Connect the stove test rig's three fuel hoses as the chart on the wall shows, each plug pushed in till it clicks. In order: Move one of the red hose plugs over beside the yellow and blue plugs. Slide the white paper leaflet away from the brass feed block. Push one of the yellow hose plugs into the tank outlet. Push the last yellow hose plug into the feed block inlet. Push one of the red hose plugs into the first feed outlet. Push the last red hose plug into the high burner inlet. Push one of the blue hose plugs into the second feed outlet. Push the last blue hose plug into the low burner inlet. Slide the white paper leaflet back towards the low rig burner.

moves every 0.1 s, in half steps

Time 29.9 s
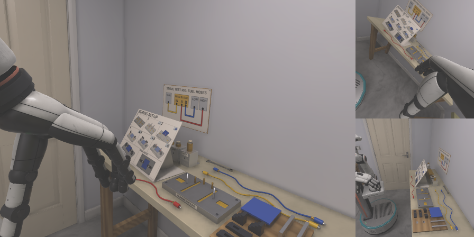C511 R456550326500600500552500586137t521485675i530648677m506649678r482650673l460647646e366511359

R499498502
R499494502
R497482501e500482500
R497464503e497464501
R499450504e500456500
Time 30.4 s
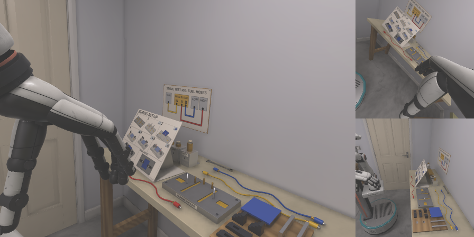C511 R456544326500600500552500586137t521485675i530648677m506649678r482650673l460647646e366507359

R499448502e503460499
R499454502e501460498
R497458501e500460500
R499458502e500460500
R499462502e499458502
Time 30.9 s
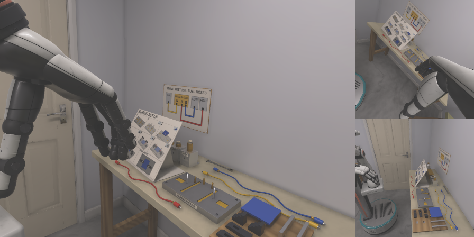C511 R456532326500600500552500586137t521485675i530648677m506649678r482650673l460647646e367496358

R499474504e497460503
hold
hold
hold
hold
hold
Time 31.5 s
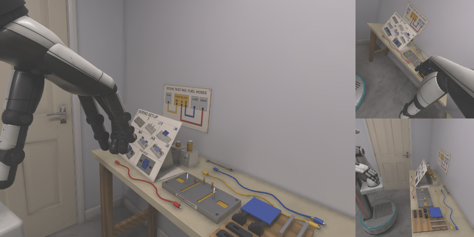C511 R456530326500600500552500586137t521485675i530648677m506649678r482650673l460647646e366491359

B500499500
B502493500
B506484500
B509474500
B512465500
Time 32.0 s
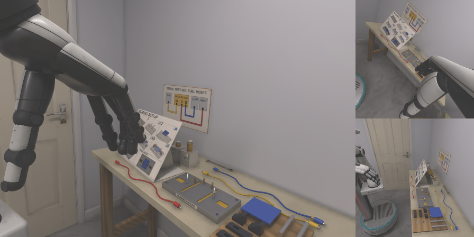C511 R462530324501600500552500586137t521484675i530648677m506649678r482650673l460647646e373491357

B515457500
B518450500
B519445500
B520441500
B521439500
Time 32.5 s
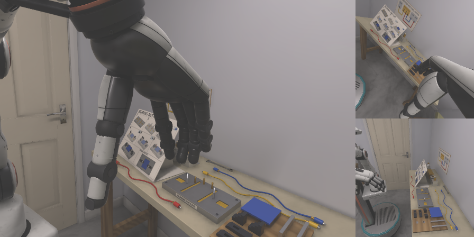C511 R491530318500600500552500586137t521484675i530648677m506649678r482650673l460647646e402491351

B522438500
B522438500
B521439500
B519444500
B518449500
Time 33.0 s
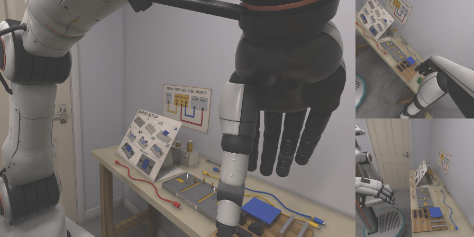C511 R526530311500600500552500586137t521484675i530648677m506649678r482650673l460647646e436491344

B515457500
B512465500
B509473500
B506483500
hold
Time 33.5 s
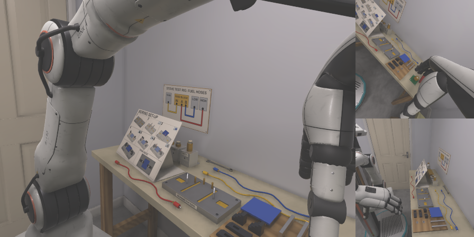C511 R544530307500600500552500586137t521484675i530648677m506649678r482650673l460647646e455491340

hold
hold
R500500500
hold
hold
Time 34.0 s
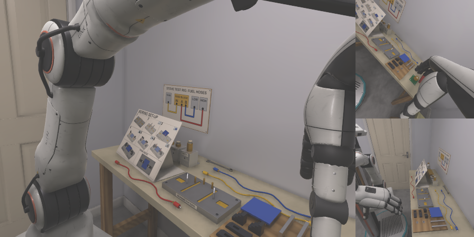C511 R544530307500600500552500586137t521484675i530648677m506649678r482650673l460647646e455491340

hold
Rm500499500
Ri498500500m500483501r500491501l500499501
Ri495500500m500438481r500454496l502475509
Ri493500499m502419447r502414462l507431500
Ri494500499m503439437r503425433l510413463
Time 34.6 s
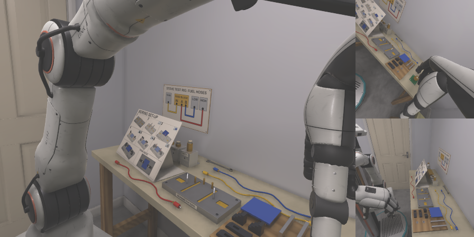C511 R544530307500600500552500586111t521484675i525648677m506585656r483596665l463614655e455491340

Rm503476454r503461430l507441435
Rr501492461l502480443
Rm501499491r501499487
Rm500500494r500500497l501501493
Rr500500498l501500497
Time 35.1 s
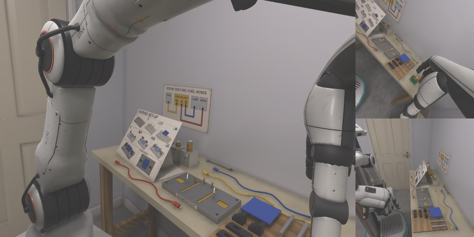C511 R544530307500600500552500586100t521484675i522648676m509562607r486557596l469555587e455491340

hold
Rr500500499
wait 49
R499500527502502501500t500505501i500487502
R498502554504504501500t500511501i500482502
R499504584506506500500t500512501i500483501
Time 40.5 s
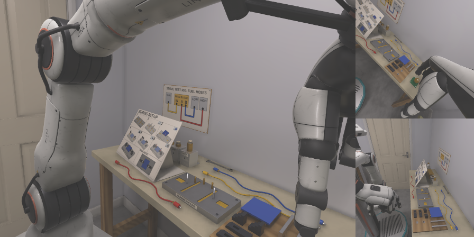C511 R544531315499600502554499584084t522493677i522633678m509562606r486557594l470555585e453489343

R499504601506508500500t500513500i500487500
R498504609508508501500t500512500i500487500
R500504612508508501500t500513500i500487500
R500504610511508499500t500513500i500487495
R498504609511508499500t500512500i500488487
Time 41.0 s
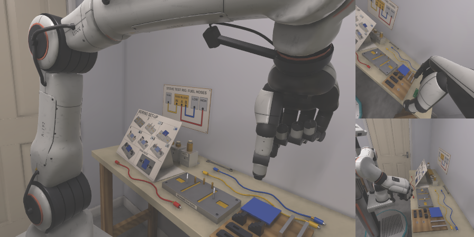C511 R545532345498599510560494580053t522512677i522611675m509562606r486557594l470555585e441485355

R498504611511508499500t500510499i501488480
R498504609509508499500t500509494i502489485
R498504609511508499500t500510486i502490492
R498504609511510499500t500509483i501492498
R498504611511510499500t500505489i500496499
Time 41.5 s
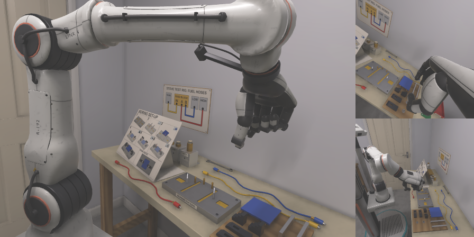C511 R544534372497599517566489575030t522528663i524595657m509562605r486557594l470555585e430484361

R495504608511508499500t501507491i500497500
R491504607510508497500t502511495
R486502609510510497500t500502501i500498500
R478498609509510499500t501507499i502489496m500500497r500501497l500501497
R472496607509510499500t500498499i500499500m500501500r500501500l501500500
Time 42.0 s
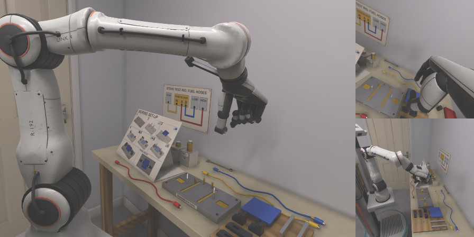C511 R541535405497597525572485567016t523538656i525587655m509561604r486557592l470556583e420485361

R466494607510510497500t502505497m500500501l500500501
R461494603510510497500t501502499i499506502r500500501
R455492601510510497500
R449490599508510496500i500501500
R445492598508510496500l501500500
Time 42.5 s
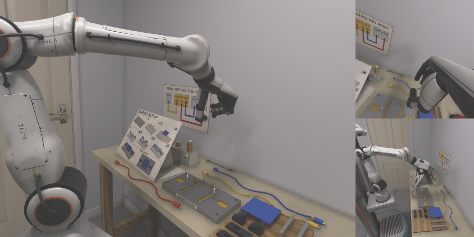C511 R529533433501595530578480559016t524541655i524593657m509562605r486557594l469555585e410487354

R442494594507510498500
R437500591504510499500
R432504587504510499500
R427514583504508499500
R423522575504508499500
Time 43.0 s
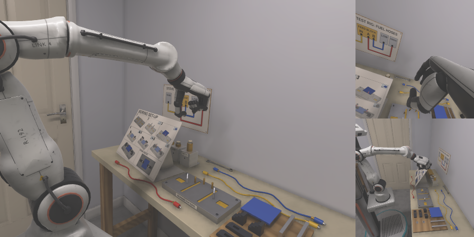C511 R511536457505594533584479550016t524541655i525593657m509562605r486557594l470556585e410488343

R417530569502508501500
R416536560501508503500
R416544554501508504500
R414548549498508506500
R413550544498506506500
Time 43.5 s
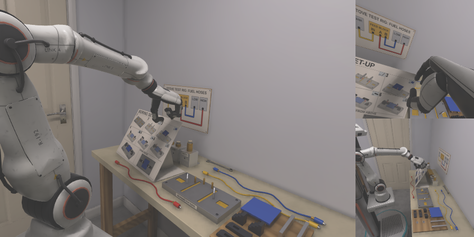C511 R487547473506595531588480543016t524541655i525593657m509562605r486557594l470555585e420488337

R414552540498506506500
R414556540496506505500
R416558541496506507500
R417562537496506507500
R421564532496506507500
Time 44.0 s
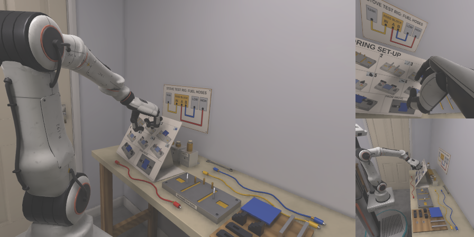C511 R466561483505596528591484538016t524541655i525593657m509562606r486557594l470555585e429486346

R423570528497504509500
R426576525497502509500
R432580519497502509500
R435584516497502509500
R439586513497500509500
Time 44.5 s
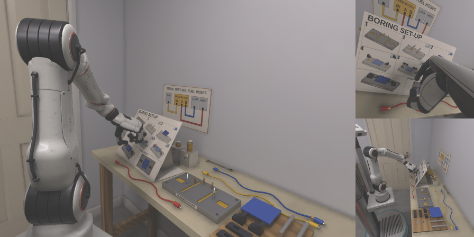C511 R443585490500597525594492534016t524541655i525593657m509562605r486557594l470555585e429484363

R441586512497500509500
R446582509499500510500
R449576508499500510500
R458562505497500509500
R469548504
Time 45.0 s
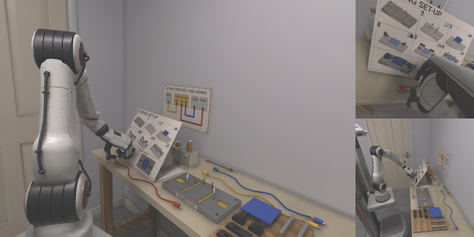C511 R429606492493597522594499534016t524541655i525593657m509562606r486557594l470555585e425486379

R485524501501500504500
R498506499
hold
hold
R501498498
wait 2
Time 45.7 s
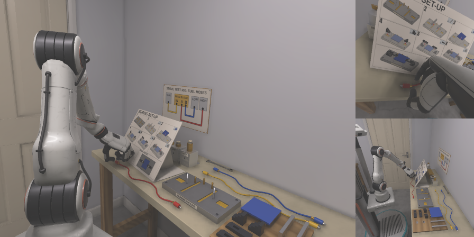C511 R428608493492597523594500534016t524541655i525593657m509562606r486557594l470555585e424487381

hold
R501496496
hold
hold
R503500499
R502500501
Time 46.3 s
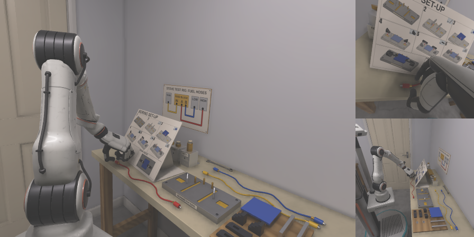C511 R428608493492597523594500534016t524541655i525593657m509562606r486557594l470555585e424487381

R499502504500502500500
R496504505500504500500
R494504506500504500500
R496504507500504500500
R496506507500504500500
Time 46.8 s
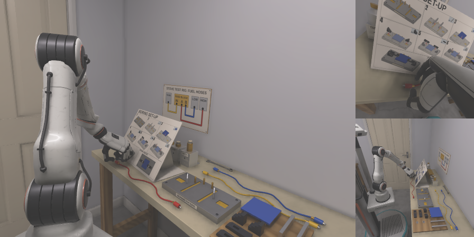C511 R426609495493597523595500530016t524541655i525593657m509562606r486557594l470555585e423488384

R496504507
R496504505500504500500
R496504505
R494504506500504500500
R496504507
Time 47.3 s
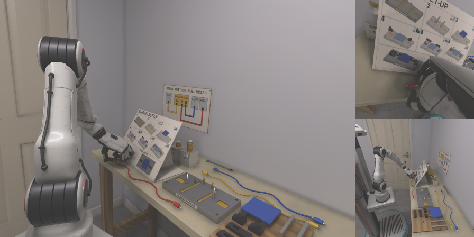C511 R425611497494597523596500527016t524540655i525593657m509562606r486557594l470555585e422489388

R499506504
R500508500
R501508498
R501508498
R501508498
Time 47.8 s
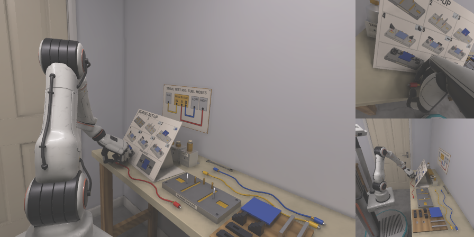C511 R424613498494597523596500527016t524541655i525593657m509562606r486557594l470555585e421490390

R501508498
R501508498
R501510498
R503510499
R501498498
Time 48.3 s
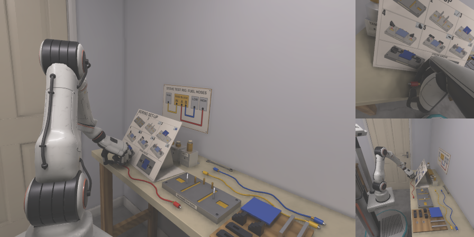C511 R424615498493597523596500527015t525541654i525592656m509562606r486557594l470555585e421490391

hold
hold
R503498499
hold
hold
Rt500505500i500495500
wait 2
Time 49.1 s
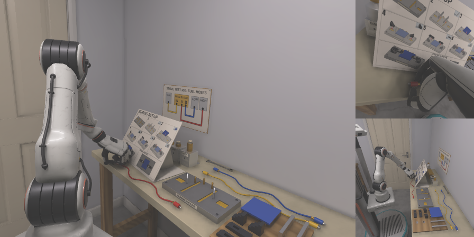C511 R424615498494597523596500527010t525544655i525589657m509561605r486557594l470555585e421490391

Rt500502500i501495500
Ri501495500
Rt500502500i501495500
Rt499503500i500495500
Rt500499500i500499500
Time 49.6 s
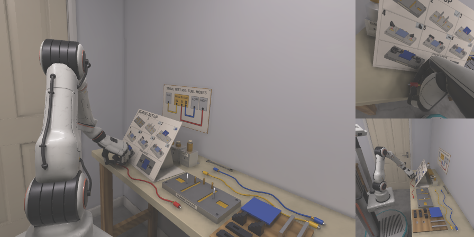C511 R424615498494597523596500527005t524547655i526583657m509561605r486557594l470555585e421490391

Rt501508496i501492495m500500498r500500498l500500498
Rt502518491i503483489m500500496r500500496l500500496
Rt504526486i505477485m500500495r500500496l501500496
Rt503523488i504479488m500500495r500500496l501501496
R501494498t503524488i505477488m500500495r500500496l501501496
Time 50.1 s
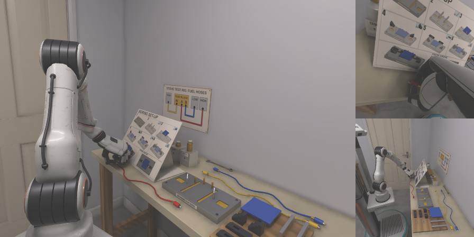C511 R424615498494597523596500527000t525551653i526580654m509561600r486557589l470556580e421490391

R501488498m500500496r500501496
R501476498i504478487m500500496r500501496l500501497
R501462498t503525487i505478486m500500496r500501496l500501497
R501460498m500500496r499501496l500501497
R501478498m500501496r499501496l500501497
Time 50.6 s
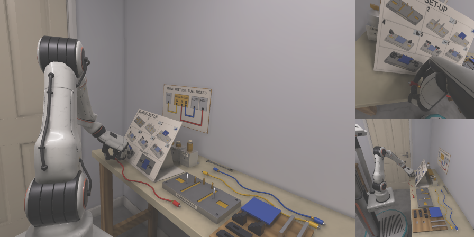C511 R424608497493597523596500527000t525551654i526579655m509562593r486558583l470558575e422489387

hold
Rm500502498r500502498l500501498
hold
R506488496502500501500
R511468491
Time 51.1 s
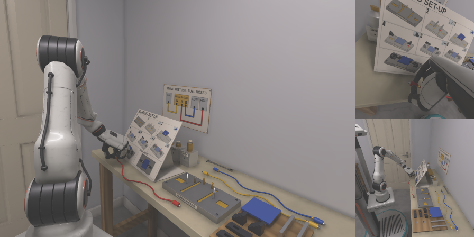C511 R425607497493597523596500527000t525551654i526579655m509564590r486560580l469559572e422488386

R515442486504496501500
R522420480504494499500
R527404476504494499500
R529398476504494499500
R529400476504492499500
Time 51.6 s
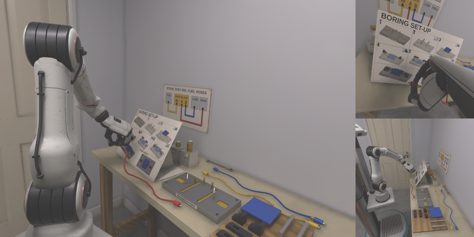C511 R430587493492596527595499531000t525551654i526579655m509564590r486560580l469559572e428485368

R529402476504492499500
R531402477505494498500
R531400477507494498500
R531402477505494498500
R535402478505494498500
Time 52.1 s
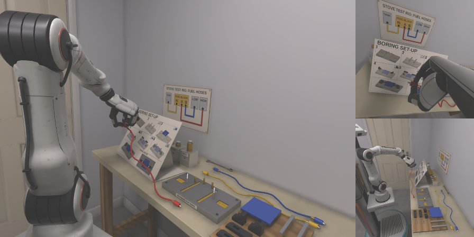C511 R439558486491594532592496538000t526551654i526579655m509564590r486560580l469559572e432485348

R539402478505494498500
R539406478505494498500
R541408478504494495500
R544408477504494493500
R548408476504494493500
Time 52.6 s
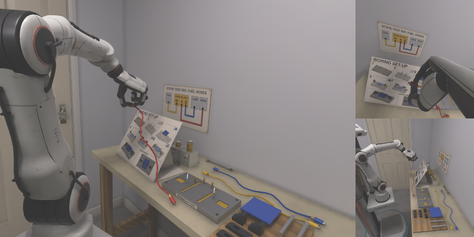C511 R449534481492593535590491543000t526551654i526579655m509564590r486560580l469559572e430488336

R548410476504496493500
R552408478506496494500
R552410478506494494500
R552412478504494493500
R552412478505496491500
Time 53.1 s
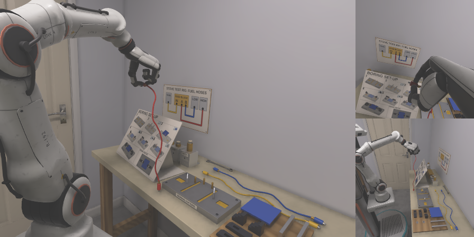C511 R464506474495592540586484548000t526551654i526579655m509564590r486560580l469559572e425489333

R558414478507496492500
R565420478507494492500
R573428478507494492500
R583438480508494490500
R591450481508494490500
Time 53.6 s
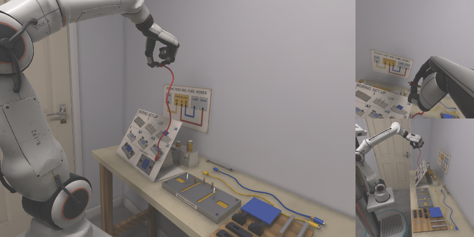C511 R482485469499589545581474553000t526551654i526579655m509564590r486560580l469559572e418488339

R595464482508496490500
R603476484508496488500
R602488486510494489500
R606496488510494491500
R606502488510496491500t502524486m500500499r499501499
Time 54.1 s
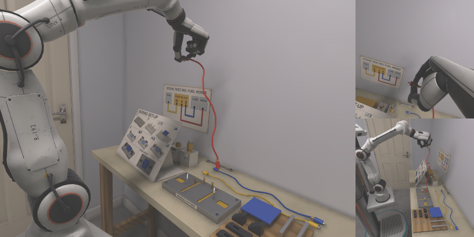C511 R510479466503586551575464556000t526551654i526579655m509564590r486560580l469559572e418486351

R605504490508496490500
R603504489508496490500
R605504490510496491500
R605504490510494489500
R603504491510494489500
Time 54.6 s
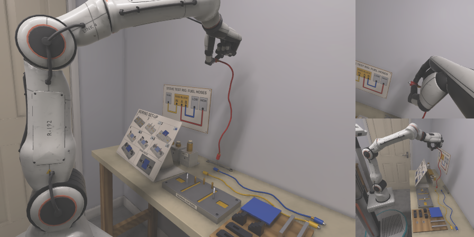C511 R539479463507582557567453558000t526551653i526579655m509564589r485561579l469559572e432484362

R601504490510496491500
R596504491507496492500
R589504493507496492500
R572502495507496492500
R552502497506498494500
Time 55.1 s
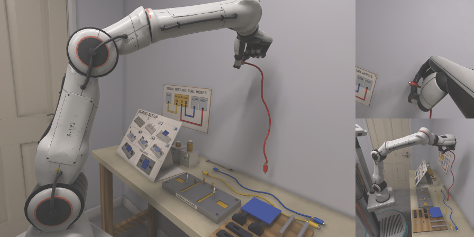C511 R565480461510577563560445558000t526551653i526579655m509564589r485561579l469559572e452488368

R532500500
R513500500503500499500
hold
hold
hold
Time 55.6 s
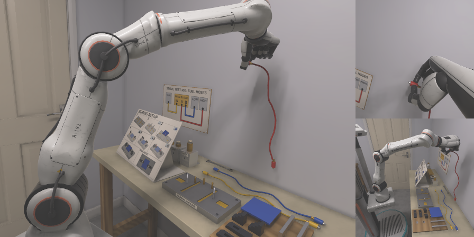C511 R570480461510576564559443558000t526551653i526579655m509564589r485561579l469559572e456489369

hold
hold
R496500501
hold
hold
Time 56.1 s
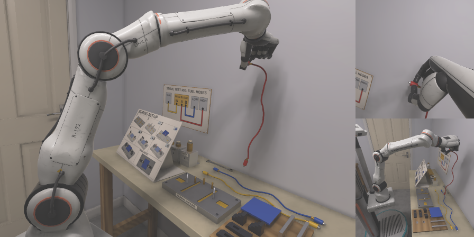C511 R569480461511576564559443557000t526551653i526579655m509564589r485561579l469559572e455489369

hold
hold
hold
hold
hold
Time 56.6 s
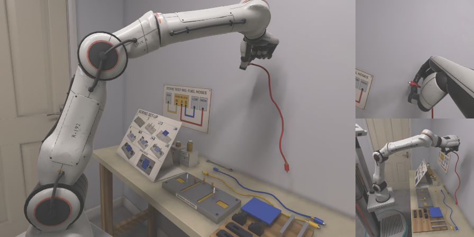C511 R569480461511576564559443557000t526551653i526579655m509564589r485561579l469559572e455489369

hold
hold
hold
hold
hold
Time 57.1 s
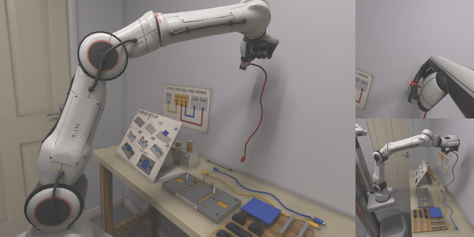C511 R569480461511576564559443557000t526551653i526579655m509564589r485561579l469559572e455489369

hold
hold
hold
hold
hold
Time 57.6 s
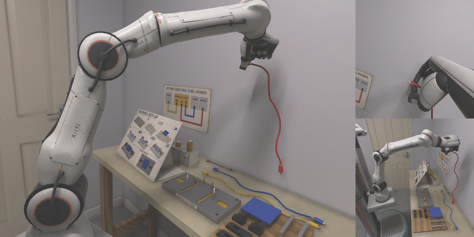C511 R569480461511576564559443557000t526551653i526579655m509564589r485561579l469559572e455489369

hold
hold
hold
hold
hold
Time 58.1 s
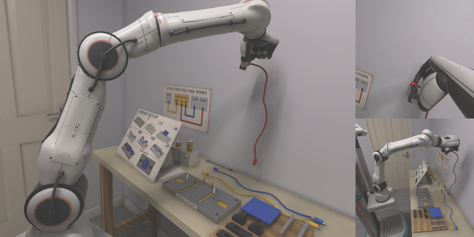C511 R569480461511576564559443557000t526551653i526579655m509564589r485561579l469559572e455489369

hold
hold
hold
hold
hold
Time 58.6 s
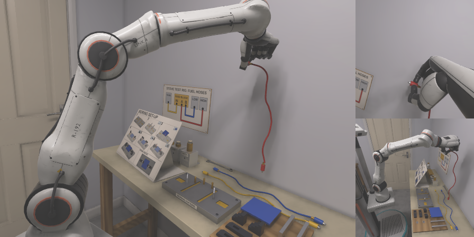C511 R569480461511576564559443557000t526551653i526579655m509564589r485561579l469559572e455489369

hold
hold
hold
hold
hold
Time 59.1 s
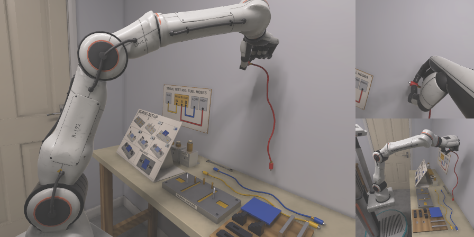C511 R569480461511576564559443557000t526551653i526579655m509564589r485561579l469559572e455489369

hold
Rt501524486
hold
hold
hold
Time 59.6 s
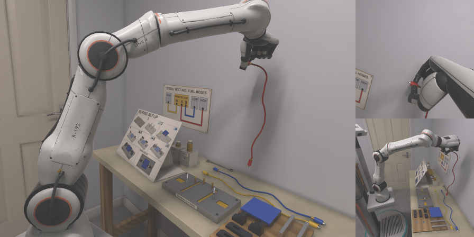C511 R569480461511576564559443557000t525551653i526579655m509564589r485561579l469559572e455489369

hold
hold
hold
hold
hold
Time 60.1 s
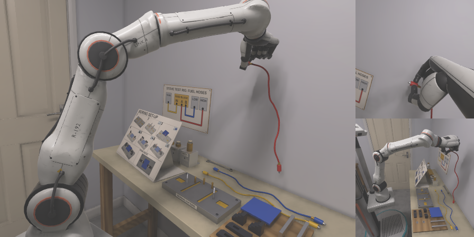C511 R569480461511576564559443557000t525551653i526579655m509564589r485561579l469559572e455489369

hold
hold
hold
hold
hold
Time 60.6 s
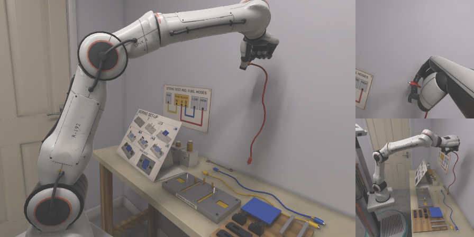C511 R569480461511576564559443557000t525551653i526580655m509564589r485561579l469559572e455489369

hold
hold
hold
hold
R497518503497500501500
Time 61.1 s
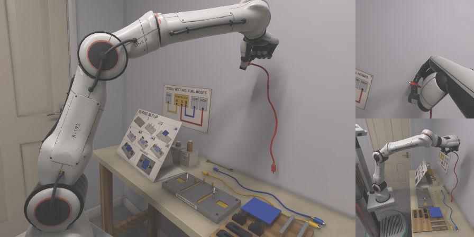C511 R569480461511576564559443557000t525551653i526580655m509564589r485561579l469559572e455489369

R496542507495500502500
R494568513494500506500
R493586514491502508500
R493596514489502509500
R493594514489500509500
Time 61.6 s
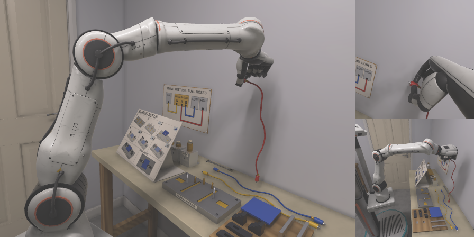C511 R568500465506581559563451561000t525551653i526580655m509564589r485561579l469559572e453488369

R493594514489500509500
R493594514489500509500
R493594514487502506500
R494596513487502506500
R492594512489502509500
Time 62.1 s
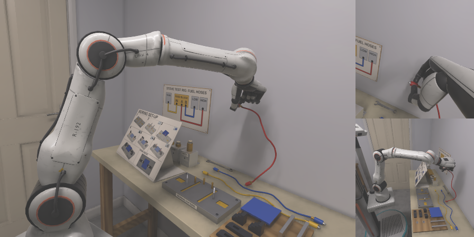C511 R567528468500587550567463565000t525551653i526580655m509564589r485561579l469559572e453488371

R492594512489502509500
R492594510487502506500
R490594509487502506500
R491594508487504506500
R491596508487504506500
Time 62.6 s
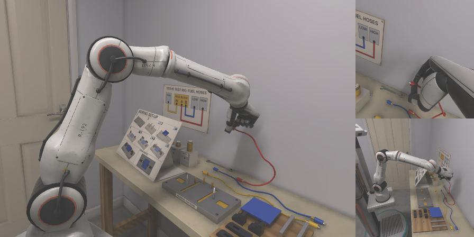C511 R565555471495592539571475566000t525551653i526580655m509564589r485561579l469559572e457490375

R489598507487504506500
R489594507489504507500
R489594507489504507500
R492594506487504506500
R492596506487504506500
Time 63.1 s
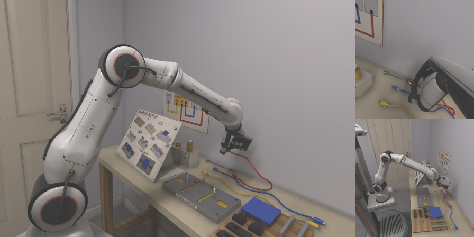C511 R562582473489595529574489566000t525551653i526580655m509564589r485561579l469559572e463493380

R491592508487504506500
R492586506488504504500
R492574504490504505500
R492556504494502504500
R495540502496502501500
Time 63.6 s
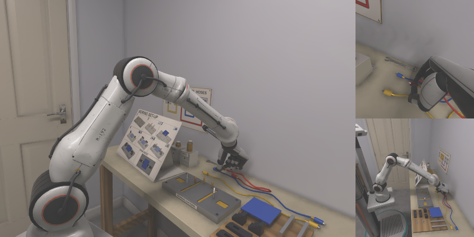C511 R560605474484597520577500564000t525551653i526580655m509564589r485561579l469559572e470499386

R498520499
R498504499500500500500
hold
hold
hold
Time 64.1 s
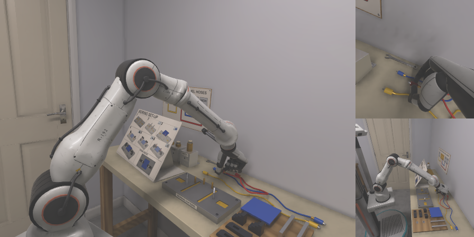C511 R560608474484597519577500564000t525551653i526579655m509564589r485561579l469559572e471499387

hold
R499496497
hold
hold
hold
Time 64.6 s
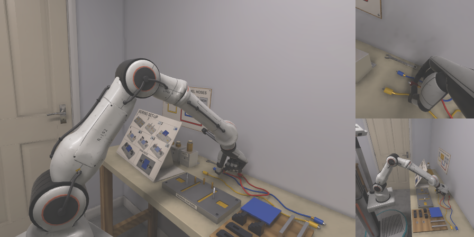C511 R560607474484597519577500564000t525551653i526580655m509564589r485561579l469559572e471499387

hold
hold
hold
hold
hold
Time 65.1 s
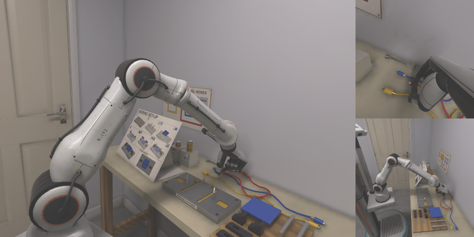C511 R560608474484597519577500564000t525551653i526580655m509564589r485561579l469559572e471499387

hold
hold
hold
hold
hold
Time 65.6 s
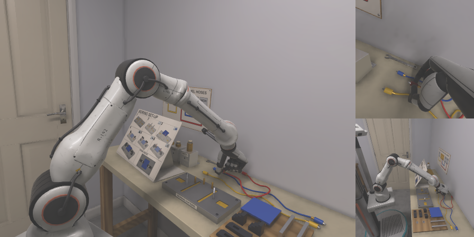C511 R560608474484597519577500564000t525551653i526580655m509564589r485561579l469559572e471499387

hold
hold
hold
hold
hold
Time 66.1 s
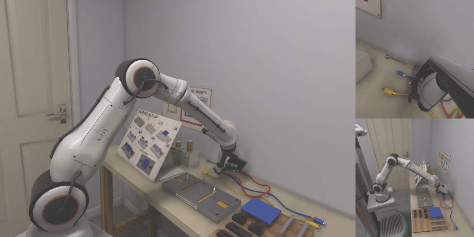C511 R560608474484597519577500564000t525551653i526580655m509564589r485561579l469559572e471499387

hold
hold
hold
hold
hold
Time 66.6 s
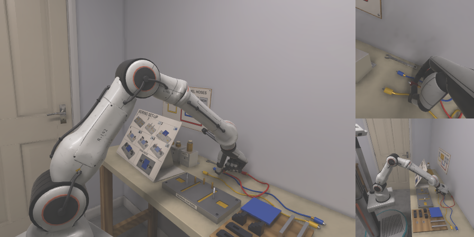C511 R560608474484597519577500564000t525551653i526580655m509564589r485561579l469559572e471499387

hold
hold
hold
hold
hold
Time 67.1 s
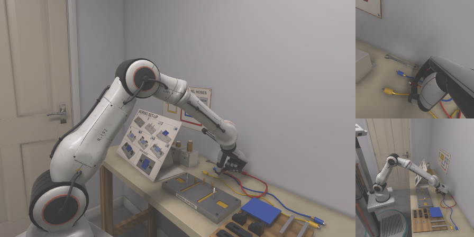C511 R560608474484597519577500564000t525551653i526580655m509564589r485561579l469559572e471499387

hold
hold
hold
hold
hold
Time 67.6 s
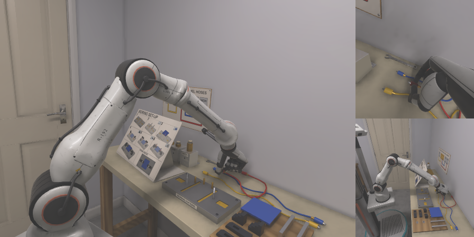C511 R560608474484597519577500564000t525551653i526580655m509564589r485561579l469559572e471499387

hold
hold
hold
hold
hold
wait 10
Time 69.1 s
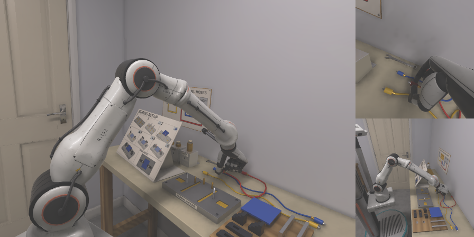C511 R560608474484597519577500564000t525551653i526580655m509564589r485561579l469559572e471499387

R495518509
R494536517
R495534513
R496518505t500519490i503483491
R498506499t500507497i501494497
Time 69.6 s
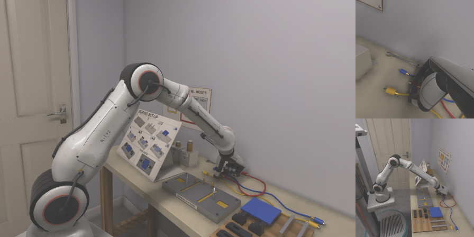C511 R560614477484597519577500564000t525551654i526580656m509564589r485561579l469559572e473502390

Rt500499500i500500501
Rt500499500i500501500
Rt500498499i500501499
Rt500498500i500502499
Rt500495500i499507499m500499503r500499502l500499502
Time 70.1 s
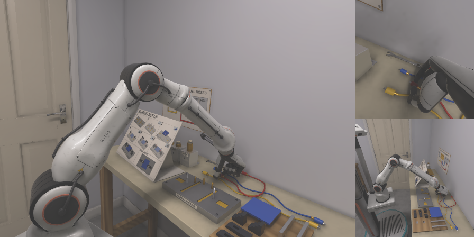C511 R560614477484597519577500564005t525547654i526583656m509564589r485561579l469559572e474502390

Rt500494500i499508500m500499508
Rt499494501i499506501m500497510r500497509l501497507
Rt499499501m500499510r500498506l501499504
R498494499t500502501i500500501m499500508l501498508
R498478499t500503500r500500503l501499506
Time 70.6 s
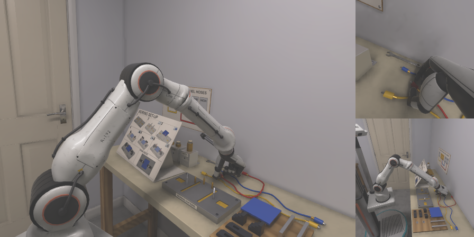C511 R560614477484597519577500564011t525543655i525590657m509561603r485558587l469556581e473502390

R496456499i500499500m500500503
R485432499500502494500m500500502r500500503
R470414500498506487500r500500503l501500501
R456408500497508484500r500500503
R449410501495506484500r500500503
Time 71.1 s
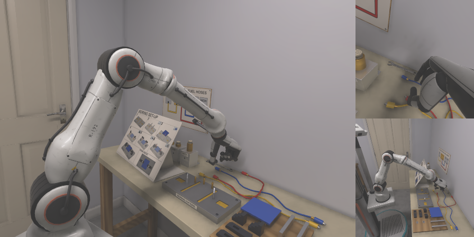C511 R553594477494598519579493560010t525545654i525590657m509561605r486557592l470555584e461493384

R449416501491504490500
R451416502485504499500
R451414502478502507500
R451414502475500512500
R453416503476500515500
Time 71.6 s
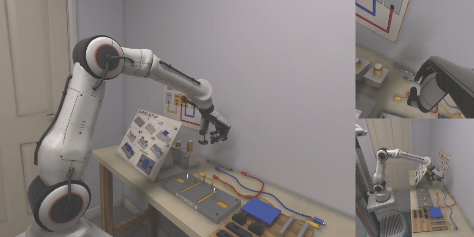C511 R541573477493600506581502559010t525545654i525590657m509561605r486557594l470555584e449488379

R453416503475498517500
R451416502473498518500
R451416502473498518500
R453418503473498518500
R454424503472498520500
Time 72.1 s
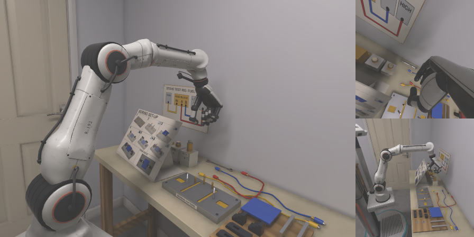C511 R527551476479596483579526555010t525545654i525590657m509561605r486557594l470555584e451491386

R459432503472498520500
R463438502473498518500
R468448502476498515500
R472458501481496512500
R482476498488498511500
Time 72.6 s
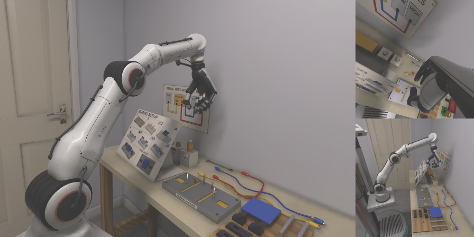C511 R517533476468587463573548548010t525545654i525590657m509561605r486557594l470555584e459500401

R492494497
R499502497
hold
hold
B502505500
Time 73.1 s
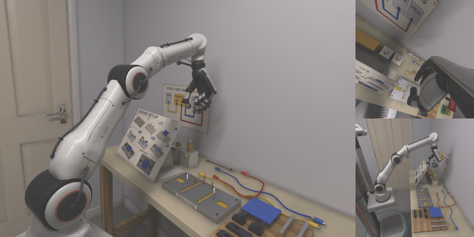C511 R516533476466586462572550547010t525545654i525590657m509561605r486557594l470555584e461503404

B506515500
B512528500
B516539500
B520547500
B522552500
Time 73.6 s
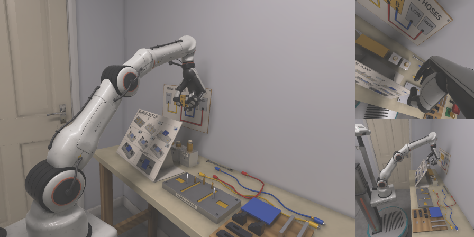C511 R506533490465586462572550547010t525545654i525590657m509561605r486557594l470555584e451503419

B523556500
B523555501
B522553501
B519546500
B516538500
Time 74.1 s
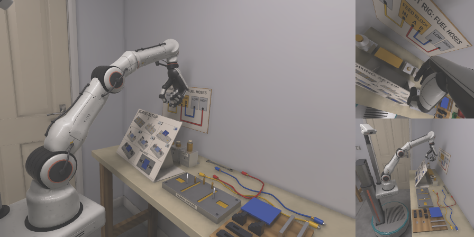C511 R487534516466586461572550547010t525545654i525590657m509561605r486557594l470555584e432503444

B511527500
B506515500
hold
hold
hold
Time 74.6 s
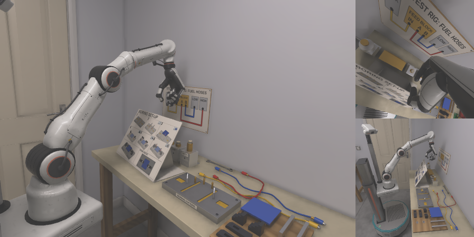C511 R482533523466586461572550547010t525545654i525590657m509561605r486557594l470555584e427503451

hold
hold
hold
hold
R490518492500498500500i500499500
R480538485500496500500
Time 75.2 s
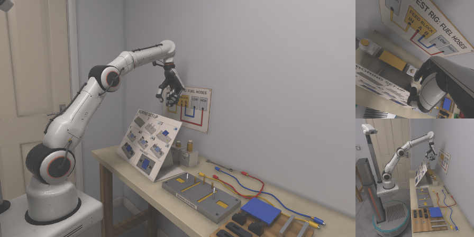C511 R482534523466586461572550548010t525545654i525590657m509561605r486557594l470555584e426501450

R471554479501496498500
R467558478501496498500
R471554479
R479542482
R484530486
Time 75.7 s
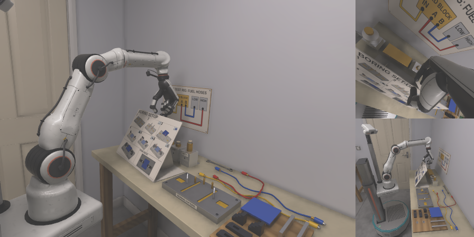C511 R474550518467585460571551550010t525545654i525589657m509561605r486557594l470555584e417493439

R489520490
R494510494
hold
hold
Rt500502500i501497500
Rt500504500i501494500
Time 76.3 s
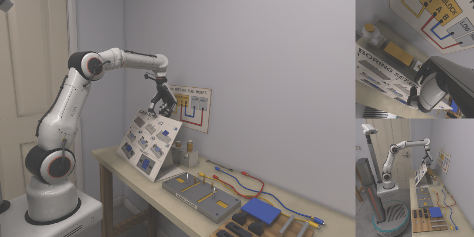C511 R473553517467586460571550550009t525545654i525589657m509561605r486557594l470555584e416492437

Rt500504500
Rt500503500i500494500
Rt500503500i500494500
Ri501494500
Rt500503500i501494499
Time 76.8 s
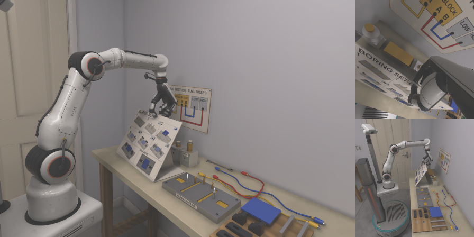C511 R473553516467586460571550550000t525550655i526580657m509561605r486557594l470555584e416492437

Rt500504500i501494499
Rt500504500
Rt500504500
Rt500502499i500498499
Rt501507496i501493496m500500496r500500497l500501497
Rt501512493i502488492m500500495r500500496l501500496
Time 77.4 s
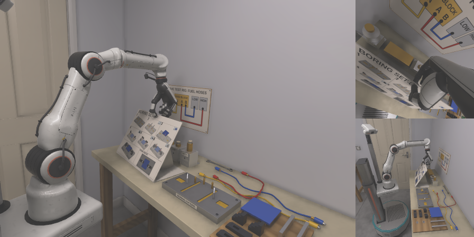C511 R473553516467586460571550550000t525554655i527574656m509561604r486557593l470556584e416492437

Rt502513493i503487492r500500496l501501496
R498496495t502514493i503486492m500500495r500500496l501501496
R491496489r500501496
R479494480500498500500m500500496r500501496l501501497
R463494466500496500500m500500496r500501496l500501497
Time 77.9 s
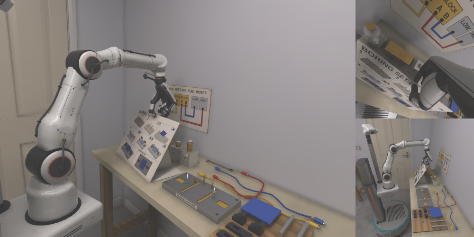C511 R471553514468586460570550550000t525555654i527574656m509562597r486558586l470557578e414490434

R452496456500496500500
R447496450500496500500m500500496r500501496l500501497
R446496449500496500500m500501496r500501496l500501497
R445496449500494500500
R449496453m500502498r499502498l500501498
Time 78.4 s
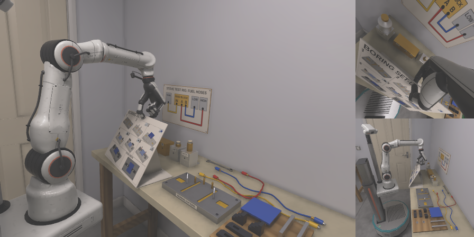C511 R456553502470586459569549554000t525555654i527574656m509563591r486559580l469559573e402485418

R455496459497496501500
R465498467
R475500474497498501500
R483500481t501510495i502490494m500500499
R491500490t501504498i501496498m500500499
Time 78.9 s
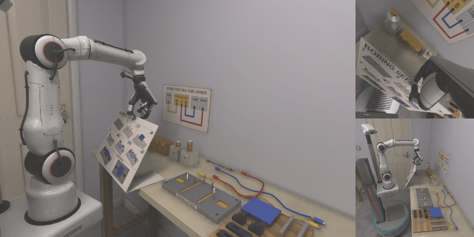C511 R448553493471586458567549555000t525555654i527574656m509564590r485561580l469560572e396484409

R497500497t500499500i500501500m500500501
Rm500500501
Rt500498500i500502500
Rt500498500i500502500
Rt500494500i499507500m500499502r500499502l500499502
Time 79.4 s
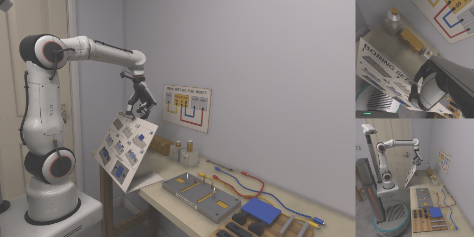C511 R447553493471586458567550555000t525552654i527576657m509564590r485561580l469560572e396484409

Rt500489500i498515499m500497505r501496505
Rt500488501i497520499m500499508r500498508l501497507
Rt500493500i498512500m500500509r500499506l502496506
Rt500498500i500503501m500500509r500500504l501498507
Ri500497501m500500507r500500503l501499505
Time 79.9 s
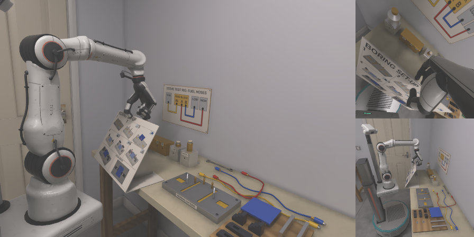C511 R447553493471586458567550555018t524540655i524596656m509562600r486558588l469555579e396484409

R502492501r500500503l500501504
R514458513r500500503l501500503
R528428524r500500503
R523446519r500500503
R509482505
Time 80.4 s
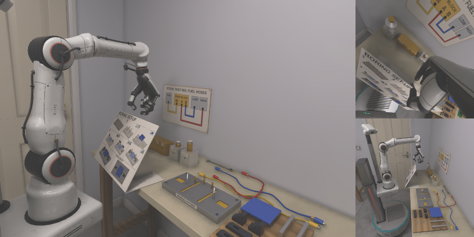C511 R451542497471586458567550555016t524541655i524593657m509562605r486557593l470555585e399485414

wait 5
R501500498
hold
hold
hold
R516512495504496499500
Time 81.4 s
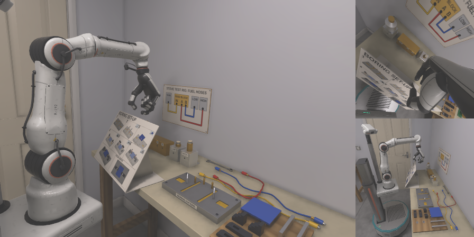C511 R451542497471586458567550555016t524541655i524593657m509562605r486557594l470555585e399485414

R537526490509492499500
R557540482511490498500
R574552477516488497500
R581558475518488498500
R581560475518488496500
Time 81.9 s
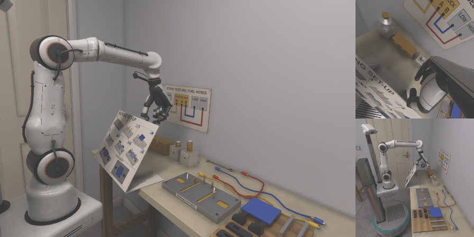C511 R470556492476591465560542568016t524541655i524593657m509562605r486557594l470555585e400485413

R581560475518488496500
R581558475518486496500
R581558475520486498500
R581560475520486498500
R581560475520486498500
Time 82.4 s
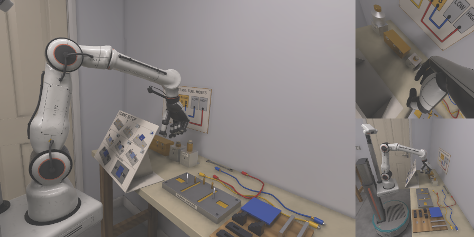C511 R490571488480595477551531580016t524541655i524593657m509562605r486557594l470555585e407485415

R580560477520486498500
R581560475517486500500
R581560475517486500500
R582560476519486500500
R582562476519486500500
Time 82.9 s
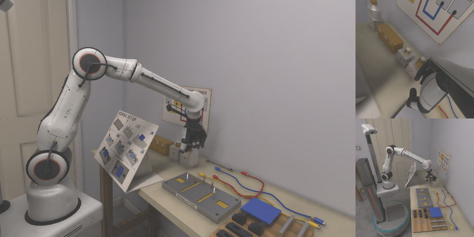C511 R515590482480598491537516592016t524541655i524593657m509562605r486557594l470555585e426491420

R582562476518486502500
R580560477518484502500
R575556477516486501500
R570554480516486503500
R556542484514488503500
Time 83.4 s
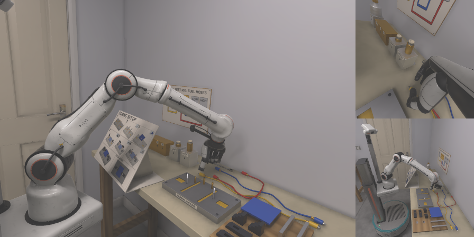C511 R536605477477597502522503597016t524541655i524593657m509562605r486557594l470555585e452506421

R543534487510492501500
R522516493
hold
R498496499501500498500
hold
hold
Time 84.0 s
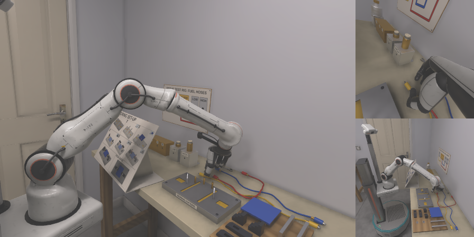C511 R540609476476597505520500598016t524541655i524593657m509562605r486557594l470555585e459512420

R496498499
hold
R496500499500502500500
R492504497500506500500
R491506497500510500500
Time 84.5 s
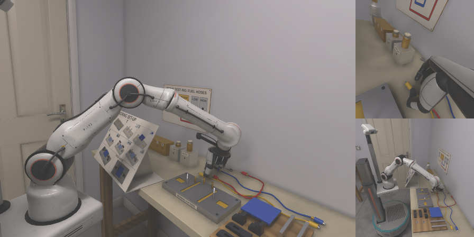C511 R540610476476597506523500597016t524541655i524593657m509562605r486557594l470555585e458512420

R490504499500510500500
R490504499500510500500
R490506499500510500500
R491504497501510498500
R491506497501508498500
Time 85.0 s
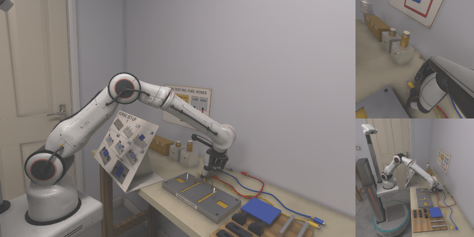C511 R538612475477597508532500595016t524541655i524593657m509562605r486557594l470555585e455508419

R492508497
R494508500
R496506501
R498508499
R498508499
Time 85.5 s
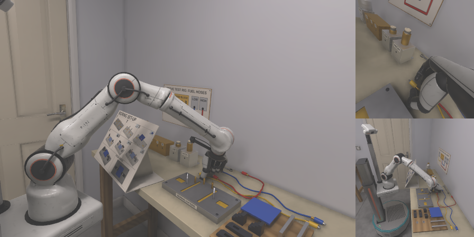C511 R537614475477597508533500594016t524541655i524593657m509562605r486557594l470555585e455508419

R498506499
R496508499
R498498499
hold
hold
R496498499
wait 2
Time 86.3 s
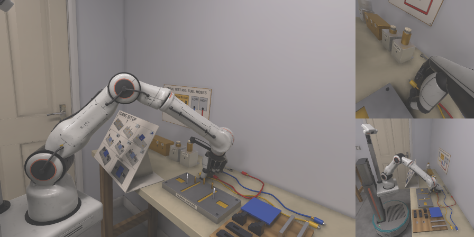C511 R537615475477597508533500594016t525541654i524593657m509562605r486557594l470555585e455508419

Rt500505500i501495500
hold
Ri501495500
Rt500502500i501495500
Ri500495500
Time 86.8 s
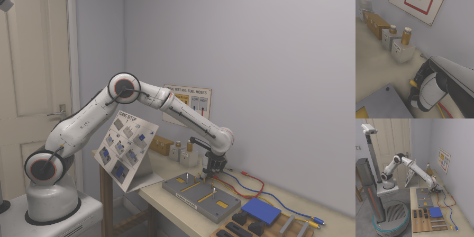C511 R537615475477597508533500594007t525546655i526586657m509562605r486557594l470555585e455508419

Rt500502500i500495500
Rt500503500i500495500
Rt500503499i501496498
Rt501513493i502487492m500500497r500500497l500501497
Rt503523488i505479486m500499495r500500496l501500496
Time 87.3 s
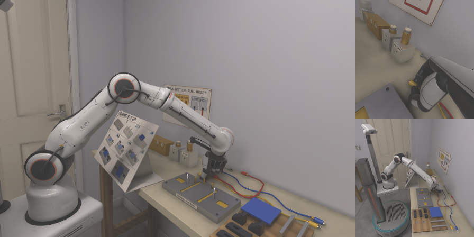C511 R537615475477597508533500594000t524549653i526580655m509562603r486558592l470556583e455508419

R498494499t503525487i505478486r500500496l501501496
R498486499t504525488i505478488m500500495r500500496l501501496
R498472499m500500495r500500496
R498458499i505477487r500501496l500501497
R498460499i505477486m500500496r500501496l500501497
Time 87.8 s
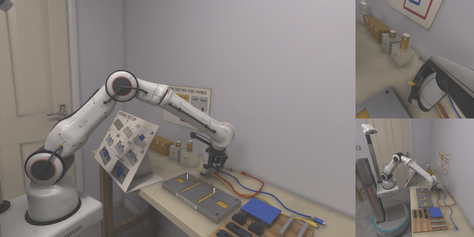C511 R537609475477597508533499594000t524551654i526579656m510561596r486558586l470557578e453506419

Rm500500496r500501496l500501497
R498496499
Rt504525486m500501496r499501496l500501497
hold
hold
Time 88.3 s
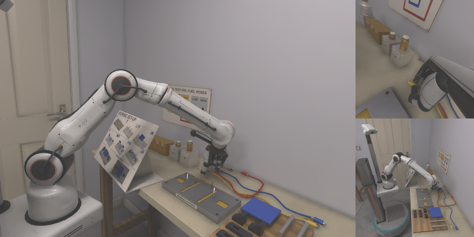C511 R537607475477597508533500594000t524551654i526579656m510563590r486559580l469559573e452506418

Rm500502499r500502499l500501499
R496496501
hold
hold
hold
R494482500500508500500
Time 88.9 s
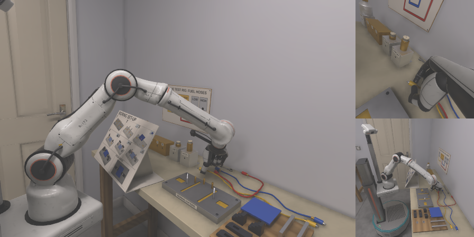C511 R537607475477597509534500594000t524551654i526579656m510564589r486561580l469560572e452506419

R489462501500518500500
R487440500500526500500
R485426499500532500500
R483420500500536500500
R477422500497536501500
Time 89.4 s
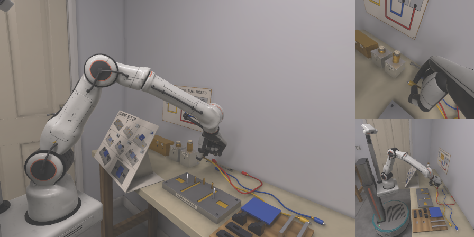C511 R533589476480597515560500580000t524551654i526579656m510564589r486561580l469560572e437495416

R454434505494532504500
R431448510494526506500
R413470521491518507500
R405490531489510507500
R411506550491502507500
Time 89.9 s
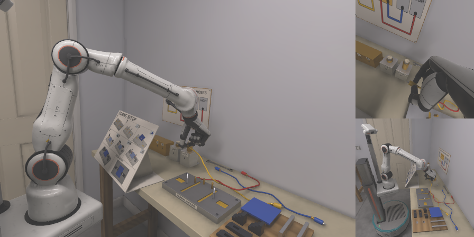C511 R512580481477596513574508566000t524551654i526579656m510564589r486561580l469560572e415487414

R420514567493498508500
R429520577492496506500
R431520578494496504500
R431518578496496505500
R430516575496498505500
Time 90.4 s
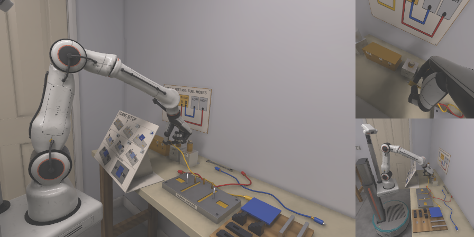C511 R495585500473596507572515568000t524551654i526579656m510564589r486561580l469560572e409486417

R427514576497500503500
R428512575497502503500
R426508574497504503500
R426506574497506503500
R425504571497508503500
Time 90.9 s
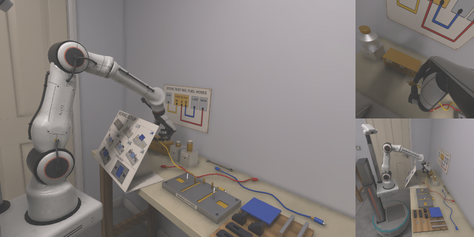C511 R474588521470595504574521564000t524551654i526579656m510564589r486561580l469560572e408486421

R425506571497510503500t506525486i505478485r499501499
R425506569499516504500
R428506566498524506500
R441506556499530504500
R453508543501534503500
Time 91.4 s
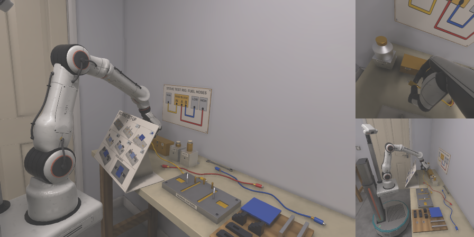C511 R455591540468594506584525549000t525551654i526579656m510564589r485561579l469560572e406488429

R458506536501536504500
R462506531501536504500
R462506531499536504500
R462506531499536502500
R461508533499536502500
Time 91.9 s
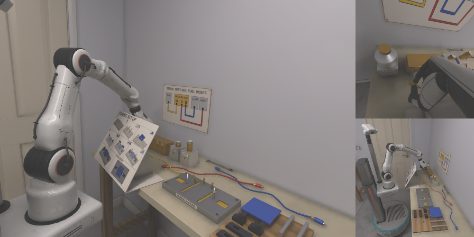C511 R443593551470593519595528514000t525551654i526579656m510564589r485561579l469560572e404489435

R461508533499536504500
R464506532499534504500
R464506530499534504500
R467508527499536502500
R473512524499536502500
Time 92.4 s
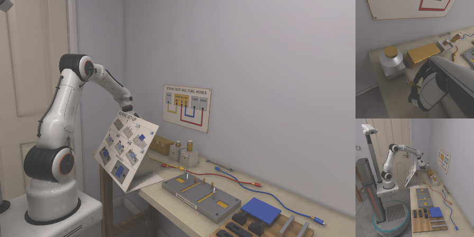C511 R433595560476593528593530480000t525551654i526579656m510564589r485561579l469560572e402494447

R478514522499536502500
R485516518499536502500
R491516514502534501500
R496518511502534501500
R496518511499536502500
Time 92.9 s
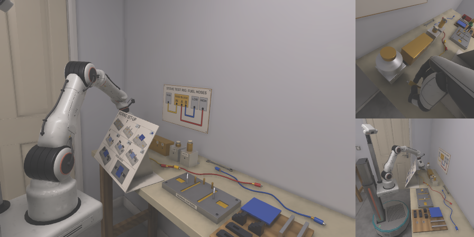C511 R431600565485593534582531452000t525551654i526579656m510564589r485561579l469560572e401500457

R496518511499536502500
R494516511500532500500
R495514509500530500500
R497512508500526500500
R500510506500518500500
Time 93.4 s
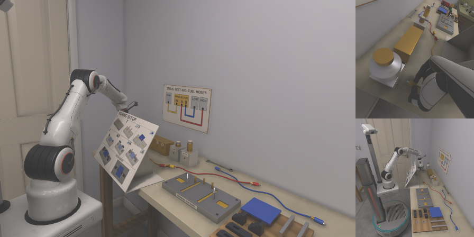C511 R430605569496593537562531428000t525551654i526579656m510564589r485561579l469560572e400507467

R499504502500510500500
hold
hold
hold
hold
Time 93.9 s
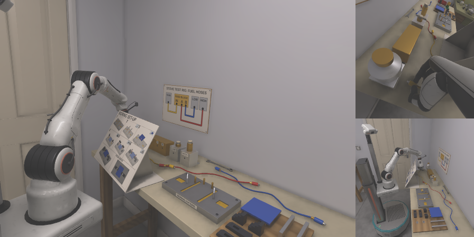C511 R430606569497593537560531427000t525551654i526579656m510564589r485561579l469560572e400508468

hold
hold
R503498497
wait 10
R515498505500490500500
R530496512500482500500
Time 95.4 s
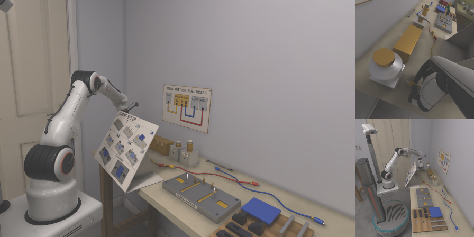C511 R431606570496593537563531428000t525551654i526579656m510564589r485561579l469560572e401508468

R526496511502486501500
R513498505
R507498504500500500500
R509498505
R510498508
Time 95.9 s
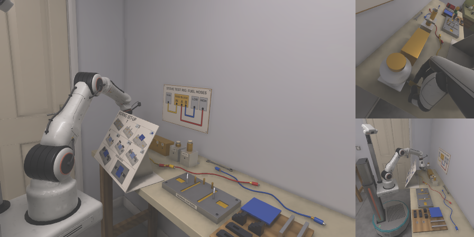C511 R436606573493593536567531432000t525551654i526579656m510564589r485561579l469560572e403510470

R510496508
R508498507
R510498508
R511498510
R513498513
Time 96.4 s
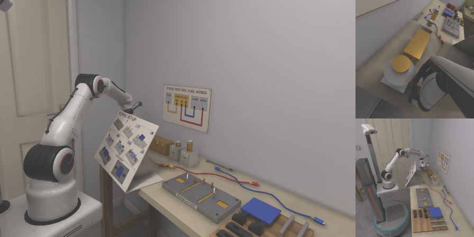C511 R437605574494593536567531432000t524551653i526579656m510564589r485561579l469560572e403512471

R514498515
R516496516t504524487i505477485
R513498513
R514498513
R514498513
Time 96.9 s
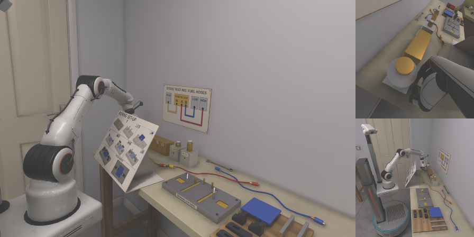C511 R438605576494593536566531432000t522551653i526580656m510564589r485561579l469560572e404513473

hold
hold
R506498506t505518491i504481489
R500498500t502506498i501493497
R500498500t500499500i500501500
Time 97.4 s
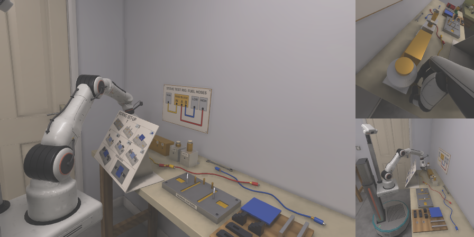C511 R438605576494593537566531432000t522551653i526580656m510564589r485561579l469560572e404512472

Rt500499500
Rt500498500i500501500
R501496498t500500499i500499500
R495478490t500497500i500502500
R495462479501502498500t501491500i499510499m500498506r500498505l501497503
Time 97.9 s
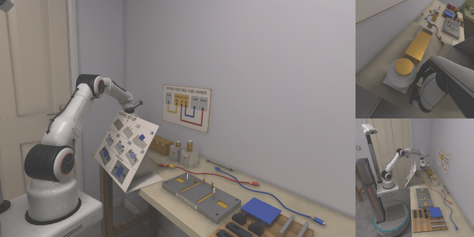C511 R438603576494593536567531432003t521549653i525583657m510564589r485561579l469560572e404512471

R514468454504514495500t502492501i499512499m499497510l500498503
R539488429504528493500t502495501i499508500m499497511r500497510l500498506
R554502417503534492500i500502500m499500509r500500506l501499504
R553506419501534492500t501499501i500499501m500501506r500500505l502497505
R556508418498536493500r500500503l502498504
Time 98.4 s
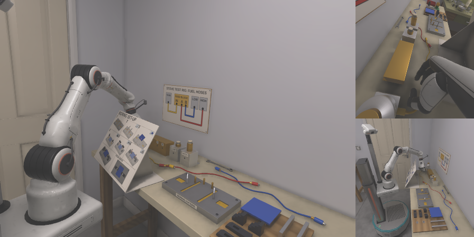C511 R450601556511591539548530418016t524541654i525593657m509562604r486558590l470555580e405502460

R557508416495536496500m500500502r500500503l501499505
R558508416494536500500r500500503l500500503
R559508415492536499500r500499502
R558508416489534501500l500501501
R558510416489534502500
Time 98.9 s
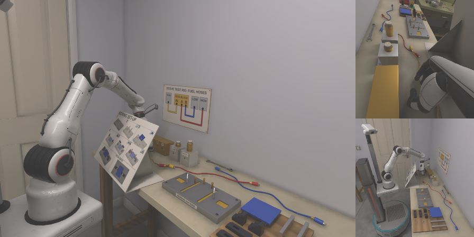C511 R467603533522593529519525405016t524541655i525593657m509561605r486557594l469555584e410499455

R560508417491536501500
R558508416491536501500
R558508416489536502500
R557510420486534504500
R556508424484534503500
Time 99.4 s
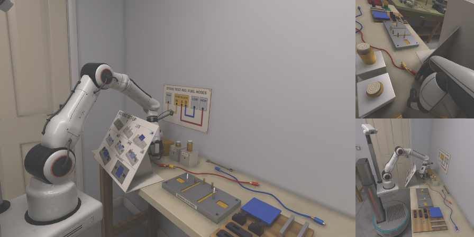C511 R483606510526596512486516402016t524541655i525593657m509561605r486557594l469556584e419500452

R553508427484532505500
R549508432484530505500
R544508439484528505500
R536506451486524504500
R528504463491518501500
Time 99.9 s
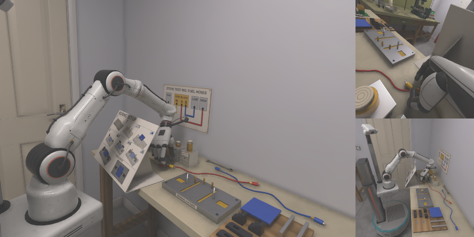C511 R495608493522597493461502408016t524541655i525593657m509561605r486557594l469556584e430506454

R513502481494508500500
R503500492
hold
hold
hold
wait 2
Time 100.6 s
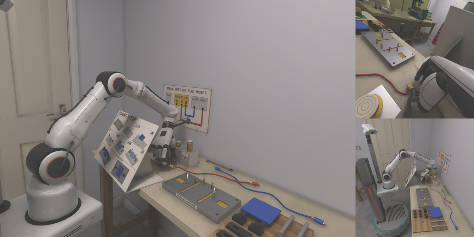C511 R496608492522597490459500409016t524541655i525593657m509561605r486557594l469556584e432508455

hold
R501500498
R506500496
R509500493
R509500493
R509500493500498500500
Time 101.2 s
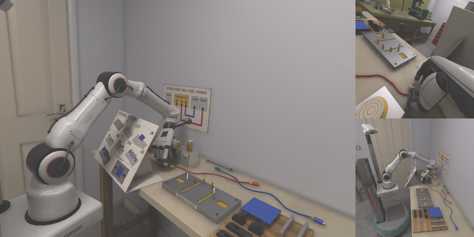C511 R497609490522597490459500409016t524541655i525593657m509561605r486557594l469556584e433508455

R509500493
R509500493500498500500
R509502493
R509502493
R509500493500498500500
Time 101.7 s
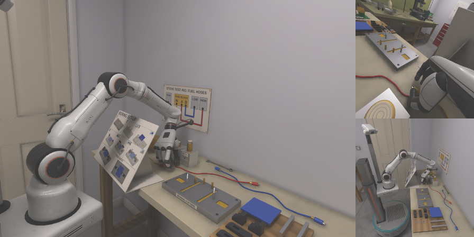C511 R500609489522597490460500408016t524541655i525593657m509561605r486557594l469556584e434508454

R509500493
R506502494
R504504493
R504506493
R505506491
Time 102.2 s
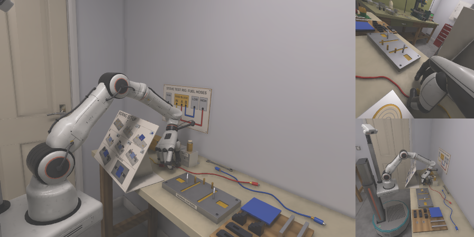C511 R502611487522597490461500408016t524541655i525593657m509561605r486557594l469556584e435509454

R507506492
R504506493
R501508496
R498508499
R498508499
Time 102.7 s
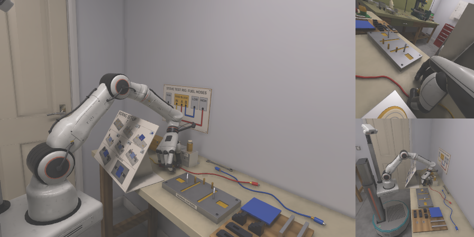C511 R503613486522597490461500408016t524541655i525593657m509561605r486557594l469556584e436509454

R499508497
R499508497
R498506499
R499498497
hold
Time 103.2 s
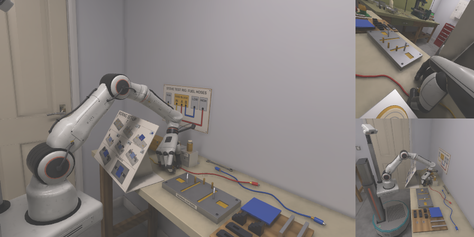C511 R503614486522597491461500408016t524541654i525593657m509561605r486557594l469556584e436510454

hold
hold
hold
hold
R491498507
R482498515
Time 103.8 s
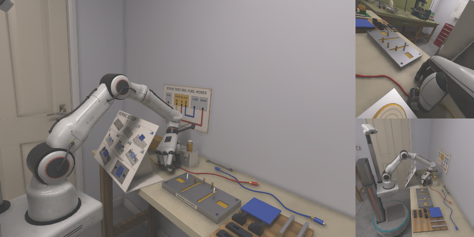C511 R502614488522597491461500408016t524541655i525593657m509561605r486557594l469556584e436510455

R478498520
R478498520t501501500
R481500519
R481500517t500500501
R488498511t499500500
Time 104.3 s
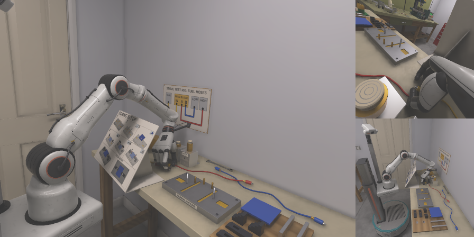C511 R497614493522597490461500408015t525541655i525593657m509561605r486557594l469556584e434510457

Rt499499500
R499500497502498501500
hold
R499498497
hold
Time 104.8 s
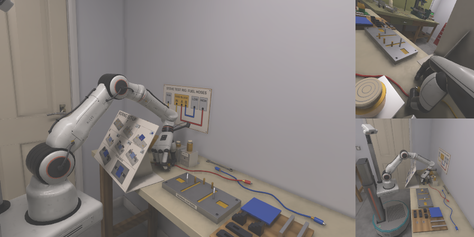C511 R496614493522597491462500408016t524541655i525593657m509561605r486557594l469556584e433510457

R501498498501500498500
R501490498505500498500
R499484502512500496500
R491480507515500493500
R479482512517500493500
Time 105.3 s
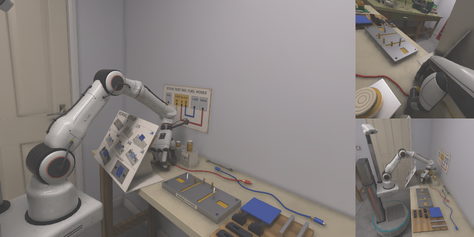C511 R496611495526596500462510408016t524541655i525593657m509561605r486557594l469556584e431506453

R471488516515500494500
R469492517513500494500
R473494516510500495500
R482494511507500498500
R490498505
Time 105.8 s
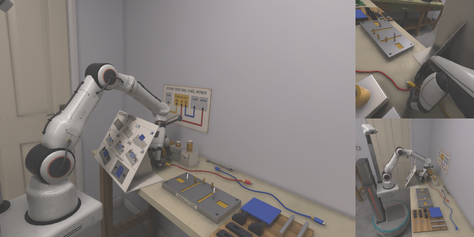C511 R489610500531595509463520410016t524541655i525593657m509561605r486557594l469556584e425500449

R496498499502500501500
hold
hold
R508502496500512500500
R516506495500520500500
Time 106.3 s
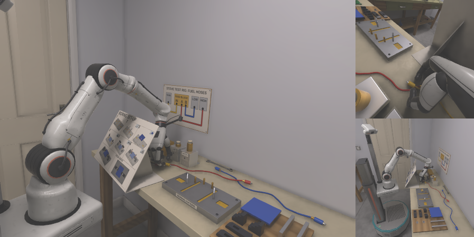C511 R490610499531595508459521411016t524541655i525593657m509561605r486557594l469556584e425501449

R512510496500514500500
R503512497
R499508497
R498506499502500501500
hold
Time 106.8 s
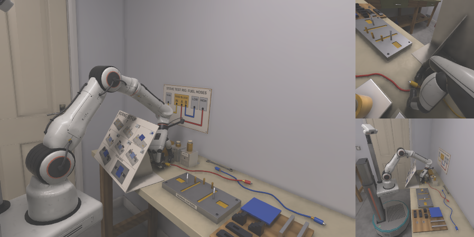C511 R491613499531595506453521414016t524541655i525593657m509561605r486557594l469556584e427503451

R501500498
Rt500503500i500497500
Rt500505500i500494500
hold
Rt500503500i501494499
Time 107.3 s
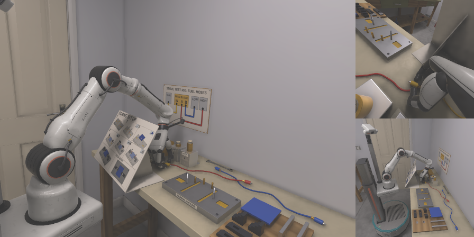C511 R492613499531595506453521414009t524545655i525588657m509561605r486557594l469556584e428503451

Ri501494499
Rt500502500i501494500
Rt500502500i500495500
Rt500503500i500495500
Rt500504500i500495500
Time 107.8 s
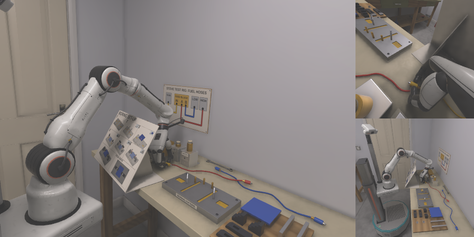C511 R492613499531595506454521414002t524548655i526581657m509561605r486557594l469556584e428503451

Rt500499500i500499500
Rt501509495i502491494m500500498r500500498l501500498
Rt502519490i504481488m500500496r500500496l501500496
R499496497t503527486i505476484m500500495r500500496
R499490497m500500495r500500496l501501496
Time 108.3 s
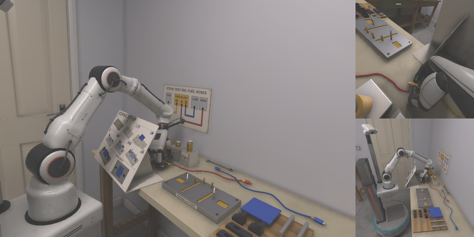C511 R491613499531595506453521414000t525550654i527579656m509561600r486557590l470556581e427503451

R499482497t503525487i504476485m500500495r500500496l501501496
R500468500t503521490i504479488m500500496r500501496
R500458500t502517492i503483491m500500496r500501496l500501497
R501470498t502513494i503487493m500500496r500501496l500501497
R499490497t501513493i501487492m500500496r500501496l500501497
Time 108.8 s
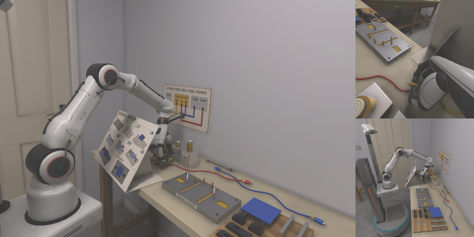C511 R491605499531595507454521414000t525550655i530579657m509562593r486558583l470558575e426501449

Rt502516492i499484490m500500496r500501496l500501497
Rm500501497l500501497
Rm500502498r499502498l500501498
Rt502517491
Rt505518490r499502499
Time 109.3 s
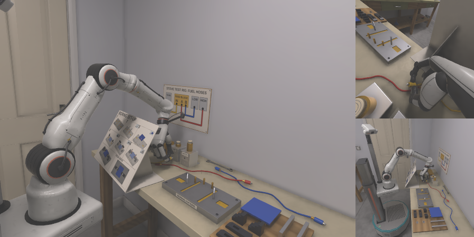C511 R491605499531595507454521414000t522550655i538576656m509563589r486560580l469559572e426501449

hold
hold
Rt507519489i492485490
hold
Rt508519489i495483489
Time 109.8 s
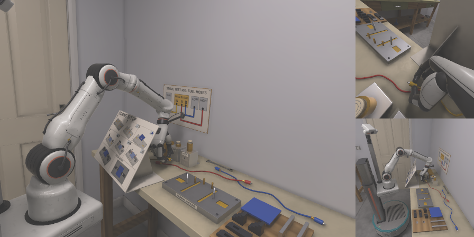C511 R491606499531595507453521414000t523550655i527579657m509563589r485560579l469559572e426501449

Rt508520489i502482489
Ri503483490
Rt506522488i504482489
Rt505518490i503486491m500501499r500501499
Rt504518491i501485491
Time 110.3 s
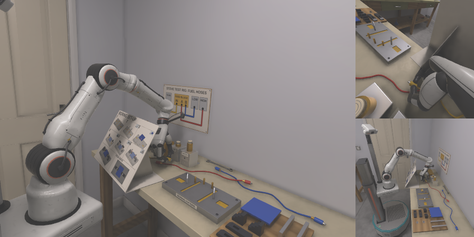C511 R491606499531595506454521414000t526550655i526578657m509564589r486561579l469559572e426501449

Ri503486492
R499500496498500499500t503516492i502488493
R495502484493502502500t503514493i502490494
R488506468489504507500
R481512456483504511500
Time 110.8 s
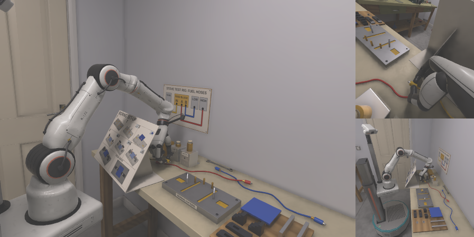C511 R489607494528596500451514414000t526550655i526579657m509564588r486561579l469559572e426501449

R481518451479504512500t503515493i502488494
R486524466482504509500t504517491i503486492
R492524480490502505500t504520489i504483490
R495520490492502504500t504522488i504482489
R496512492t503515492i503487493
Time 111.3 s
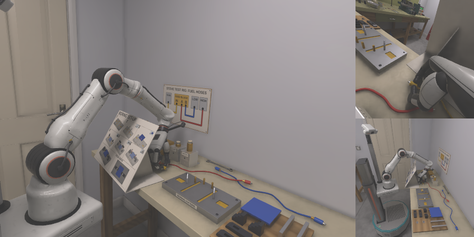C511 R486613487522597488449501414000t526550655i526579657m509564588r486561579l469559572e430504452

R499506496497500501500t501505498i501496498
Rt500499500i500501500
Rt500498500
Rt500498500i499502500
Rt500497500i499503500
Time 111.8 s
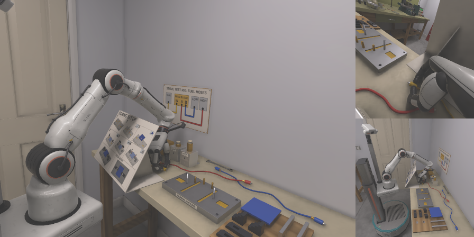C511 R486613486521597487449500414004t526548655i526581657m509564588r486561579l469559572e430505453

Rt500494500i499508500m500499503r500499502l500499502
Rt499491500i499511500m500498509r500498506l501498505
Rt499495500m500497510r500498505l501497508
Rt498498500m500498510r500498509l500499505
Rm500500508r500500506l500500502
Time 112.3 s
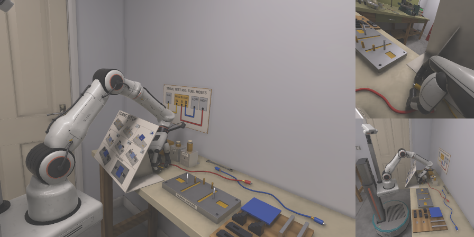C511 R486613486521597487449500414015t525540655i525592657m509561601r486558588l469557579e430505453

Rr500500505l501500502
Rm500501503r500500503l501500502
Rl500500502
Rm500500501r500499502l500500502
R499502497r500499502l500500502
R499506497l501500502
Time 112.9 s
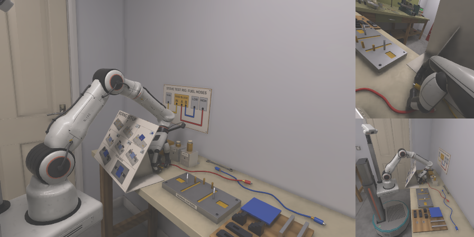C511 R486614486521597487449500414016t524540655i525592657m509562605r486557593l469557582e430505453

hold
Rl501499501
hold
Rl500499501
R498498499502502501500
R495498502500508500500
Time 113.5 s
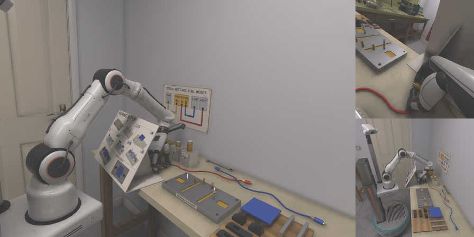C511 R486614486521597488449500414016t524540655i525592657m509562605r486557594l469556584e430505453

R492498506500514500500
R491498507500518500500
R490496505500520500500i499500499
R490498505500518500500
R492498506500518500500
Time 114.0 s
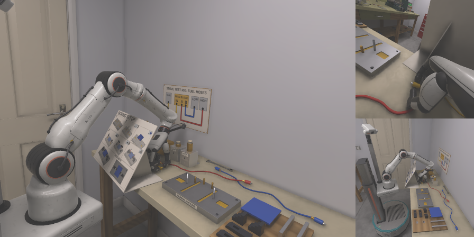C511 R484614488519597484436500423016t524540655i524592656m509562605r486557594l469555584e432507455

R492498504502516501500
R495502502503508499500
R496504499
R499504497500500500500
R501504498
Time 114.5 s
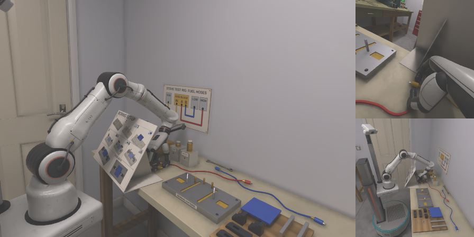C511 R483615489518597483430500429016t524541655i524593656m509562605r486557594l469555584e433508455

R501506498
R499498497
Ri500500501
hold
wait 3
Rt500502500i500498500
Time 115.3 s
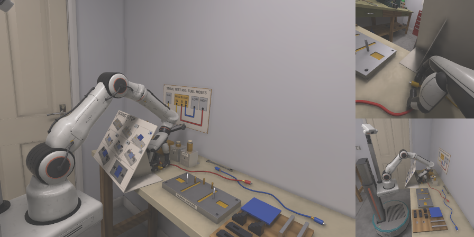C511 R483615489518597483430500429015t524541655i524593657m509562605r486557594l469555584e433508455

Rt500505500i500495500
Ri500494500
Ri501494500
Rt500502500i501494500
Rt500502500i501494500
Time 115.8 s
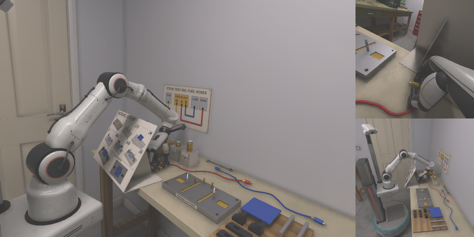C511 R483615489518597483430500429006t524546655i526584657m509562605r486557594l469555584e433508455

Rt500503500i500494500
Rt500503500i500494500
Rt500501499i500497498
Rt502512494i503488493m500500497r500500497l501500498
Rt503522488i505480486m500499495r500500496l501501496
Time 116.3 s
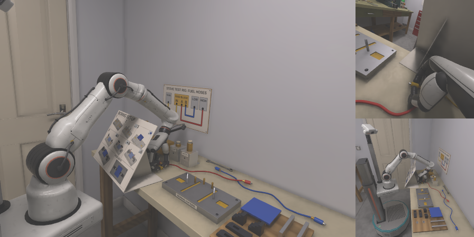C511 R483615489518597483430500429000t525549654i526579656m509562603r486557592l470556583e433508455

Rt503525487i505477485r500500496
Rt502520490i504481489m500500495r500500496l501501496
R500492500t502517493i503484492m500500495r500500496l501501497
R500484500t501512495i502488494r500501496l501501497
R499470497t501511496i502489495m500500496r500501496l500501497
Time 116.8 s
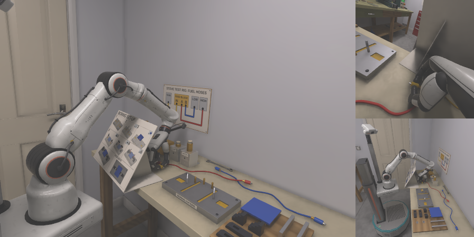C511 R483613489518597483430500429000t524550654i526579656m509561596r486557586l470557578e433508455

R499458497m500500496r500501496l500501497
R501466498
Rt502514493i503486492m500501496r499501496l500501497
Rt502515493i503485491l500501497
Rt502511495i503488494r499501497
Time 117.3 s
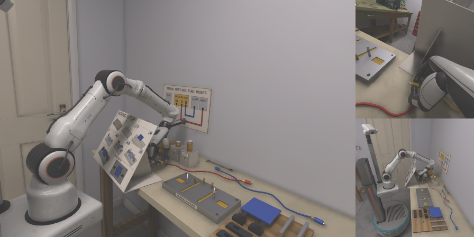C511 R483607489518597483430500429000t524550654i526579656m509562590r486558580l469559573e432506453

Ri502488494m500502498r500502499
Rr500502499
hold
hold
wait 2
R496490505503494499500
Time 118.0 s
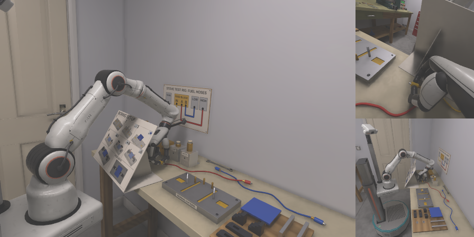C511 R483607489518597483430500428001t525549654i526579657m509564588r486560579l469559572e432506453

R491482514507484498500
R487474521510476495500t502513495i503487493r499501500
R485468526511470493500
R483466530513466494500t502516493i503484491
R483470532513466494500t502518491i503482489m500500501
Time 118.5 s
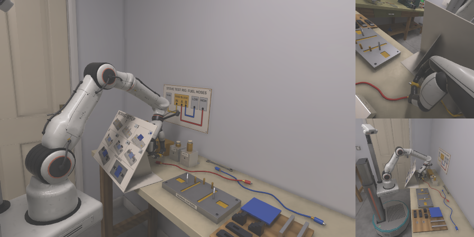C511 R480600497525597499452511413001t525550654i526579656m509564588r485561580l469559572e423500449

R481474536511466493500t503521489i504479487
R477480541510466495500t503523488i505477486
R472488545510466497500t504526486i506475484
R469494548507466498500
R468496550507464498500
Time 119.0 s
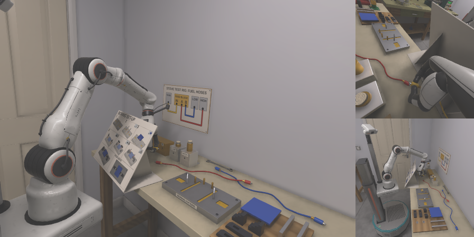C511 R472597511526595515483520403000t525550654i526579656m509564589r485561580l469559572e415496447

R467498552507464498500
R465498552507466498500
R467500552507464498500
R467498552507464498500
R467498552507464498500
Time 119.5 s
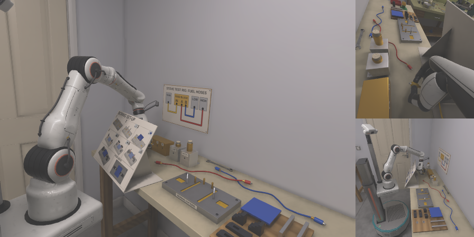C511 R463597527521594528517525405000t525550654i526579656m509564589r485561580l469559572e409495448

R469502553509464499500
R470506551508464501500
R470512549506464502500
R474518546502466505500
R477524543502466507500
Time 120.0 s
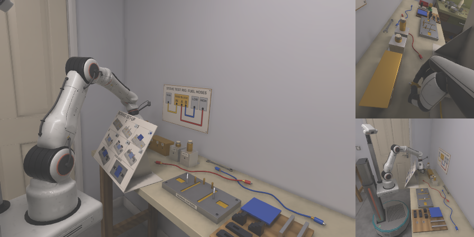C511 R454600542508593536547529417000t525550654i526579656m509564589r485561580l469559572e406496450

R481526538502468507500
R483520530500474506500
R488516523501482504500
R494508511501490503500
hold
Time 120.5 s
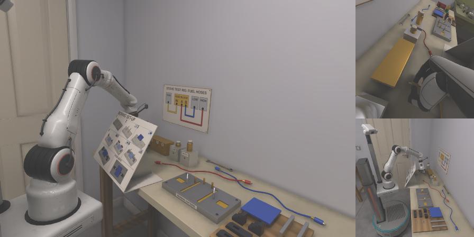C511 R450605549498593536561530427000t525550654i526579656m509564589r485561580l469559572e406498454

Rt503524487i505477485m500500499r500501499
Rt502520490i504481488m500501498r500502498l500501499
Rt502516493i503485491m500501497r500501497l500501498
Rt501511495i502488494r500501498
Ri502489494m500499500l501500500
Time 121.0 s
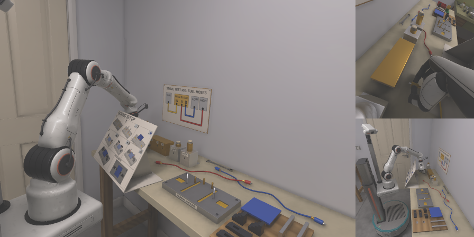C511 R450605549498593537561531427002t524549654i526579657m509565586r486562577l468560570e406498453

Rr500500501
hold
hold
Rt502512495m500500502l500499501
R509496503500502500500
R526496515500508500500
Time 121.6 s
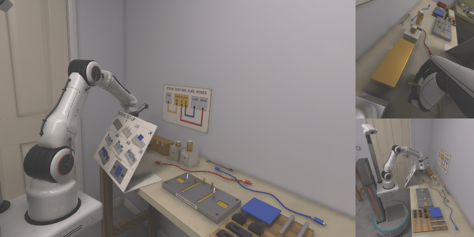C511 R451605549498593537560530426001t524549654i526579657m509564589r486561579l468559571e406498454

R531498521
R520498515t502513495i503487493
R512496508502502501500t502516493i503485491l501500501
R511496506l501500500
R510498508t502512495i502488494m500500499
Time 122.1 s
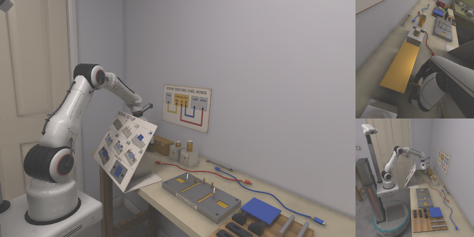C511 R456605553499593537557531424001t524549654i526579657m509564589r486562579l468559572e409502458

R508498507
R508498507
R509496510i502488493
R509494511t503514493i503485491m500500501
R511494512t503516492i503483489l501500501
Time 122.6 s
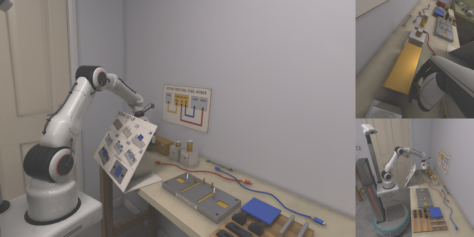C511 R458605555499593537557531424000t524550654i526579657m509564588r486562579l469559572e410503460

R510496514t504519491i504480488
R509496516t505521490i500478486
R516490522t505524487i497478485
R512494515t506524486i503473481
R509494511
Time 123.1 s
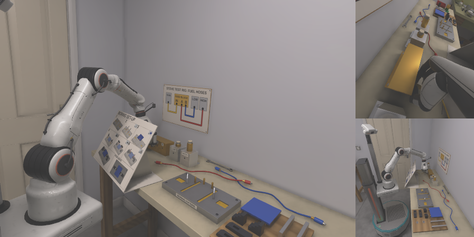C511 R460605557499593537556531423000t521552654i526580658m509564589r486562579l469559572e411505462

Ri506474482
hold
hold
R498496499t506521488i505476484
R489498490t506519490i505478486
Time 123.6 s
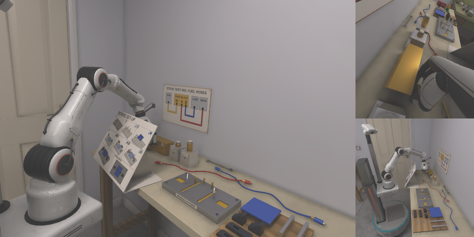C511 R460605557499593537557531424000t522551654i526580657m509564589r486562579l469559572e411504461

R482498483500498500500t505517490i504480487
R478496478t504516491i504481488
R473496467i504482489
R472492459498502499500t504516492i504483490
R486486449496514499500t503515492i503484490
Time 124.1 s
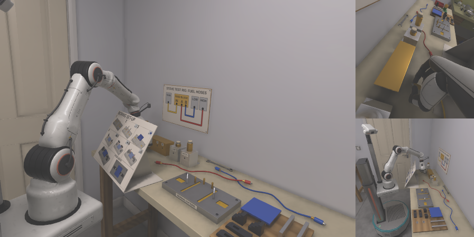C511 R453604549500593537556530423000t523551654i529579657m509564589r486562579l469559572e407499455

R504484440493526496500
R516484440491532495500
R521486446491534495500i503485491
R524490449491536497500t503515493
R526496448490536499500
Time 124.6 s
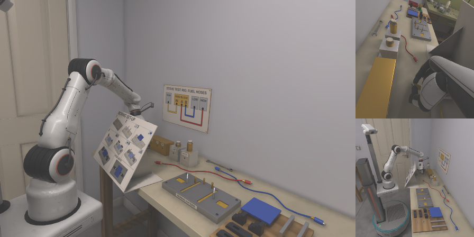C511 R459600534514595529531523408000t523550654i526579657m509564589r486562579l469559572e408497451

R528500448490536499500
R530500449490536499500
R530500449492534499500
R530502449492534499500
R528504448491536501500
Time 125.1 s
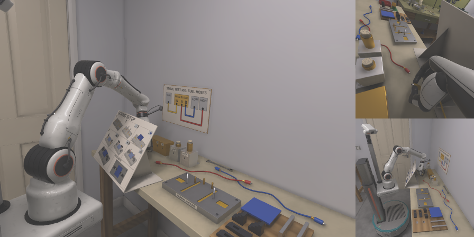C511 R467601519522596515499516401000t523550654i526579657m509564589r486562579l469559572e412498452

R528502450491536501500
R530502449492534499500
R530502451492534499500
R530504449492536499500
R530506449492534499500t503514493i503487493
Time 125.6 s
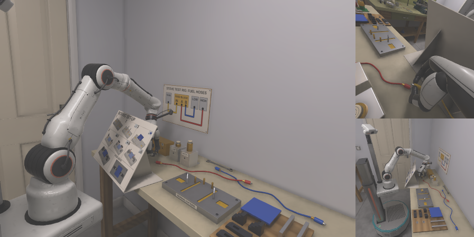C511 R475602505525597500466509407000t523550654i526579657m509564589r486562579l469559572e420501453

R530510449491534501500t503515492i503486492
R530514451493534502500
R530520451492534504500
R528522450492532504500
R523528457494528504500
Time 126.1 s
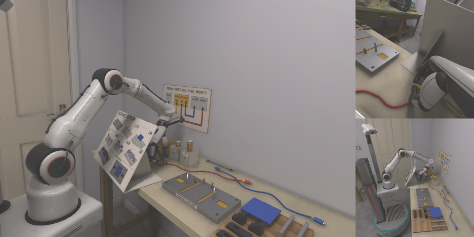C511 R482607492520597487440502420000t523550654i527579657m509564589r486562579l469559572e429505453

R517530468497520503500
R508526482497510501500
R502520494t502512494i502489494
R498510499501500498500t500504498i500496498
R498502499t500499500i500501500
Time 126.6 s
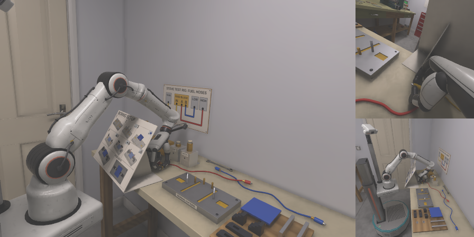C511 R485613488518597483432500426001t523550654i526579657m509564589r486562579l469559572e434508454

R499498497t500498500
Rt500498500i500502500
Rt500497500i499503500
Rt501495500i499507500m500499502r500499502l500499502
Rt501491500i499511499m500499508
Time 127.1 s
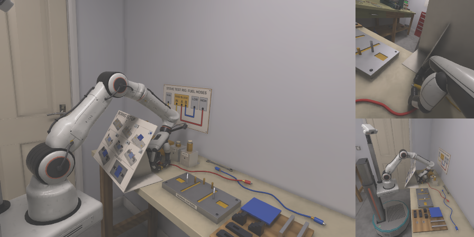C511 R485613488518597484432500426008t523545654i526585657m509563590r486561580l469559573e433508454

Rt501494501i499509500m500497511r500497508l501497507
Rt501498501i499505500m499498510r500498505l501498504
Rm499500508r500498509l501498508
Rr500499507
R498498499r500499506l501499505
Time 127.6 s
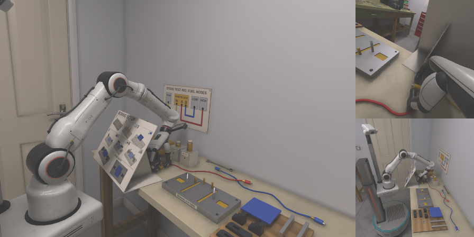C511 R485613488518597484433500426015t524541655i525592657m509562604r486558591l469556582e433508454

R492500504m500500502
R489502507r500500501l501500502
R492502506r500500501
hold
hold
hold
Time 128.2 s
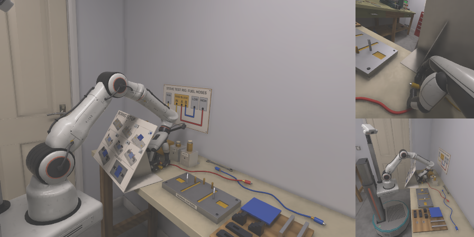C511 R483614489518597484432500426015t524541655i525592657m509561605r486557594l470555585e433508455

R498498499500504500500
R496498505500512500500t501507497i501493497m500500498r500500498l500500498
R495500509500516500500t500502500i500498500m500501500r500499500l500500499
R493500508500516500500t500505498i500495498m500500499r500500499
R497502503500510500500t499498501i499500501m500500501r500500501l500500501
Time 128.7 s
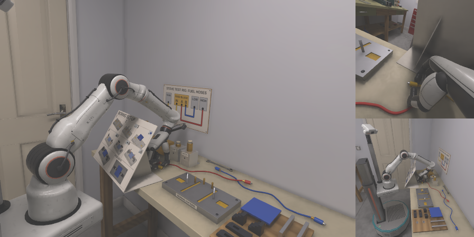C511 R482614491516597481425500434008t525546653i525589655m509562604r486557593l470555584e435510456

R498504499502504501500t500503499i501495499r500501500l501500500
R499504497t501511496i502487495m500500497r500501497l501501497
R499504497t500500501i500500501m500501501r500500501l500500501
R501504498500500500500i499505502l500500501
R499498497t499494503i498507503
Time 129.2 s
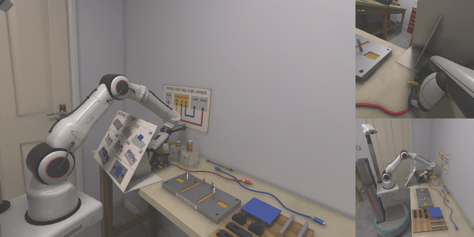C511 R482615491516597482424500435006t525548653i525587656m509562605r486557594l470555584e435510456

Rt500495502i499504502m500500501
Rt500496502
R500500500
Rt500497501
Ri500500499
Rt499500501i500498500
Rt500505500i501495500
hold
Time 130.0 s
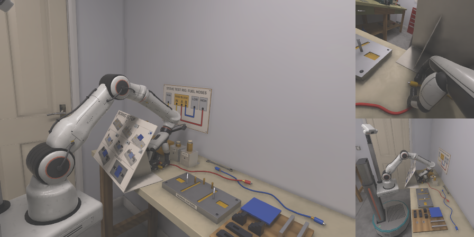C511 R482615491516597482424500435009t525545655i525587657m509562605r486557594l470555584e435510456

Ri501494500
Rt499503500i500495500
Ri500498500
Rt500504497i501494496m500500499r500500498l500500499
Rt502514492i503484491m500500496r500500496l500501497
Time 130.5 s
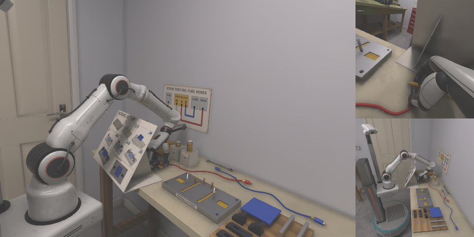C511 R482615491516597482424500435002t525549655i526583657m509562605r486557594l470555584e435510456

Rt503523487i505476485m500499495r500500496l501501496
Rt503521489i504479487m500500495r500500496l501501496
Rt502519491i504482490m500500495r500500496l501501496
Rt501515494i502486493m500500496r500500496
Rt501511496i502490496m500500496r500501496l500501497
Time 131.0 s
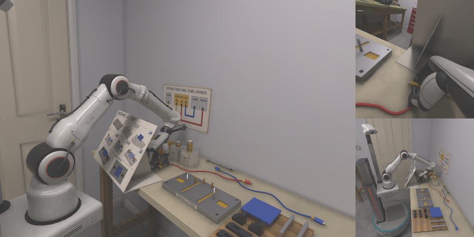C511 R482615491516597482424500435000t525550653i526580656m509562597r486557587l470557578e435510456

Ri502489495m500500496r499501496l500501497
Rm500500496r499501496l500501497
Rm500500496r499501496l500501497
hold
Rm500501497r500502498l500501498
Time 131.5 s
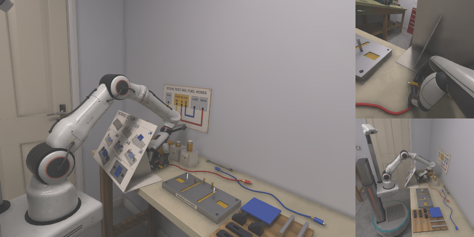C511 R482615491516597482424500435000t525550654i526581656m509562591r486559581l469559573e435510456

hold
R498500499m500502498r500502499
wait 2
Rt502515493i503485492
Rt502518491i504482490
Rt502519491r500501499
Rt501514493i503486492m500501499r499502498l500500499
Rt501511495i502489494
hold
Rt501510496i502490495
Rt501513494i502488493m500499501
Rt502515493i503485492r500499500l501500501
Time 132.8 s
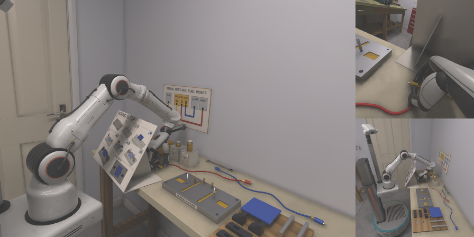C511 R482615491516597482424500435001t525550654i526580656m509564588r485562578l468560571e435510456

Rt502517492i504483491
Rt501513494i502487493l501500500
R501498498t501511495i500489494
R501484498t502513494i497488493
R499462502500498500500t502511495i501489494r500501500
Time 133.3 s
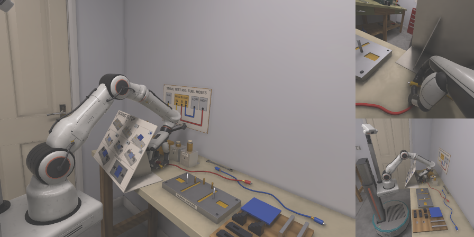C511 R482613491515597482424500435001t525550654i526580656m509564589r485561579l468560572e435510456

R494446511503488499500
R488444521503474497500t501513494i502488494
R483452530504468495500t502516492i503485492l501500501
R483460532506466496500t502519491i503483490
R483468532506464496500t502521489i504480488
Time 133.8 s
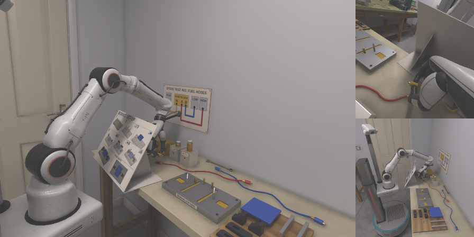C511 R479600499522597492444505417000t525550654i526580656m509564589r486562579l469560572e427504454

R479474535506464496500t503524487i505478486
R474484538505466498500t503525486i505476485
R474488540506466500500
R472494543508466501500t504526486i506475484
R472498545508466501500
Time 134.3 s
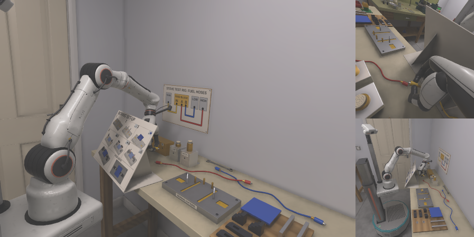C511 R473597510524597504472511405000t525551654i526580656m509564589r486562579l469560572e418500453

R472498543508466501500t503524488i505477487
R472498543509464499500t503526486i505476485
R472498545509464499500i505475485
R472500545508466501500t504526486
R472500545508466501500i505475484
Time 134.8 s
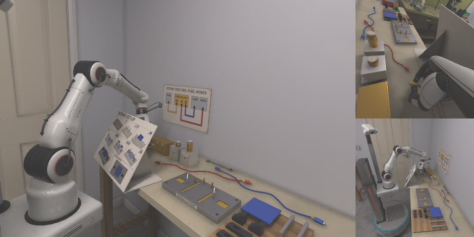C511 R464597525520596519508518402000t525551654i527580656m509564589r486562579l469560572e412499453

R472498545510464501500
R472498543510464501500
R475502542508464501500
R474510544508464503500
R475518542509466505500
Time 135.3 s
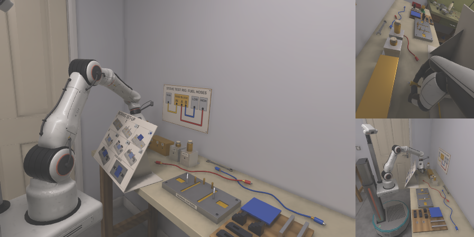C511 R456599539509595531540525412000t525551654i526580656m509564589r486562579l469560572e407497452

R477522541509466505500
R479524535508468503500
R484522528506474502500
R488518523505480504500
R494508513505486504500
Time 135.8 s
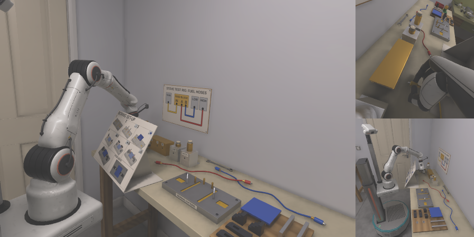C511 R451605548499593536559530425000t525551654i526580656m509564589r486562579l469560572e406498454

hold
hold
Rt503524488i504477486
Rt503520490i504481489m500501498r500501498l500501499
Rt502516493i502485492m500501497r500501497l500501498
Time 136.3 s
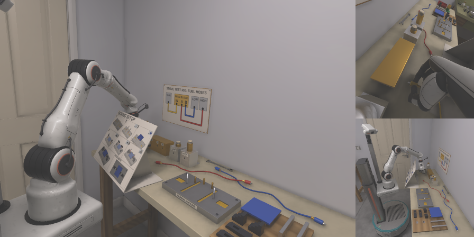C511 R451605549497593537561531427000t525551654i526580656m509564588r486562578l468560571e406498453

Rt502512495i502488494m500501498r500501498
Rm500500501l501499500
Rr500499501l501499501
hold
hold
R506496500500502500500
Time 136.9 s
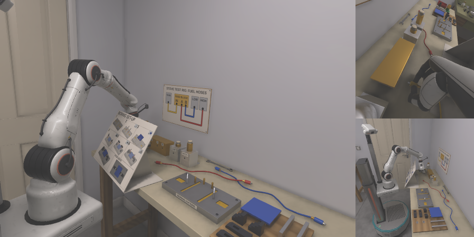C511 R451605549497593537560531427001t525550654i526580657m509565588r486561578l468560571e406498453

R511496504500504500500
R516498510
R518498515
R516498514
R513498511
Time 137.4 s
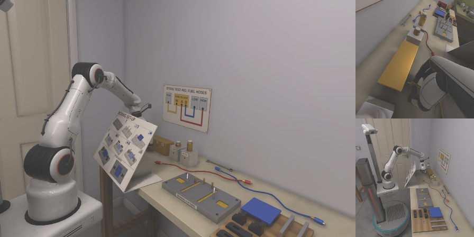C511 R455605552498593537559531426001t525550654i526580657m509565588r486561578l468560571e408500457

R511498506
R509496505
R507498504
R507500504
hold
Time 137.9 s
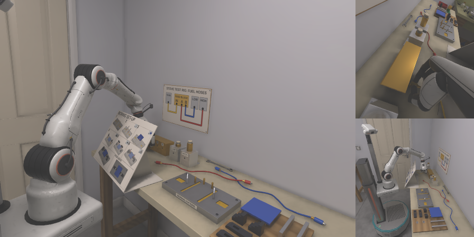C511 R457605554498593537559531425001t525550654i526580657m509565588r486561578l468560571e409502458

R502496501t502514493i503486492m500499501r499500501l501500501
Rt502517492i503484491
Rt503519491i504481489
Rt503523488i505478486
R503496503t504525486i506476484
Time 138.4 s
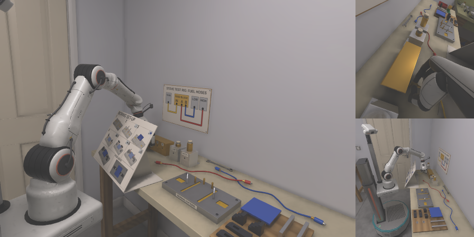C511 R457605554498593537559531425000t525551654i526580657m509564589r485561579l469560572e409502458

R504496506t504526485i506475483
R507496509
R507496509t504526486
R507496509
hold
hold
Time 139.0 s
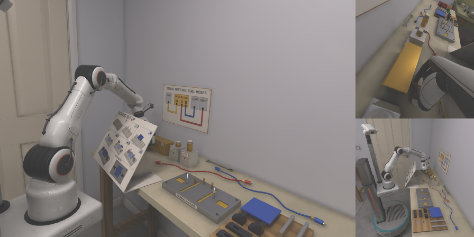C511 R458605555498593537559531425000t524552654i526580656m509564589r485561579l469560572e410503459

R507494511
R510494514
R514494515
R513496517
hold
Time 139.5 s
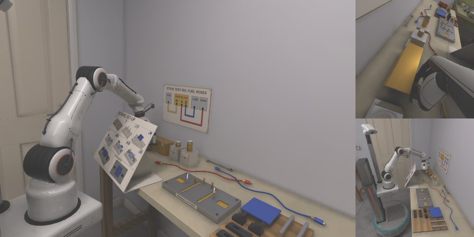C511 R459605556498593537558531425000t522552654i526581657m509564589r485561579l469560572e410504461

hold
R505496504t504519490i504479488
R503498499t501507497i501492497
R503500499t500499500i499500500l500500501
R502500501i499501500l500500501
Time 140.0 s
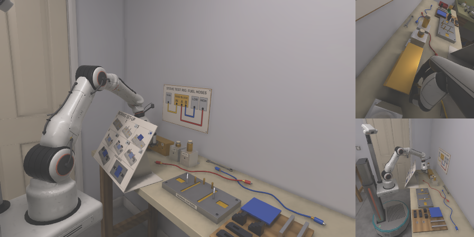C511 R459605556498593537559531426001t522550654i525582657m509564589r485561580l468560572e410503460

Rt500499500i500501500l501500500
R499496497500498500500t500501499i500499499l501500500
R495472490500492500500t501498499i500502499
R491450482500482500500t501491500i499509499m500499506r501497504l501497503
R498450476500472500500t501486502i498515499m500499508r500498504l500499505
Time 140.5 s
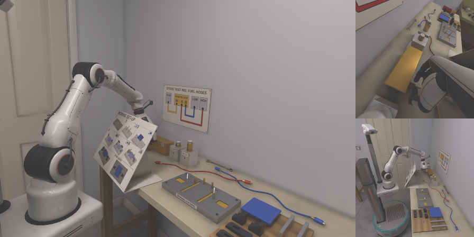C511 R458598554494593537566531432010t523545654i525589656m509563592r486559582l469558574e409500456

R509468474498466499500t501490501i499511500m500499508r500497509l500499506
R515476475498464499500i500504500m500500509r500500506l501499503
R515476475500464500500i500499500m500500508r500499504l502497505
R513476475500464500500m500500506r500500503l502498505
R513476475500464500500r500500503l501498504
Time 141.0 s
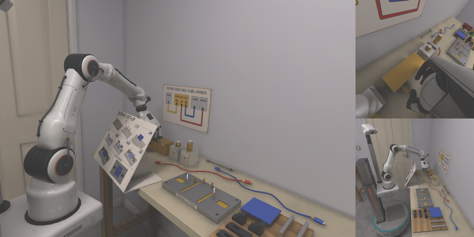C511 R460592547482593532586530459021t524537654i524596656m509562604r486558590l470555582e408493444

R515476475501464498500r500500503l500500503
R515474474501464498500m500500501r500500502
R513474475500464500500r500499502
R512476477500464500500
R512478477501464498500
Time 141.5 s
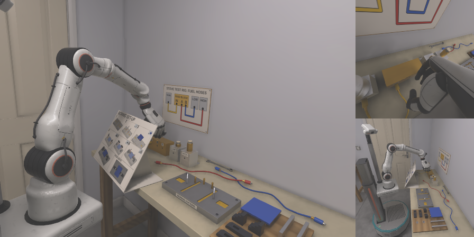C511 R464586541473593523595530492021t524537654i524596656m509562605r486557594l469555585e407489434

R513480475501464498500
R515486475501464498500
R514490477501464496500
R515494475503464497500
R515498475504464495500
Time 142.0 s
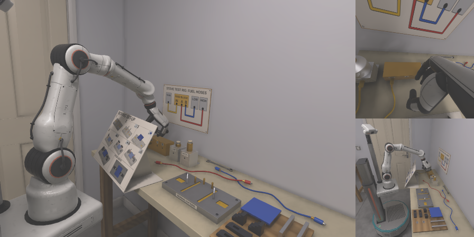C511 R468583534469594514593527526021t524537654i524596656m509562605r486557594l469555585e407487427

R515500475504464495500
R512500477504464495500
R515500475504464495500
R515500475504464495500
R515502475503464497500
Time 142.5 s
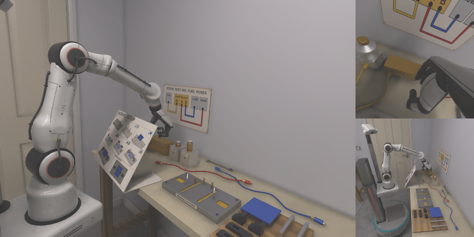C511 R471584528470595505579521558021t524537654i524596656m509562605r486557594l469555585e407487423

R513502475503466497500
R513502475503464497500
R513502475504464495500
R515502475506464496500
R512502477505464498500
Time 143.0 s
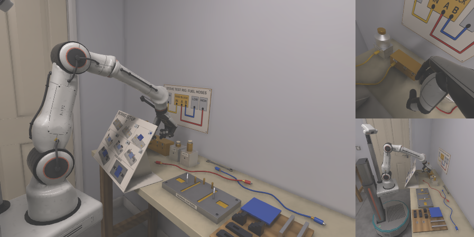C511 R475585521473596499555516582021t524537654i524596656m509562605r486557594l469555585e409487422

R513502475503462497500
R513502475504462495500
R512502477503464497500
R512504477503464497500
R513508475503464497500
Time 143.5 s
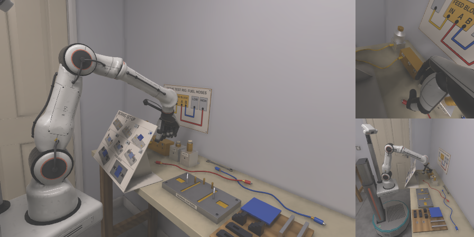C511 R479586515479598494523511597021t524537654i524596656m509562605r486557594l469555585e414488423

R511514474503464497500
R507526475505464498500
R506536477507464498500
R504546476507464498500
R503552473507464498500
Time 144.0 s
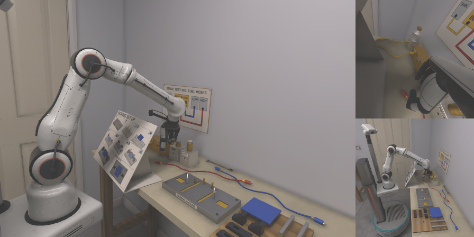C511 R482596508485599493488505599021t524537654i524596656m509562605r486557594l469555585e422490426

R500552475507466498500
R501550477507468498500
R501544479507472498500
R501534484504478499500
R499518489503488499500
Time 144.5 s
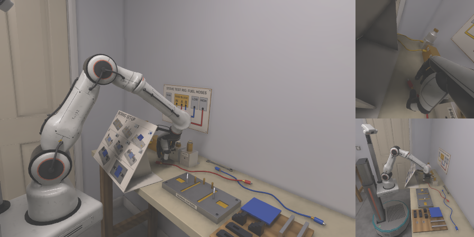C511 R482607504489599496464500593021t524537654i524596656m509562605r486557594l469555585e430494429

R499506496500496500500
R498498499
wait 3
R498498499
hold
hold
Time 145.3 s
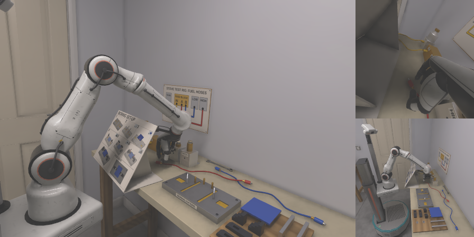C511 R482608503489599495463500593021t524537654i524596656m509562605r486557594l469555585e431495430

hold
R504510495501500496500
R508524490502500494500t500503500i500498500
R505526491t500503499i500497499
R500520494500500500500t501511496i502490496m500500497r500501497l501501497
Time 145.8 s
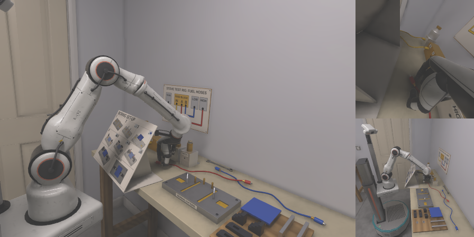C511 R484613502491599496463500593017t524540654i524593656m509562605r486557594l469555585e432495430

R495512490498500506500t501500500i500499500m499500500r500501500l501500500
R488504485497500509500t501506498i501493498m500500497r500500498l501500498
R487500483496500511500t500496502i499501502m500500502r500499502l500500502
R487500483495500513500t500501502i500499502l500500501
R488500485494500511500t500504500i500496500m500500501r499500500l500500501
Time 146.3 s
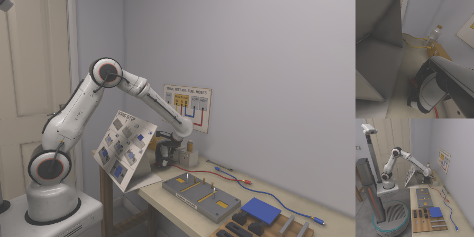C511 R480614498481598493463500593011t525543654i525589656m509562605r486557594l470556584e435497430

R488498485495500509500t502516494i503485493m500500496r500500496l500500496
R493498491497500508500t500503499i500497499m499500500r500501500l501500500
Rt499495502i499505502m500500502r500500502l500500501
Rt499493503i498508504m500500503
Ri499505502r500500501l500500501
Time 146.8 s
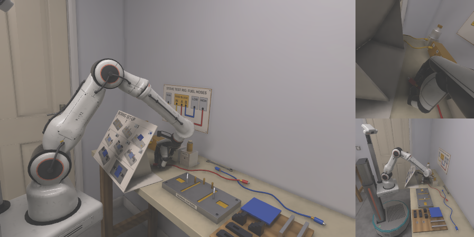C511 R479614497477597491463500593009t524545654i525588656m509562605r486557594l469556584e436497431

Rt500499501i500501501
R498498499t500501500i500499500
hold
hold
R496498499t500499500i500501500
R493498502
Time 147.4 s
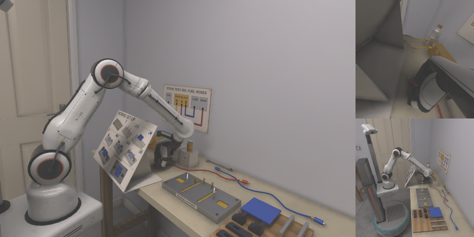C511 R479614497477597491463500593010t524545655i525589657m509562605r486557594l470556585e436497431

R490498503
R489498502501502498500
R491500501
R496502501500500500500
R500504500
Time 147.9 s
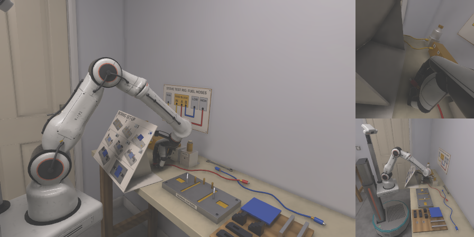C511 R477615498478597491463500593011t524544655i525590657m509562605r486557594l470556585e434497431

R501504498
R498498499
R499498497
hold
hold
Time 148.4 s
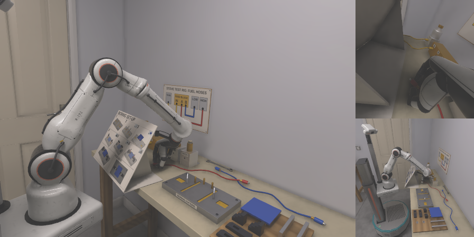C511 R477615498478597491463500593011t524544655i525590657m509562605r486557594l470556585e434497431

hold
Ri500500499
Rt500503500i500497500
Rt500505500i500495500
hold
Rt500503500i501495500
Rt500502500i501495500
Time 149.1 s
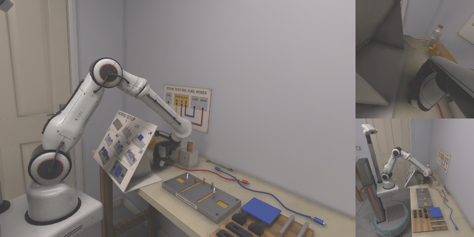C511 R477615498478597491463500593004t524548655i525585657m509562605r486557594l470556585e435497431

Rt501501498i501496498
Rt501512494i502488493m500500497r500501496l501500497
Rt503522488i504480487m500500495r500500496l501501496
Rt503524487i504478486r500500496
R498492499t504525487i505478487m500500495r500500496l501501496
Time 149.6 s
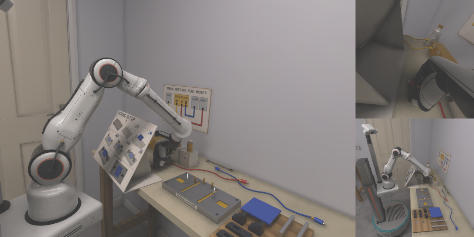C511 R477615498477597491463500593000t524552652i527580654m509562600r486557589l470556581e435497431

R498482499t504524488i504478488m500500496r500500496
R500464500m500500496r500501496l501501497
R502446501498502499500m500500496r500501496l500501497
R509424503496508499500m500500496r500501496l500501497
R514412507494512498500i504477486m500500496r499501496l500501497
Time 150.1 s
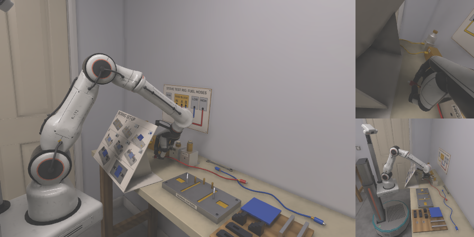C511 R479600498478597490467502594000t524552653i527580656m509562593r486558583l470558575e430494428

R516418508494510498500m500501496r499501497l500501497
R513436506494508498500
R506466502t505524487m500502498r500502498l500501498
R500488500
R500498500
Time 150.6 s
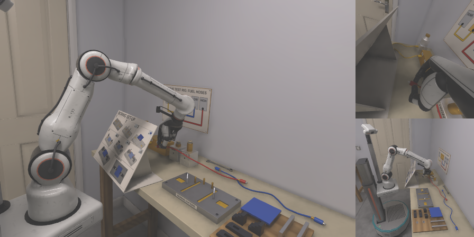C511 R481589500479597488472505596000t523552653i526580656m509564589r486560580l469560572e426492426

hold
hold
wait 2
R499500497500502500500
hold
R498498499500500500500
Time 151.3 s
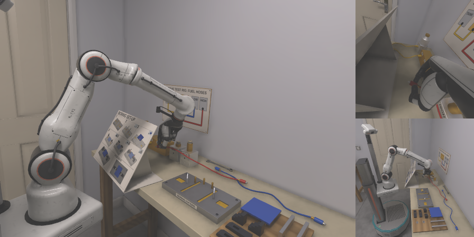C511 R481589500478597488473505596000t523552653i526580656m509564589r486560580l469560572e426492426

hold
hold
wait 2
Rt506524487r499501499
hold
R501498498500502500500
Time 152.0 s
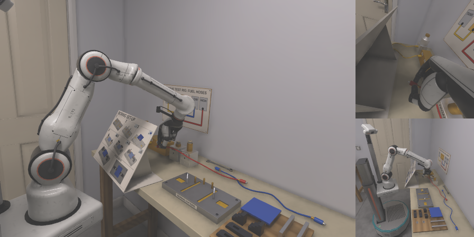C511 R481589500478597488472505596000t524552653i526580656m509564589r485561579l469560572e426492426

R499494502500510500500
R501490504498518499500
R499488508497528501500
R501486511497534501500
R501484511498536499500
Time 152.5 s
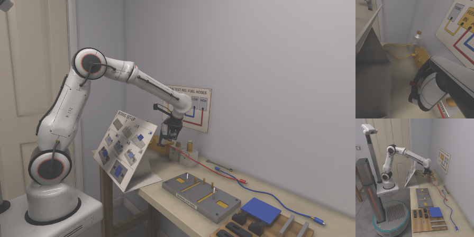C511 R481588501475596490489507599000t524552653i526580656m509564589r485561579l469560572e422490424

R500482513498536499500
R498484512496538501500
R499484510496536499500
R501484511498536499500
R501484511498536499500
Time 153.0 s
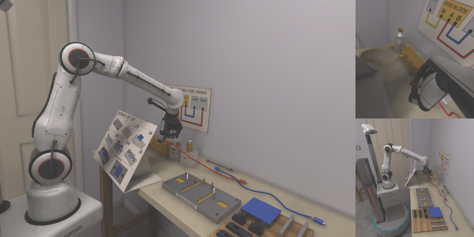C511 R481583506471596497527511596000t524552653i526580656m509564589r485561579l469560572e414487420

R500484513496538499500
R498484512496536499500
R498484512498536499500
R501484511496536499500
R501484511496536501500
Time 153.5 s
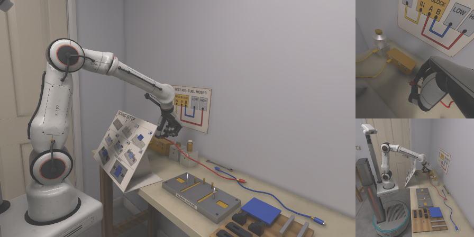C511 R481579510471595504559515579000t524552653i526580656m509564589r485561579l469560572e407486416

R500482513497536501500t507524486i505478486
R497482514498536499500
R493478514496536499500
R488472517498536499500
R483464519499536497500
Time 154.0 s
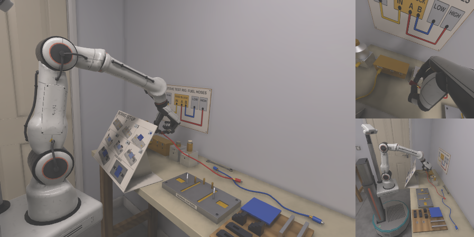C511 R481574514472595513583517554000t525552653i526580656m509564589r485561579l469560572e402485414

R478456522501538498500
R473452524501536498500
R472450526501536498500
R470450526502536501500
R470450526502536501500
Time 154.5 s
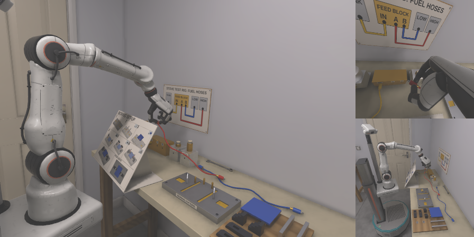C511 R474561522480595523597515521000t526552653i526580655m509564589r485561579l469560572e397484410

R470452526500536500500
R471452528500536500500
R471452528500536500500
R469450528502536501500
R469452528502536501500
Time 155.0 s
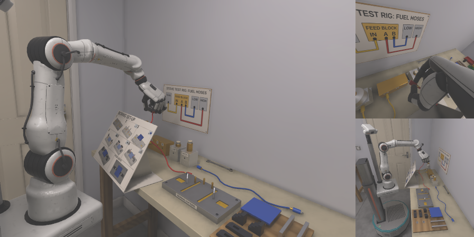C511 R467547530491595531598514487000t526552653i526580655m509564589r485561579l469560572e398485414

R470454526500536500500
R470464526499536502500
R475490523501536504500
R479526518500534506500
R489568509499528508500
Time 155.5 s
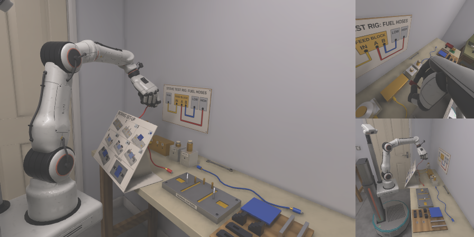C511 R460542536502594534587515454000t526552653i526580655m509564589r485561579l469560572e401487426

R496596501501522511500
R499606496501520511500
R500608494501518511500
R500606494501516511500
R503604492501516511500
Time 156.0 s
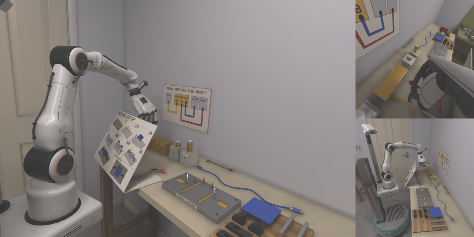C511 R459568537500594534576522439000t526552653i526580655m509564589r485561579l469560572e403489434

R503602492501518511500
R504600495501516509500
R507596498502514507500
R509584499502512505500
R509568499503510503500
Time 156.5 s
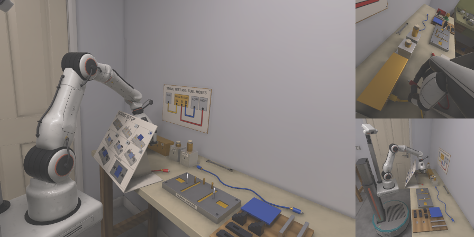C511 R461599537497593536563529428000t526552653i526580655m509564589r485561579l469560572e407493443

R507546498504506501500
R503520499
R501502498
hold
R501498498500502500500
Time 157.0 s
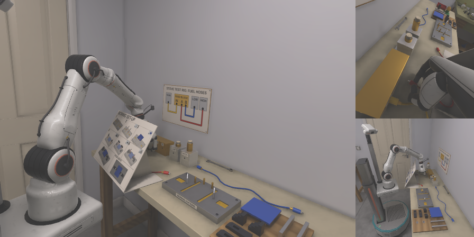C511 R462605537498593537561531427000t526552653i526580655m509564589r485561579l469560572e408494446

hold
hold
R504498499500492500500
R509498503500486500500
R513498506500484500500
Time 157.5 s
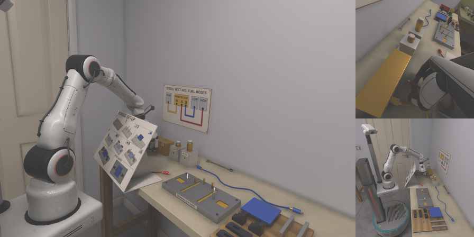C511 R463605538496593537565530430000t526552653i526580655m509564589r485561579l469560572e409494446

R513496506502484501500
R513496505502484501500
R511496504500486500500
R506498502500492500500
hold
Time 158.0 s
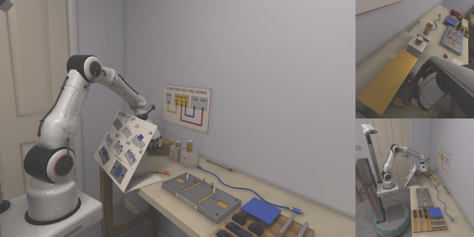C511 R465605540491593536572531438000t526552653i526580655m509564589r485561579l469560572e410494445

hold
hold
R502498501
R503498503500498500500t504524486i505478487
R507498504
R509498505
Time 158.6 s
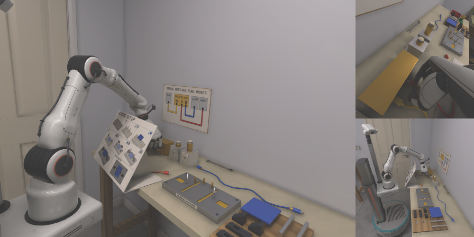C511 R466605541491593536573531439000t526552653i526580656m509564589r485561579l469560572e410495446

R510498508
R508498507
R507496509
R509496511
R511496512
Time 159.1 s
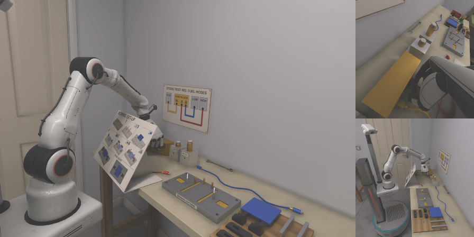C511 R468605542491593536573531438000t526552653i526580656m509564589r485561579l469560572e411496448

R510496514
R511496517
R512496519t503524487i505477486
R509496516
hold
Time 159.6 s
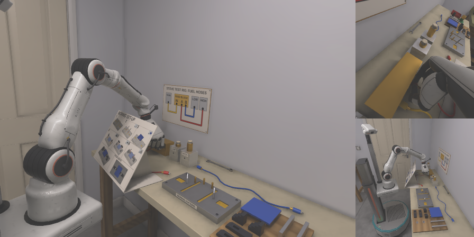C511 R469605544491593536572531438000t524552654i526581656m509564589r485561579l469560572e412497449

hold
hold
R504498506t502512494i502487493
R502498501t501500500i500499500
R500500500t500499500i500501500
Rt500499500i500502500
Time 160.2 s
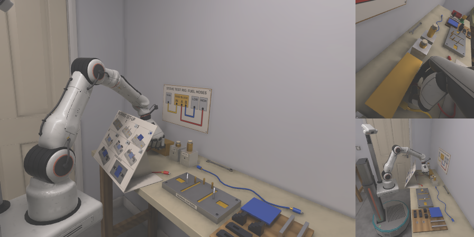C511 R469605544491593536573531439002t523550654i526582656m509564589r485561579l469560572e412496449

Rt500498500i500502500
R499496497t500500499i500499500
R494478492t500494500i499505500m500499502r500499502l500499502
R491462484501502498500t500491501i498510500m500499508
R496468469502514494500t501492501i499510500m500497511r500497509l501497507
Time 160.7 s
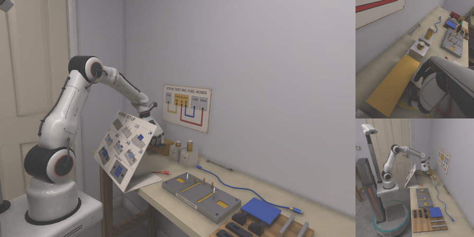C511 R468600542493593537572530438013t523543654i525590656m509563595r485560581l468559574e411495446

R505488455503528491500i500505501m500498510r500498506l502496506
R511500451504534489500m500500507l501498507
R513504450504534489500i500499500m500501505r500500503l500501504
R514508448501534490500l500501504
R514506448501534492500r500500503
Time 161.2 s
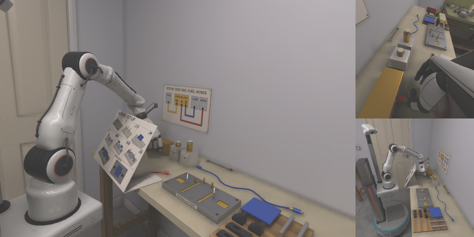C511 R473601528514591539552527419016t524540654i525593656m509562605r486558590l469557583e408492441

R516506448499536496500r500500503
R516508446496536499500r500500503l501499501
R517508445493536502500r500500503l501499501
R517508445494534504500
R517508445494536504500
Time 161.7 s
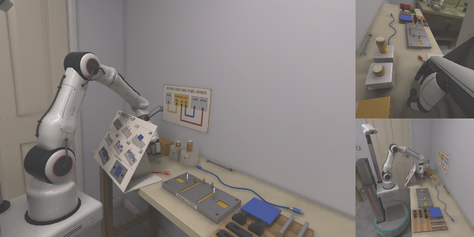C511 R478603513525592530522525406016t524540654i524593656m509562605r486558593l470555585e410492440

R518508443494536504500
R517506445494536504500
R519506445492534504500
R519508445492534506500
R518508447492534506500
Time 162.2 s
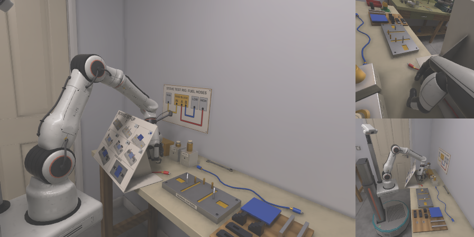C511 R482605499529594517492520402016t524540654i524593656m509562605r486558594l470555585e415494442

R518506449490536505500
R515506450490534505500
R516508453489532507500
R516506453487532506500
R517506457487530506500
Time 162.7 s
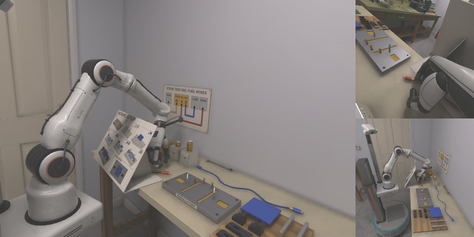C511 R487607483525597497457508410016t524540654i524593656m509562605r486558594l470555585e423497444

R513506462487528506500
R511504468490524505500
R508502475492518504500
R503502484
R500500494498502499500
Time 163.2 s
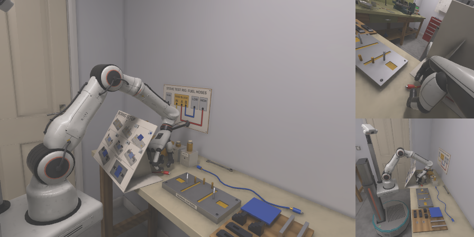C511 R490608477520597487443500418016t524540654i524593656m509562605r486558594l470555585e430501446

hold
hold
R500500500
R500504500500498500500
R501508498500494500500
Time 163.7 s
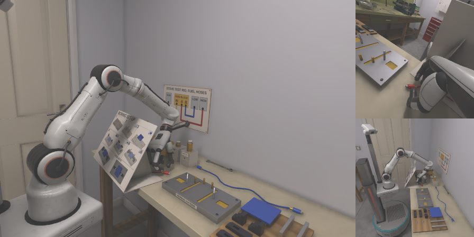C511 R490609477520597486444500417016t524540654i524593656m509562605r486558594l470555585e430502447

R501510498500494500500
R501508498500494500500
R501508498500494500500
R501508498500496500500
R501510496
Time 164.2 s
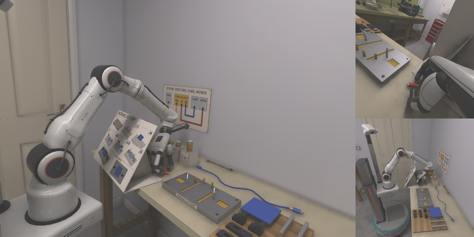C511 R490612477521597487448500415016t524540654i524593656m509562605r486558594l470555585e430502448

R501510496
R499508497
R498506499
R499506497
R499508497
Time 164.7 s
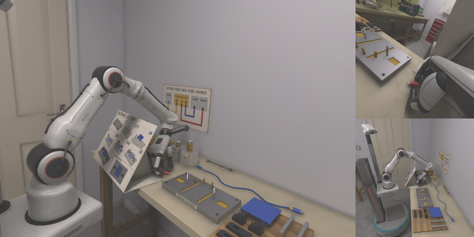C511 R490614477521597487448500415016t524540654i524593656m509562605r486558594l470555585e431503448

R499506497
R499498497r500499500
Rt500500501
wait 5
Rt500505500i500495500
hold
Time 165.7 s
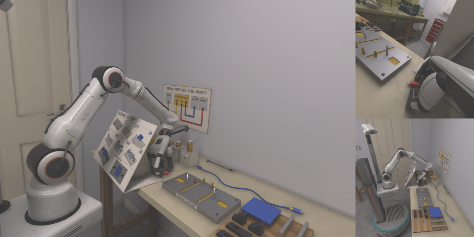C511 R490615477521597487448500415014t525542655i524592656m509562605r486557594l470555585e431503448

Ri501495500
Rt500502500i501495500
Ri501495500
Rt500502500i500495500
Rt500503500i500495500
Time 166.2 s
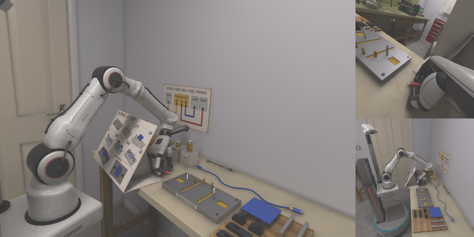C511 R490615477521597487448500415005t525546655i526584657m509562605r486557594l470555585e431503448

Rt500504500i499500500
Rt500505498i501495497m499500499r500501499l501500499
Rt501515493i503485491m500500496r500501496l501501497
Rt503523487i505476485m500500495r500500496l501501496
Rt503524487i505477486m500500495r500500496l501501496
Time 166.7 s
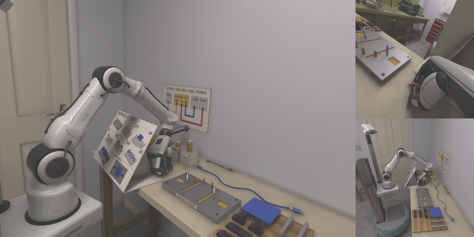C511 R490615476521597487448500415000t525550654i526580655m509562601r486557590l470556582e431503448

R500494500t503522489i504480489m500500495r500500496l501501496
R500486500t502517492i503484492m500500496r500501496
R499472497t501513495i502488495m500500496r500501496l500501497
R499458497t501511495i501490496m500500496r500501496l500501497
R498464499t501513494i501488494m500500496r500501496l500501497
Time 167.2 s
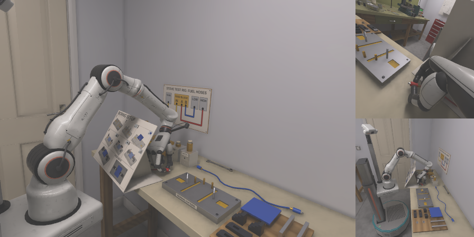C511 R490609477521597487448500414000t525550654i526580656m509562594r486558584l470558576e430501447

R498484499500500500500m500500496r500501496l500501497
Rt502515492i503485492m500501496l500501497
Rt501511495i502489495r499501497
Rm500502498r499502498
Rt501511494
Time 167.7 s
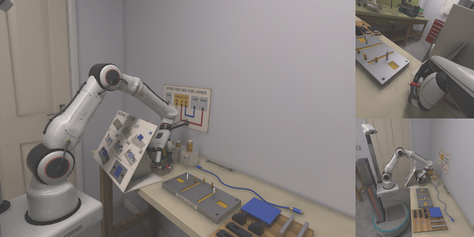C511 R490607477521597487448500414000t525550654i527580656m509563589r486559580l469559573e429501446

Rr500502499
hold
hold
hold
R502488501503492499500
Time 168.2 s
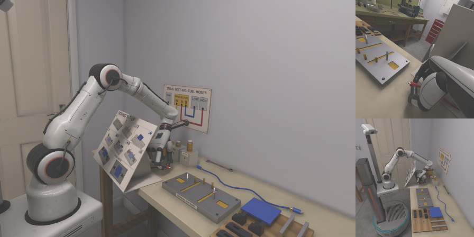C511 R490607477521597488449500414001t525550654i527580656m509564588r486561579l469559572e429501446

R505476504504484499500
R508466507507474498500t501513494i501488494
R511460510508468496500t502516493i502486492
R513460513510464497500t501513494i502488494
R513470513509464499500t502515492i503486492
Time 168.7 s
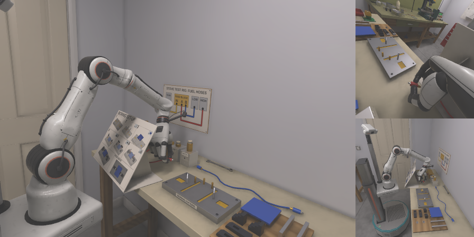C511 R494598481524597502475508403001t525550654i526580656m509564588r486561579l469559572e422495440

R514482513508464501500t502518491i503483490
R513490513508464501500t502521489i504481488
R513494513510464501500t502523488i504479487
R513498513510464501500t503525486i505477485
R514498513510466501500
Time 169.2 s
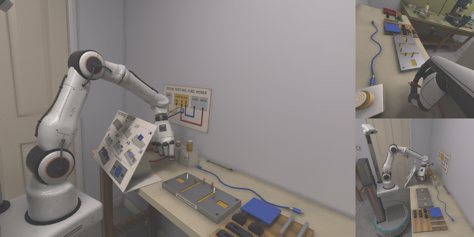C511 R497597485520597516506515401000t525551654i526580656m509564588r486561579l469559572e417491434

R514498513510466501500t503527486i505475485
R515500512511464499500
R515500512511464499500
R514506513510464501500
R514514513509464503500
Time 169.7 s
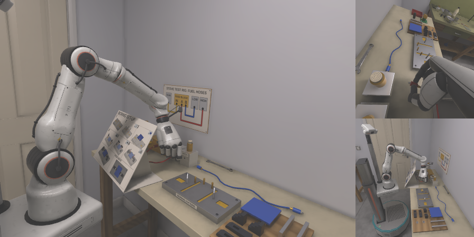C511 R501598491509595531542525413000t526551654i526580656m509564588r486561579l469559572e414489428

R513524511509466505500
R511530510507470504500
R510528508508476503500
R508520507506482502500
R504510501502490501500
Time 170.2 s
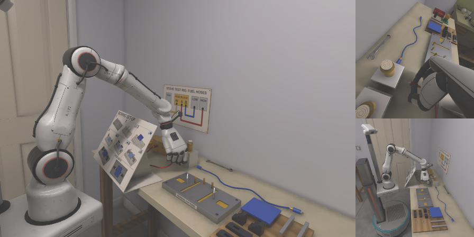C511 R504604494498593537560531426000t526551654i526580656m509564588r486561579l469559572e415489427

Rt502525486i505476485
Rt502522488i505478487
Rt501518490i503482490m500501498r499501498l500501498
R500498500t501514493i503486493r499502498
R508498503t500512494i500488494m500500499r499501499l500500499
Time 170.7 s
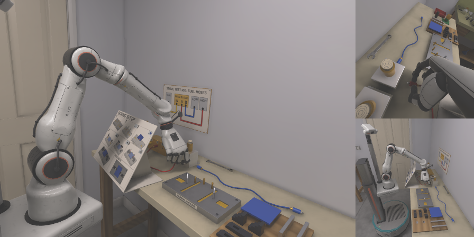C511 R504605494497593537561531427000t524551654i531579657m509565587r485562577l468560571e416489427

R514498507502498501500t502512494m500499501
R515500512t503514493i500487493r500500501l501499501
R514500513t503512494i501488494
R513498513t502512494i501488493m500500501r500500501l501500501
R511498510501500498500
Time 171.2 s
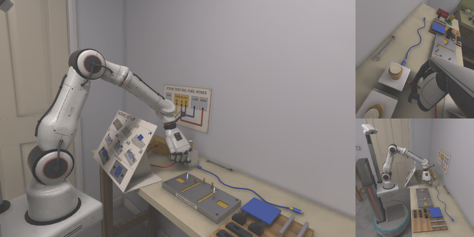C511 R508605497497593537561531427000t525551654i526580657m509564588r486562579l468560572e419491430

R510498508
R508500507
R506498506
R504496506
Rt503515493i503485492
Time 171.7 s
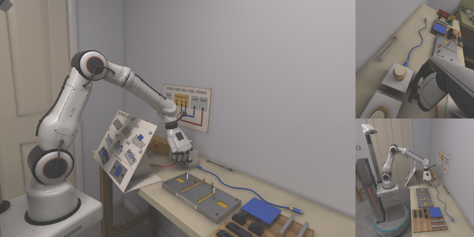C511 R510605499497593537561531427000t524551654i526580657m509564589r486562579l468560572e420491432

R503498503t503518491i503483490
Rt504520489i504480488
Rt504523488i505478486
Rt505527485i506475483
R503496503
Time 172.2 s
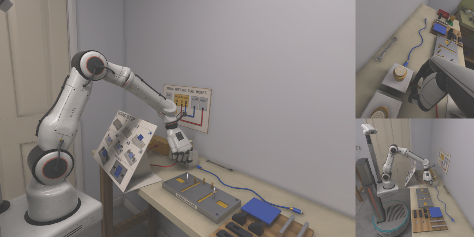C511 R510605499497593537561531427000t524551654i526580657m509564589r486562579l468560572e420491432

R504496506
hold
R506496506
R506496508
R506496508
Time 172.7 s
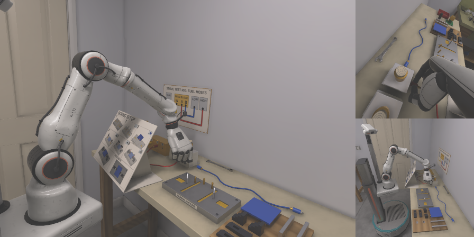C511 R510605500497593537561531427000t524551654i526580657m509564589r486562579l468560572e421492432

hold
hold
R507496509
R511494512
R510494514
R512494515
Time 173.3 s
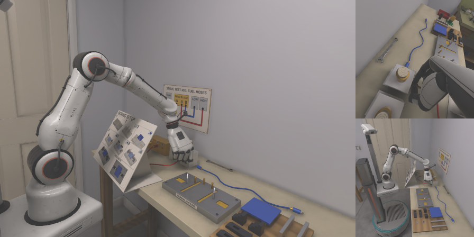C511 R511605501497593537561531427000t523552654i526580657m509564589r486562579l468560572e421492433

R508496513
R508494513
R508494513
Rt505525485i506474482
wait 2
R504496506t503513493i503486492
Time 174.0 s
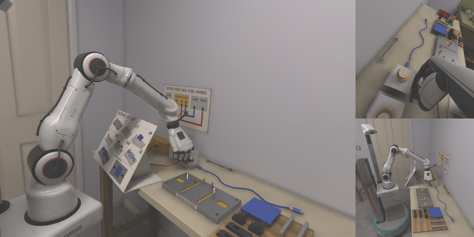C511 R511605501497593537561531427000t522552654i526580657m509564589r486562579l468560572e422492433

R500498500t501500500i500499500
R501498498t500499500i500501500
Rt500498500i500502500
Rt500498500i500502500
R498498499t500501500i500499500
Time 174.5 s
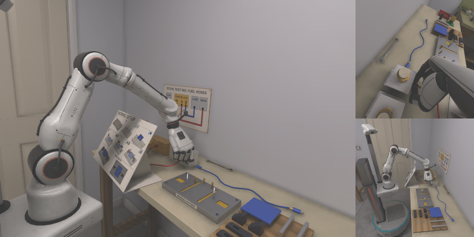C511 R512605501497593538561531427003t522550654i526583657m509564589r485562579l468560572e422492433

R492480493t500495500i499506500m500499503r500499502l500499502
R488462485498496499500t501490500i498512499m500499508
R491468478497484497500t502491500m500499508r500497508l501497507
R495488473497472497500i500505499m500500509r500498505l502496506
R497500472498466495500m500499508r500498509l502498507
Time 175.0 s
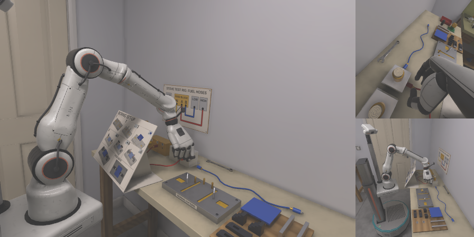C511 R510599496495593535570529435017t524541654i524594656m509563598r486559586l469556578e417489428

R501504473496464494500i500498500m500499507r500499507l501499505
R503504478496466492500r500499506l500501504
R507506481498466493500l500500503
R512506485498466493500m500500501
R517506489498466493500r500500501
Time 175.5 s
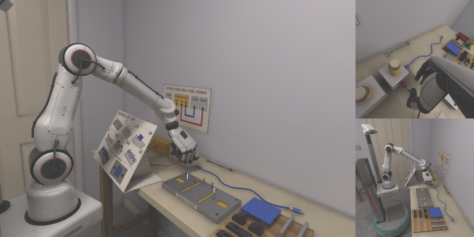C511 R511601491489595530588523459016t524540654i524593657m509562604r486557593l469556584e414488423

R520504492501466492500
R520506492501466492500l501500500
R521506495503466492500
R522506497503468492500
R523506495501468492500
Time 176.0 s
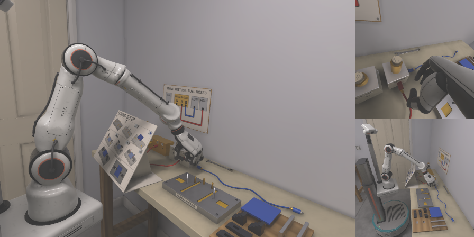C511 R517603489486596525598516493016t524540654i524593657m509562605r486557594l470555585e417488421

R520506496501466492500
R522504497503466492500
R527506496503466492500
R527506501503468492500
R530506506504470493500
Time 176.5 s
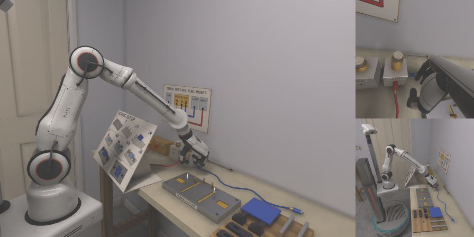C511 R524606489485597520596509526016t524540654i524593657m509562605r486557594l470555584e423490421

R535506510504468493500
R540506514504466493500
R539504516506468494500
R537504517506470494500
R531502515506476496500
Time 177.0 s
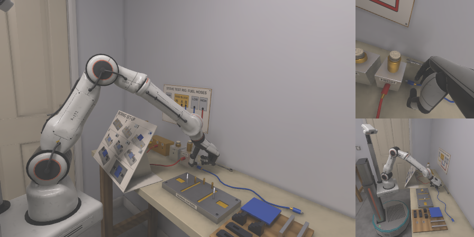C511 R534608492485597518584503555016t524540654i524593657m509562605r486557594l470555584e435495424

R523502512506482496500
R514500507505490498500
hold
hold
hold
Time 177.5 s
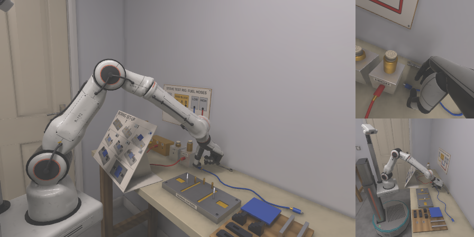C511 R538608494485597519578500562016t524540654i524593657m509562605r486557594l470555584e440498424

hold
hold
R498500499
R496502501500504500500
R491506501500506500500
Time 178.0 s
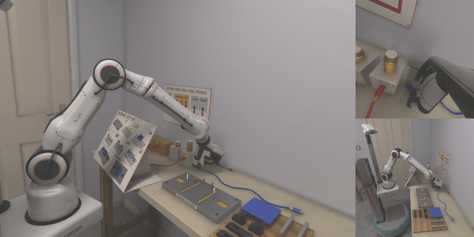C511 R537609494485597519580500560016t524540654i524593657m509562605r486557594l470555584e440498425

R491506501500508500500
R491508501500508500500
R491508501500508500500
R491506501500508500500
R494506500
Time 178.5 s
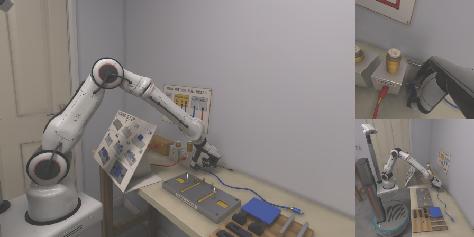C511 R536611495486597520584501555016t524540654i524593657m509562605r486557594l470555584e438497425

R497508501
R497510501
R497508501
R498506499
R499506497
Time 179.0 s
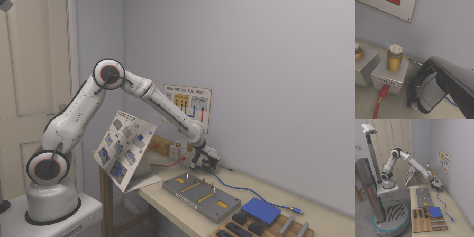C511 R535614495486597520584501555016t524540654i524593657m509562605r486557594l470555584e439498426

R499506497
R498506499
R498508499
R498498499t500500501
Ri500501501
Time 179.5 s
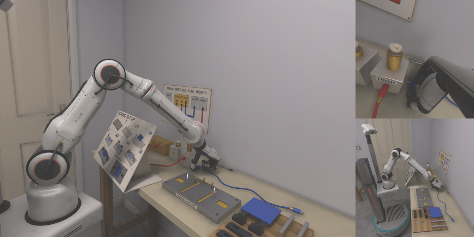C511 R536615495486597520584500555016t524540655i524592656m509562605r486557594l470555584e439498426

hold
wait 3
R496498499t500505500i500496500
Ri500495500
hold
Rt500502500i501495500
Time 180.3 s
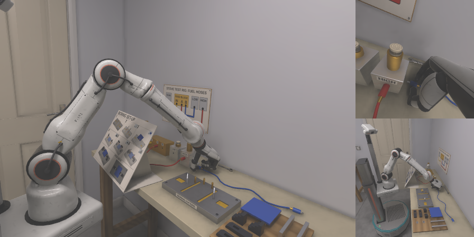C511 R535615495486597520584501555009t524545655i525588656m509562605r486557594l470555584e439498426

Ri501495500
Rt500502500i501495500
Rt500503500i500495500
Rt500504500i500495500
Rt500504500i500498500
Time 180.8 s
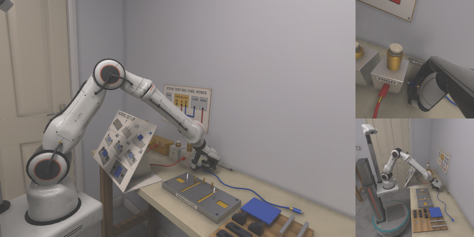C511 R535615495486597520584501555003t524548655i526582657m509562605r486557594l470555584e439498426

Rt501506497i502493496m499500499r500500499l500500499
Rt502516491i503484490m500500496r500500496l500500497
Rt503525486i505475484m500500495l501501496
R498496499m500500495r500500496l501501496
R498488499t503525487i505475485m500500495r500500496l501501496
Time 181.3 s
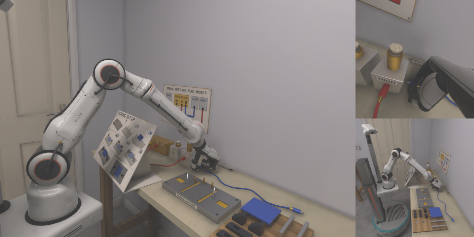C511 R535615495486597520584501555000t525551653i526580656m509562600r486557590l470556581e439498426

R498476499m500500496r500500496
R500460500m500500496r500501496l501501497
R500458500m500500496r500501496l500501497
R499476497
Rm500500496r500501496l500501497
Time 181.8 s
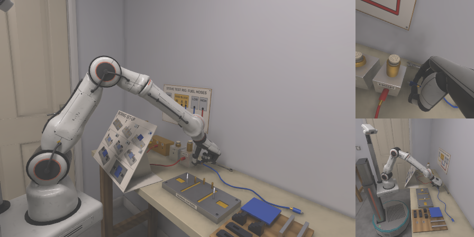C511 R535607495486597520584500554000t524551654i527579656m509562593r486558583l470558575e436496424

R498498499
Rm500501497r499501497l500501498
R493492496501500498500
R482478483500500494500m500502498r499502498l500501499
R471458467501500490500
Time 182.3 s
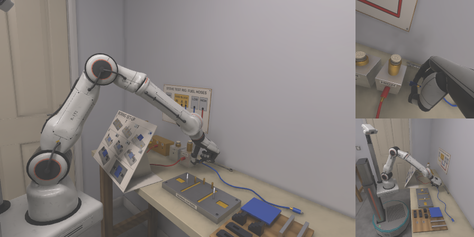C511 R534605493488597521584499554000t524551654i527580656m509563589r486559580l469559573e433494423

R457440451501500485500
R446430443501500484500
R435426448501498485500
R429438473499496489500
R423458514498492495500
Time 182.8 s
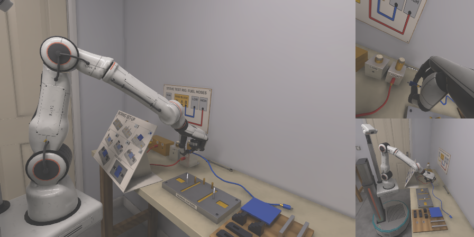C511 R518586482503597522582485555000t524551654i527579656m509564589r485560579l469560572e407485412

R418476548497486503500
R418488565495486507500
R422494573495488507500
R425498576497490508500
R426500578499492510500
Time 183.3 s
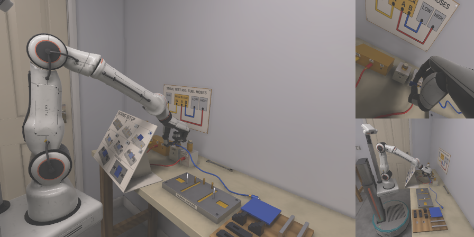C511 R496584500497598519576490564000t524551654i527579656m509564589r485560579l469560572e398484409

R426502578498496512500
R429504577495500515500
R429506577491502520500
R433508572490508522500
R442512558492518523500
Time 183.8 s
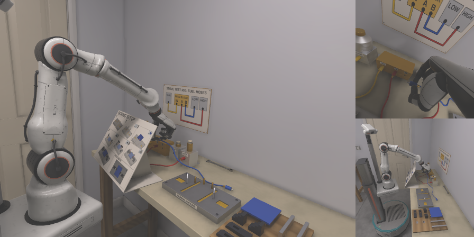C511 R478586519483598513578506562000t524551654i527579656m509564589r485560579l469560572e402485415

R456514542493526519500
R476514521495532513500
R489514507499534510500
R493514502499534510500
R493516502497534509500
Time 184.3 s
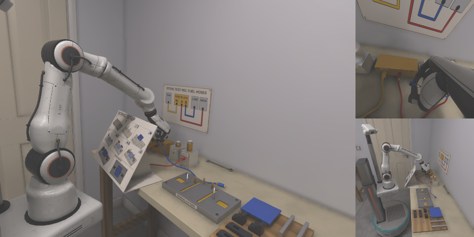C511 R470591525474595516592520533000t524551654i527579656m509564589r485560579l469560572e404486420

R493516502497536509500
R491514501497536509500t505525487i505475484r500501500
R491514501497534508500
R493514502497534508500
R495514502497536508500
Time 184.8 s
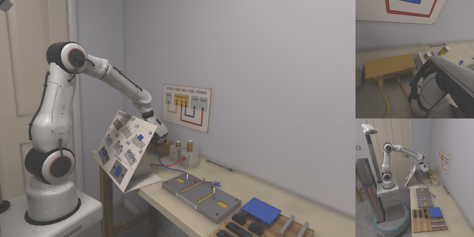C511 R468595526473593524596528499000t525551654i526579656m509564589r486561580l469560572e405487424

R496516501496536505500
R498516499497536503500
R500512500499534502500
R500512500499536502500
R501512498499536502500
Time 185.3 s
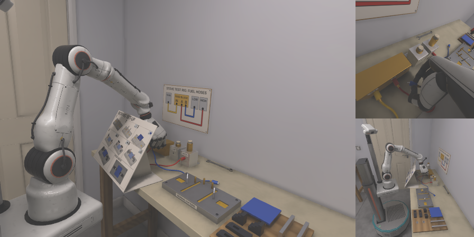C511 R469599527480593531589531466000t525551654i526579656m509564589r486561580l469560572e407488430

R501514498498536499500
R502512501498536499500
R502512501500536500500
R500514500500536500500
R500512500500534500500
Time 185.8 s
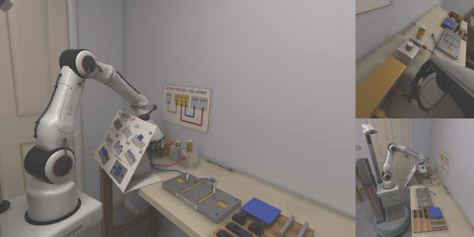C511 R470603528492593536571531437000t525551654i526579656m509564589r486561580l469560572e409490436

R503510499500528500500
R503508499499522502500
R500504500499516502500
R498502499500508500500
hold
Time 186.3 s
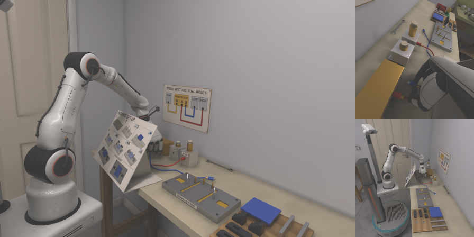C511 R470605528497593537561531427000t525551654i526579656m509564589r486561580l469560572e410492441

hold
hold
hold
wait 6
R514498507500502500500
R528498516
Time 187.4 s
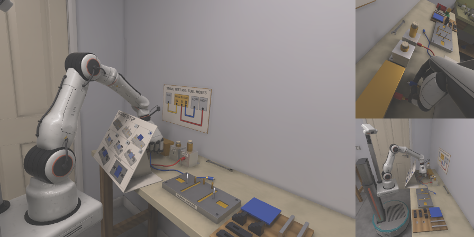C511 R472605530498593537560531426000t525551654i526579656m509564589r486561580l469560572e411493441

R525500515500502500500
R513500506
R507498504
R509498505
R508498507
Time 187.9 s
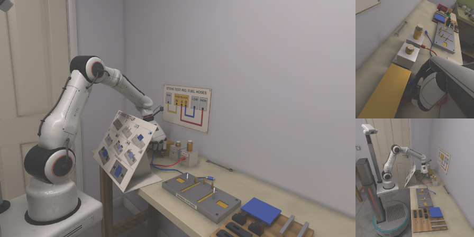C511 R476605532498593537560531426000t525551654i526579656m509564589r486561580l469560572e413495445

R508496507
R507496509
R509496511
R510494514
R512494515
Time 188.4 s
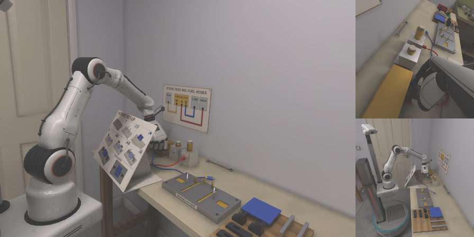C511 R477605534498593537559531425000t524551654i526580656m509564589r486561580l469560572e414496447

R513494517
R513496517t505525486
R508496513
R508494513
R508494513
R508494513
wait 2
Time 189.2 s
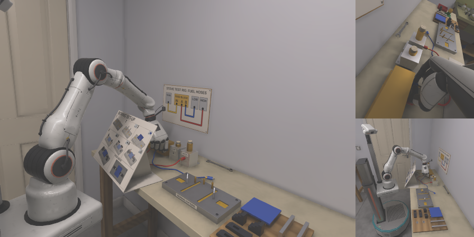C511 R478605535498593537559531425000t521552653i526580656m509564589r486561580l469560572e415497448

R504496508t504513494i503486493
R499496502t501500500i500499500
R499498502t500499500i500501500
Rt500499500
Rt500498499i500501499
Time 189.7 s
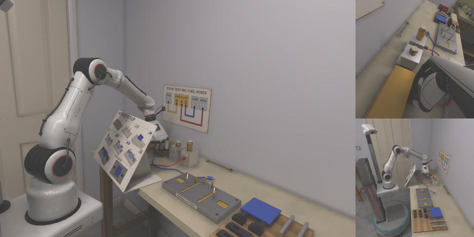C511 R479605535498593537559531426003t521550654i526583657m509564589r486561580l469560572e415496447

R498494499t500500499i500498499
R494478494t500494500i499506499m500499503r500499502l500499502
R491462482501502498500t502491501i499511499m500499508r500500505l500500504
R500464456503510491500t502493501i498512499m500499508r500498505l500498505
R515478431503520484500i499505500m500500509r500497509l501497508
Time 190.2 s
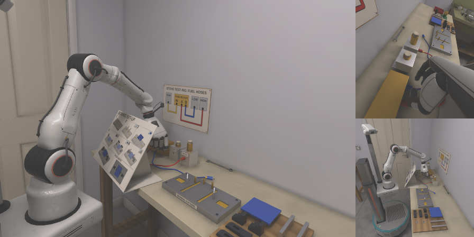C511 R479599529504592538557529423016t523541654i524595656m509563596r486559585l468558577e412493442

R526490420505526480500t501499501i500500501m500500508
R532496420505528480500m500499507r500499507l501500504
R539498418504530482500i500498500r500500503l501500502
R550498418501530485500i500499500r500500503l501500502
R556498422499528491500m500500501
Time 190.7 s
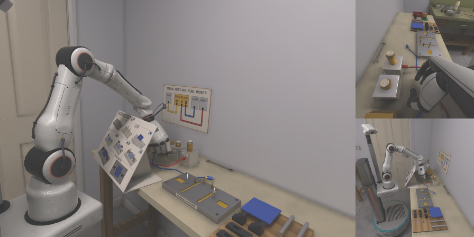C511 R491598507528588538539525412016t524541655i524593657m509562604r486557593l470556584e409489431

R564500425497526497500r500500501l500499501
R567500428496526499500
R571500429496526501500
R572500432494526500500
R572502432494526500500
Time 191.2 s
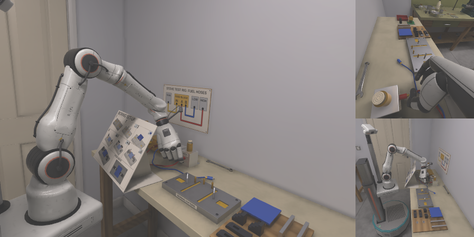C511 R510598487536589528518523404016t524541655i524593657m509562605r486557594l469555584e415490431

R573506436492526504500
R577512442489528507500
R580520453484526509500
R581528462481526512500
R576530469480524514500
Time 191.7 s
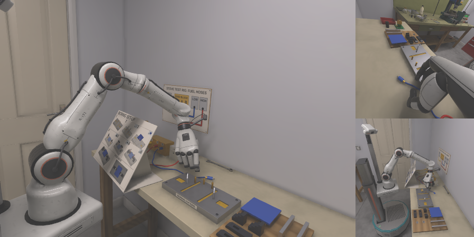C511 R529602474532594510494512401016t524541655i524593657m509562605r486557594l469555584e433499439

R568528475483520513500
R553522480486514510500
R539518484489512507500
R522510493
hold
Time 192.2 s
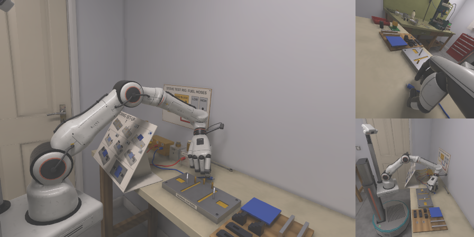C511 R542608468523597495480499402016t524541655i524593657m509562605r486557594l469555584e450515447

hold
hold
R498498499
hold
R498500499
R500506500500502500500
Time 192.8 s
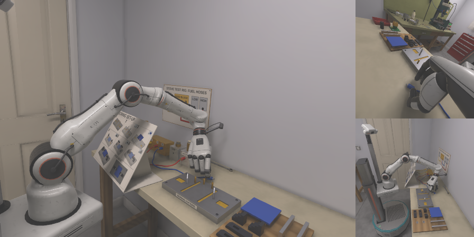C511 R542608468523597495480500402016t524541655i524593657m509562605r486557594l469555584e450515447

R500510500500504500500
R500510500
R499508502500502500500
R499508502500502500500
R500510500500502500500
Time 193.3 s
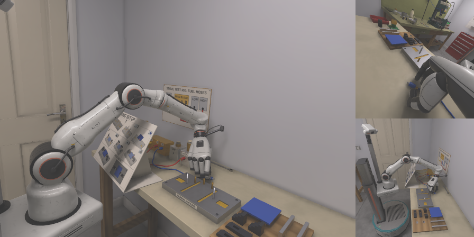C511 R543612469523597494477499403016t524541655i524593657m509562605r486557594l469555584e451517448

R501508498
R501508498
R498508499
R498508499
R498506499
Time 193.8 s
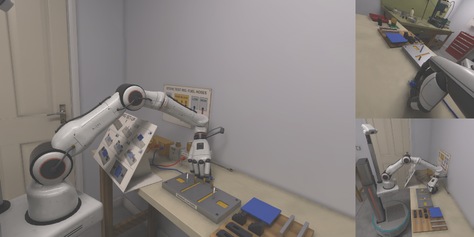C511 R543614469523597494477499403016t524541655i524593657m509562605r486557594l469555584e452519449

R498506499
R498504499
R498498499
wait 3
Rt501500500
hold
R499498497t500502500i500498500
Rt500504500i501495500
Rt500504500i501495500
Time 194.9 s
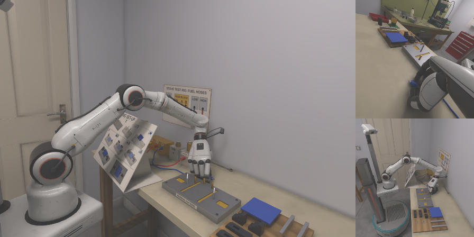C511 R543615469523597494477499403013t524543655i524591657m509562605r486557594l469555584e452519449

Rt500503500i501495500
Rt500502500i501495500
Rt500502500i500495500
Rt500503500i500495500
Rt500504500i500495500
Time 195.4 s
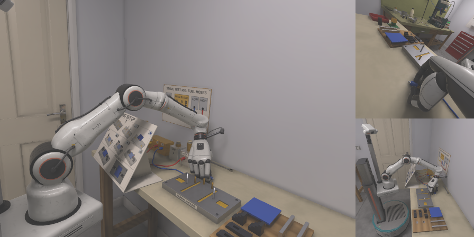C511 R543615469523597494477499403005t525547655i525583657m509562605r486557594l469555584e452519449

Rt500504500i501495500
Rt500502498i501496498l501500500
Rt501512493i502487492m500500497r500500497l501501498
Rt503522488i504479486m500499495r500500496l501501496
Rt503526486i505476484r500500496
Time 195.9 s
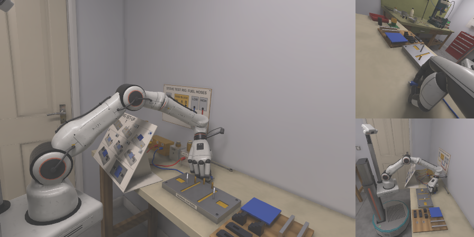C511 R543615469523597494477499403000t524550653i526579656m509561601r486557591l470556581e452519449

R498490499i505476485m500500495r500500496l501501496
R498482499t504525488m500500495r500500496l501501497
R498468499r500501496l501501497
R498458499m500500496r500501496l500501497
R499466497i505475484m500500496r500501496l500501497
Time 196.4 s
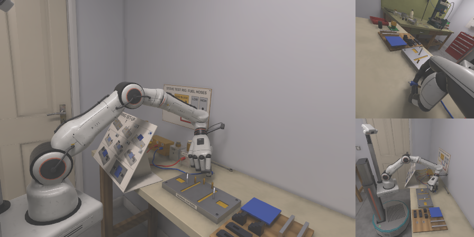C511 R543608469523597494477500403000t524551653i526580656m509561595r486558586l470558577e451517448

hold
Rm500501497r499501496l500501497
R498500499
Rm500502498r499502497l500501498
hold
hold
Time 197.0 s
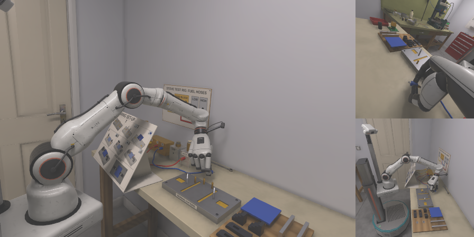C511 R543607469523597494477499403000t524551653i526580656m509563590r486559580l469560573e451517448

R487488502503494497500
R472478503508486494500
R456462506512478489500
R444456508515474488500
R433458517517474487500
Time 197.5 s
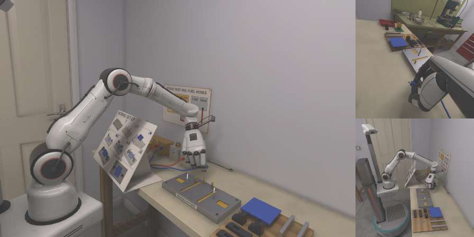C511 R535601471530595506493509401000t524551653i526580656m509563590r485560580l469560572e437502441

R426466525518474485500
R416474536517476482500
R413484544515478482500
R413490548513478486500
R417494550511476491500
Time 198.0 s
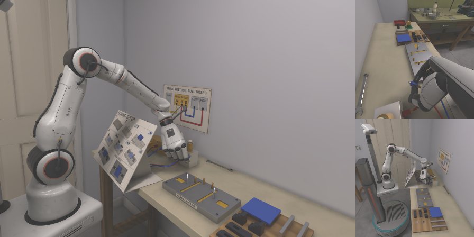C511 R513595483542586528518523404000t524551653i526580656m509563590r485560580l469560572e414489428

R430498550506474502500
R446502547498470512500
R463504540493470519500
R474508538490470522500
R476514540493470521500
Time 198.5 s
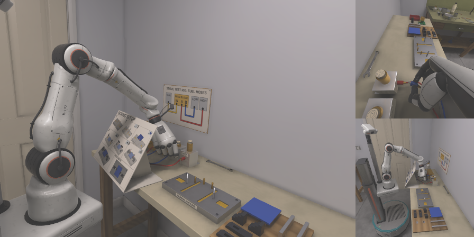C511 R498596496525590535541523412000t524551653i526580656m509563590r485560580l469560572e409487426

R472522543495470520500
R470526545498472518500
R470530545501474515500
R474526538502478511500
R479522529503482510500
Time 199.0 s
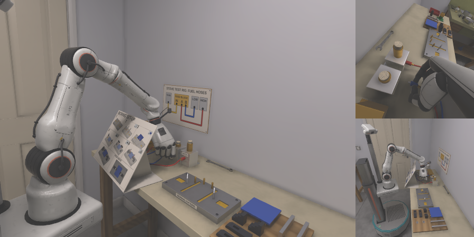C511 R489604508502593536558529424000t524551653i526580656m509563590r485560580l469560572e412489432

R490510516502490505500
hold
R501496498502500501500
hold
hold
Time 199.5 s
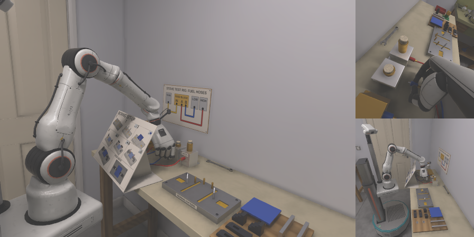C511 R488605510498593537560531427000t524551653i526580656m509563590r485560580l469560572e413490432

R499500497t506525488m500501499r500502499
hold
hold
hold
hold
hold
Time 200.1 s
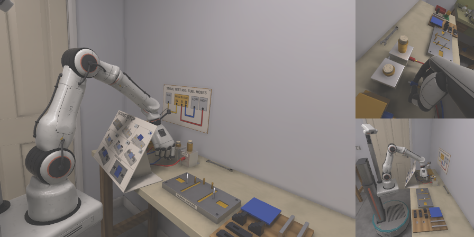C511 R488605510498593537560531427000t524551653i526580656m509564589r486561579l469560572e413490432

R516498510500496500500
R529498521500494500500
R524500517
R512500508
R508498507
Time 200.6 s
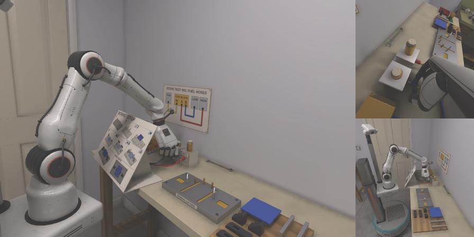C511 R493605514496593537562531428000t524551653i526580656m509564589r486561579l469560572e416491436

R510496508
R508498507
R508498507
R507496509
R509496511
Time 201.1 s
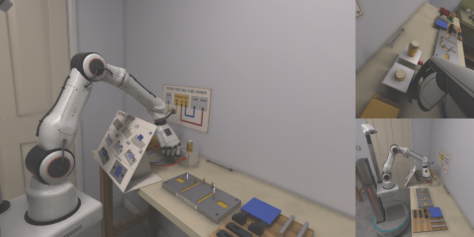C511 R495605516497593537562531428000t524551653i526580656m509564589r486561579l469560572e417492438

R510496514
R509496516
R511494517
R511496517t504524487
R509494516
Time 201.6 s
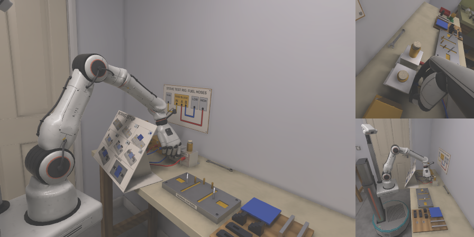C511 R496605517497593537561531427000t523552653i526580657m509564589r486561579l469560572e418493439

R509494516
hold
hold
R504498508t504512494i503486493
R499498502t501500500i500499500
R499498502t500499500i500501500
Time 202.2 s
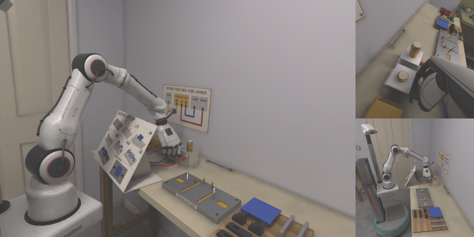C511 R496605517497593538562531428001t521551654i526582657m509564589r486561579l469560572e418493439

R499500502t500499500
Rt500498499i500501499
R496496499t500500499i500499500
R492478493t500494500i499506499m500499502r500499502l500499502
R487458489500496500500t502495501i499506499m500499508l500500504
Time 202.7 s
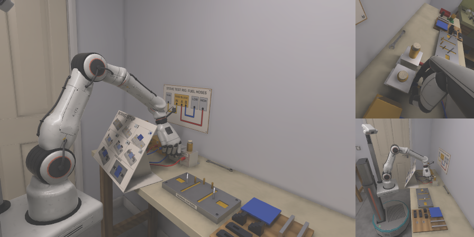C511 R495602517497593537563531428007t521547653i525587657m509564590r486561580l469559573e417493438

R475444485500486494500t502496502r500497508l500498505
R467438484500476487500t502499501i500501500m499500509r500498505l501497508
R465438486500472483500m499499508r500496506
R467444486499470485500t501500500m500500503r500497505l500500504
R469446487497468490500i500499500m500500503l501500503
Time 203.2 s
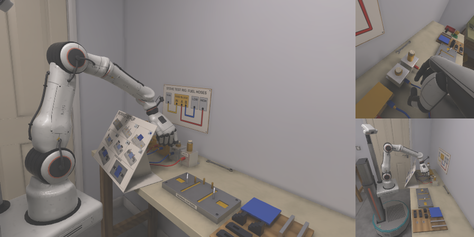C511 R488588513499593537579523443011t524544654i525590656m509562602r486556589l469556582e406486424

R470448488495466496500m500500503r500500503
R472452490493466502500m500500503r500501502
R476456490492468506500m500500502r500501502l501499501
R478456490491466507500m500500501r500501502
R477456492489466509500
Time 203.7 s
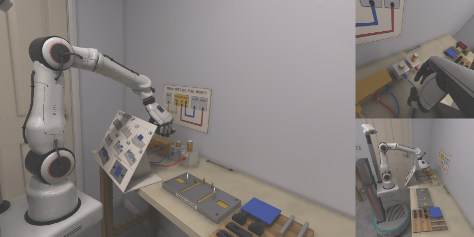C511 R479574510486595527594521473010t524544654i525589656m509562605r486556593l470555585e399485413

R477458492489468509500r500501501
R477460492489468509500
R477460492490468509500
R477458492490468509500
R477458492489468509500
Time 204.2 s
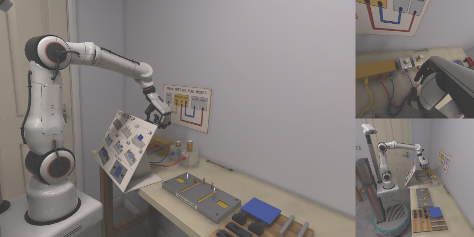C511 R472563507474596510596527500010t524544654i525589656m509562605r486557594l470555585e398484411

R477458494489466509500
R477460494489466509500
R477460492489468509500
R477460492488468511500
R477462494486468510500
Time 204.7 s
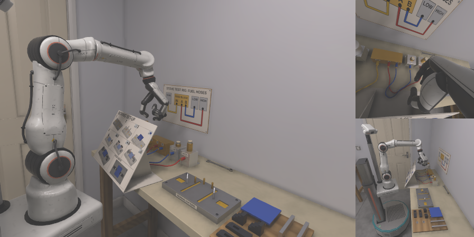C511 R465552504466594490590535526010t524544654i525589656m509562605r486557594l470555585e399485412

R477462494486470510500
R477462494484470509500
R477462494484468509500
R477466492484470509500
R473480486487474508500
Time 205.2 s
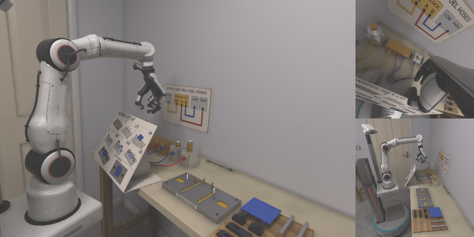C511 R458542501466588467576546545010t524544654i525589656m509562605r486557594l470555585e402485417

R467496480489480507500
R465514473494488504500
R471524473497496503500
R482518483
hold
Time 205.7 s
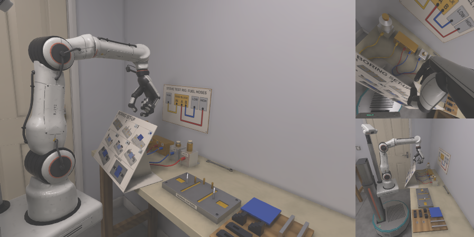C511 R451545496467586461572550549010t524544654i525589656m509562605r486557594l470555585e399485414

hold
hold
hold
hold
R493508496
R485516495
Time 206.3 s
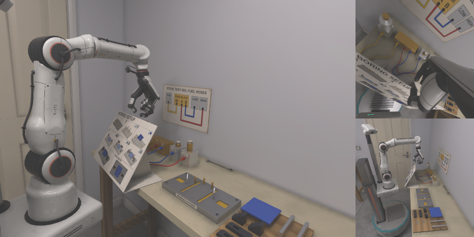C511 R450546496466585460572551548010t524544654i525589656m509562605r486557594l470555585e399485413

R479524495
R477528494
R479526493500502500500
R485516495
R492508497
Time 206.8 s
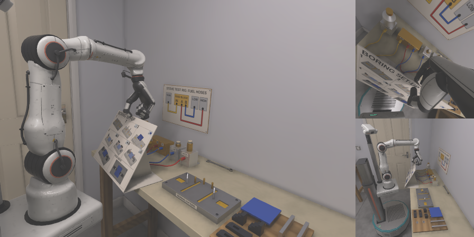C511 R445552495466585461572550548010t524544654i525589656m509562605r486557594l470555585e397484410

hold
R501498498
Rt500502500i500497500
Rt500505500i500495500
hold
Ri500495500
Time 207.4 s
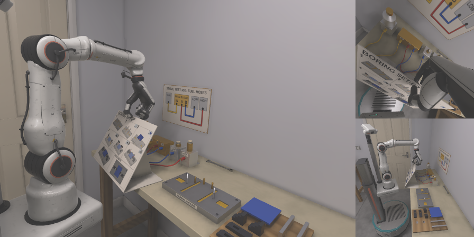C511 R445553495466585461572550548004t524549654i525585657m509562605r486557594l470555585e396484410

Rt500502500i500495500
Rt500502500i500495500
Rt500503500i500495500
Rt500504500i500495500
Rt500504500i501494500
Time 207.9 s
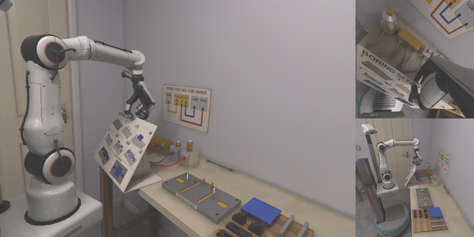C511 R445553495466585461572550548000t524553655i526578657m509562605r486557594l470555585e396484410

Rt500504500
Rt500504500i500499499
R509498505t500501499i500497498
R519496513500502500500t501506496i501491495m500500497r500501497l500501497
R531498521500504500500t502511493i503486492m500499495r500500496l501500496
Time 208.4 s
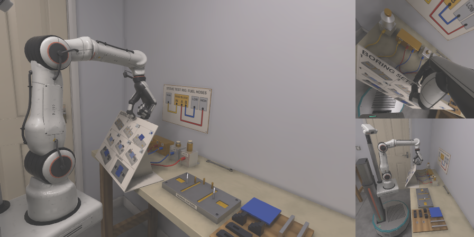C511 R448552497466585461572551547000t524555654i526575657m509562603r486557592l470556583e398485412

R538498526502504501500t502513493i503486492r500500496l501501496
R541498529502506501500t502514493i503486492m500500495r500500496l501501496
R543498530501506498500m500500496r500500496
R541498529501504498500m500500496r500500496l500501497
R540496526500504500500m500500496r499501496l500501497
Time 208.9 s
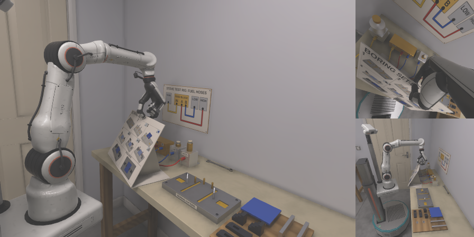C511 R459552505464586463575550544000t524556654i526574657m509562596r486557586l470557577e405486422

R540494526500506500500
R539494528500506500500m500500496r500501496l500501497
R536494525502504501500m500501496r500501496l500501497
R531494521502504501500
R525496515m500502498r499502498l500501498
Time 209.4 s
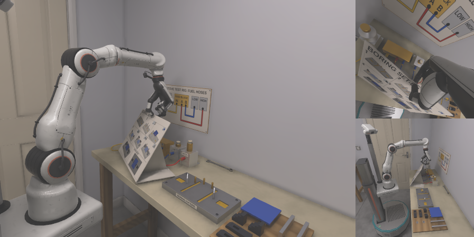C511 R469551513462585465576551540000t524556654i527574657m509563590r486559581l469559573e412490432

R518500510501502498500t501510495i502489494
Rt501504498i501496498m500499500r500500501l500500501
R502498501t500499500i500501500m500499501
hold
Rt500498500i500502500
R499498497t500498499i500502499
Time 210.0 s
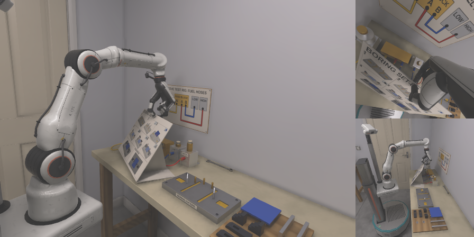C511 R470552514462586465577550540000t524553655i526576657m509563591r486559581l469559574e414490434

Rt500494499i499507499m500499502r500499502l501499501
Rt500487502i498512500m500499508r500498506l500499502
Rt500481502i498516500m500500509r500499505l501497505
Rt499479500i498516500m499500509l500499504
Rt499489500m499500507r500500503l502497505
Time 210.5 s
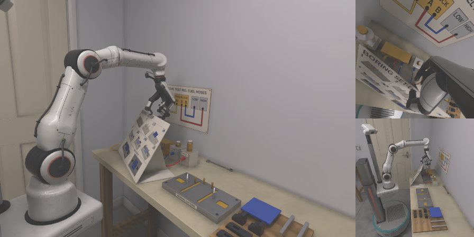C511 R470552514462586465577550540025t524532656i524594656m509562600r486557587l469556578e414490434

Rt499501499l501498504
Rm500500503r500500503l501498504
Rr500500503
Rr500500503l500501502
Rr500500503
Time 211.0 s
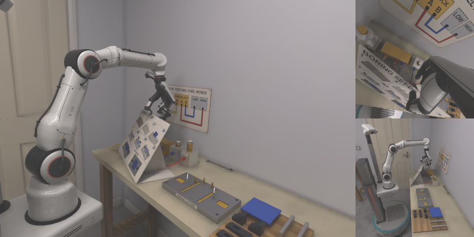C511 R470552514462586465577550540026t523533655i524599656m509562605r486557591l470554583e414490434

Rl500501501
R501496498
R502478501
R508458501
R526444492502498501500
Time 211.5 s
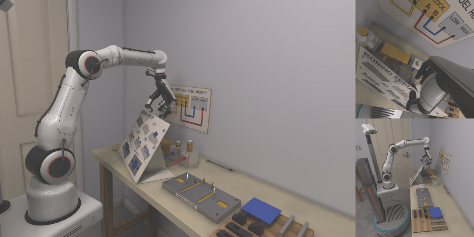C511 R471547515462586465577550540026t523533655i524599656m509562605r486557594l469555584e415491435

R545440475504496501500
R560452455505494504500
R569468441505494504500
R570476437506494502500
R571476436506494502500
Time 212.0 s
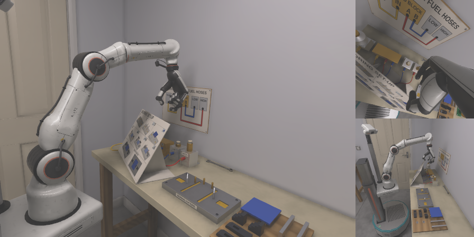C511 R487536503463587467574549546026t523533655i524599656m509562605r486557594l469555584e421492434

R573476434506494502500
R573478436506492502500
R567478441506492502500
R561480447504494499500
R549484456504496499500
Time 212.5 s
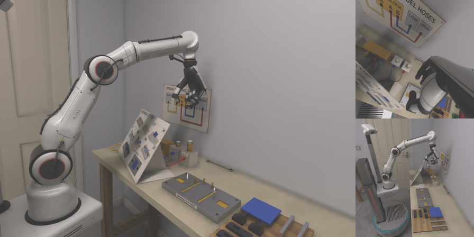C511 R507530487463588470569548554026t523533655i524599656m509562605r486557594l469555584e431495431

R535486466
R517492481500498500500
R504496493
hold
hold
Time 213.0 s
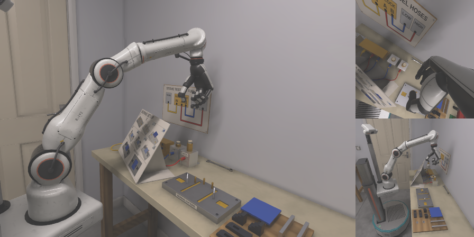C511 R512528483463588470568547556026t523533655i524599656m509562605r486557594l469555584e435497431

hold
hold
hold
hold
hold
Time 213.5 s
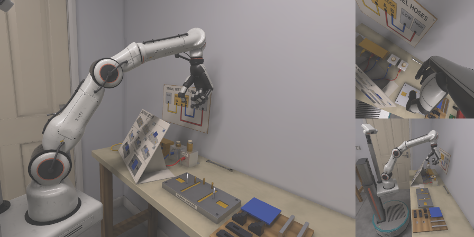C511 R512528483464588470568547556026t523533655i524599656m509562605r486557594l469555584e435497431

hold
hold
hold
hold
hold
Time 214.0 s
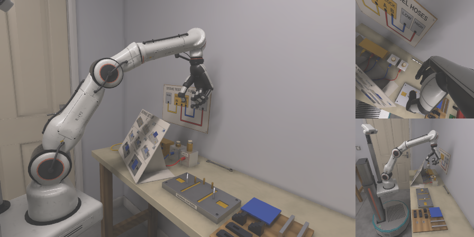C511 R512528483464588470568547556026t523533655i524599656m509562605r486557594l469555584e435497431

done
